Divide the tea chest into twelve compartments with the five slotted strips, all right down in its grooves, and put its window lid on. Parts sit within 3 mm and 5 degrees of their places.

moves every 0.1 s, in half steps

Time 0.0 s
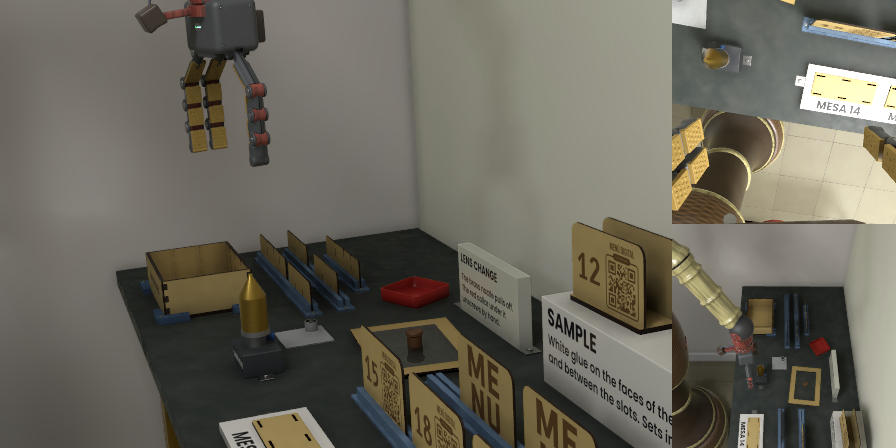C513 R468557566500600500548500412132e395413573

R496496501
R496498507500498500500
R496500515500492500500
R497504541500478500500
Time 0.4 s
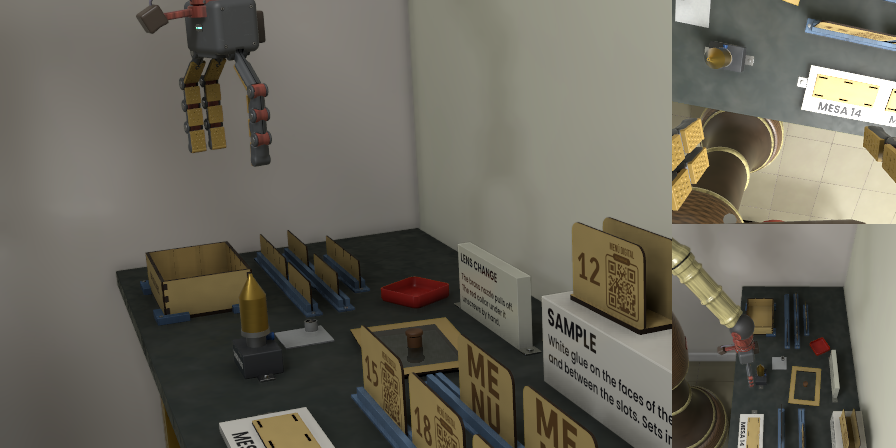C513 R468558568500600500551500414132e396413574

R500506573500460500500
R500510602500446500500
R498514620500436500500
R499516627500432500500
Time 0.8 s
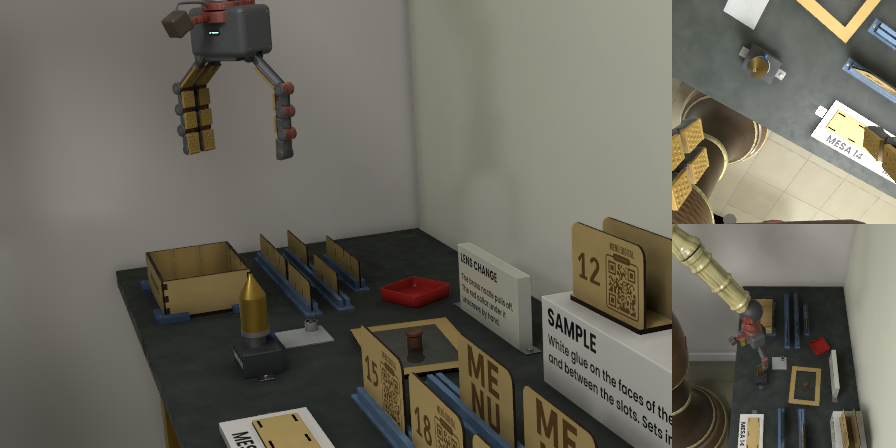C513 R469561589500600499580500440132e398414582

R501514627502430499500
R501514625502430499500
R501514625502430499500
R501514619502434501500
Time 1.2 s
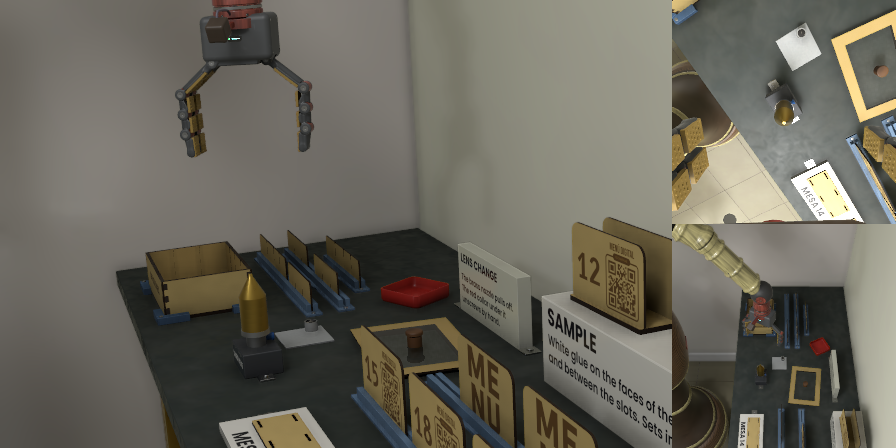C513 R469565615500600499599500486132e400417595

R501512611502440501500
R499510583504454501500
R498504549504472499500
R499498518502488499500
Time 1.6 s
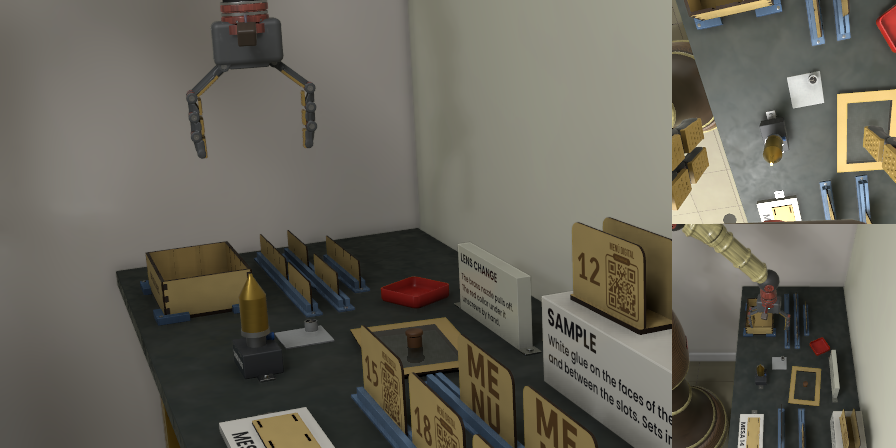C513 R470567630500600499599500514132e403421603

hold
hold
R501498496
hold
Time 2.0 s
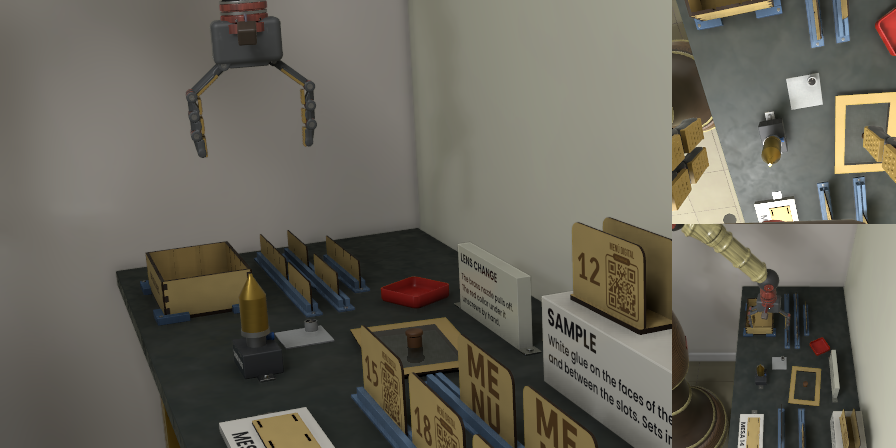C513 R470567630500600500599500515132e403421604

hold
hold
R497494497
hold
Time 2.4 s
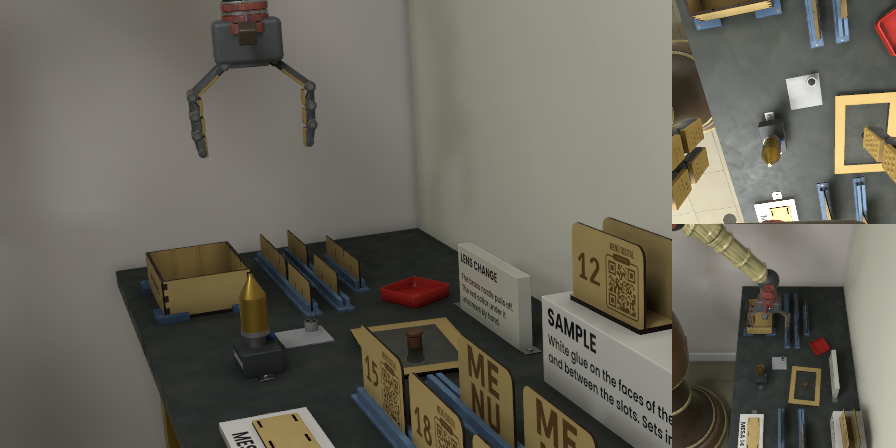C513 R470567630500600500599500515132e403421604

hold
hold
R500498500500500500460
R502502507502500501460
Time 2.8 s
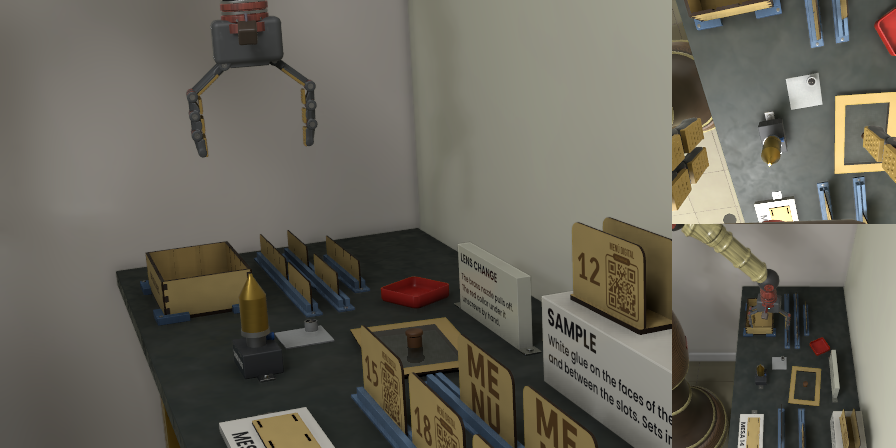C513 R470567630500600500599500515132e403421604

R506510516502498501460
R517528542500496500500
R529546571500496500460
R538560592500494500460
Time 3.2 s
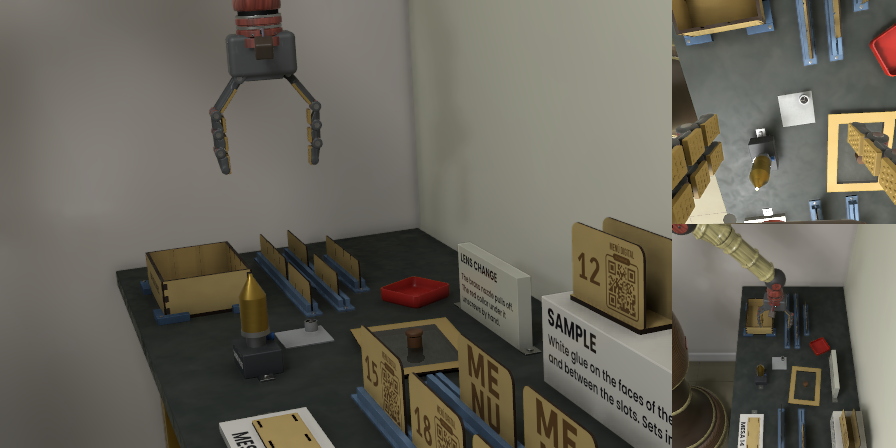C513 R474574641499600500599501517107e408427609

R542566600501494498460
R543568602501494498460
R541568602502494499460
R541566602502492499460
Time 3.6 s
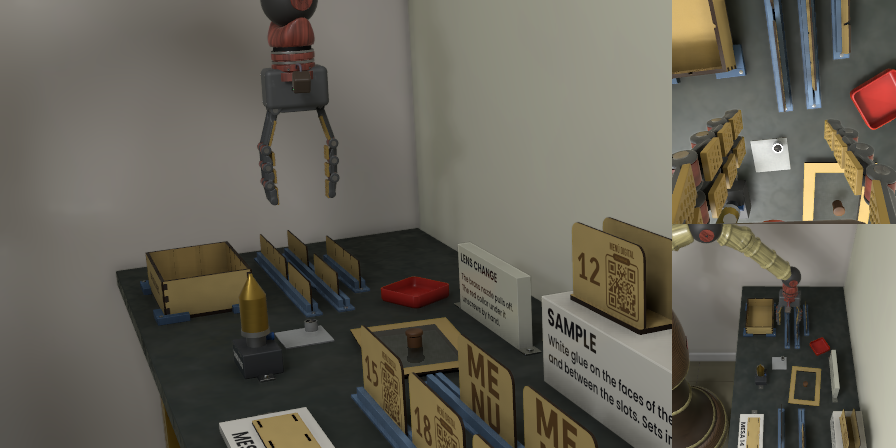C513 R484589662499600499598502521070e418443623

R541568602503494497460
R545566603503494497460
R544568600502494499464
R542564593502494499500
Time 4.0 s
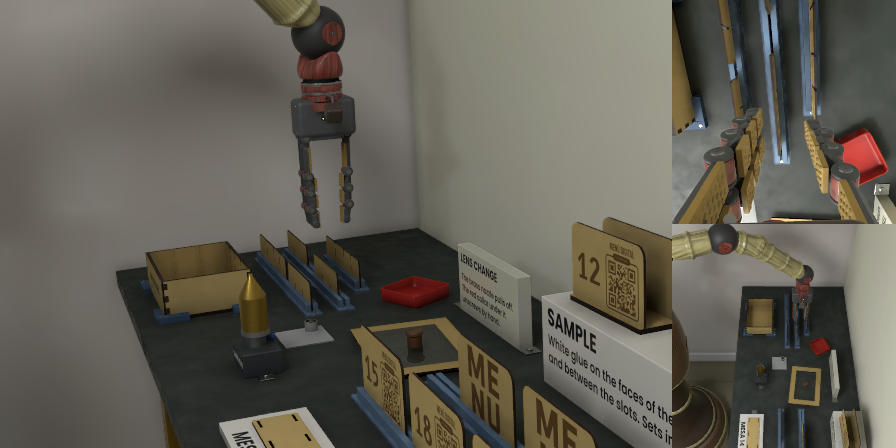C513 R493603683499600499597502526034e425465635

R534556583502494499500
R525536557
R514516531503498497500
R504502509
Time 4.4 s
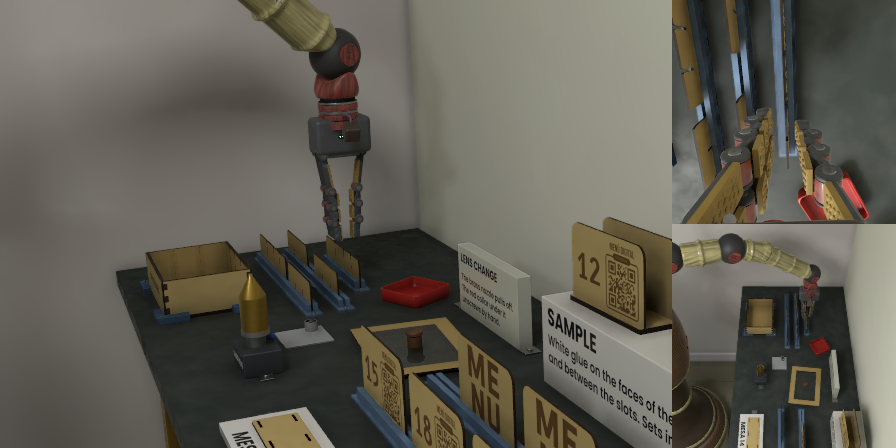C513 R498611694499600499596501528020e427481642

hold
hold
hold
hold
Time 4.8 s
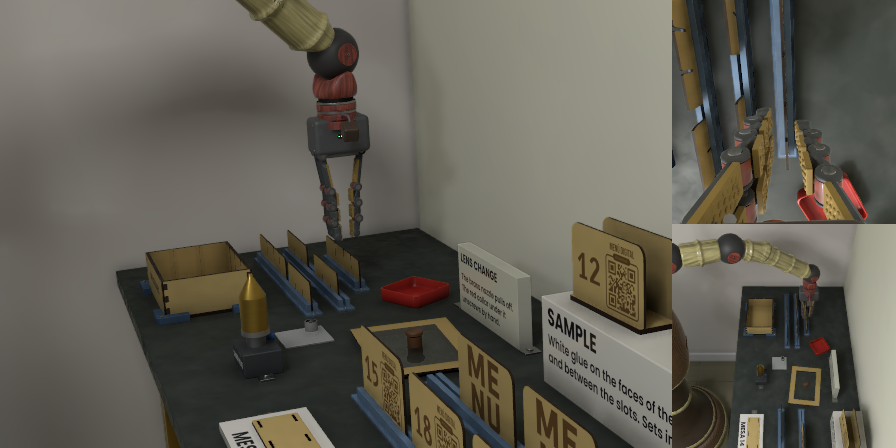C513 R498610694500600500596500528020e427481642

hold
R501500498
R501504498
R500520500
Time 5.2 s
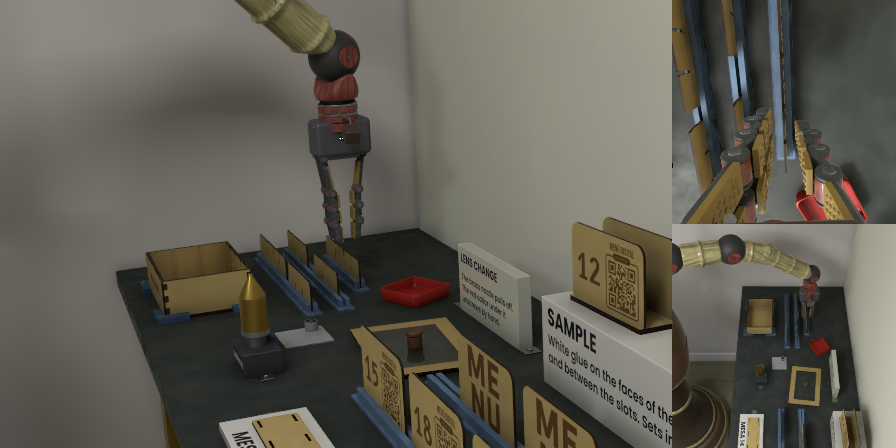C513 R498612694500600500596500528020e427482643

R500532500
R498544499
R499542498501500498480
R499530496
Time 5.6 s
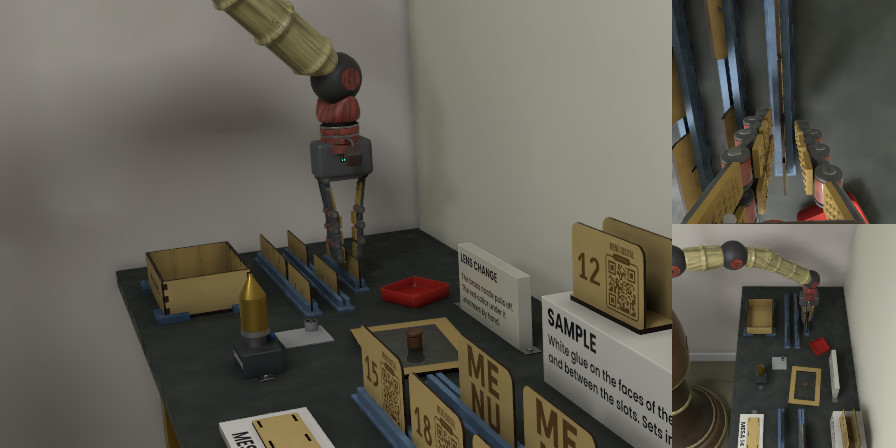C513 R498621695500600500596500528020e428490643

R499512496
R497502495
hold
hold
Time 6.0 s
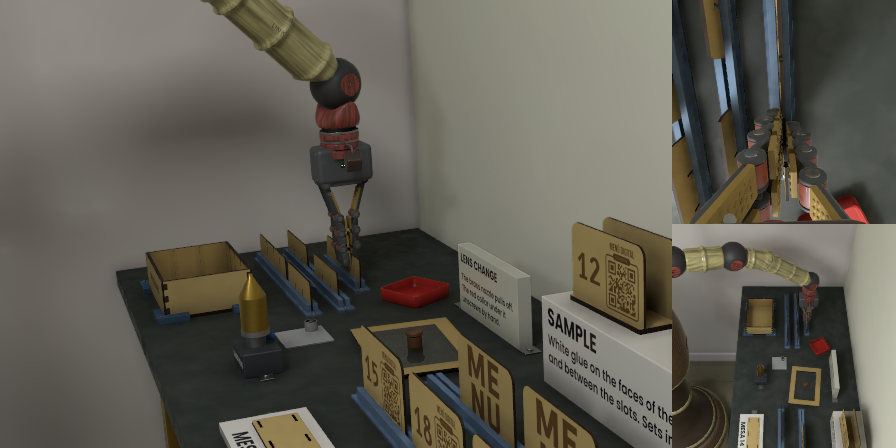C513 R498622695500600500596500528002e428491644

hold
hold
hold
R501490498
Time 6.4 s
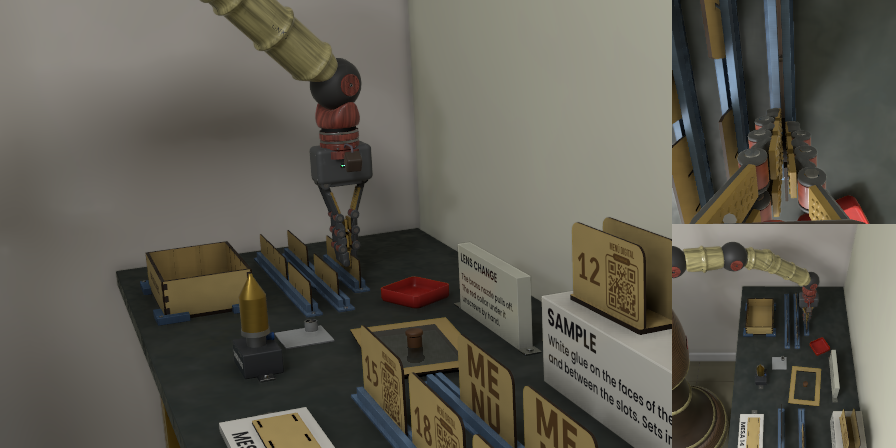C513 R498622695500600500596500528002e428491644

R501480498
R501456498
R501434498
R499420498502504501500
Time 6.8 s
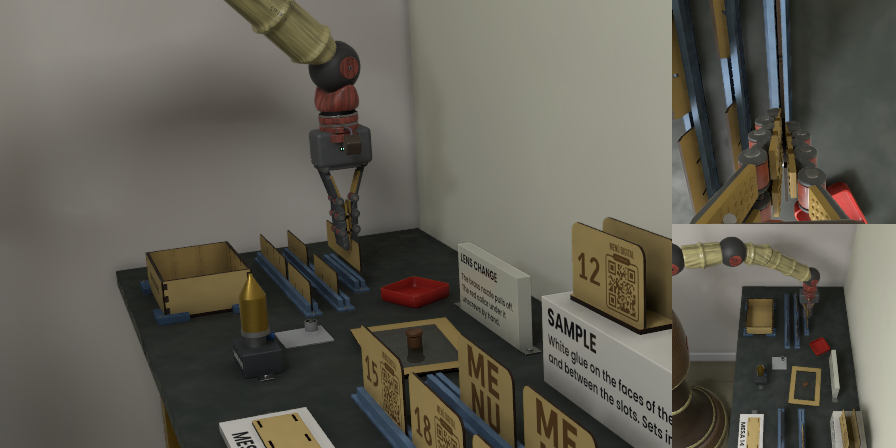C513 R498614695501600500596499528002e428485643

R491422495499510502500
R480438496500526500500
R470460497500544500500
R456482495499564502500
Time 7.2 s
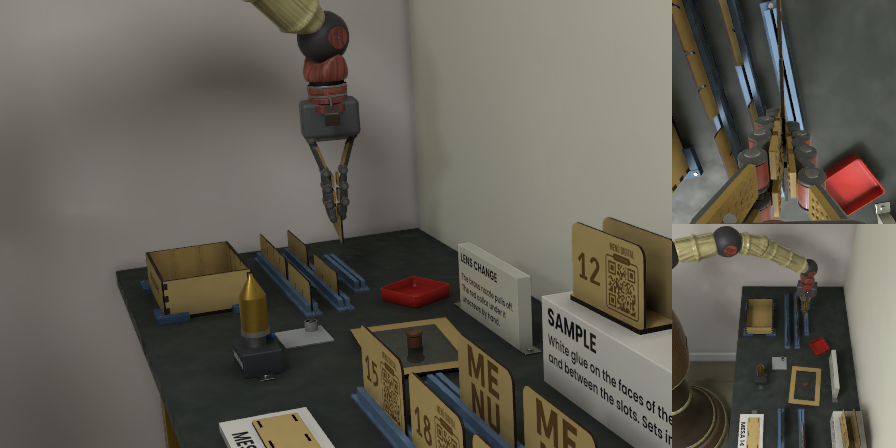C513 R494603695501600501600499506002e425473642

R450492494499576502500
R447496495500582500500
R446496493500582500500
R446494493500582500500
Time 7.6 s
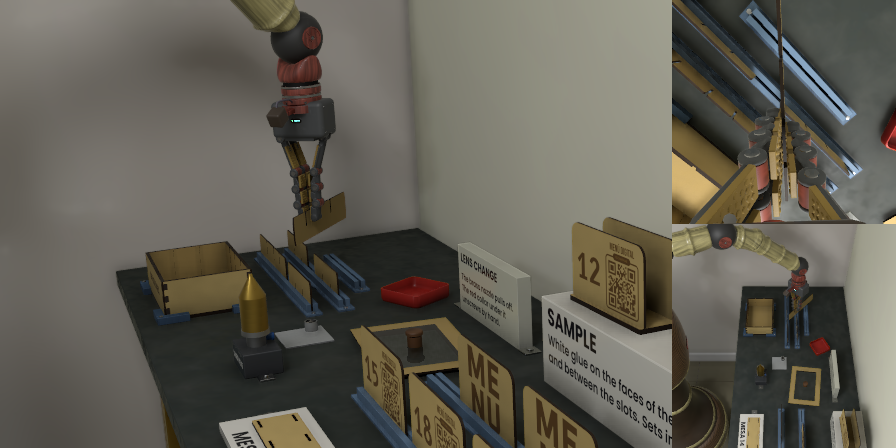C513 R483603694501600500587499450002e420466643

R446496493501582502500
R447496495501582502500
R447496495499584502500
R447496495500584500500
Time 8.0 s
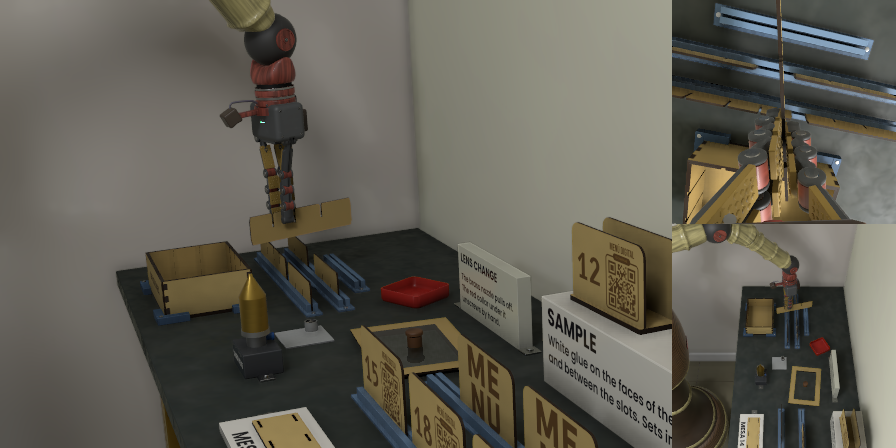C513 R473603694500600500545500411002e415461643

R445496495500582500500
R446496493499582502500
R446496493499582502500
R447496495502582501500
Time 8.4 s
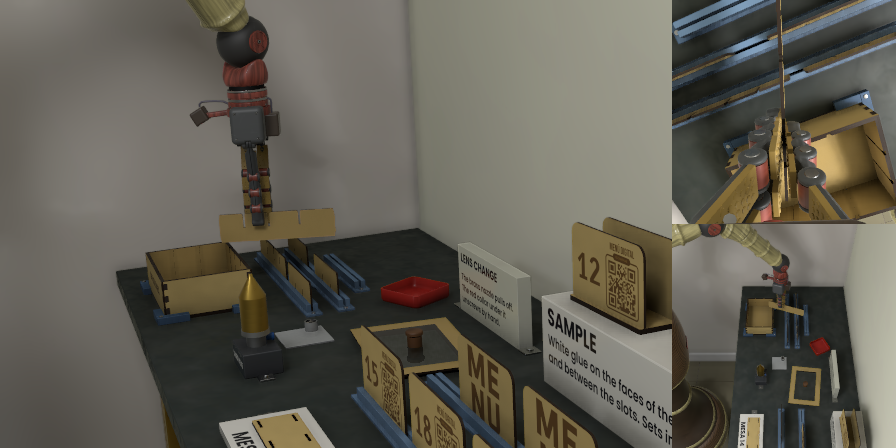C513 R462603693500600500488500401002e410456644

R445496495502582501500
R446496493499584502500
R448496493499584502500
R447498495499582502500
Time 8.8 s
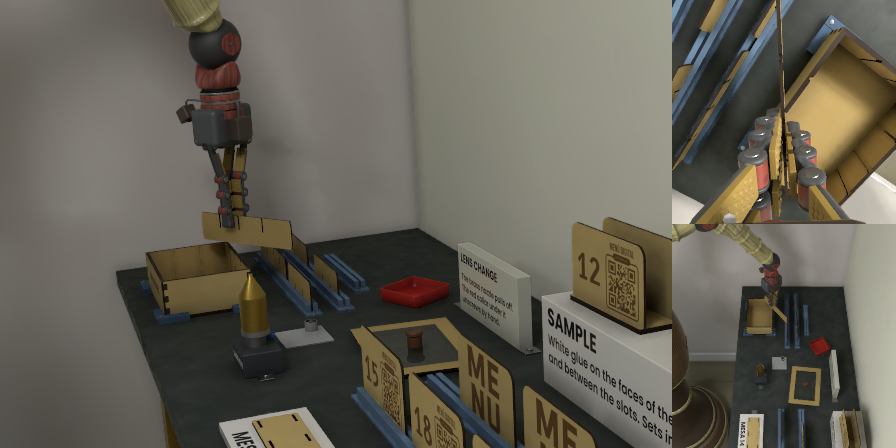C513 R451603692500600500435500424002e405452645

R447498495500582500500
R452502494500576500500
R458506494500566500500
R471506494501546502500
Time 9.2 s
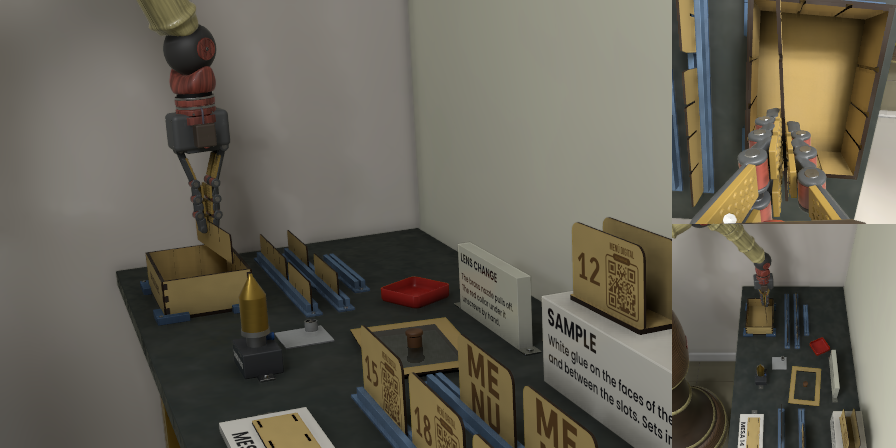C513 R441605692500600500406500465002e401449646

R484502497502526501500
R494500498500510500500
R497498497
hold
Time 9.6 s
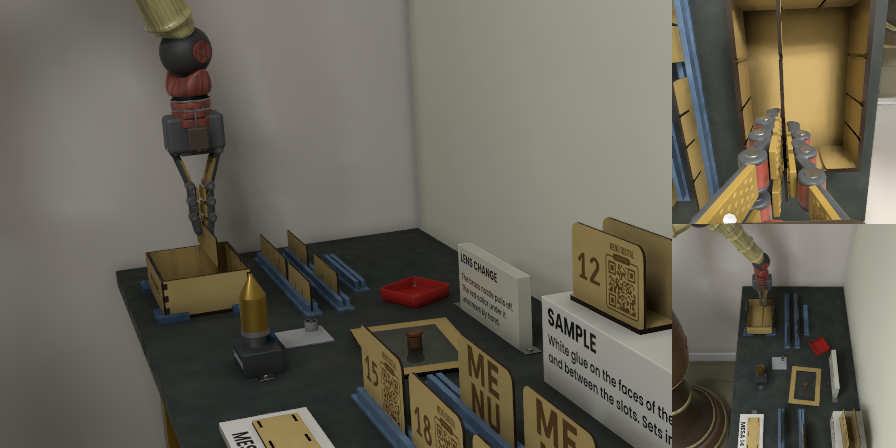C513 R440605692500600500404500472002e400450646

hold
hold
hold
R499496496
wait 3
R498496499
R498496501
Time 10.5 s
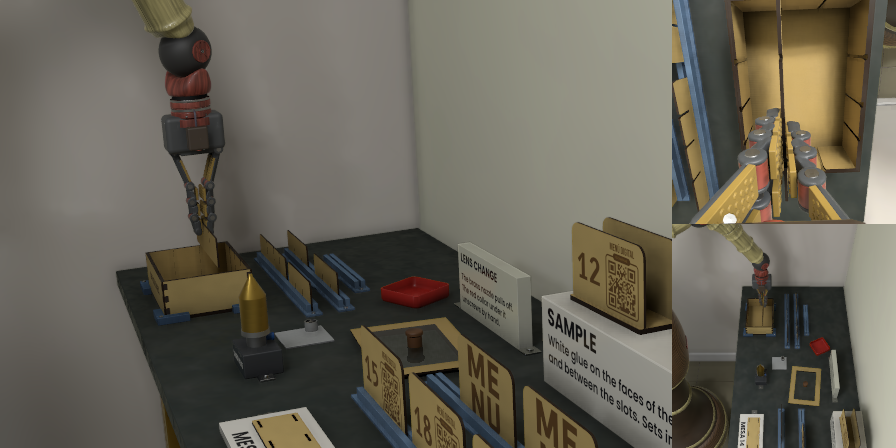C513 R440605692500600501404500471002e400449646

R497500503
R497506503
R498514501
R499520498
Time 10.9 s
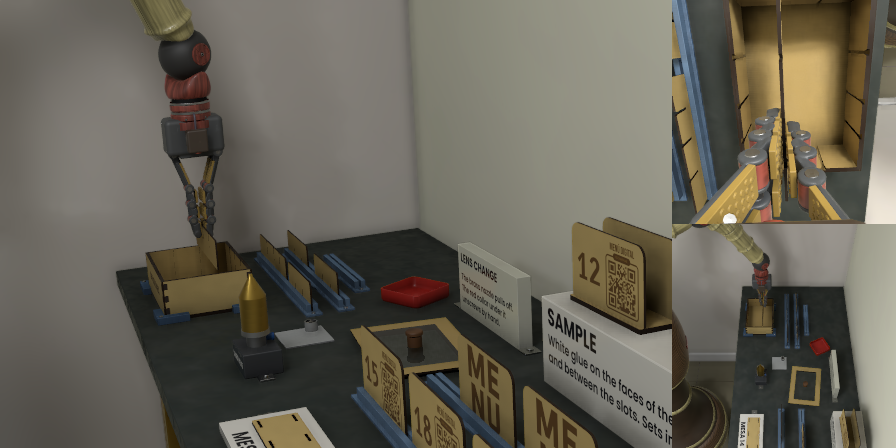C513 R440607693500600500404500471002e400451647

R499528496
R499532496502502499500
R499536498
R499536498
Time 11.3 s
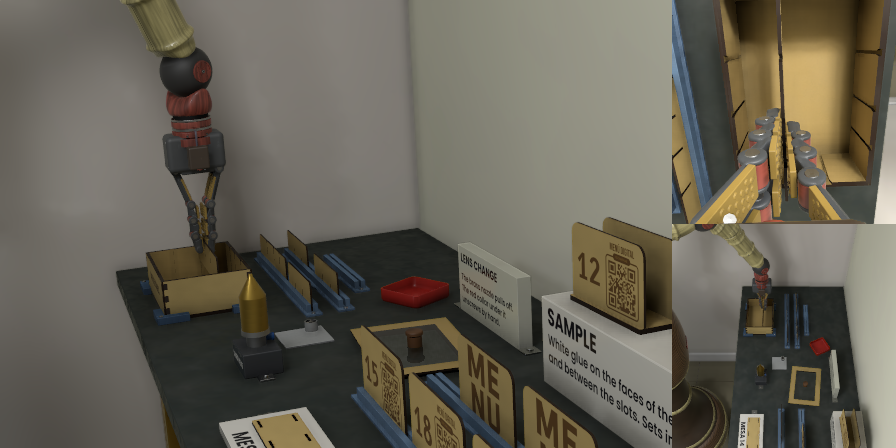C513 R440614693500600501404501472002e402456649

R499534498
R501528498
R499520498
R499512498
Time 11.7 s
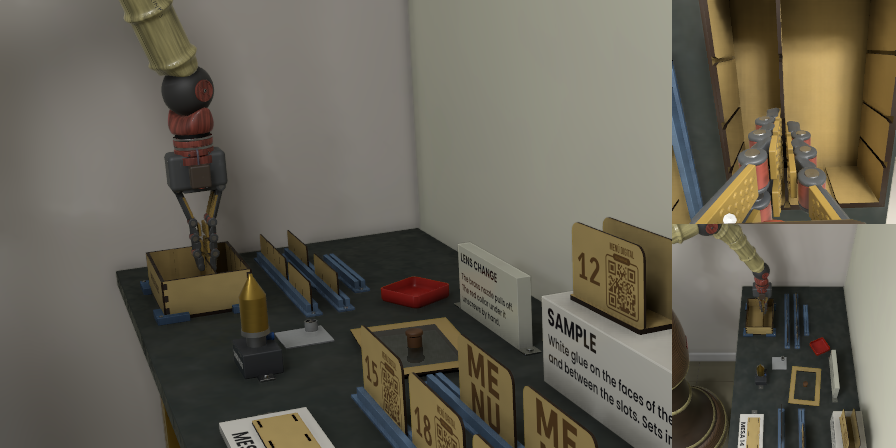C513 R440621693500600501404501472002e403462651

R499506498
hold
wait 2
R501498498500500500510
hold
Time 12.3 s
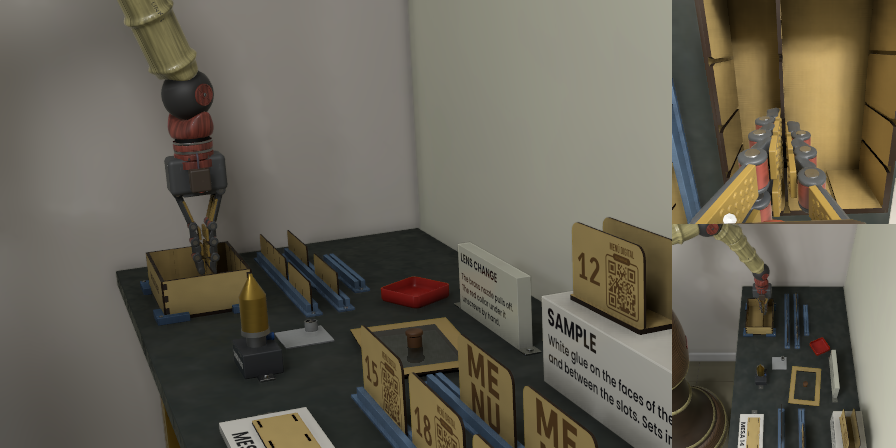C513 R440622693500600501404501472002e403463651

hold
hold
hold
hold
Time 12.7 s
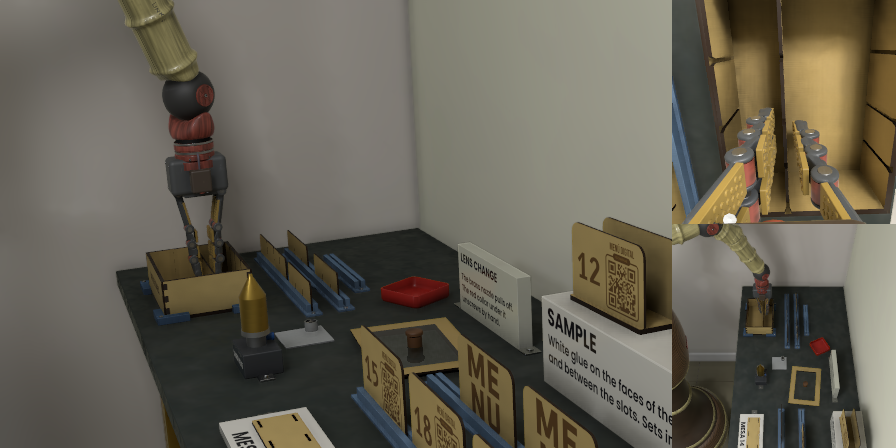C513 R440622693500600501404501472016e404463651

R497490497
R499482498
R499466498
R501444498
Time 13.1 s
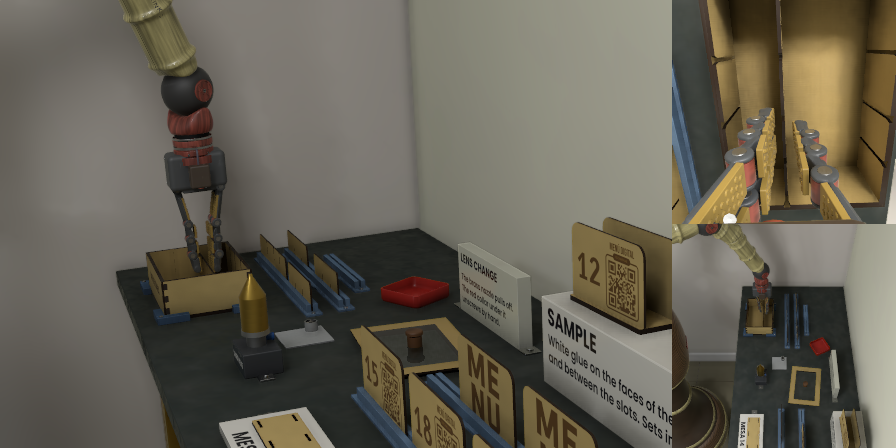C513 R440619693501600501404501472016e403460650

R502436499500500500504
R505448504
R519470520
R539488545
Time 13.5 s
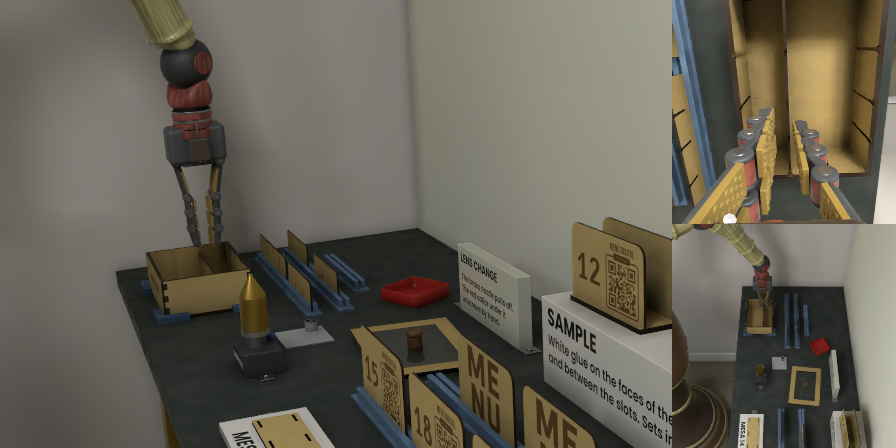C513 R441609695501600501404501472016e401454649

R562496568
R576500582
R577502585
R571506579
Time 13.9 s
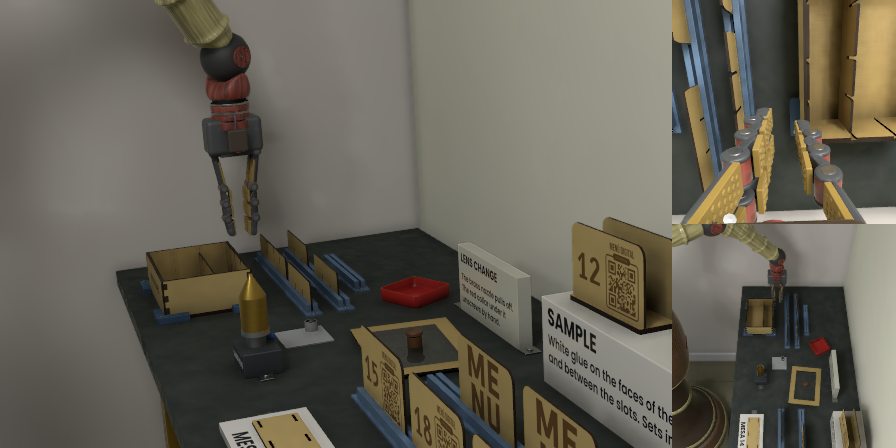C513 R456610711500600500404500472020e407465654

R554508559
R534506535
R513502512
R502498501
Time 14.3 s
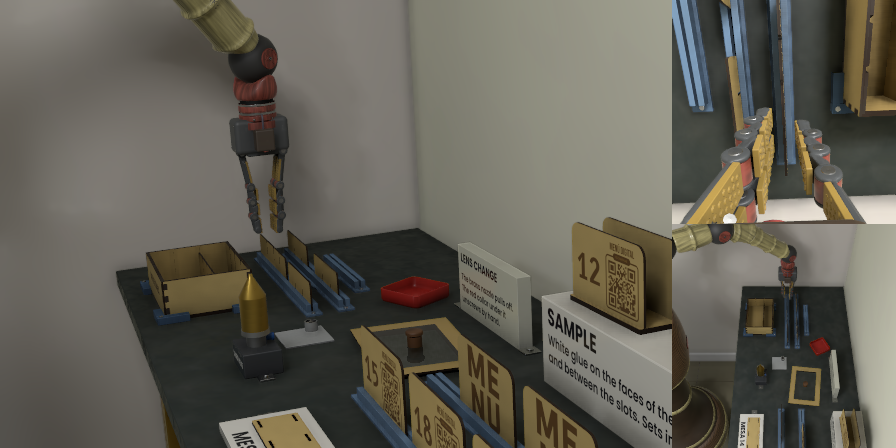C513 R464612720500600500404500472020e410475658

R499496498
hold
hold
hold
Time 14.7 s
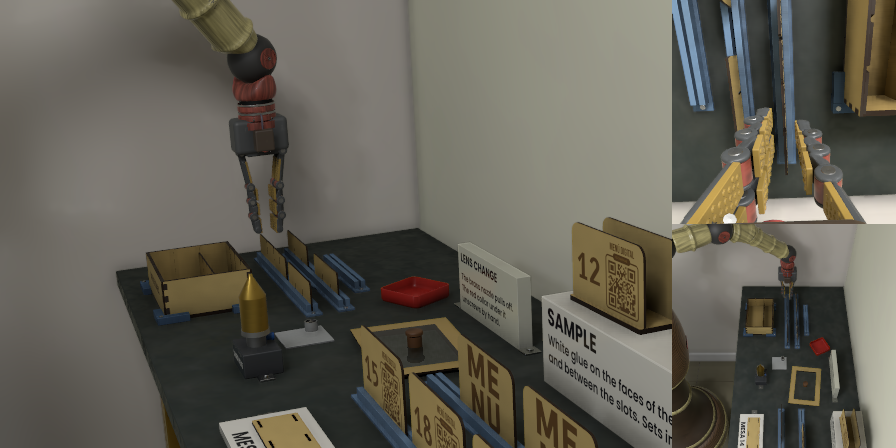C513 R464612720500600501404501472020e410475658

R499500498
R499504498
R499516498
R499528498
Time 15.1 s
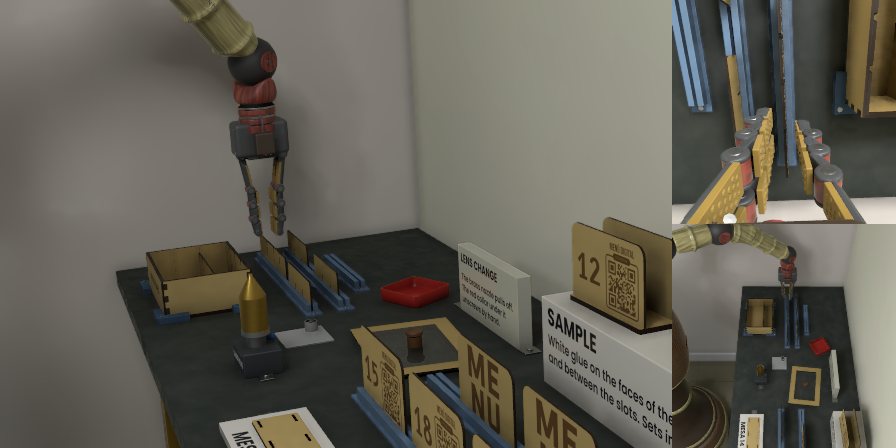C513 R464614720501600501404501472020e410477658

R499536498
R499536498500500500480
R499524498
R499510498
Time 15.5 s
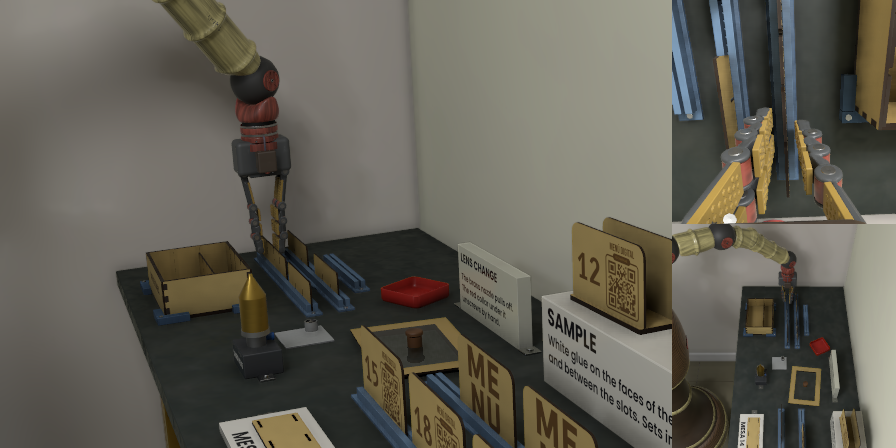C513 R464622720500600500404500472020e411483659

R499500496
hold
hold
hold
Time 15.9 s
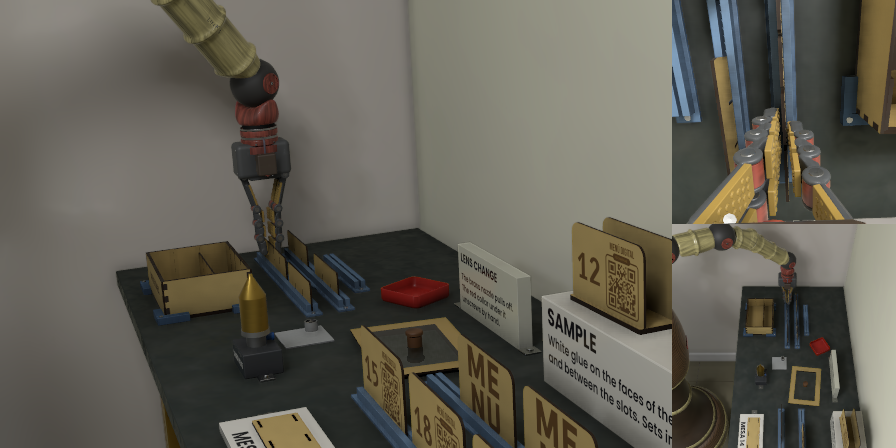C513 R464622720500600500404501472003e411484659

hold
hold
R499490498
R499480498
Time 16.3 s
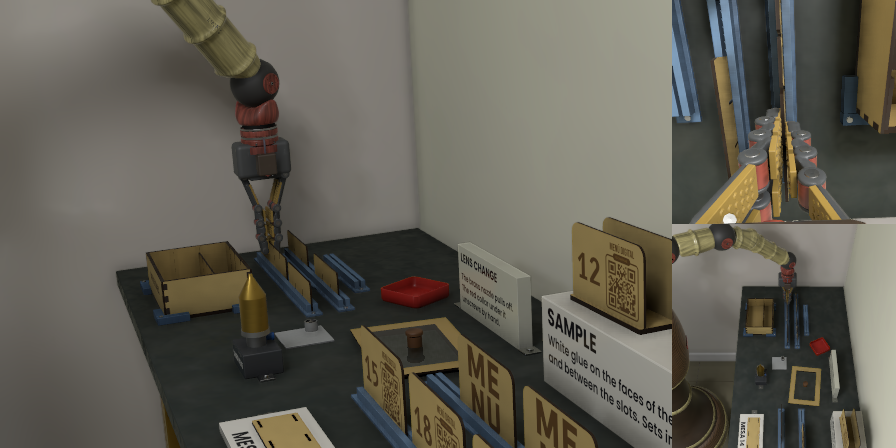C513 R464622720500600500404500472002e411483659

R499456498
R499434498502498501500
R499420498500496500500
R495422490500492500500
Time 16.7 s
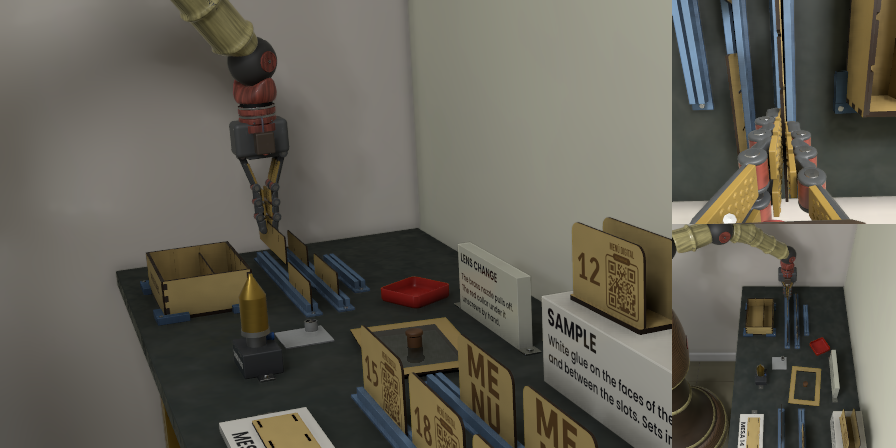C513 R464611720501600501404501471002e410474658

R490438485500474500500
R484460475500454500500
R477482466498436501500
R474492461498424499500
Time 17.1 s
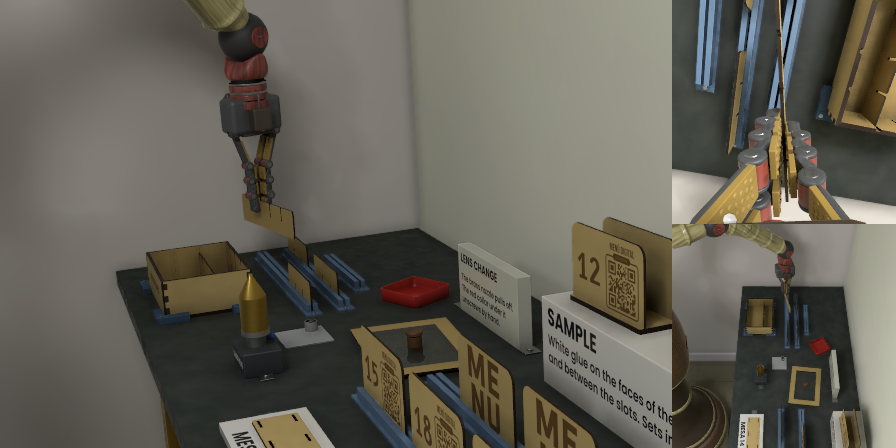C513 R461603716501600501417501445002e407464655

R471496458498420499500
R471496458500418500500
R471494458499418502500
R471496458499418502500
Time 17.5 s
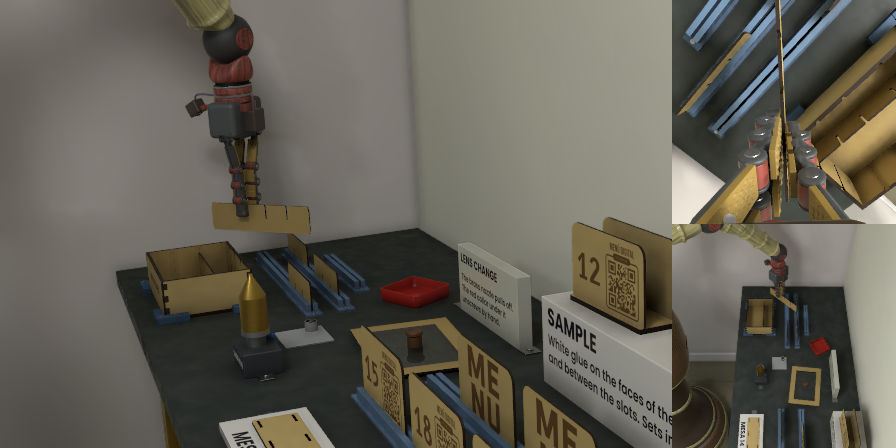C513 R455603708500600501460501408002e405458651

R471496458498418499500
R471498458498416499500
R471496458500416500500
R471498456500418500500
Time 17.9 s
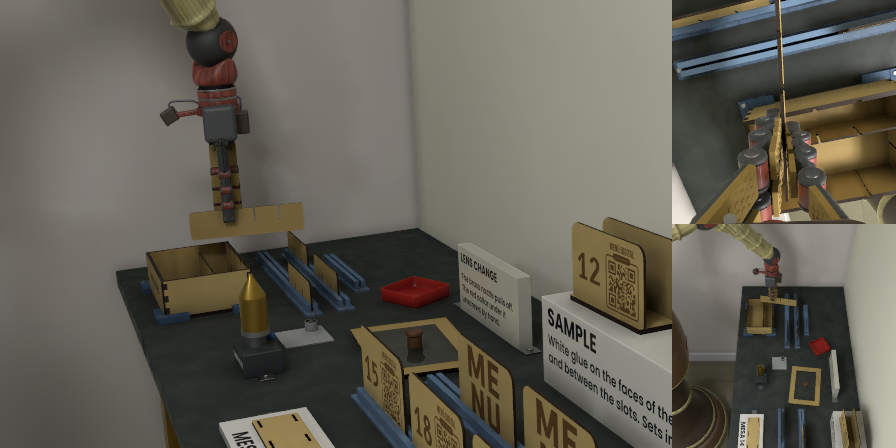C513 R449603700500600501518501402002e403453648

R473494457500418500500
R471496456498418499500
R472496459500418500500
R471498458499416502500
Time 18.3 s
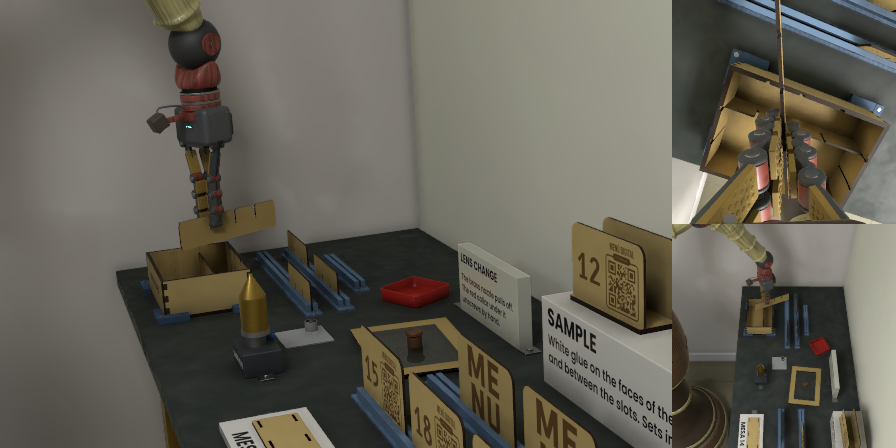C513 R444603692500600501569500428002e401449645

R472496459500416500500
R471496458498418499500
R471496458500418500500
R472498459500418500500
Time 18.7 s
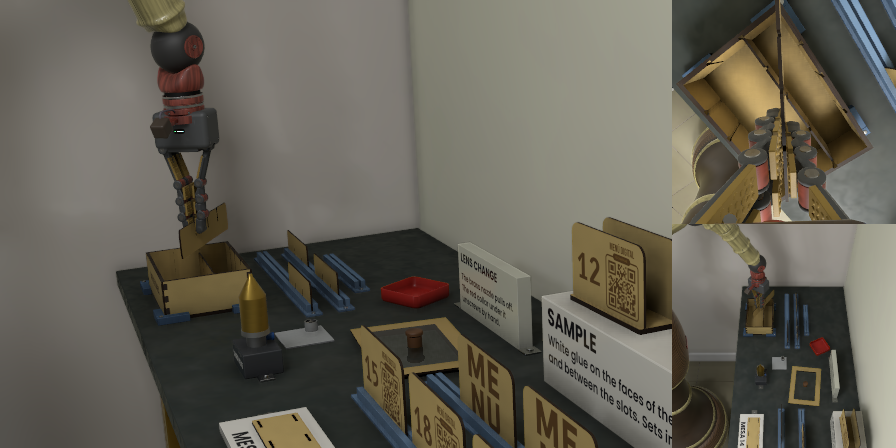C513 R438603684500600501598500478002e399445642

R474504461500424500500
R477506466500434500500
R484506477500454500500
R490504485500474500500
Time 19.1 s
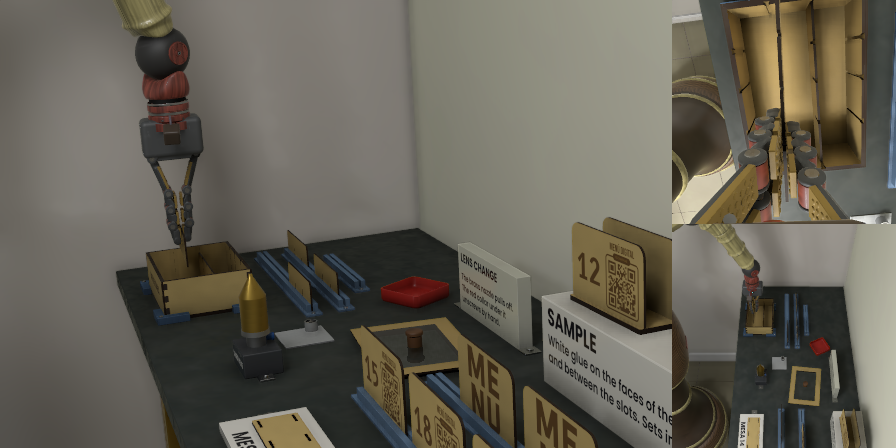C513 R433604677500600501597500524002e398443640

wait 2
R499496498500500500500
R499496498
hold
R501496496
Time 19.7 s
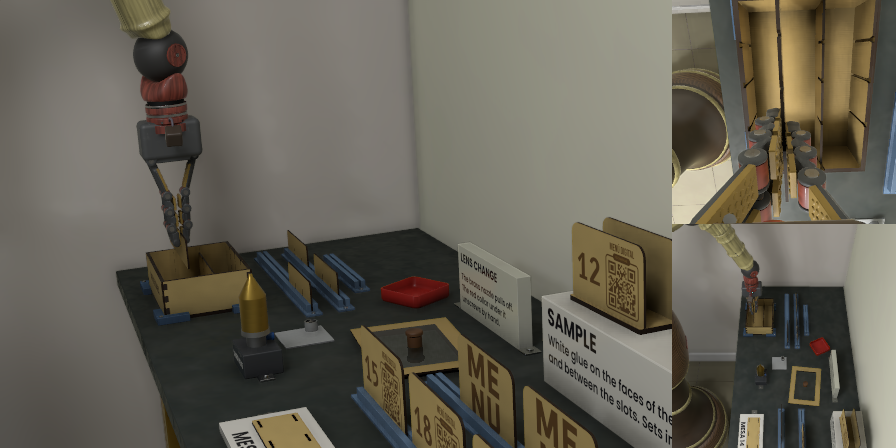C513 R433605677500600500596500528002e398443640

R500498492
R501502490
R500506492
R500514494
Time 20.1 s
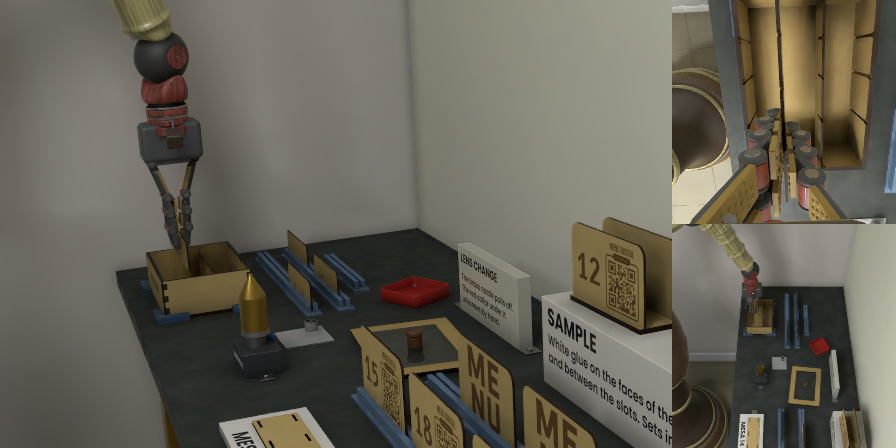C513 R433606676500600501596500528002e399444639

R499520496
R499530498
R499534498
R499538498
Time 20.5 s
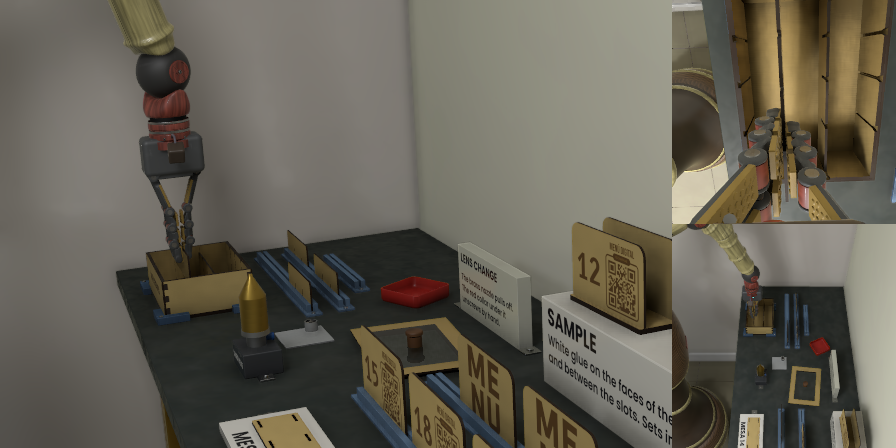C513 R433612676500600500596500528002e401449641

R499538496
R499534496
R499530496
R499520498
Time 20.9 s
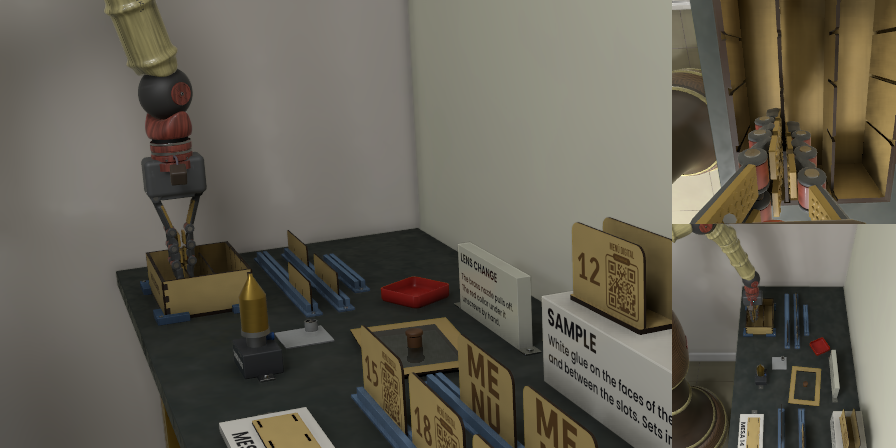C513 R433620676500600500596500528002e403455644

R499514498
R499506498
hold
R499498498
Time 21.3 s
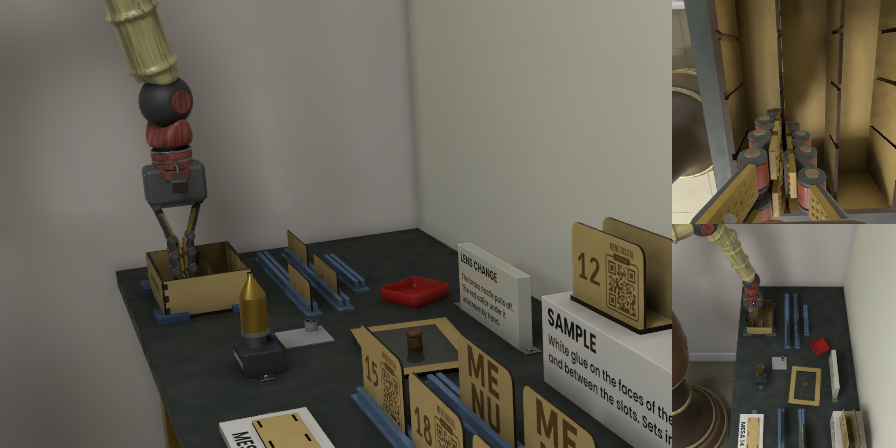C513 R433622676500600500596500528002e403457644

hold
hold
R499498498499500502510
hold
hold
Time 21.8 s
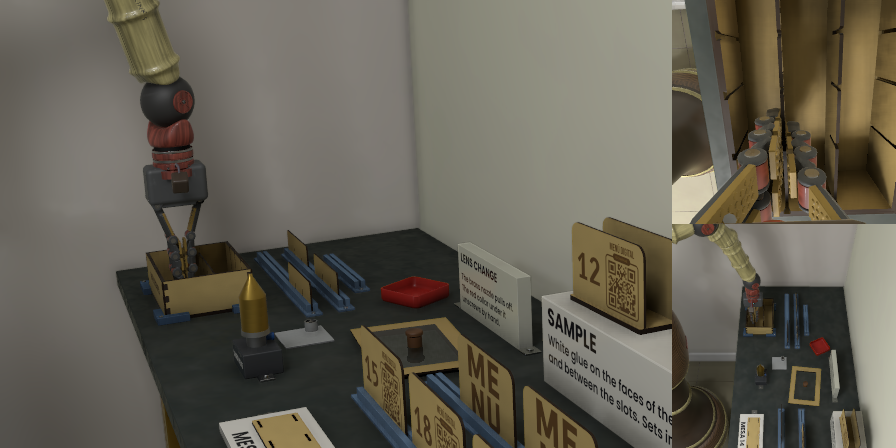C513 R433622676499600500596501528004e404457644

hold
hold
hold
R501492498
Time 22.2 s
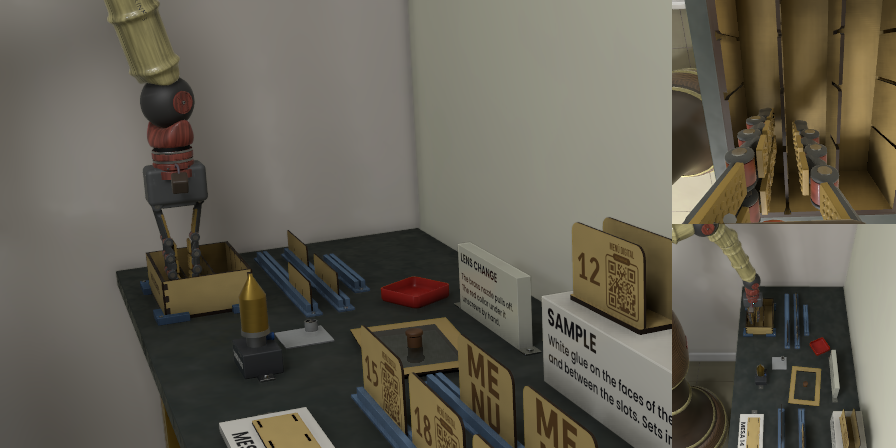C513 R433622676499600500596501528016e404457644

R501486498
R501468498
R499446498
R503436497501500498504
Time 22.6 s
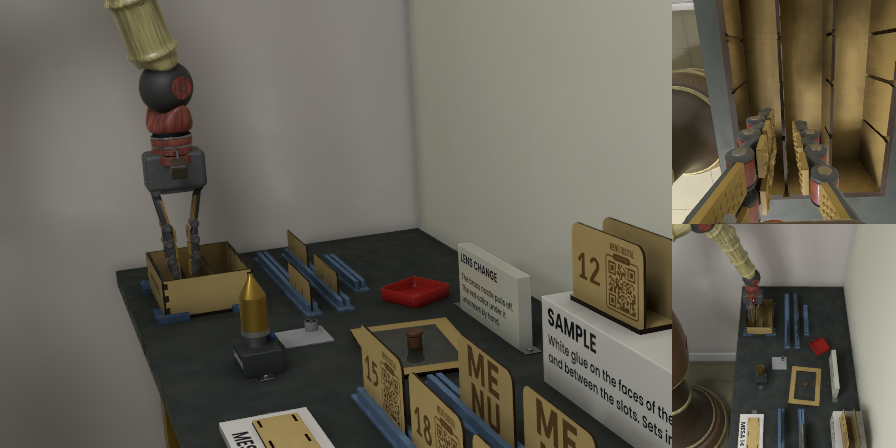C513 R434615676500600500596500528016e402453643

R506446495
R523468492
R555484491
R585496487
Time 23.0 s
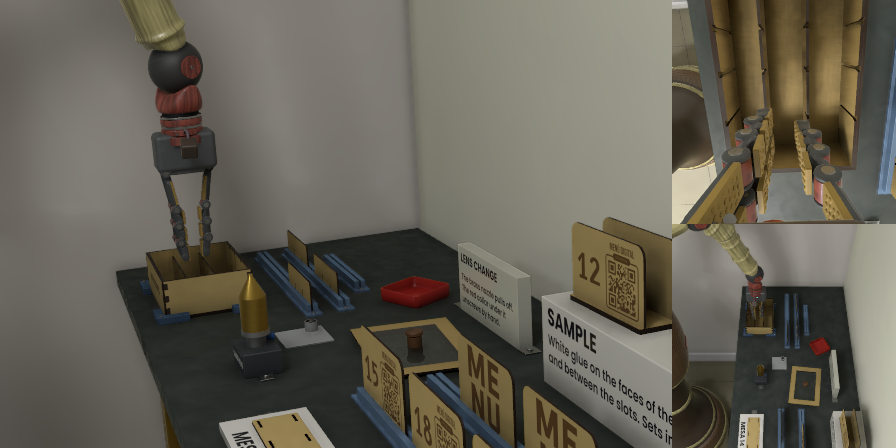C513 R441609675500600500596500528020e403448640

R606498485
R616498482
R618496480
R612500480
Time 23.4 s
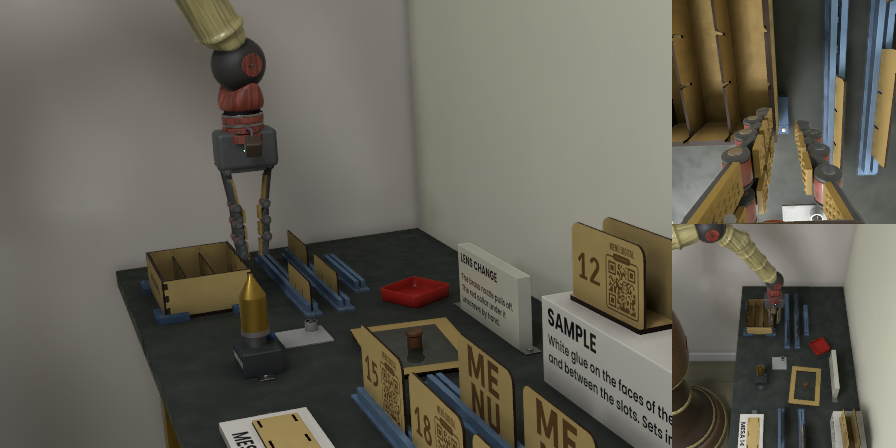C513 R465610671499600500596501528020e414454635

R601508482
R579510486
R546508491
R520502495
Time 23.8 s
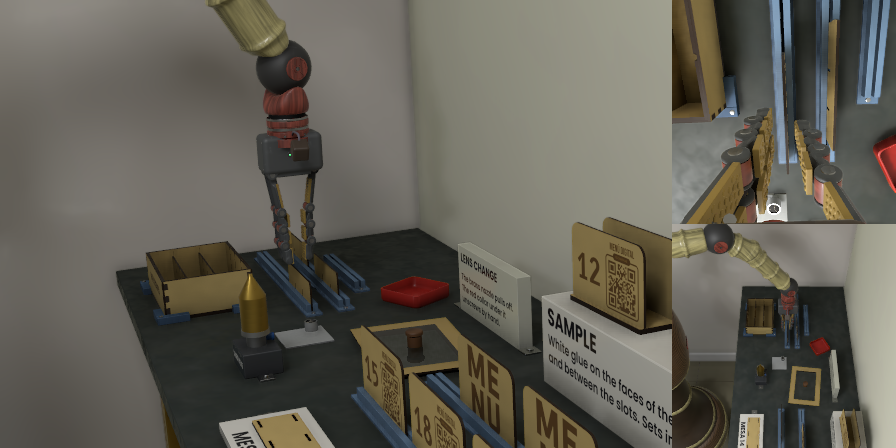C513 R479612669499600500596501528020e422461632

hold
hold
hold
R501498498
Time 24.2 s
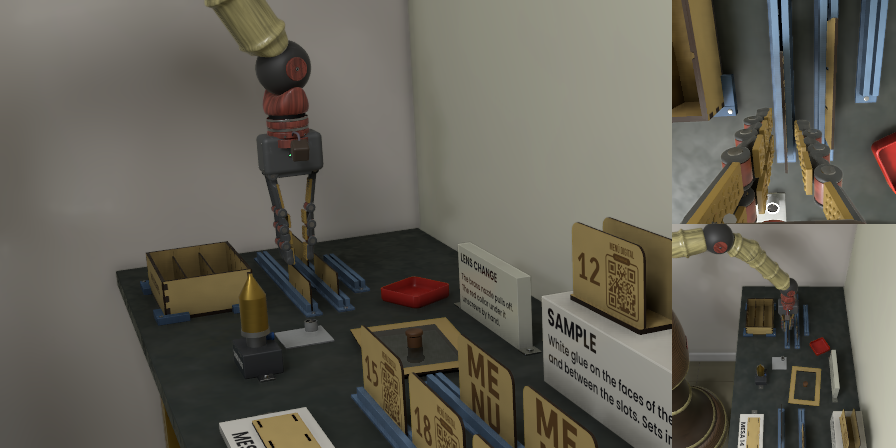C513 R479612669500600500596500528020e422462632

R501500498
R499502498
R499508498
R499520498
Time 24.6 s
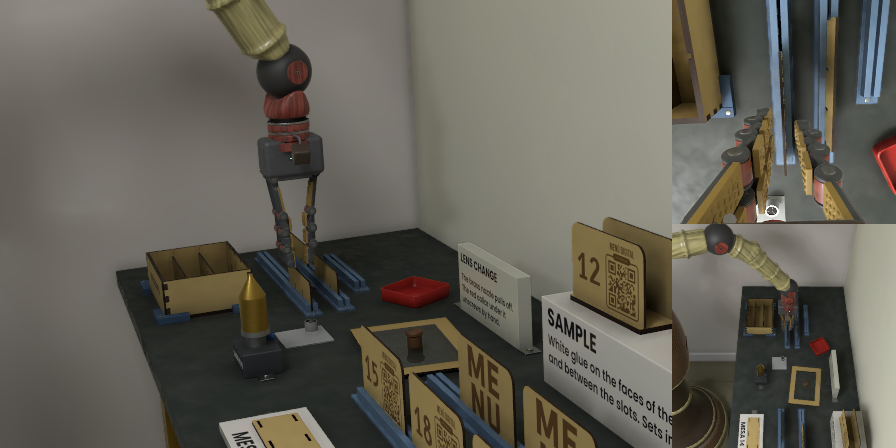C513 R479614669500600500596500528020e423463632

R499530496
R499532496
R499526498501498498480
R499514498
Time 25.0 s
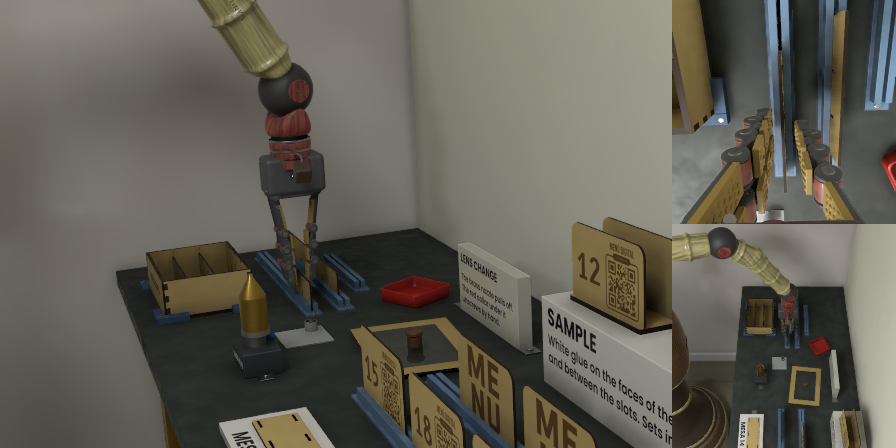C513 R479621669500600500596500529020e424468633

R499504498
hold
hold
hold
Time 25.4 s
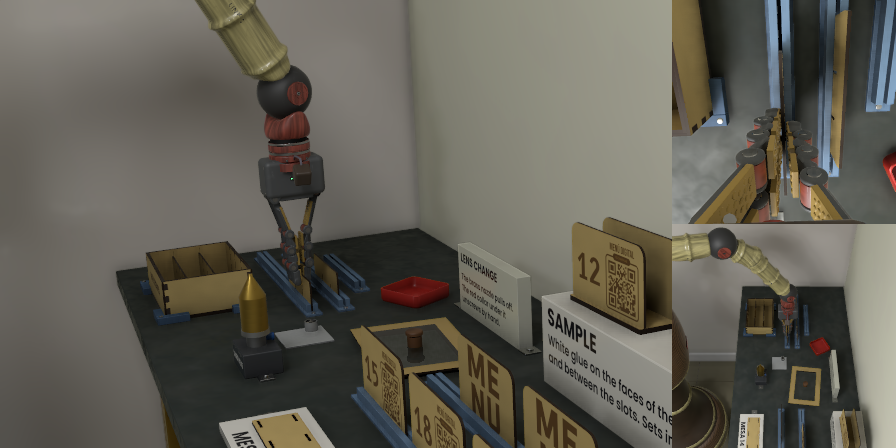C513 R479621669501600500596499529003e424468633

hold
hold
hold
R501496498502500501500
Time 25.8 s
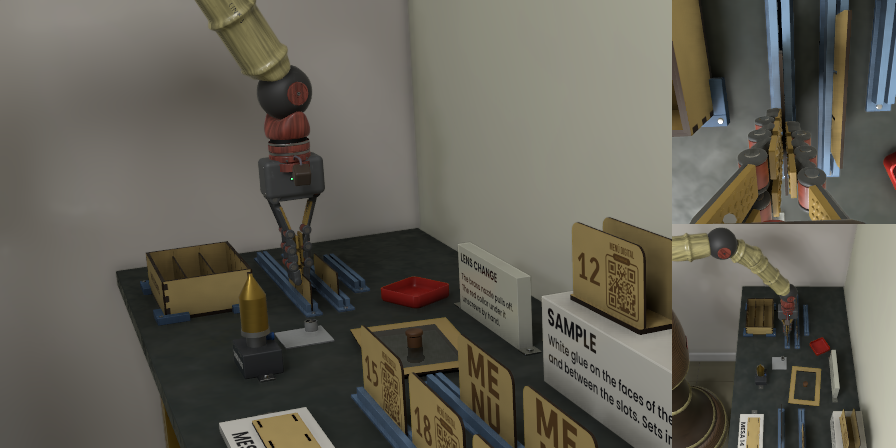C513 R479621669500600500596500528002e424469633

hold
R499490498
R499480498
R499452498
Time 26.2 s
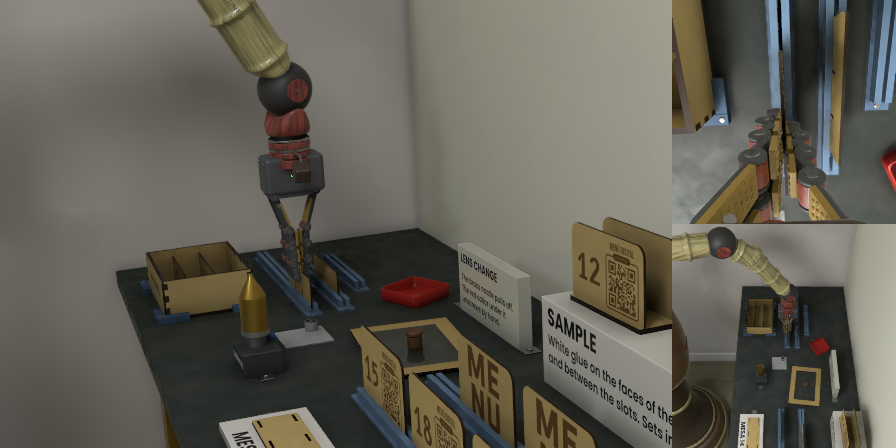C513 R479619669500600501596500528002e424467633

R499428498
R494416500500494500500
R482424503498486501500
R465446513498464499500
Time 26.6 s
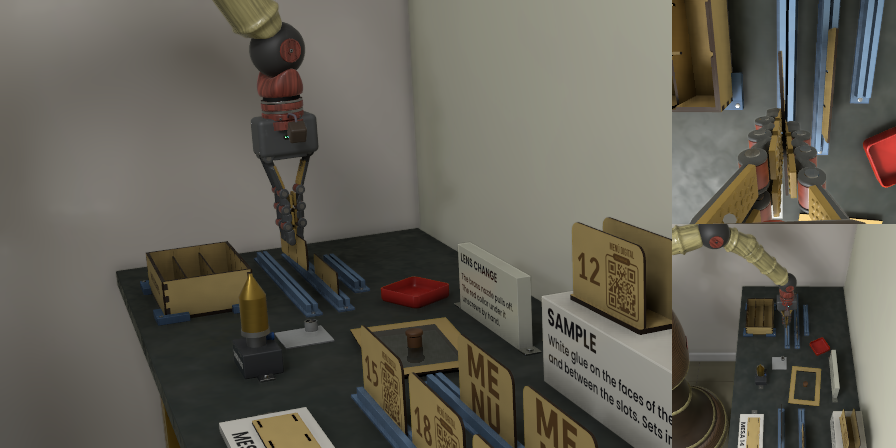C513 R477604670501600500594499535002e420456631

R443470523500442500500
R425490530500424500500
R418494532500416500500
R415496534499412502500
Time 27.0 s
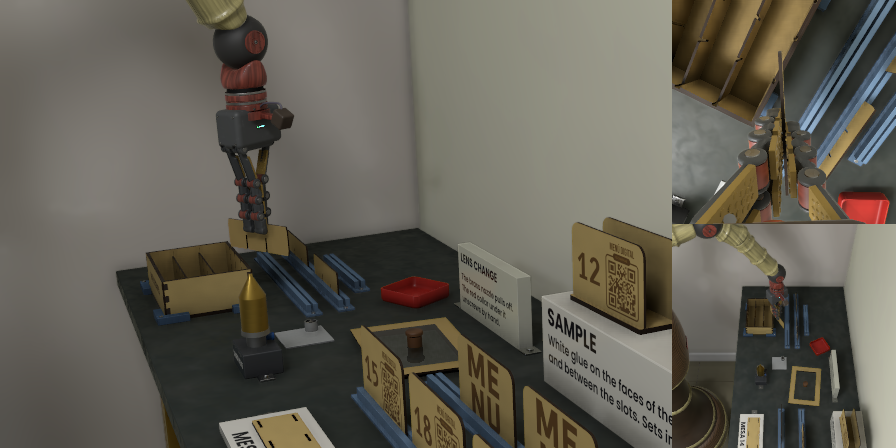C513 R462602676501600500562499578002e412450635

R415496534499412502500
R416498532500412500500
R416498532500412500500
R421502529500418500500
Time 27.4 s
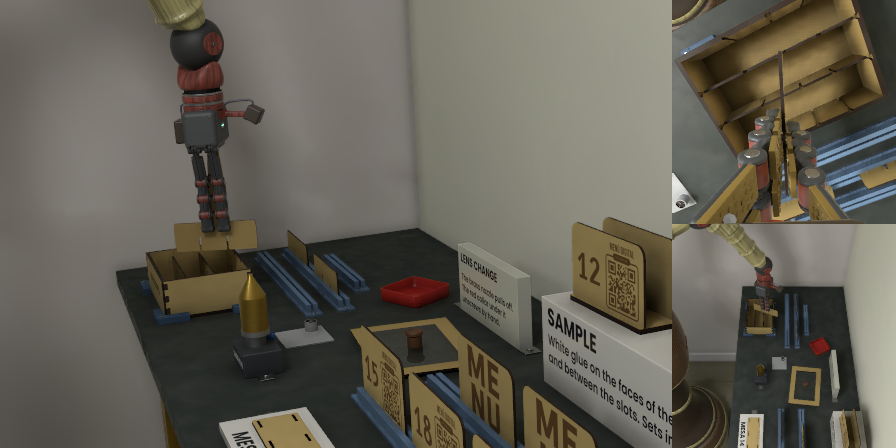C513 R445602684502600500504500600002e403446640

R430506527499426502500
R451506517501448502500
R474504509501472502500
R489500501502488501500
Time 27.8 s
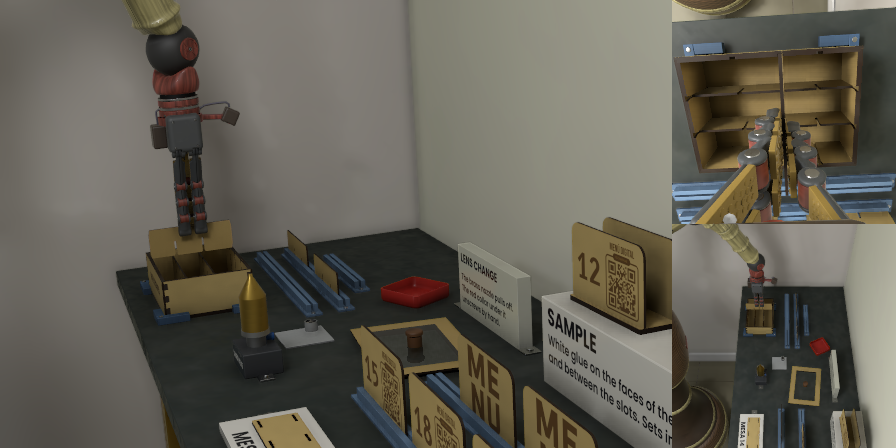C513 R436604688501600500473500596002e398446644

hold
hold
hold
R502496499
R504498499
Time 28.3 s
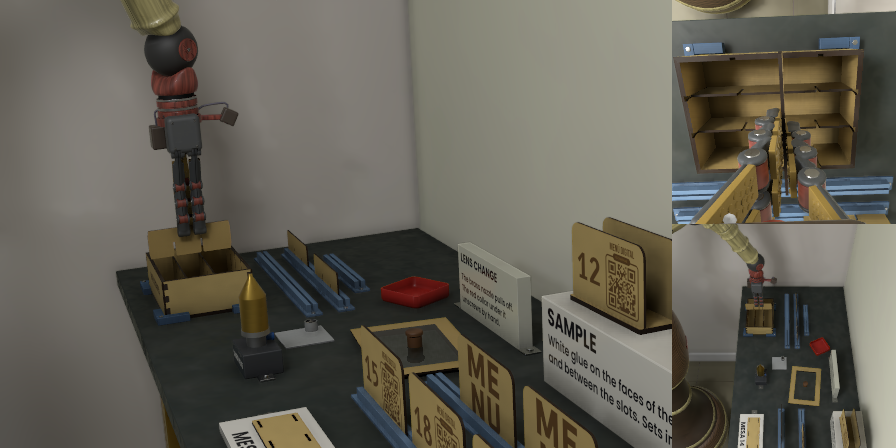C513 R436604688501600500472500596002e398446644

R507500498
R507506498
R505512497
R501520496
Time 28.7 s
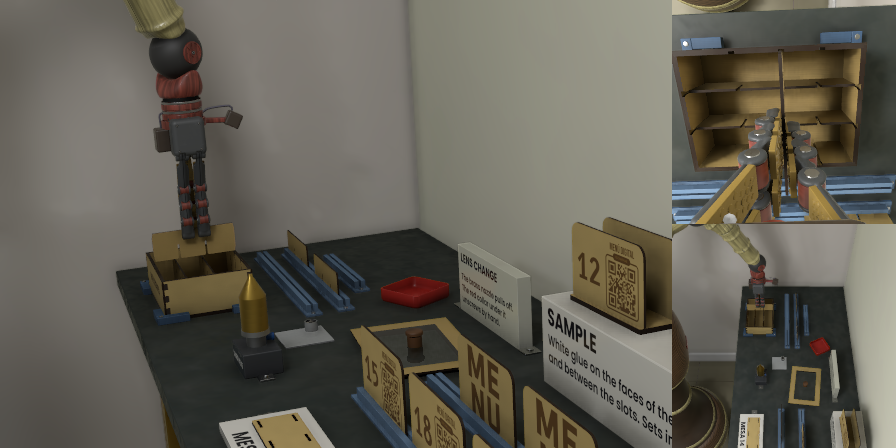C513 R438606688501600500472500596002e399448645

R499528498
R499532498
R499536498
R501536498
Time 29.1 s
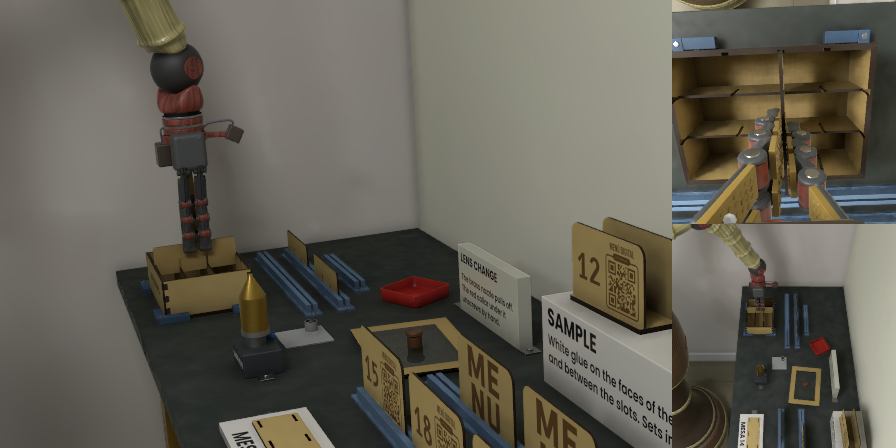C513 R438612688501600500472500596002e401453647

R501528498
R499520496
hold
R499504496
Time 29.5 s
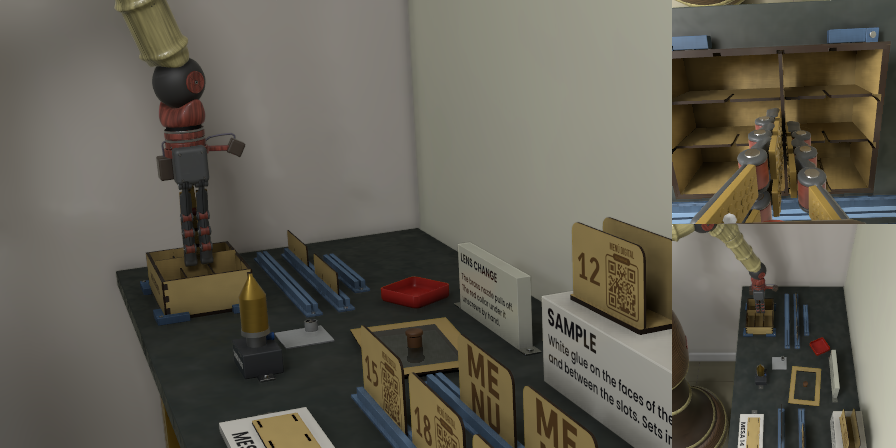C513 R438617688501600500472500596002e402456648

hold
hold
R501498498
hold
R499496498
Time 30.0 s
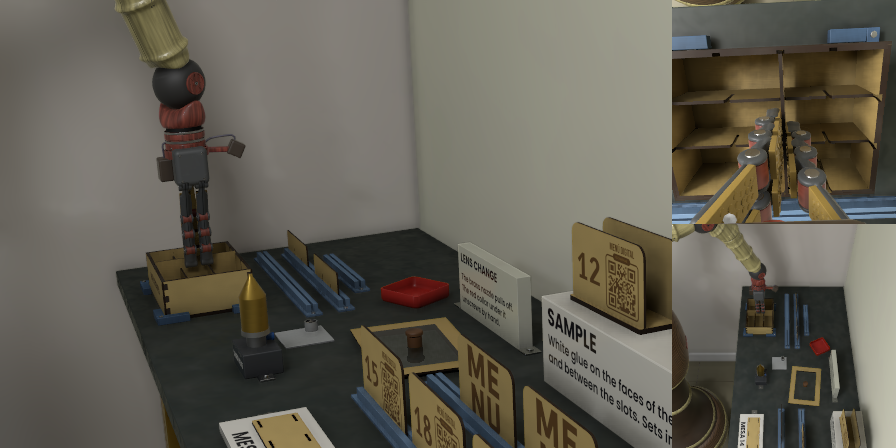C513 R438617688501600500472500596002e402457648

hold
hold
hold
R499496498500500500510
R499496498500500500506
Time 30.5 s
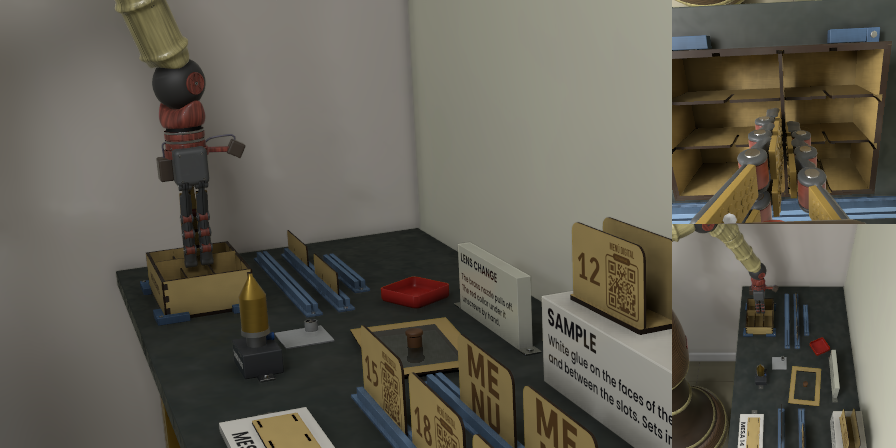C513 R438617688501600500472500596002e402457648

hold
hold
hold
R501494496
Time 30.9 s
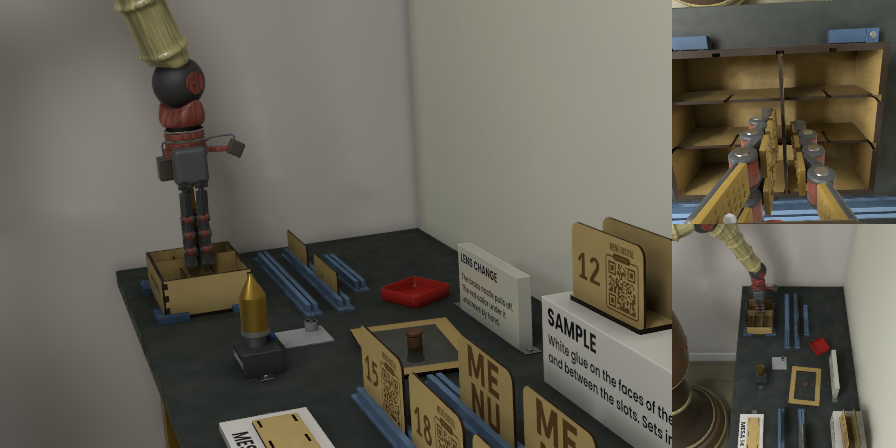C513 R438617688501600500472500596012e402456648

R501488498
R501480498
R499474498
R495476503
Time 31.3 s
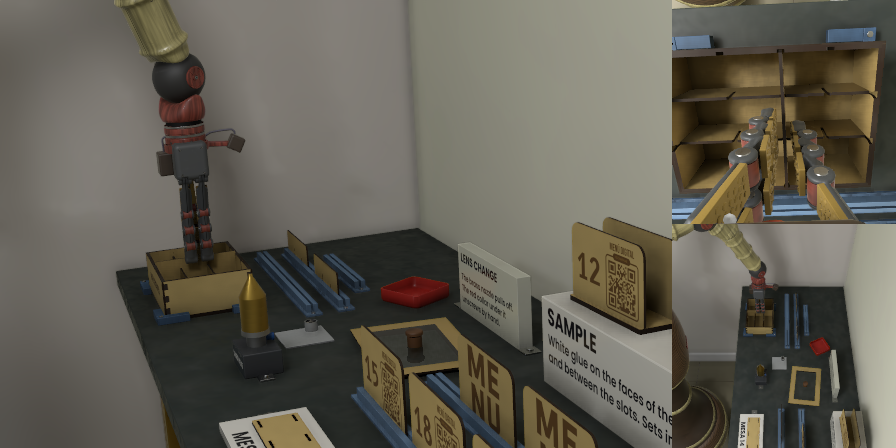C513 R438614688501600500472500596012e401454647

R491486508
R492502506
R495512503
R498520499
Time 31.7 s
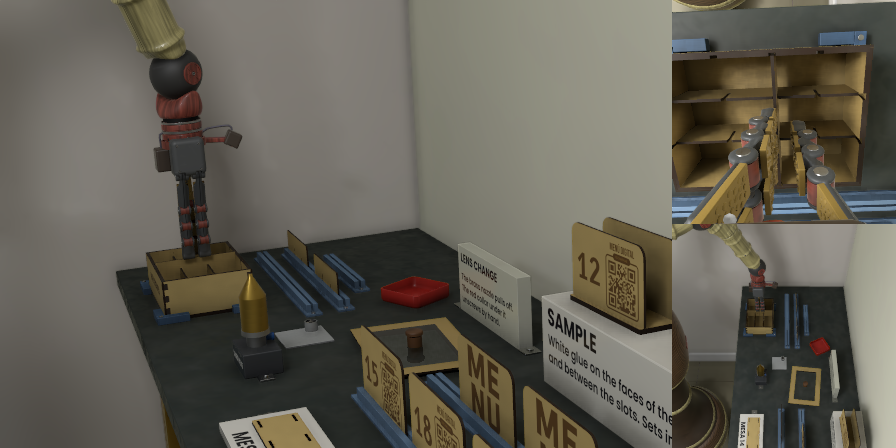C513 R437614690501600500472500596012e400454648

R499524498
R499520498
R499514498
hold
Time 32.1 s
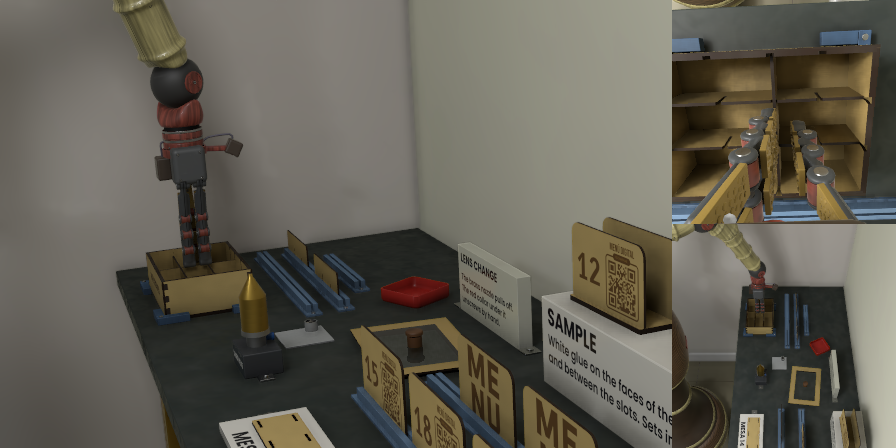C513 R437617690501600500472500596012e401457649

hold
R499500498
R499488498
R499468496
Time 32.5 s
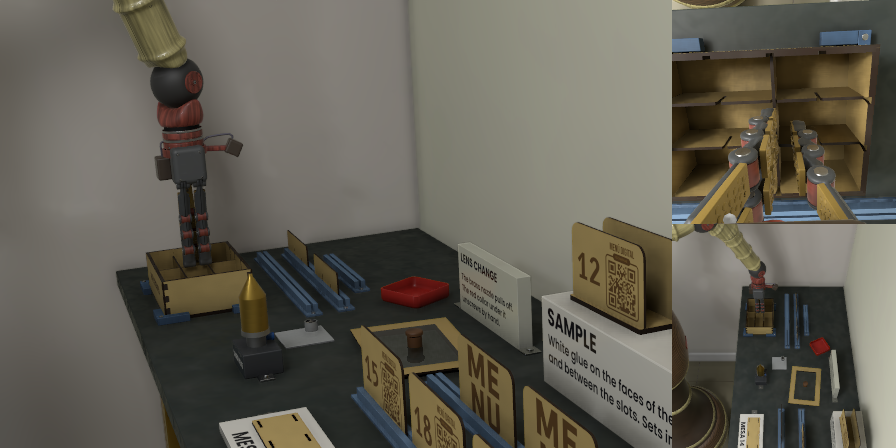C513 R437616690501600500472500596012e401457649

R504452495502504501508
R517456490502518499500
R537476488500534500500
R563492485499552502500
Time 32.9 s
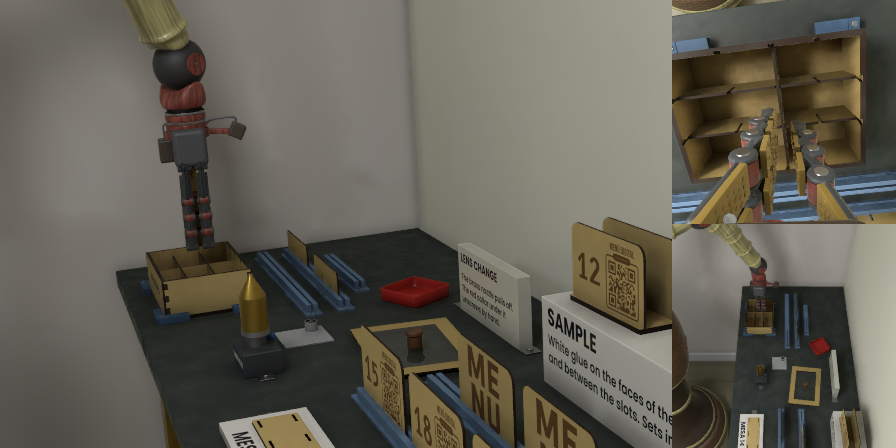C513 R440609689501600501484500599012e401452646

R584496485499568502500
R594498479500578500500
R594496477501582498500
R592494479501582498500
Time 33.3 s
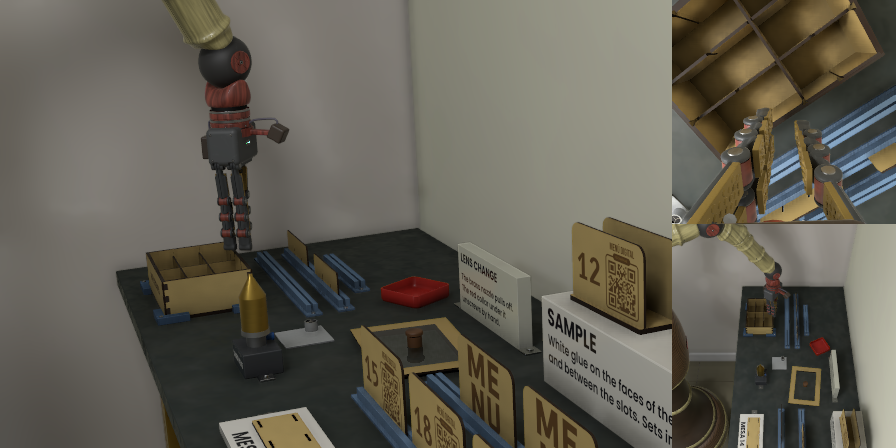C513 R459610685500600500535500594020e411456642

R592494479500582500500
R594498479500580500500
R594502479500580500500
R587506481501574498500
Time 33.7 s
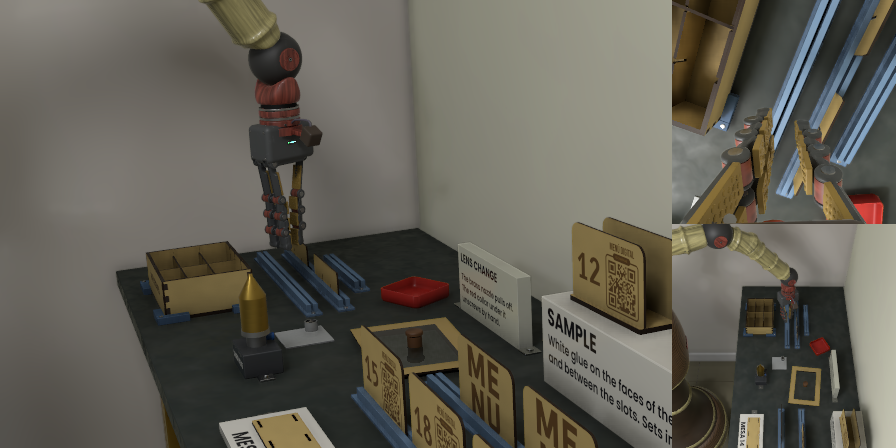C513 R478610681499600500580501559020e420463638

R574510482501564498500
R548510487501544498500
R526504491501524498500
R507500496501510498500
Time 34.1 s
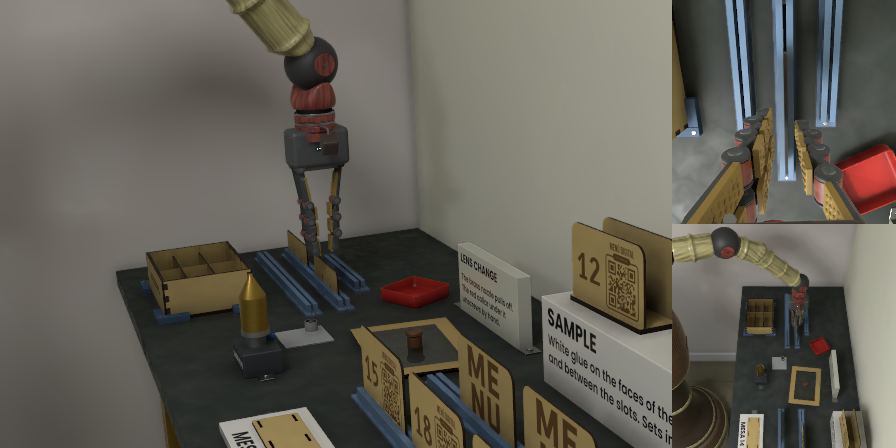C513 R489612679500600501596500529020e425470636

hold
hold
hold
R501500498
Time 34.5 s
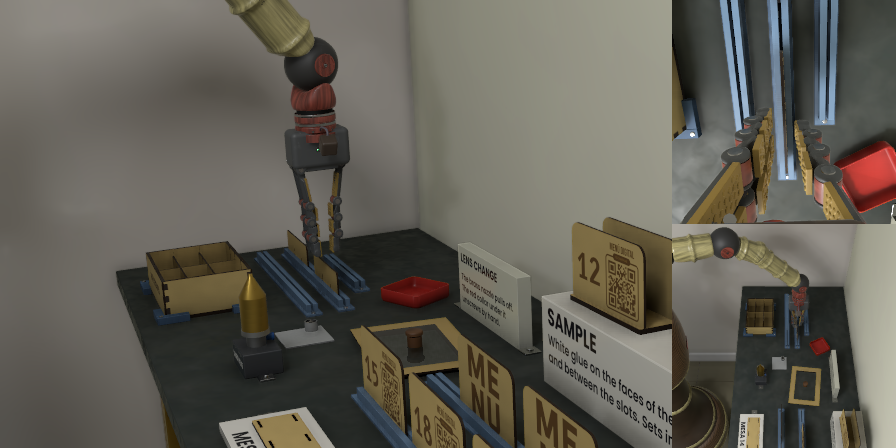C513 R489612679500600501596500528020e426470636

R501504498
R499514498
R499522498
R499530498
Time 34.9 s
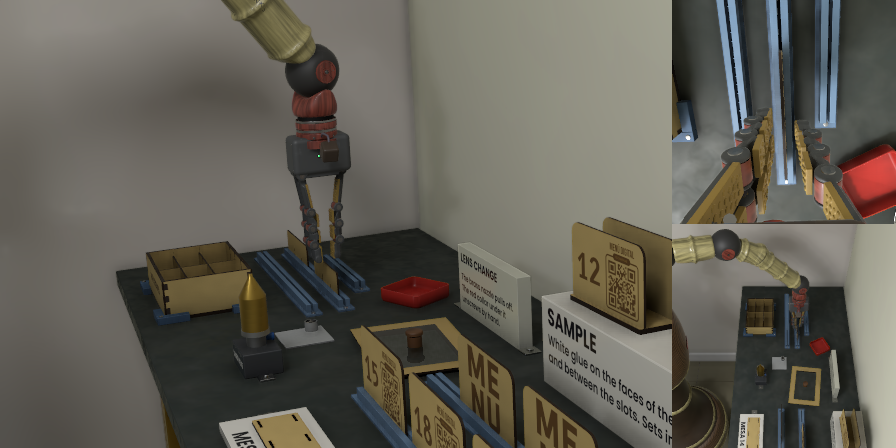C513 R490616679500600500596500528020e426473636

R499530498500500500480
R497520497
R499508498
hold
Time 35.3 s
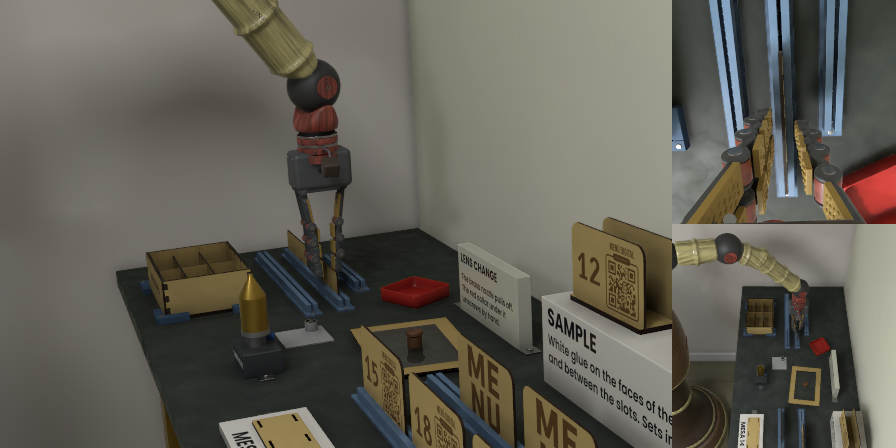C513 R489621679500600500596500528019e427477637

hold
hold
hold
hold
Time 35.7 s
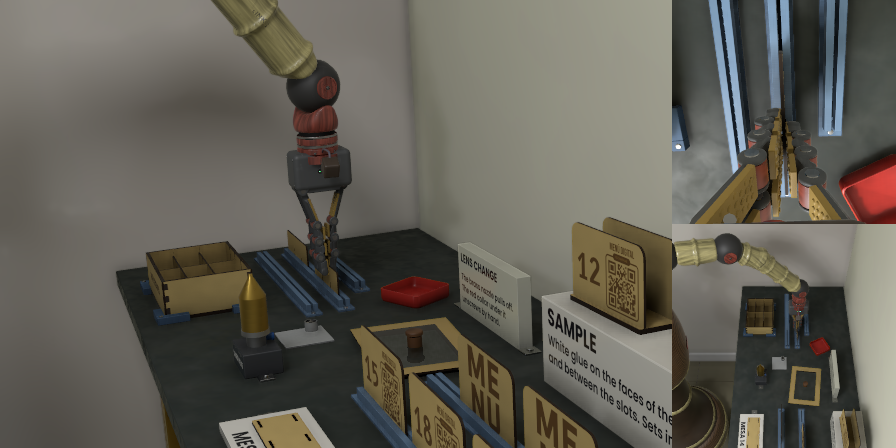C513 R489621679500600500596500528002e427477637

hold
R499490498
R499478498
R499452498
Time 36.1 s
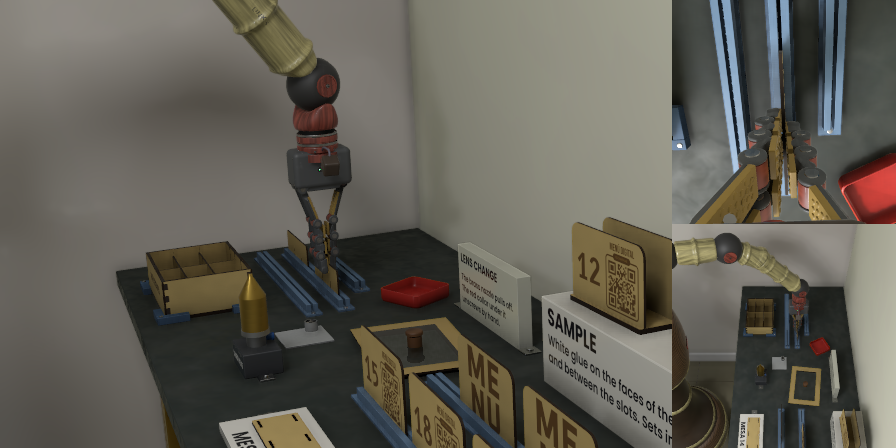C513 R489619679500600500596500528002e427475637

R499430498
R492418500500506500500
R479422502498514501500
R453446511498536501500
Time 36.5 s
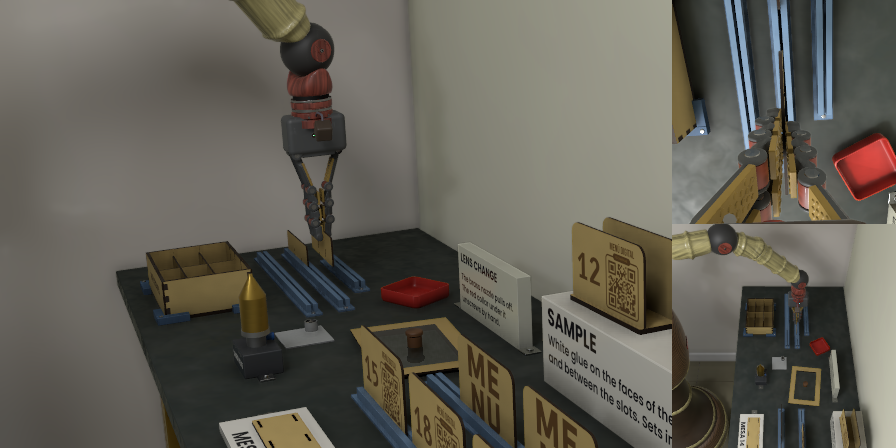C513 R488605679500600500597499524002e423464635

R427470521500558500500
R404490528500576500500
R395492532502584501500
R391496533501588502500
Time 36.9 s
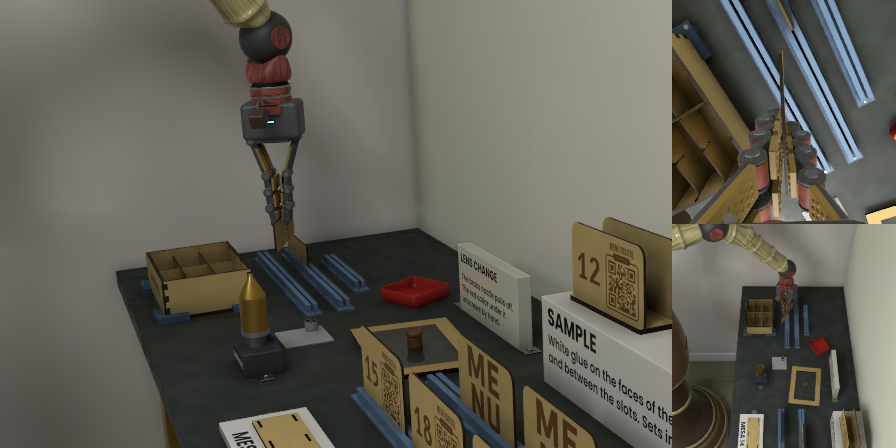C513 R470601685501600500597499476002e414455639

R391498531501590502500
R393498531501590502500
R393498531501588502500
R399502531501582502500
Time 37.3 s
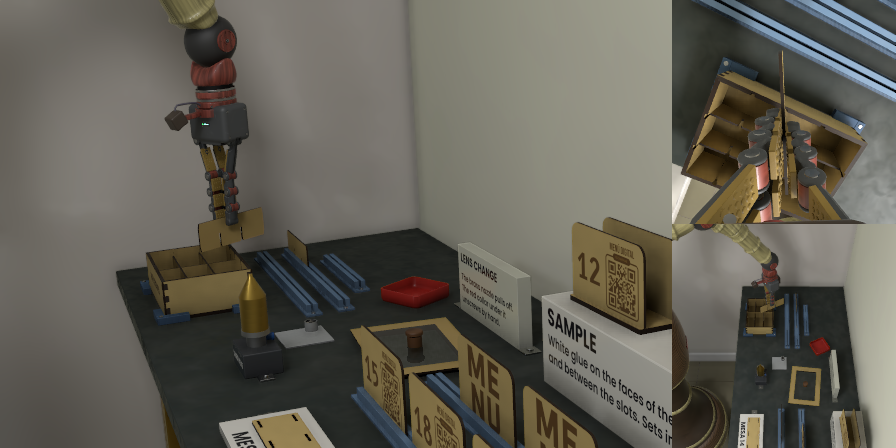C513 R448602693501600501564500423002e403449645

R409506526499574502500
R435506516499552502500
R466502509502530501500
R487500500502514501500
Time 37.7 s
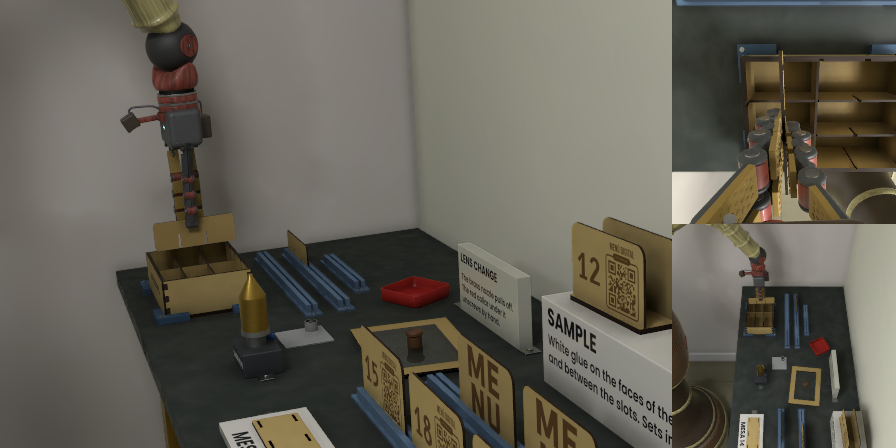C513 R435603698501600500530500405002e396448649

hold
hold
hold
R497498497
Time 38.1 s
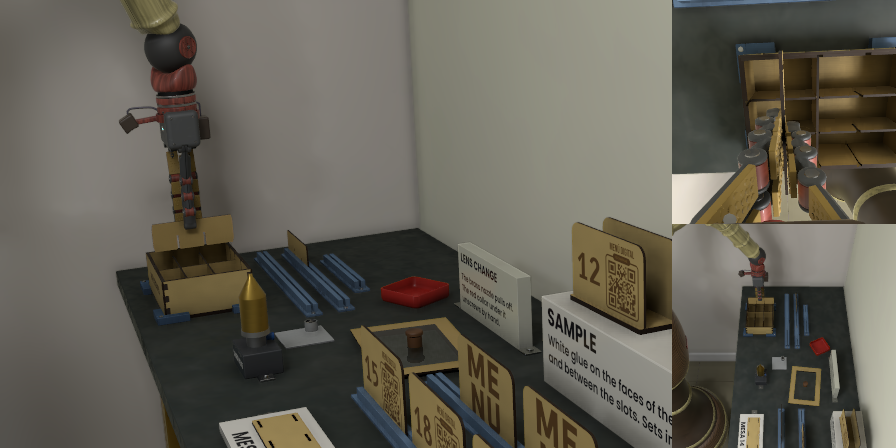C513 R434604697500600501528501404002e396448649

R493498496
R491500495
R491504495
R495514496
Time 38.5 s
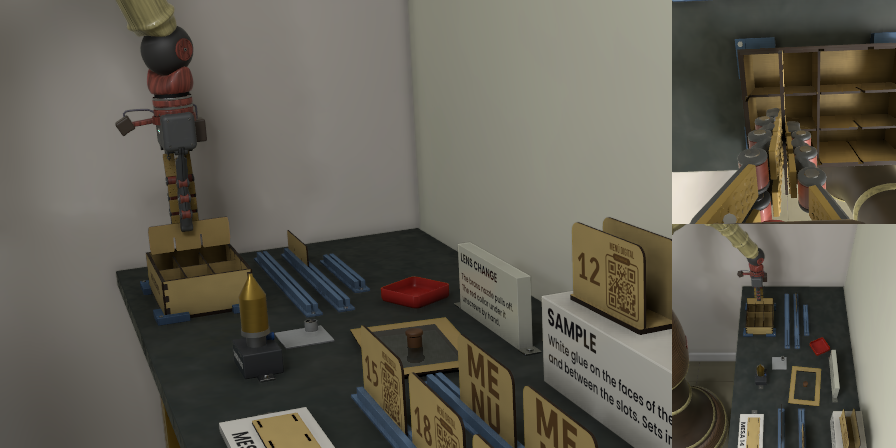C513 R433605697500600501528500404002e395448649

R499522498
R501528498
R501532498
R499534498
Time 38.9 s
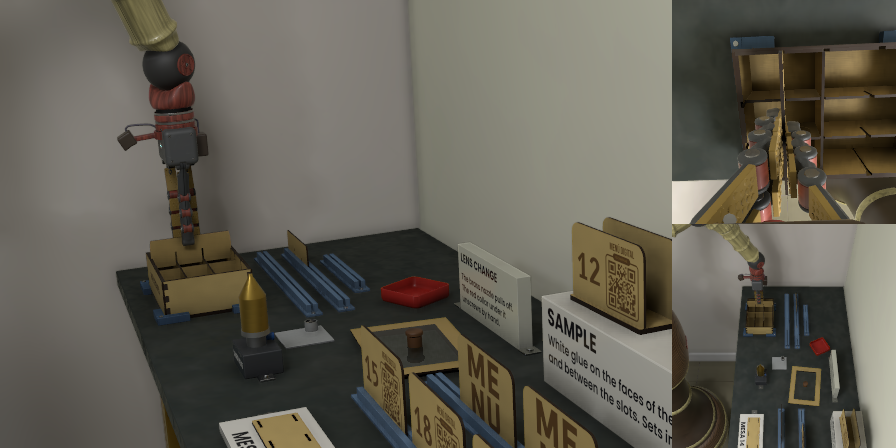C513 R433611697500600500528500404002e397453651

R499532498
R499524498
R499518498
R499508498
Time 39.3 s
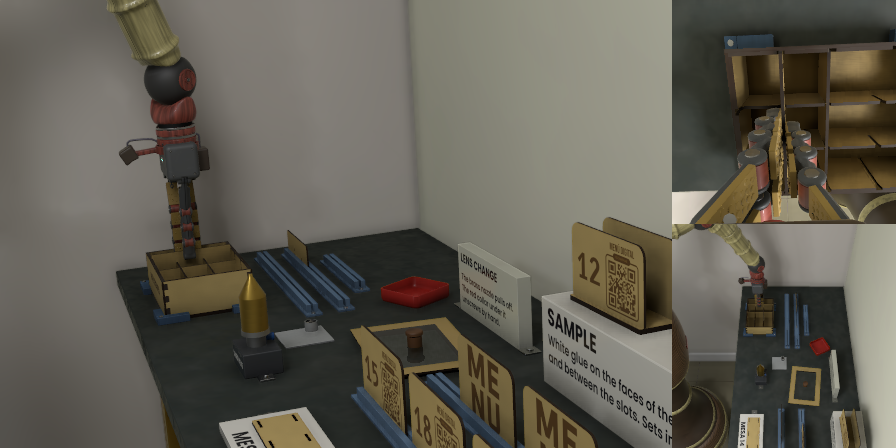C513 R433617697500600501528500404002e398458653

R499502498
hold
R499498498
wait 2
R499498496500500500510
R499498496500500500506
hold
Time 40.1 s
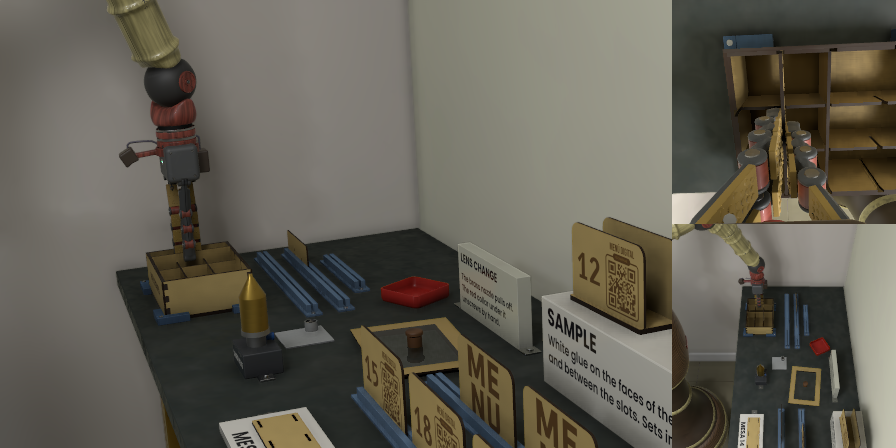C513 R433617697500600501528500404002e398458653

hold
hold
R498498499
R498498499
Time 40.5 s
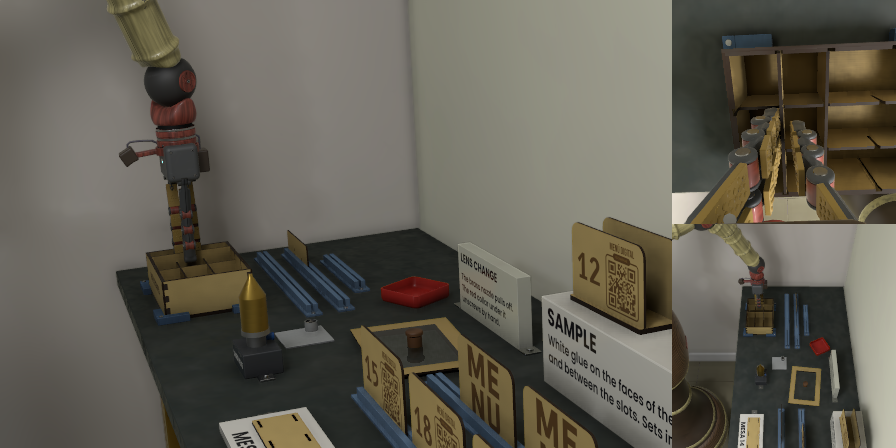C513 R433617697500600501528500404011e398458653

R498494499
R499488498
R499478498
R501472496
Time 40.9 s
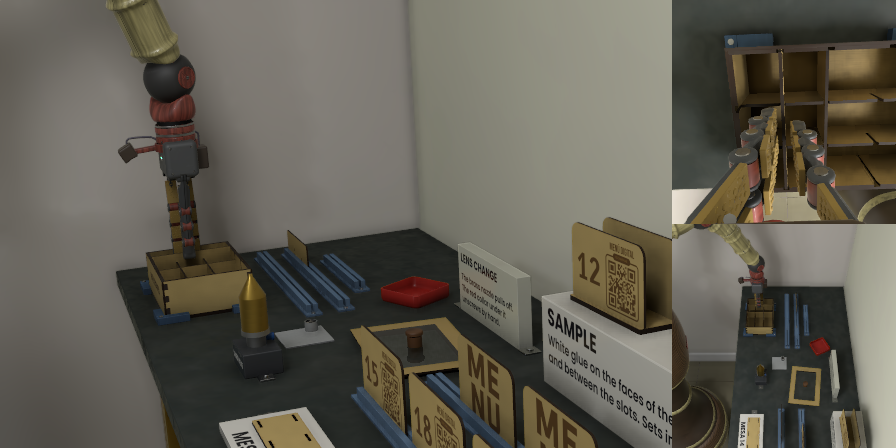C513 R433615697500600500528500404012e398457652

R505478491
R506490487
R505504489
R504510495
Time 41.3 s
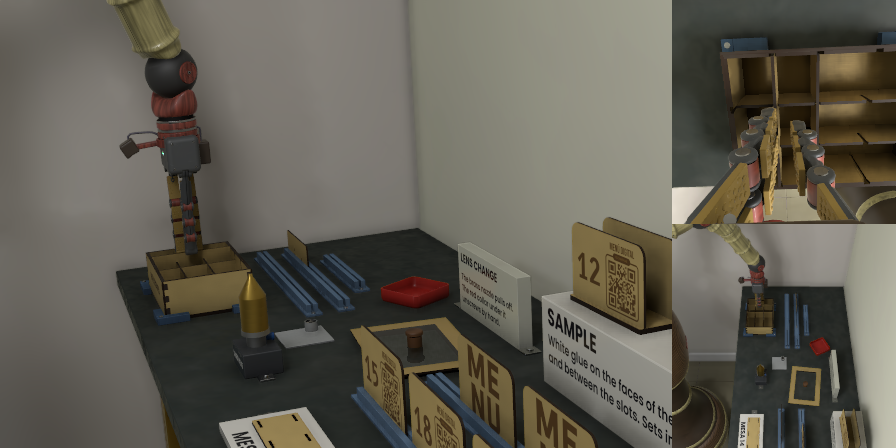C513 R434614696500600501528500404012e398455651

R501518496
R499522496
R499516496
R499508496
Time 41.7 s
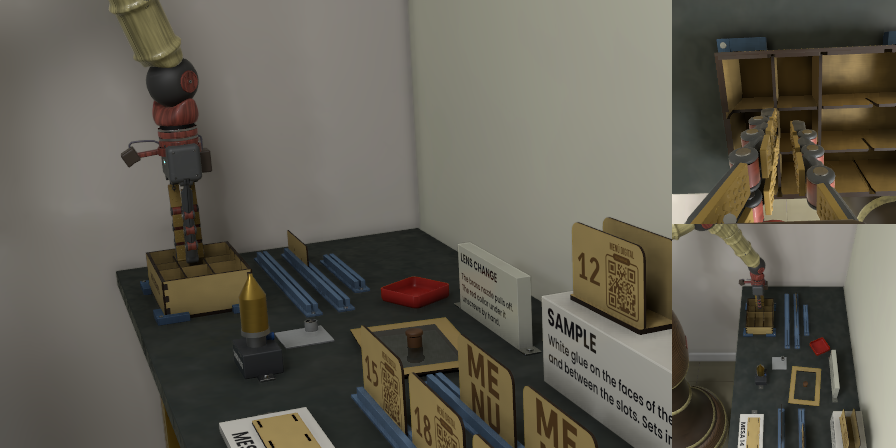C513 R434617696500600501528501404012e399458652

R499508496
hold
hold
R499498496
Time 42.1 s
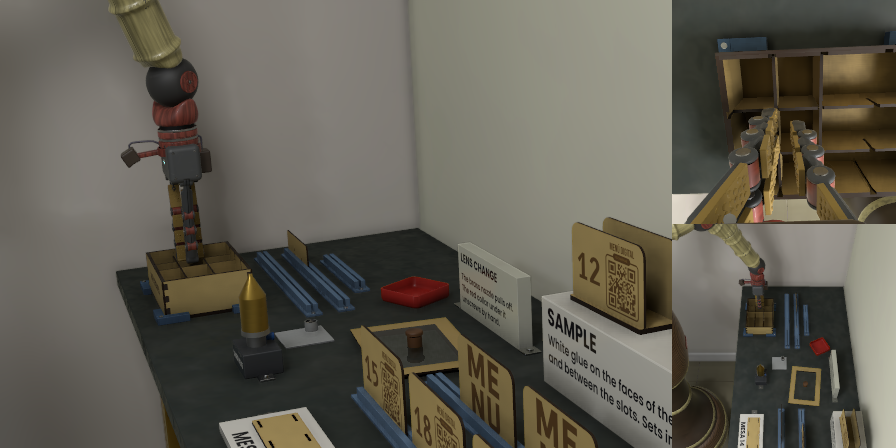C513 R434617696500600501528501404012e399458652

R499486496
R501466496
R502450499500496500508
R515456506500482500500
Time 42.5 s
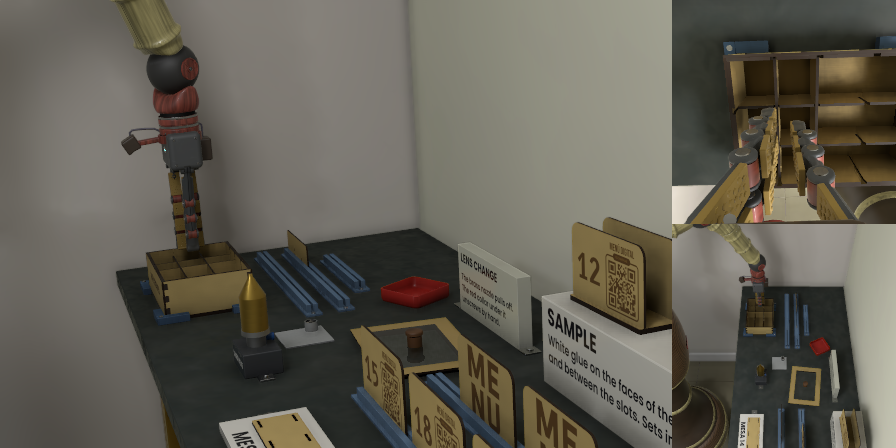C513 R434611696500600501530501405012e398454650

R529478515500466500500
R551492532500448500500
R565498542500432500500
R576498547500422500500
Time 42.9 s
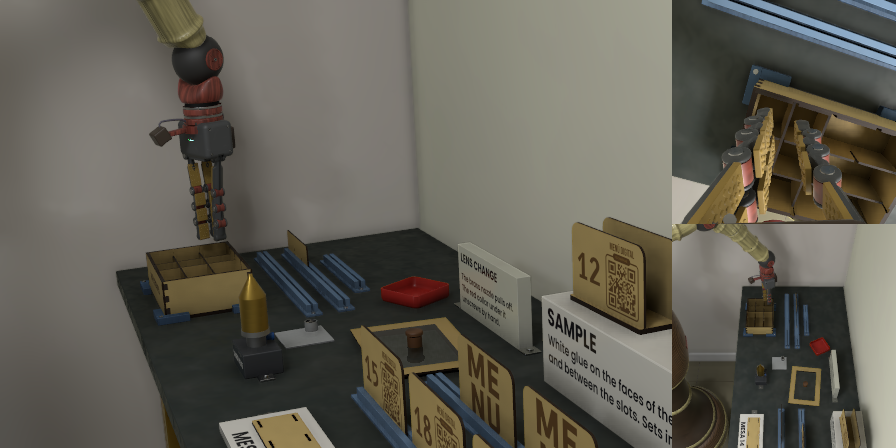C513 R446610703500600500565500424020e402457651

R575498545500418500500
R575494545501418498500
R575494545501418498500
R576496547501418498500
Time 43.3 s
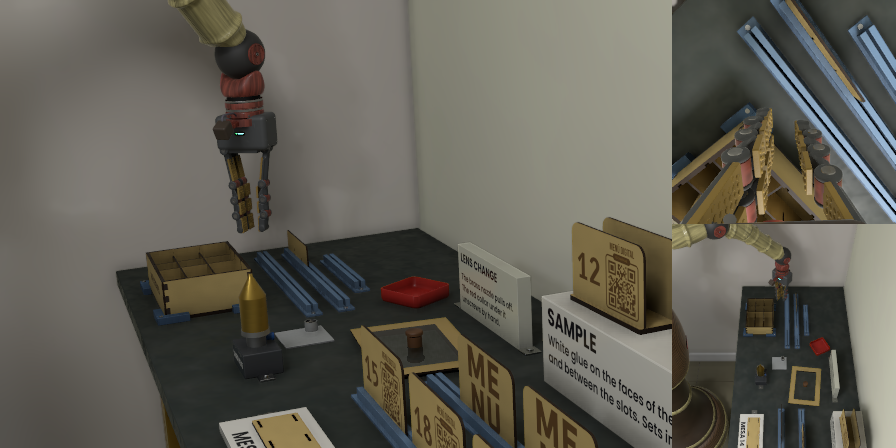C513 R461609713500600499596500472020e408467654

R574500546502418501500
R569506543502426501500
R559512534502436499500
R539512522501456496500
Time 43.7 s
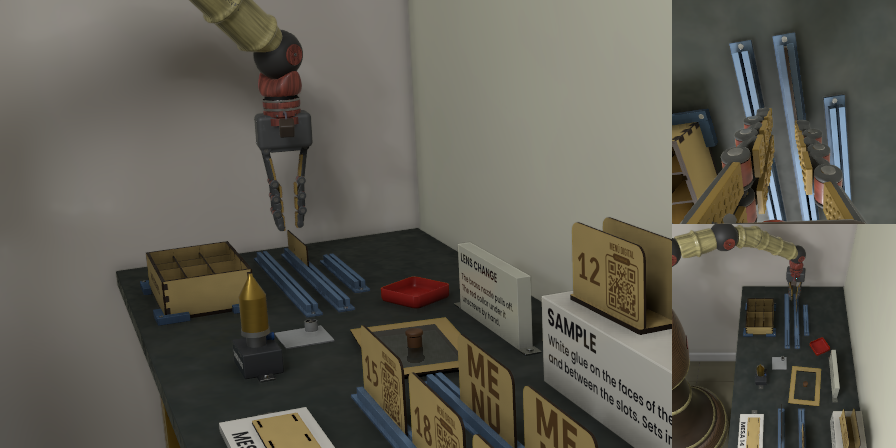C513 R475612721499600499598501521020e414482657

R520504510501474498500
R505498504502490499500
hold
hold
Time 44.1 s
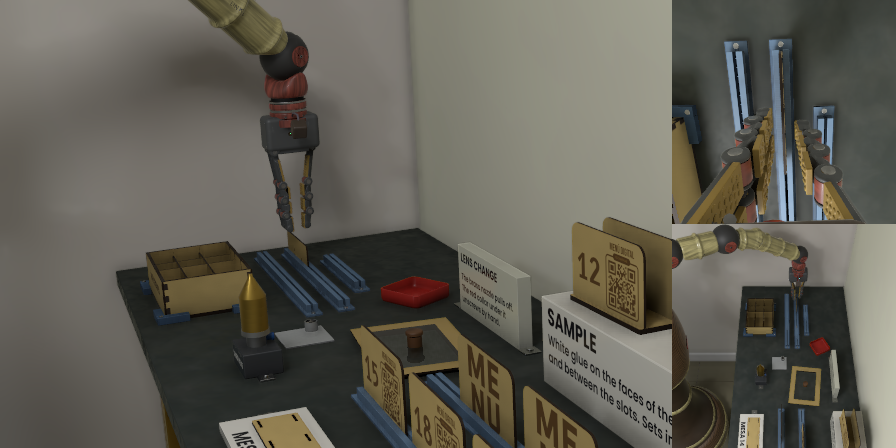C513 R477612722500600500596500528020e415485658

hold
hold
hold
R499498496
R497502495
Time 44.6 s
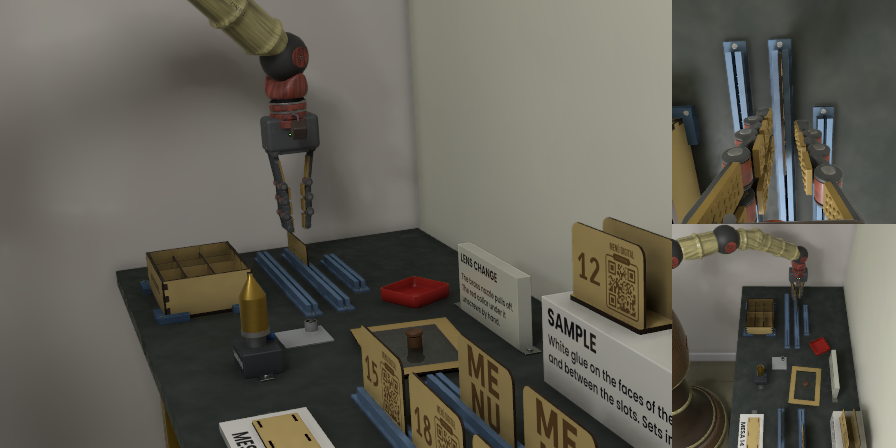C513 R477613722500600500596500528020e415485658

R497514495
R497524497
R499530496
R499528498500500500480
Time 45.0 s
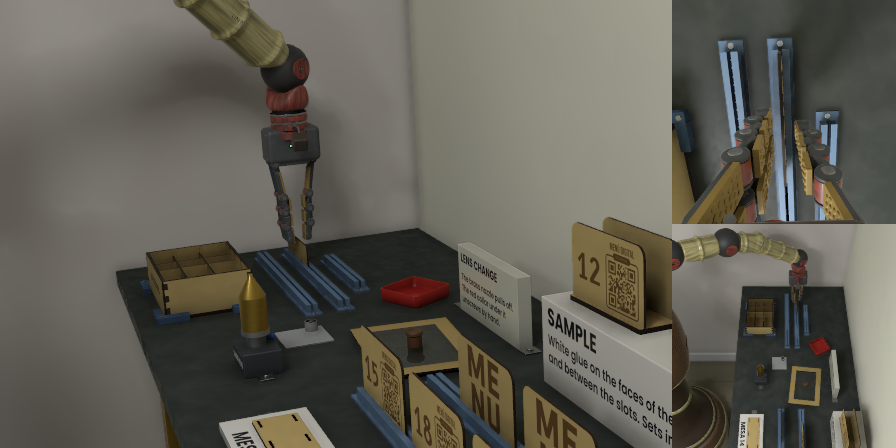C513 R477618722500600500596500528020e416490658

R497520495
R497508497
hold
hold
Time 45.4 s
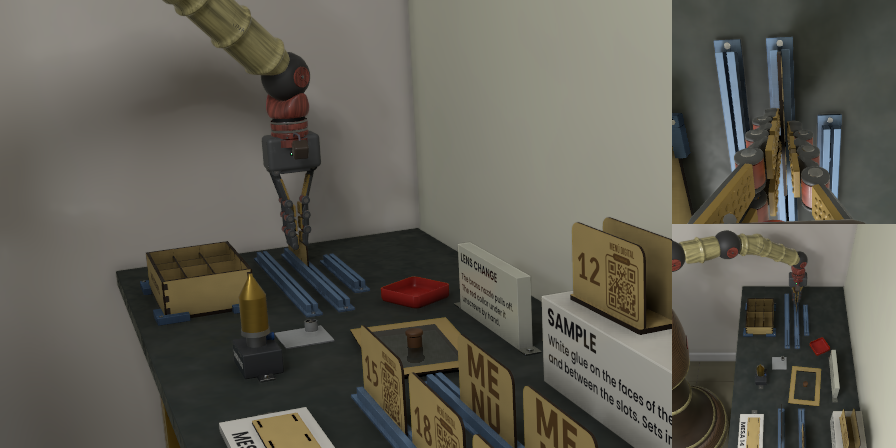C513 R477621722500600500596500528002e416492658

hold
R499498496
hold
hold
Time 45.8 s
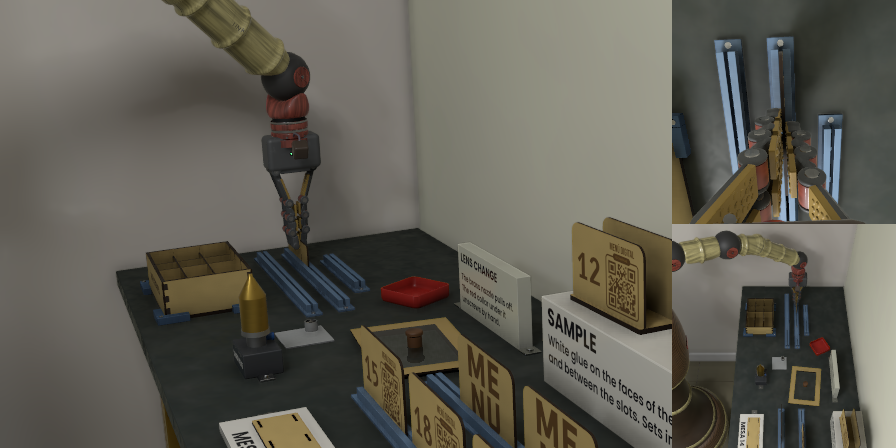C513 R477621722500600500596500528002e416493658

R499490496
R499478496
R499452498
R499428498
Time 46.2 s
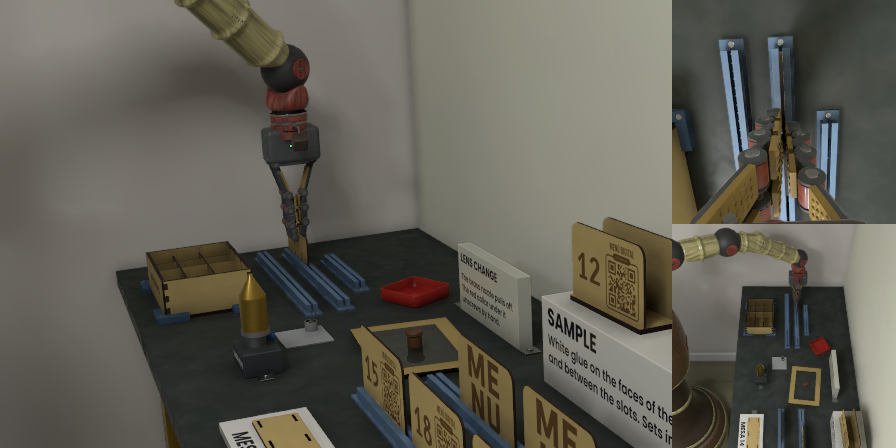C513 R477616722500600500596500528002e416489658

R494414492501506498500
R485420481500514500500
R468444459499536502500
R454470437499558502500
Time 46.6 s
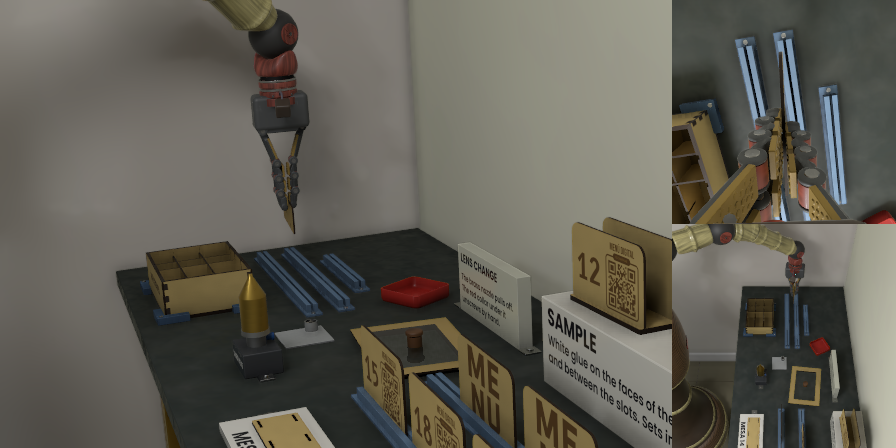C513 R473602717500600501599500511002e413473655

R439490418499576502500
R433492410500584500500
R430494405498588501500
R430496405498588501500
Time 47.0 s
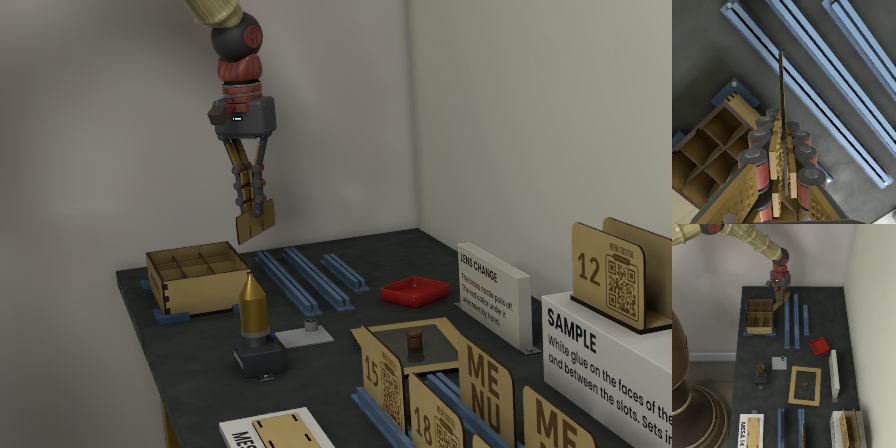C513 R459601699501600501589500453002e408457648

R429498407499588502500
R431500409499588502500
R436502413499584502500
R442506421499574502500
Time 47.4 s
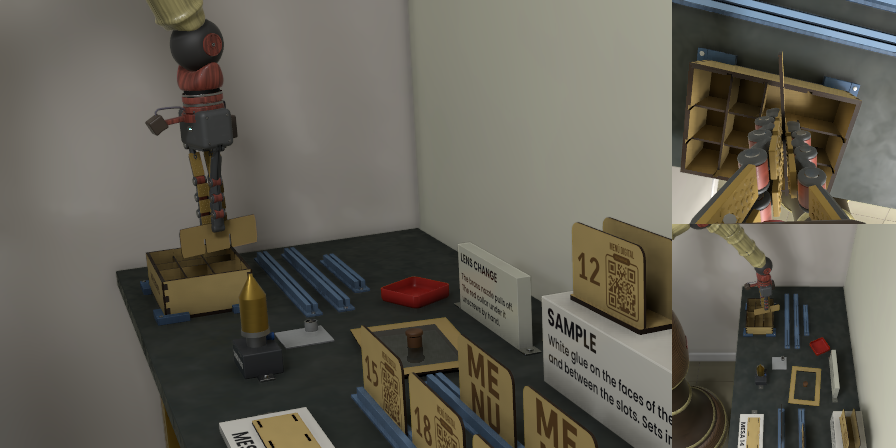C513 R445603681501600501546500411002e403447640

R458506444499552502500
R476504468499530502500
hold
hold
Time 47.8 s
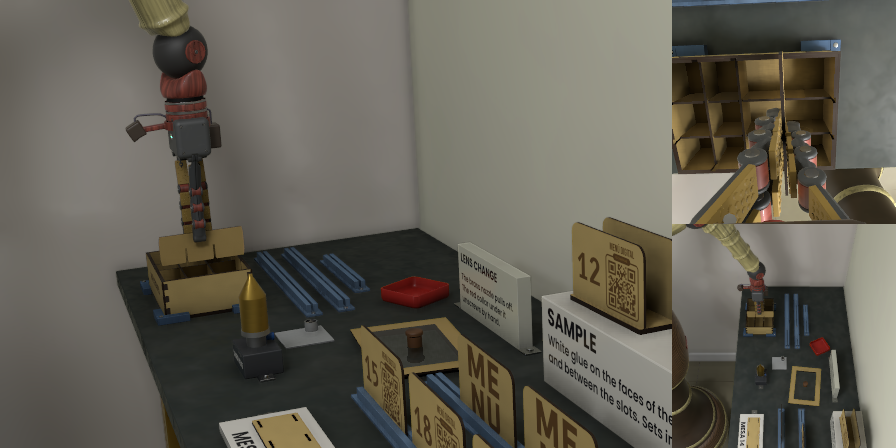C513 R441604676500600501529501404002e402444638

R501496498500500500500
hold
hold
R497496497
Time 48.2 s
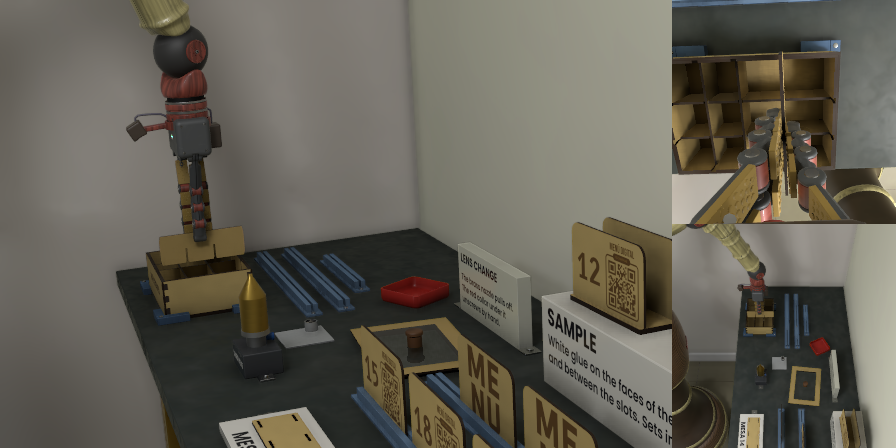C513 R441604676500600501528501404002e402444638

R495498496
R493502496
R491506495
R493514496
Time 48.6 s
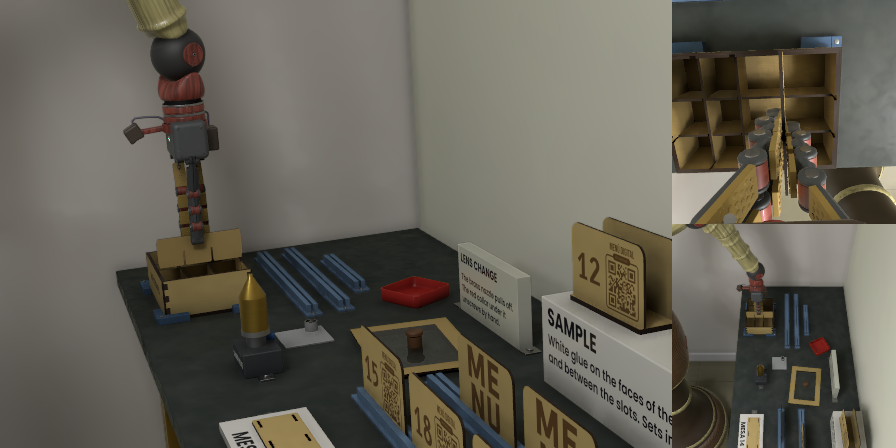C513 R439605676500600501529501404002e402445638

R497520497
R499528498
R499532498
R499534496
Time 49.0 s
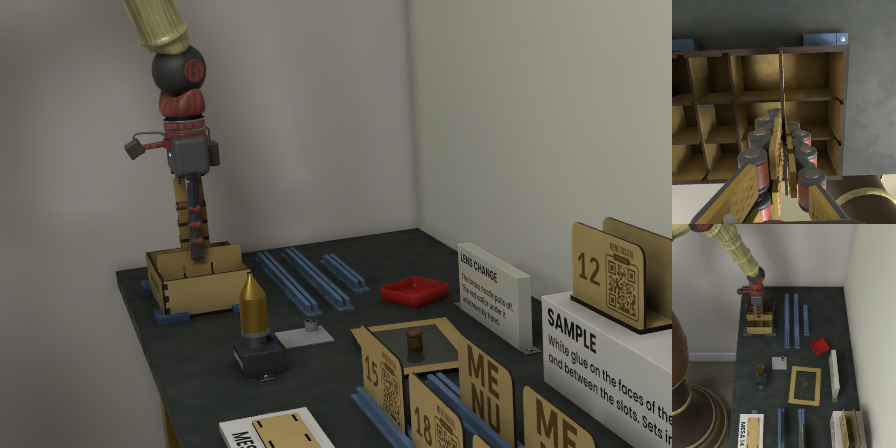C513 R439612676500600500528501404002e403449640

R499528498
R499522498
R499514498
R499508496
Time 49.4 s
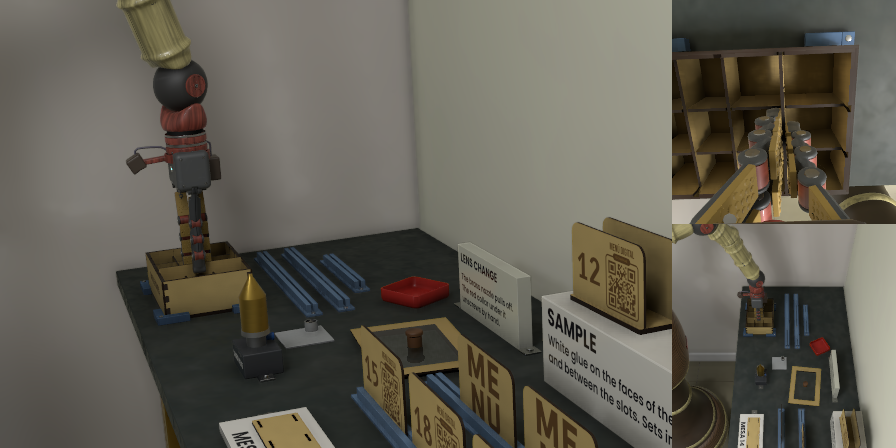C513 R439617676500600501529501404002e405453642

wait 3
R499498498500500500510
R499498498500500500506
hold
hold
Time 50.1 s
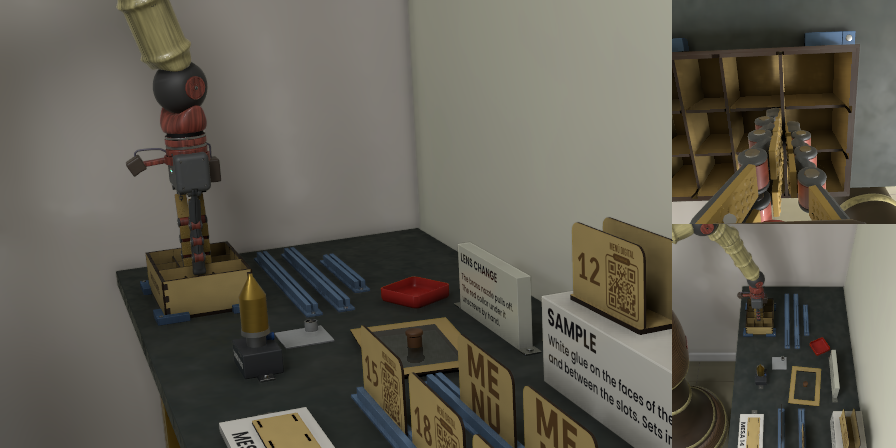C513 R439617676500600501528501404003e405454642

hold
hold
R501496498
R501490498
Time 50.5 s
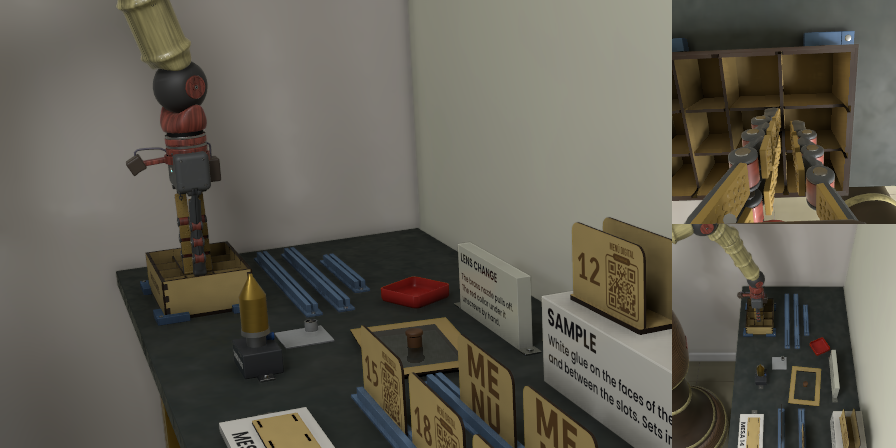C513 R439617675500600501528501404011e405454642

R501480498
R499472498
R500472494
R503482488
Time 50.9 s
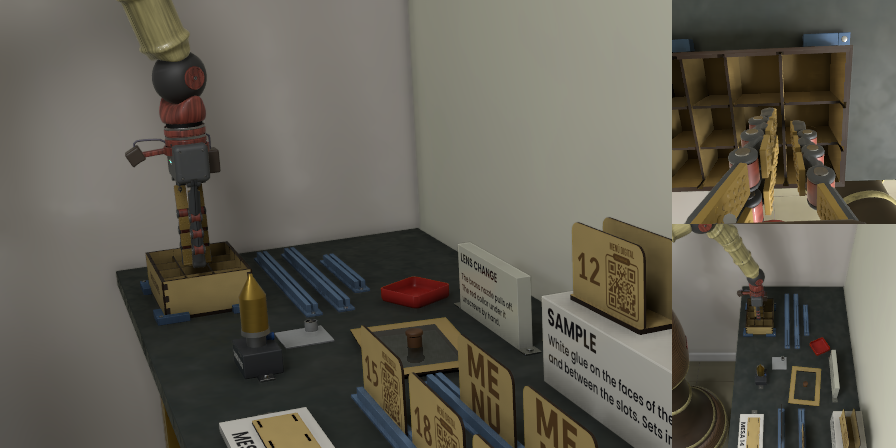C513 R439613675500600501528501404012e404451640

R506496487
R505510489
R502518494
R499522498
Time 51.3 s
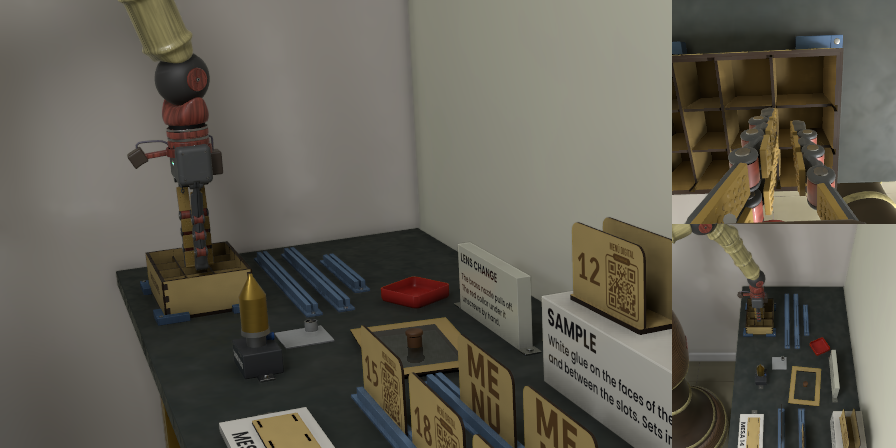C513 R441614674500600501528501404012e405452640

R499518498
R499512498
R499506496
hold
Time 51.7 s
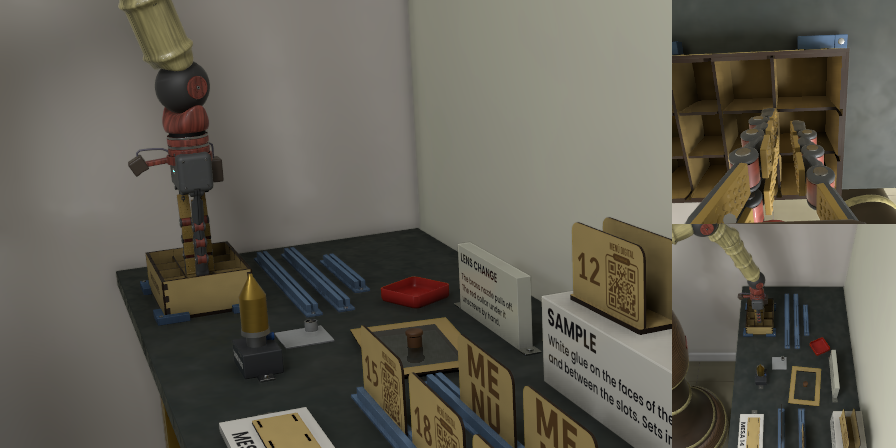C513 R440617674500600501528501404012e406454641

hold
R499498496
R499484496
R499450498
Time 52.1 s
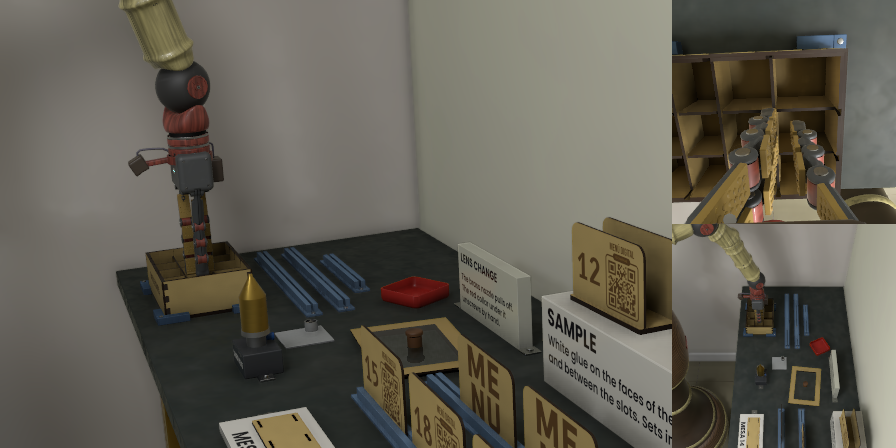C513 R441616674500600501528501404012e406453640

R501414496500500500534
R513396485
R528402469500502500500
R557432446
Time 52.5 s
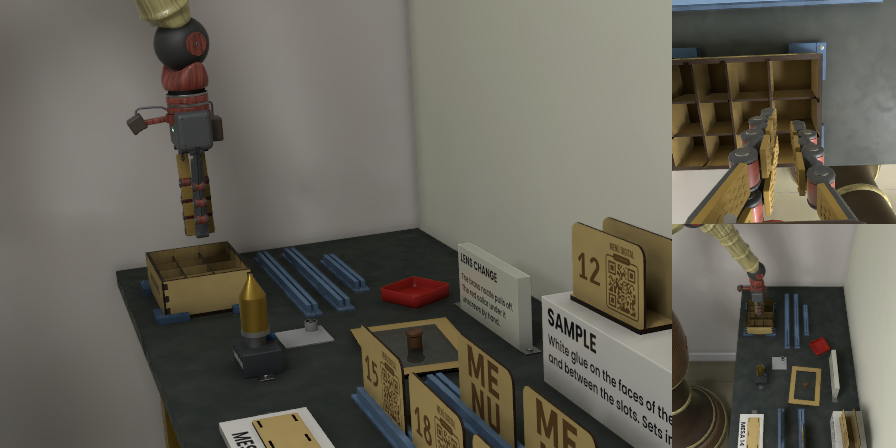C513 R443598671500600501528501404012e402440633

R583462428499504502500
R599486416498504501500
R604494414498504499500
R601498411498504499500
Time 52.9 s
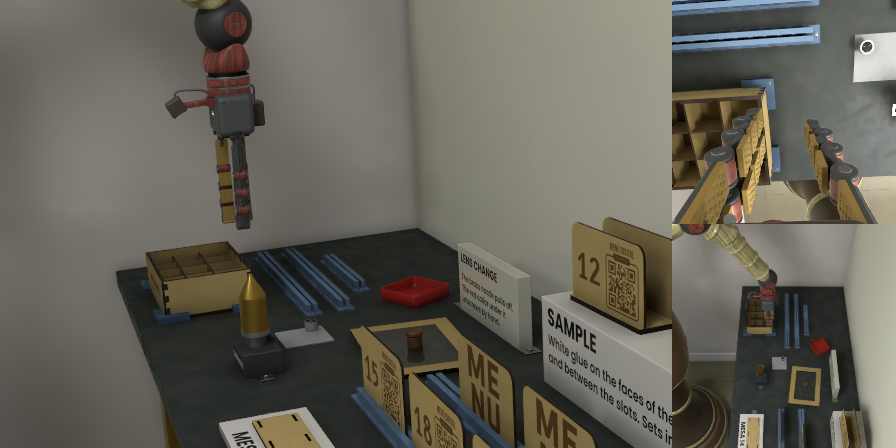C513 R462594656499600501526501403042e410439623

R599496410501504498500
R599496410501504498500
R601496411499504498500
R603498411499504498500
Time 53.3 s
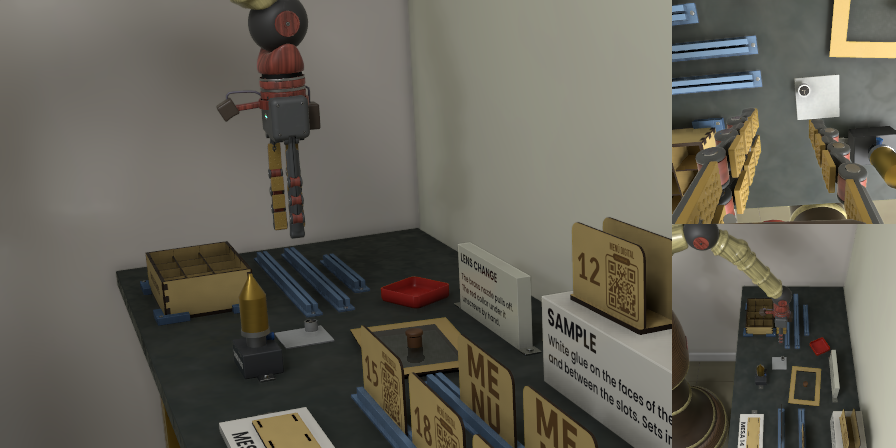C513 R482594638499600501523501403046e421443612

R602500413499504498500
R601508411498504499500
R600520413498504499500
R598548414499504498500
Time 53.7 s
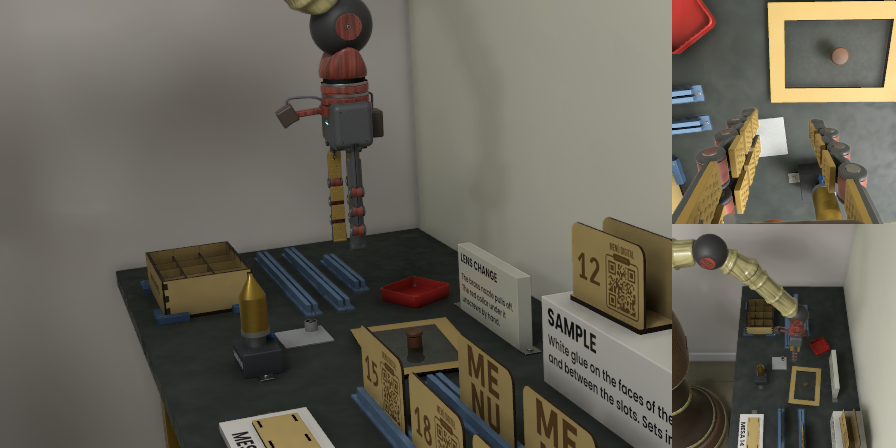C513 R503596619499600501520501402046e432452601

R591572422499504498500
R568584438499504498500
R545578461
R518554482
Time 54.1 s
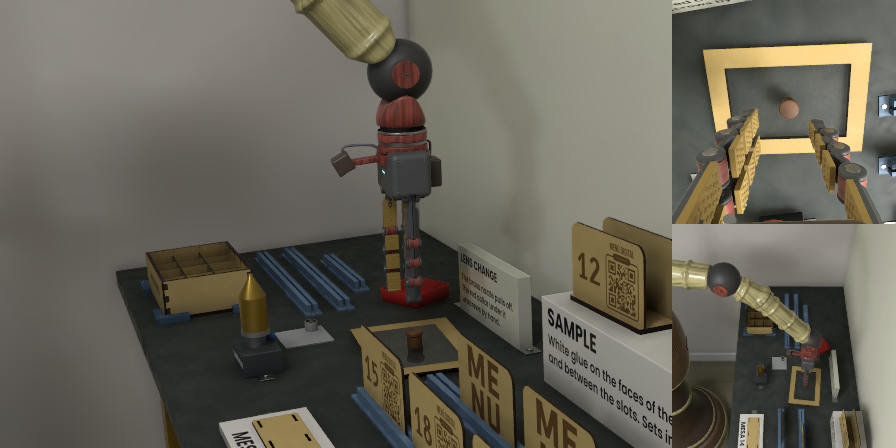C513 R519612606499600501518501402046e442471594

R502526499
R495506503
R495500503
hold
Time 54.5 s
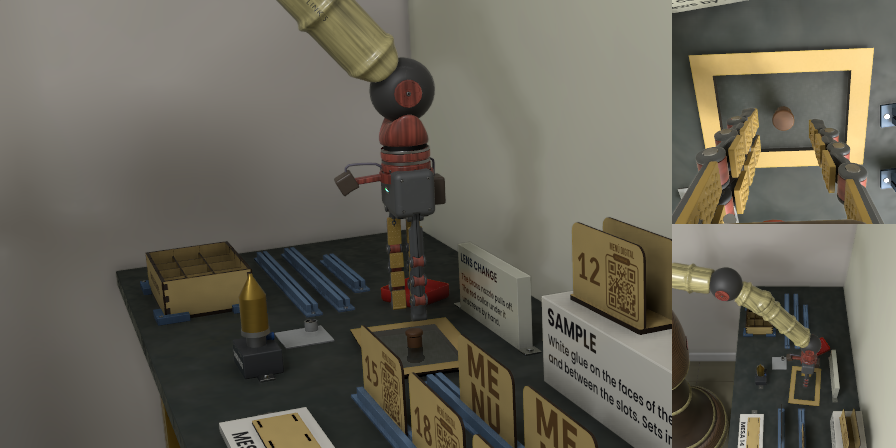C513 R519616605500600500518500402046e443474594

hold
hold
hold
R494496505
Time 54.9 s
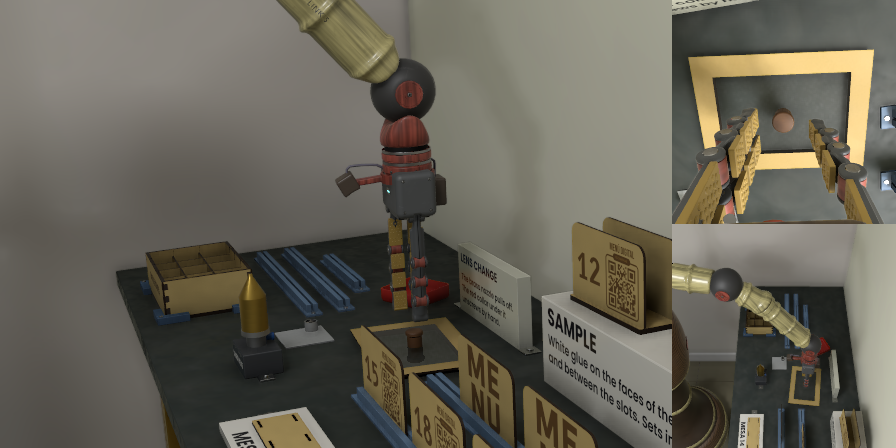C513 R520616605500600500518500402046e443474594

hold
R496496505
hold
R498496501
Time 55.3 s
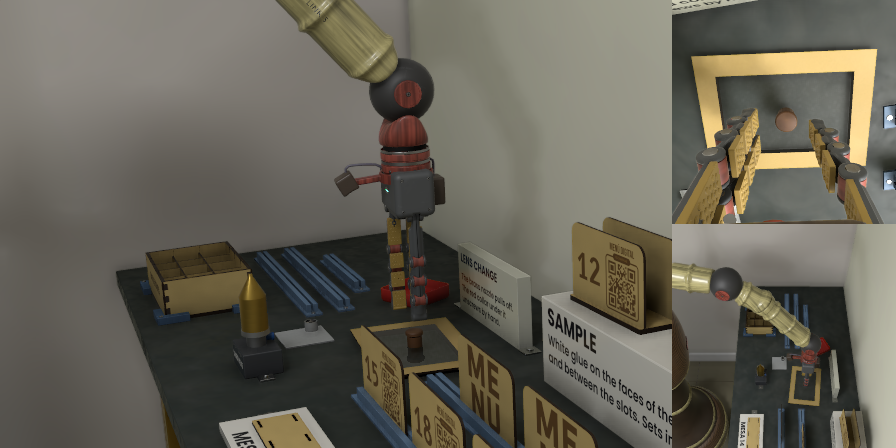C513 R519616606500600500518500402046e443474595

hold
R496498499
R496502499
R498514499
R498528499
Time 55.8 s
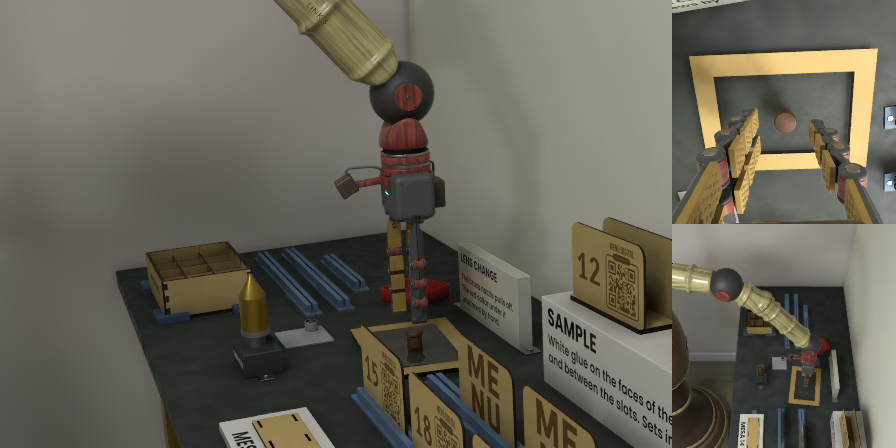C513 R519617606500600500518500402046e443475594

R496538499
R496540499500500500460
R498530499501500498460
R498516501501500498460
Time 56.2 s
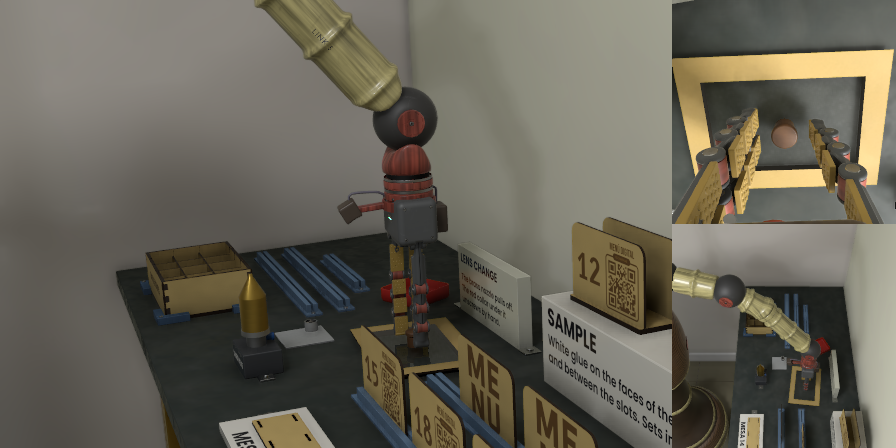C513 R520626606500600500518500402046e445482594

R496504501
hold
R498496501500500500460
R498496501500500500465
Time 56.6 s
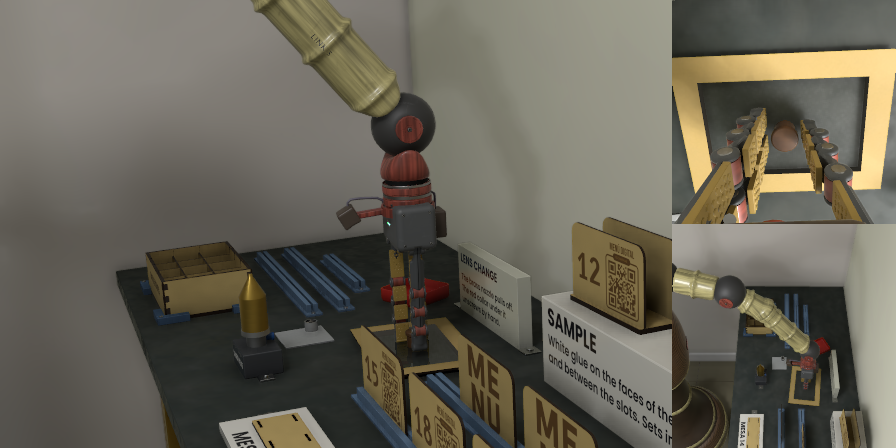C513 R519627606500600500518500402027e445483595

hold
hold
R498488499
R498476499
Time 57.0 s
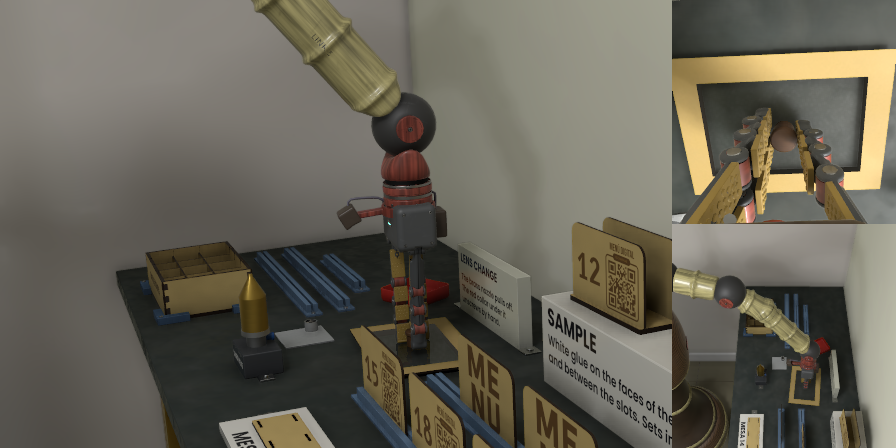C513 R519627606500600500518500402021e445483595

R498448499
R496420501
R496396501
R494386505
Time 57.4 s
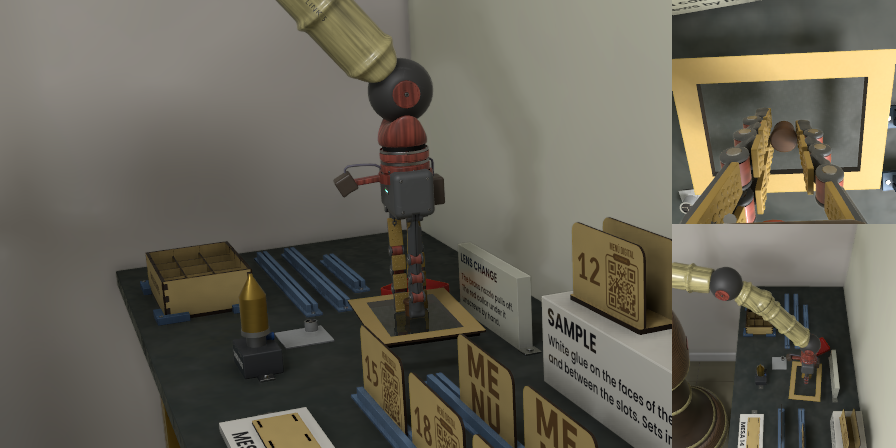C513 R519613606501600501518500402021e442471594

R483388514
R468396530
R443422554500498500500
R422448573500496500500
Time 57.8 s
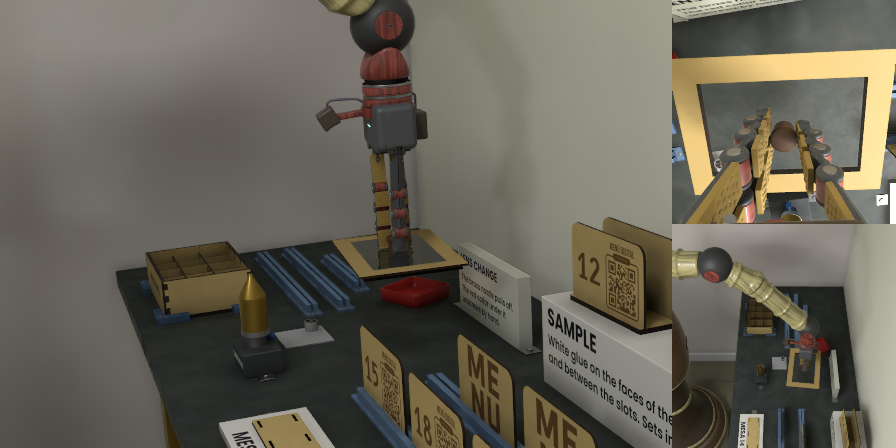C513 R514593611501600501518501402021e434454597

R407476583
R408488586498496499500
R406496587
R408496588500496500500
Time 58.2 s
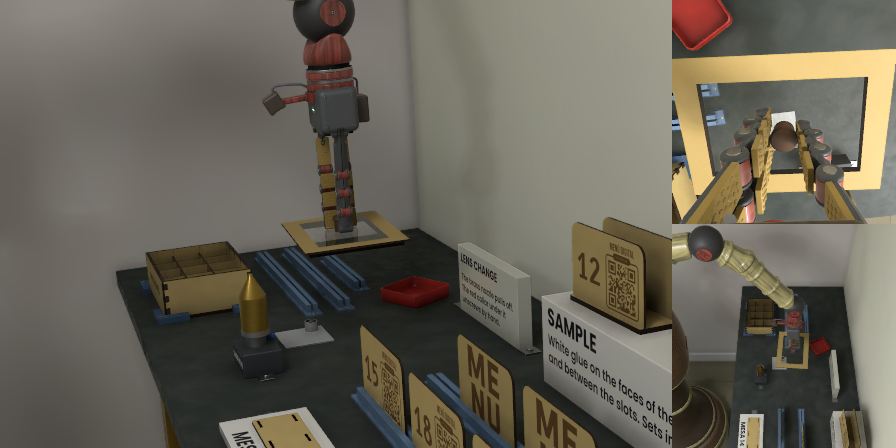C513 R495591629502600499521499402021e425445607

R408496586502496501500
R406496585500496500500
R407496583500496500500
R406496585500496500500
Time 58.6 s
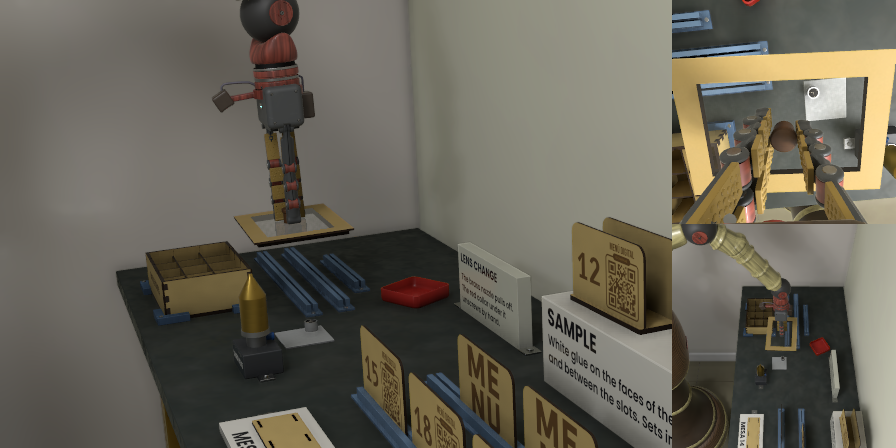C513 R477591647503600499523498403021e415440617

R407496583502496501500
R409496584502496501500
R409500584500496500500
R409510584500496500500
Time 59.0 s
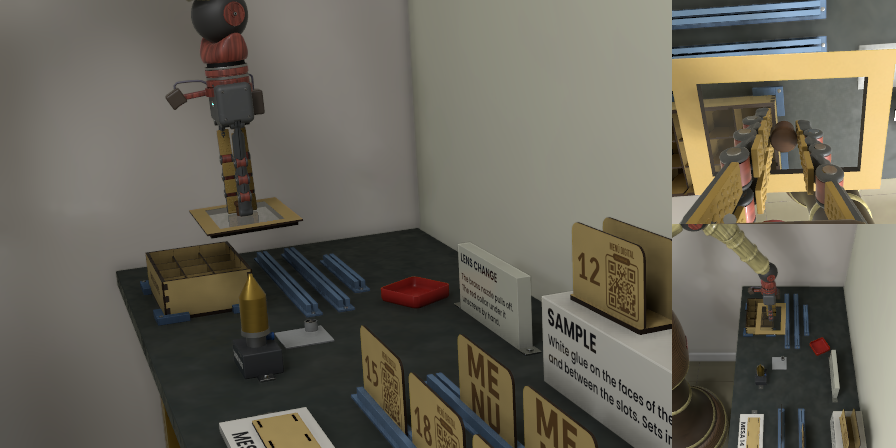C513 R458591665504600499526498403021e405437628

R410530582
R415550577502496501500
R432564562
R452564542502498499500
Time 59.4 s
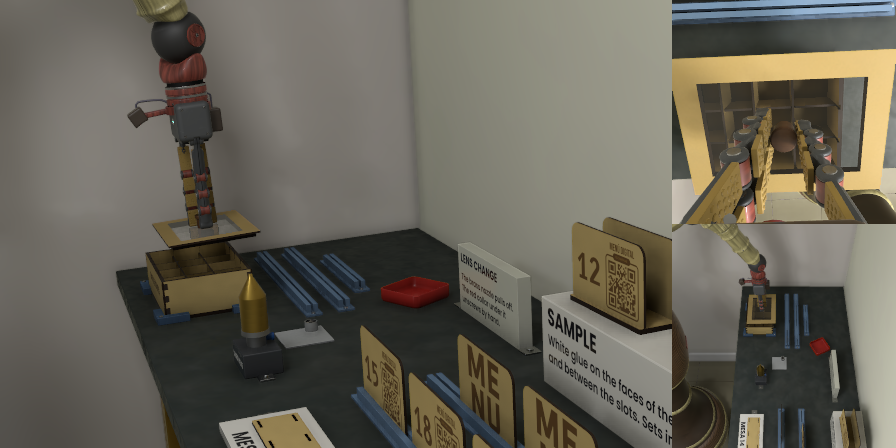C513 R441600682504600498528497404021e399443641

R473548521
R490524505
R499506498
hold
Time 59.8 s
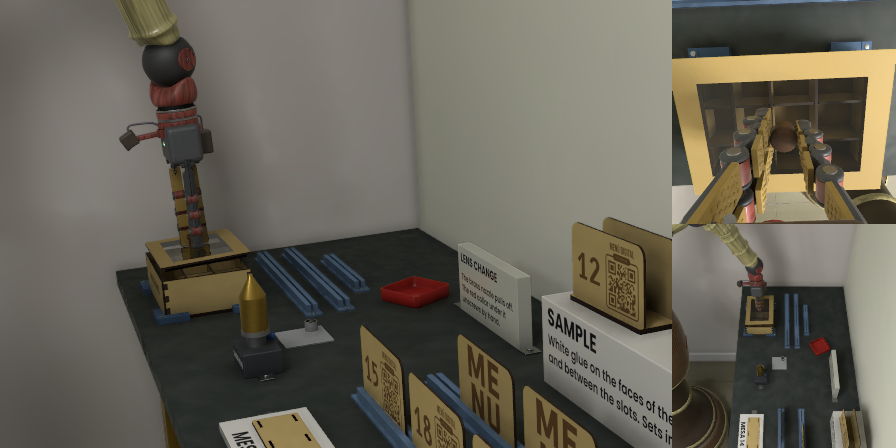C513 R438608685505600499528498404021e399448644

hold
hold
hold
hold
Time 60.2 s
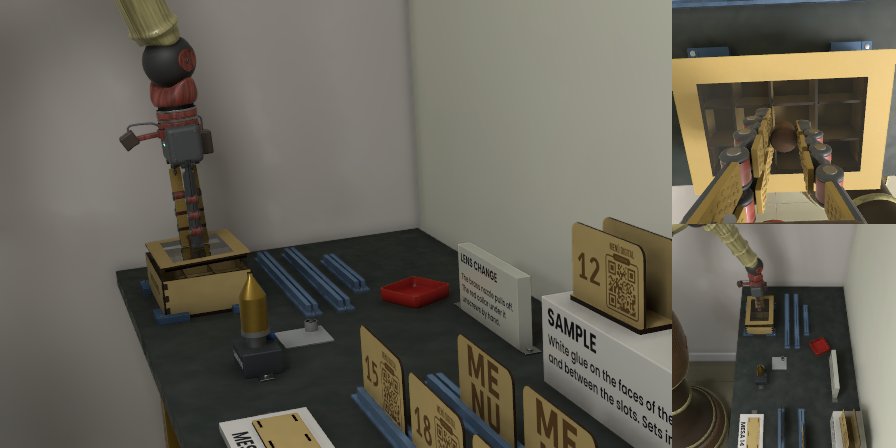C513 R438608685505600499528498404021e399448644

R500496494
R500496492
hold
hold
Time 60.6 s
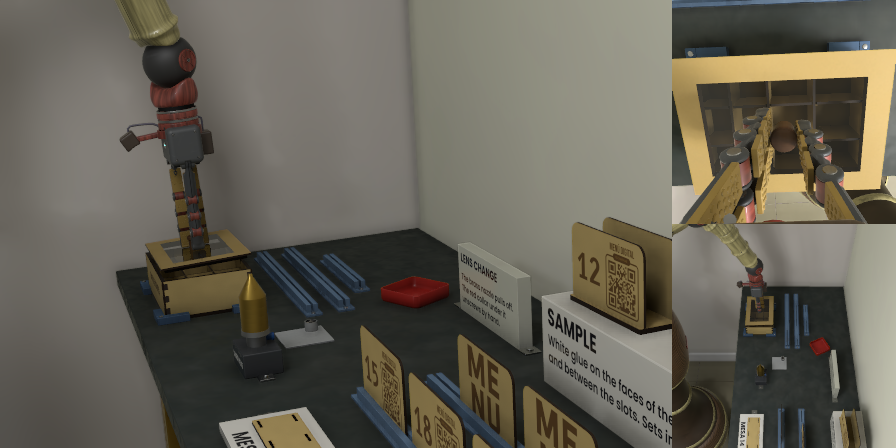C513 R438608684505600499528498404021e399448644

hold
R501496498
R501498498499500502500
R501502498
R501506498
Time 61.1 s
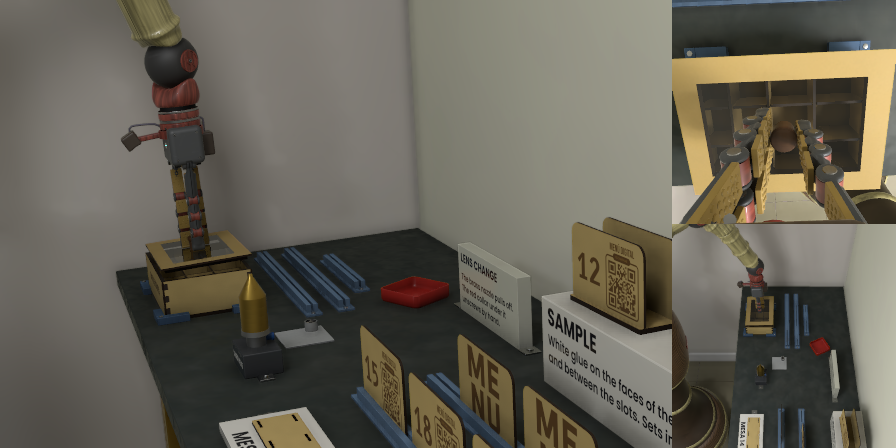C513 R438608684504600499528498404021e399449644

R501508498
R501508498
R499504498
R499500498
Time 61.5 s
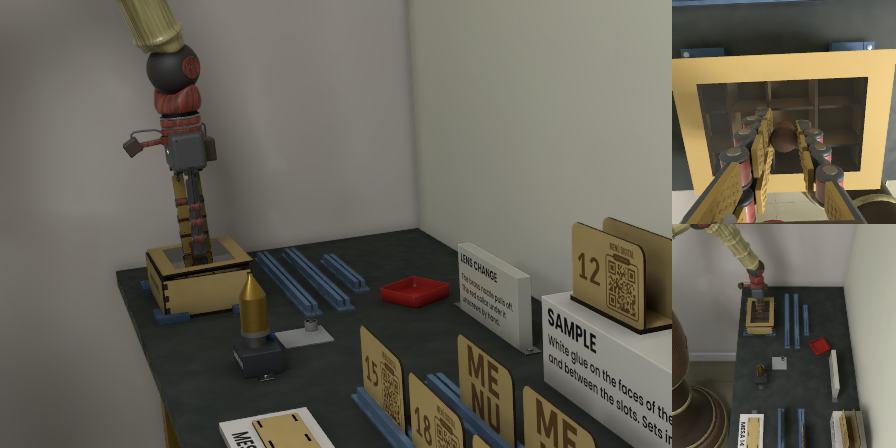C513 R438611685504600499528498404021e400451645

R494498498
R491496502
R489496501
R493496502
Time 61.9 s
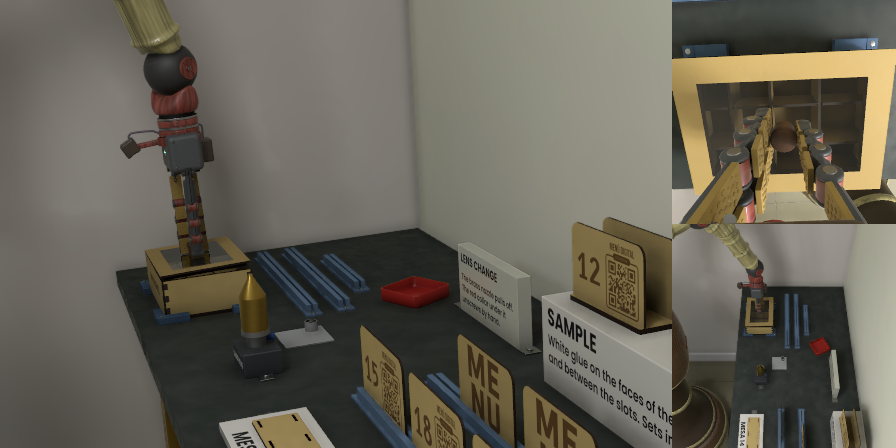C513 R437611685504600499528498404021e399451646

R496498499
R496500499501500502500
R498502499503500505500
R499502498502500507500
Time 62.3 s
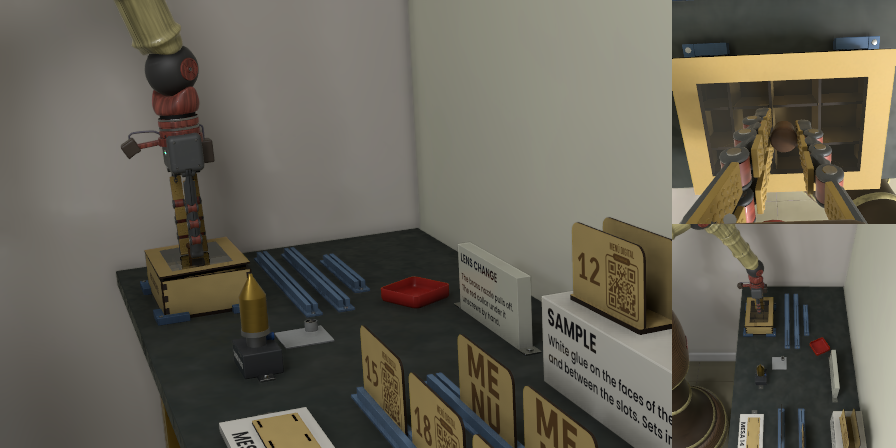C513 R437611685502600500528499404021e400451646

R501504498
R501504496
R503504497
R503502497500500500500
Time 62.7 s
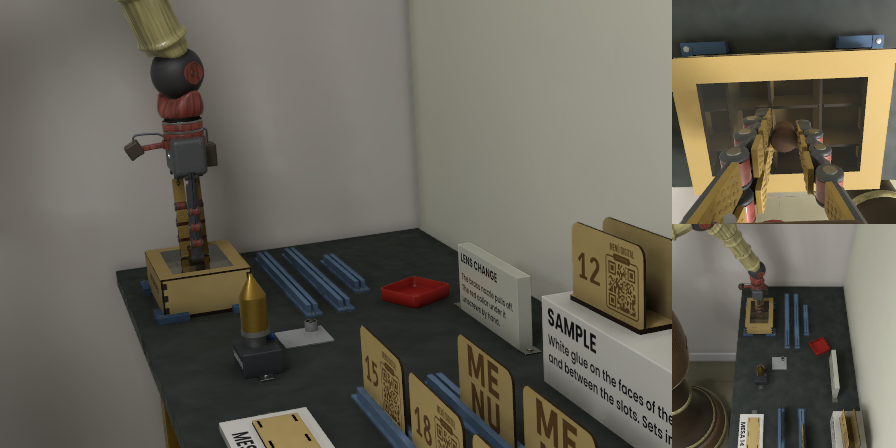C513 R437613685500600500528500404021e401453645

hold
hold
R501496498
hold
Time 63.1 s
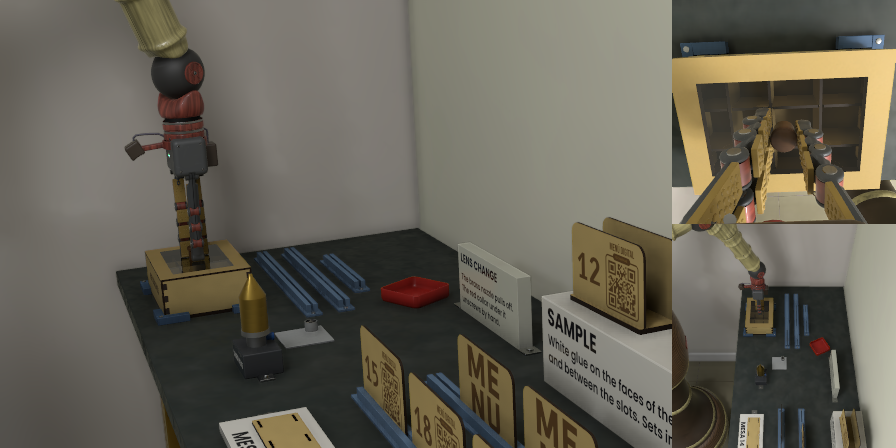C513 R438613685500600500528500404021e402453645

hold
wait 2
R499498496500500500514
hold
hold
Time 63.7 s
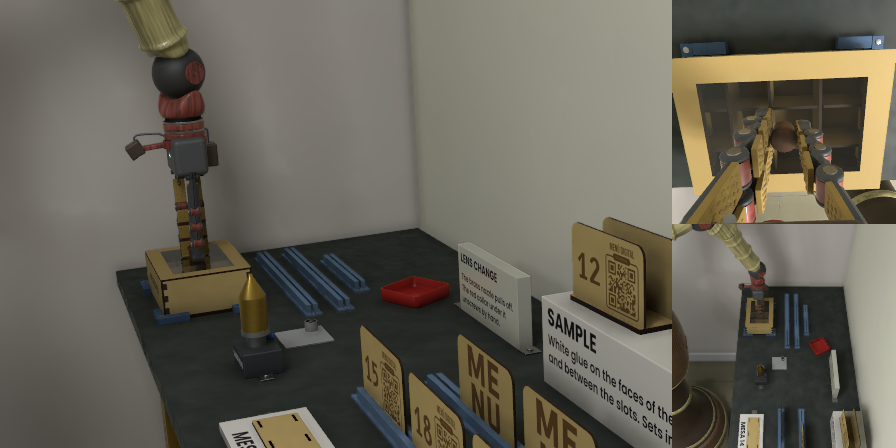C513 R438613685500600500528500404022e402453645

hold
hold
hold
hold
hold
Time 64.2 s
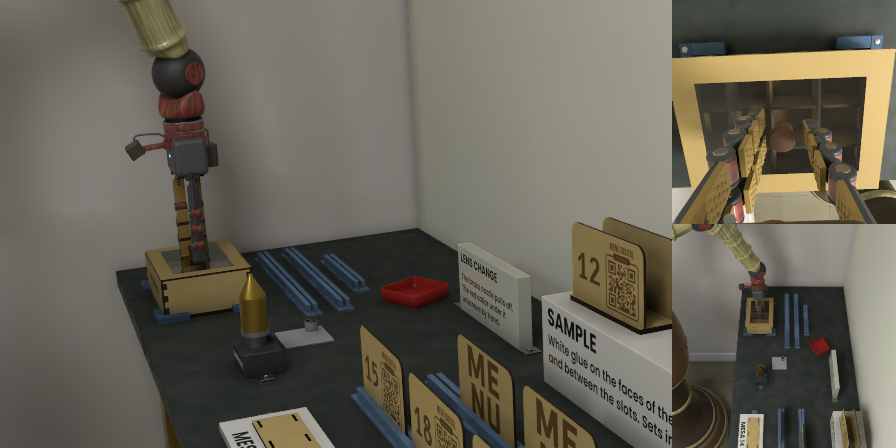C513 R438613685500600500528500404035e402453645

R500496500500500500539
R501492498
R501482496
R499458496
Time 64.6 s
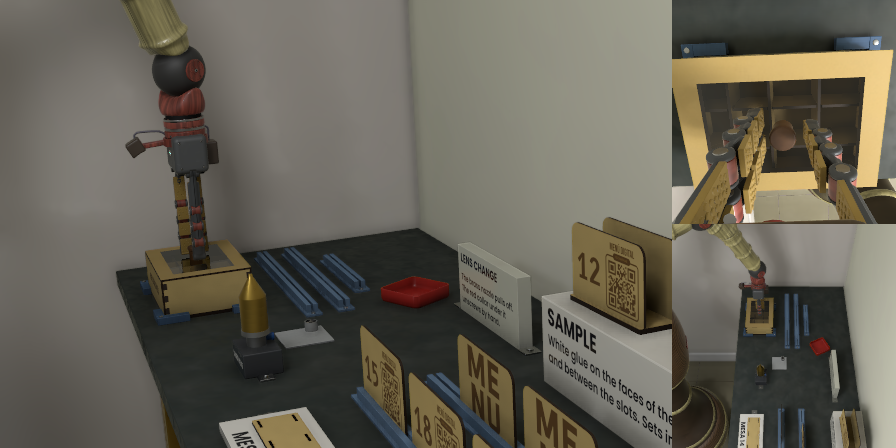C513 R438611685500600500528500404038e401452645

R499432496
R499412498
R499406498
R499414498500500500500
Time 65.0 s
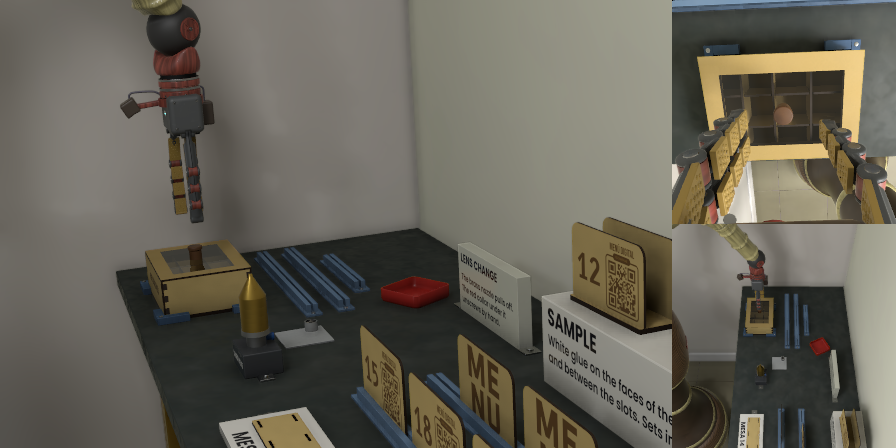C513 R438594685500600500528500404070e397440640

R501430498
R501454498
R501474498
hold
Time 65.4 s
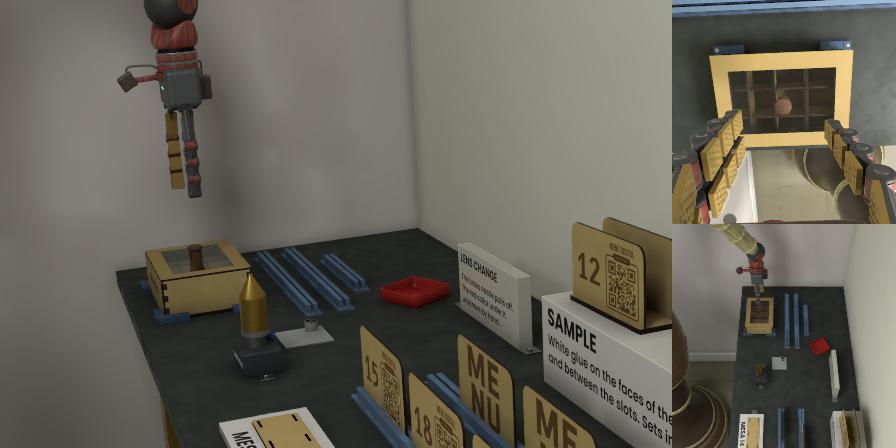C513 R438586685500600500528500404074e394434637

hold
hold
hold
hold
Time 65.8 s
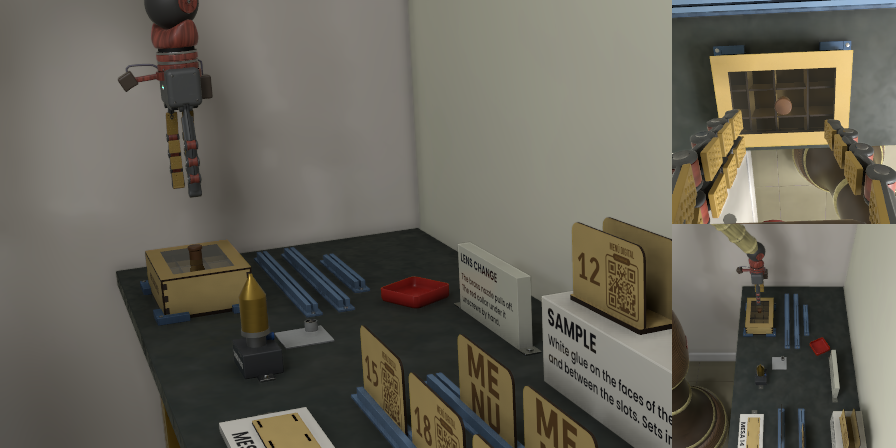C513 R438586685500600500528500404074e394434637

hold
hold
hold
hold
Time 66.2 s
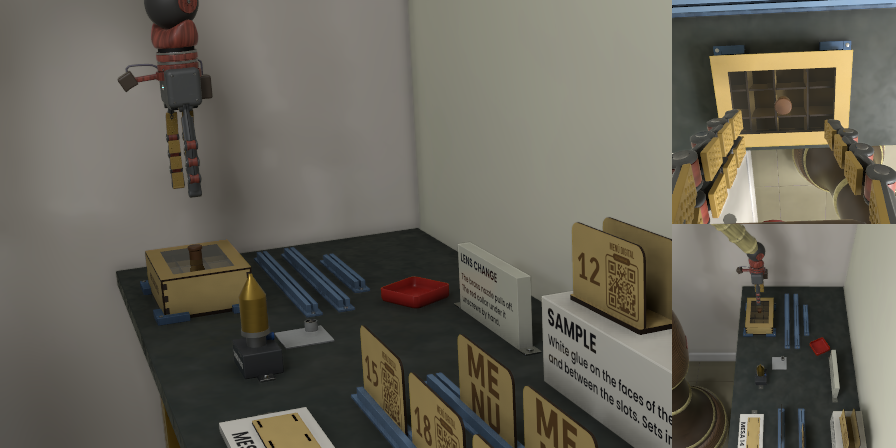C513 R438586685500600500528500404074e394434637

done
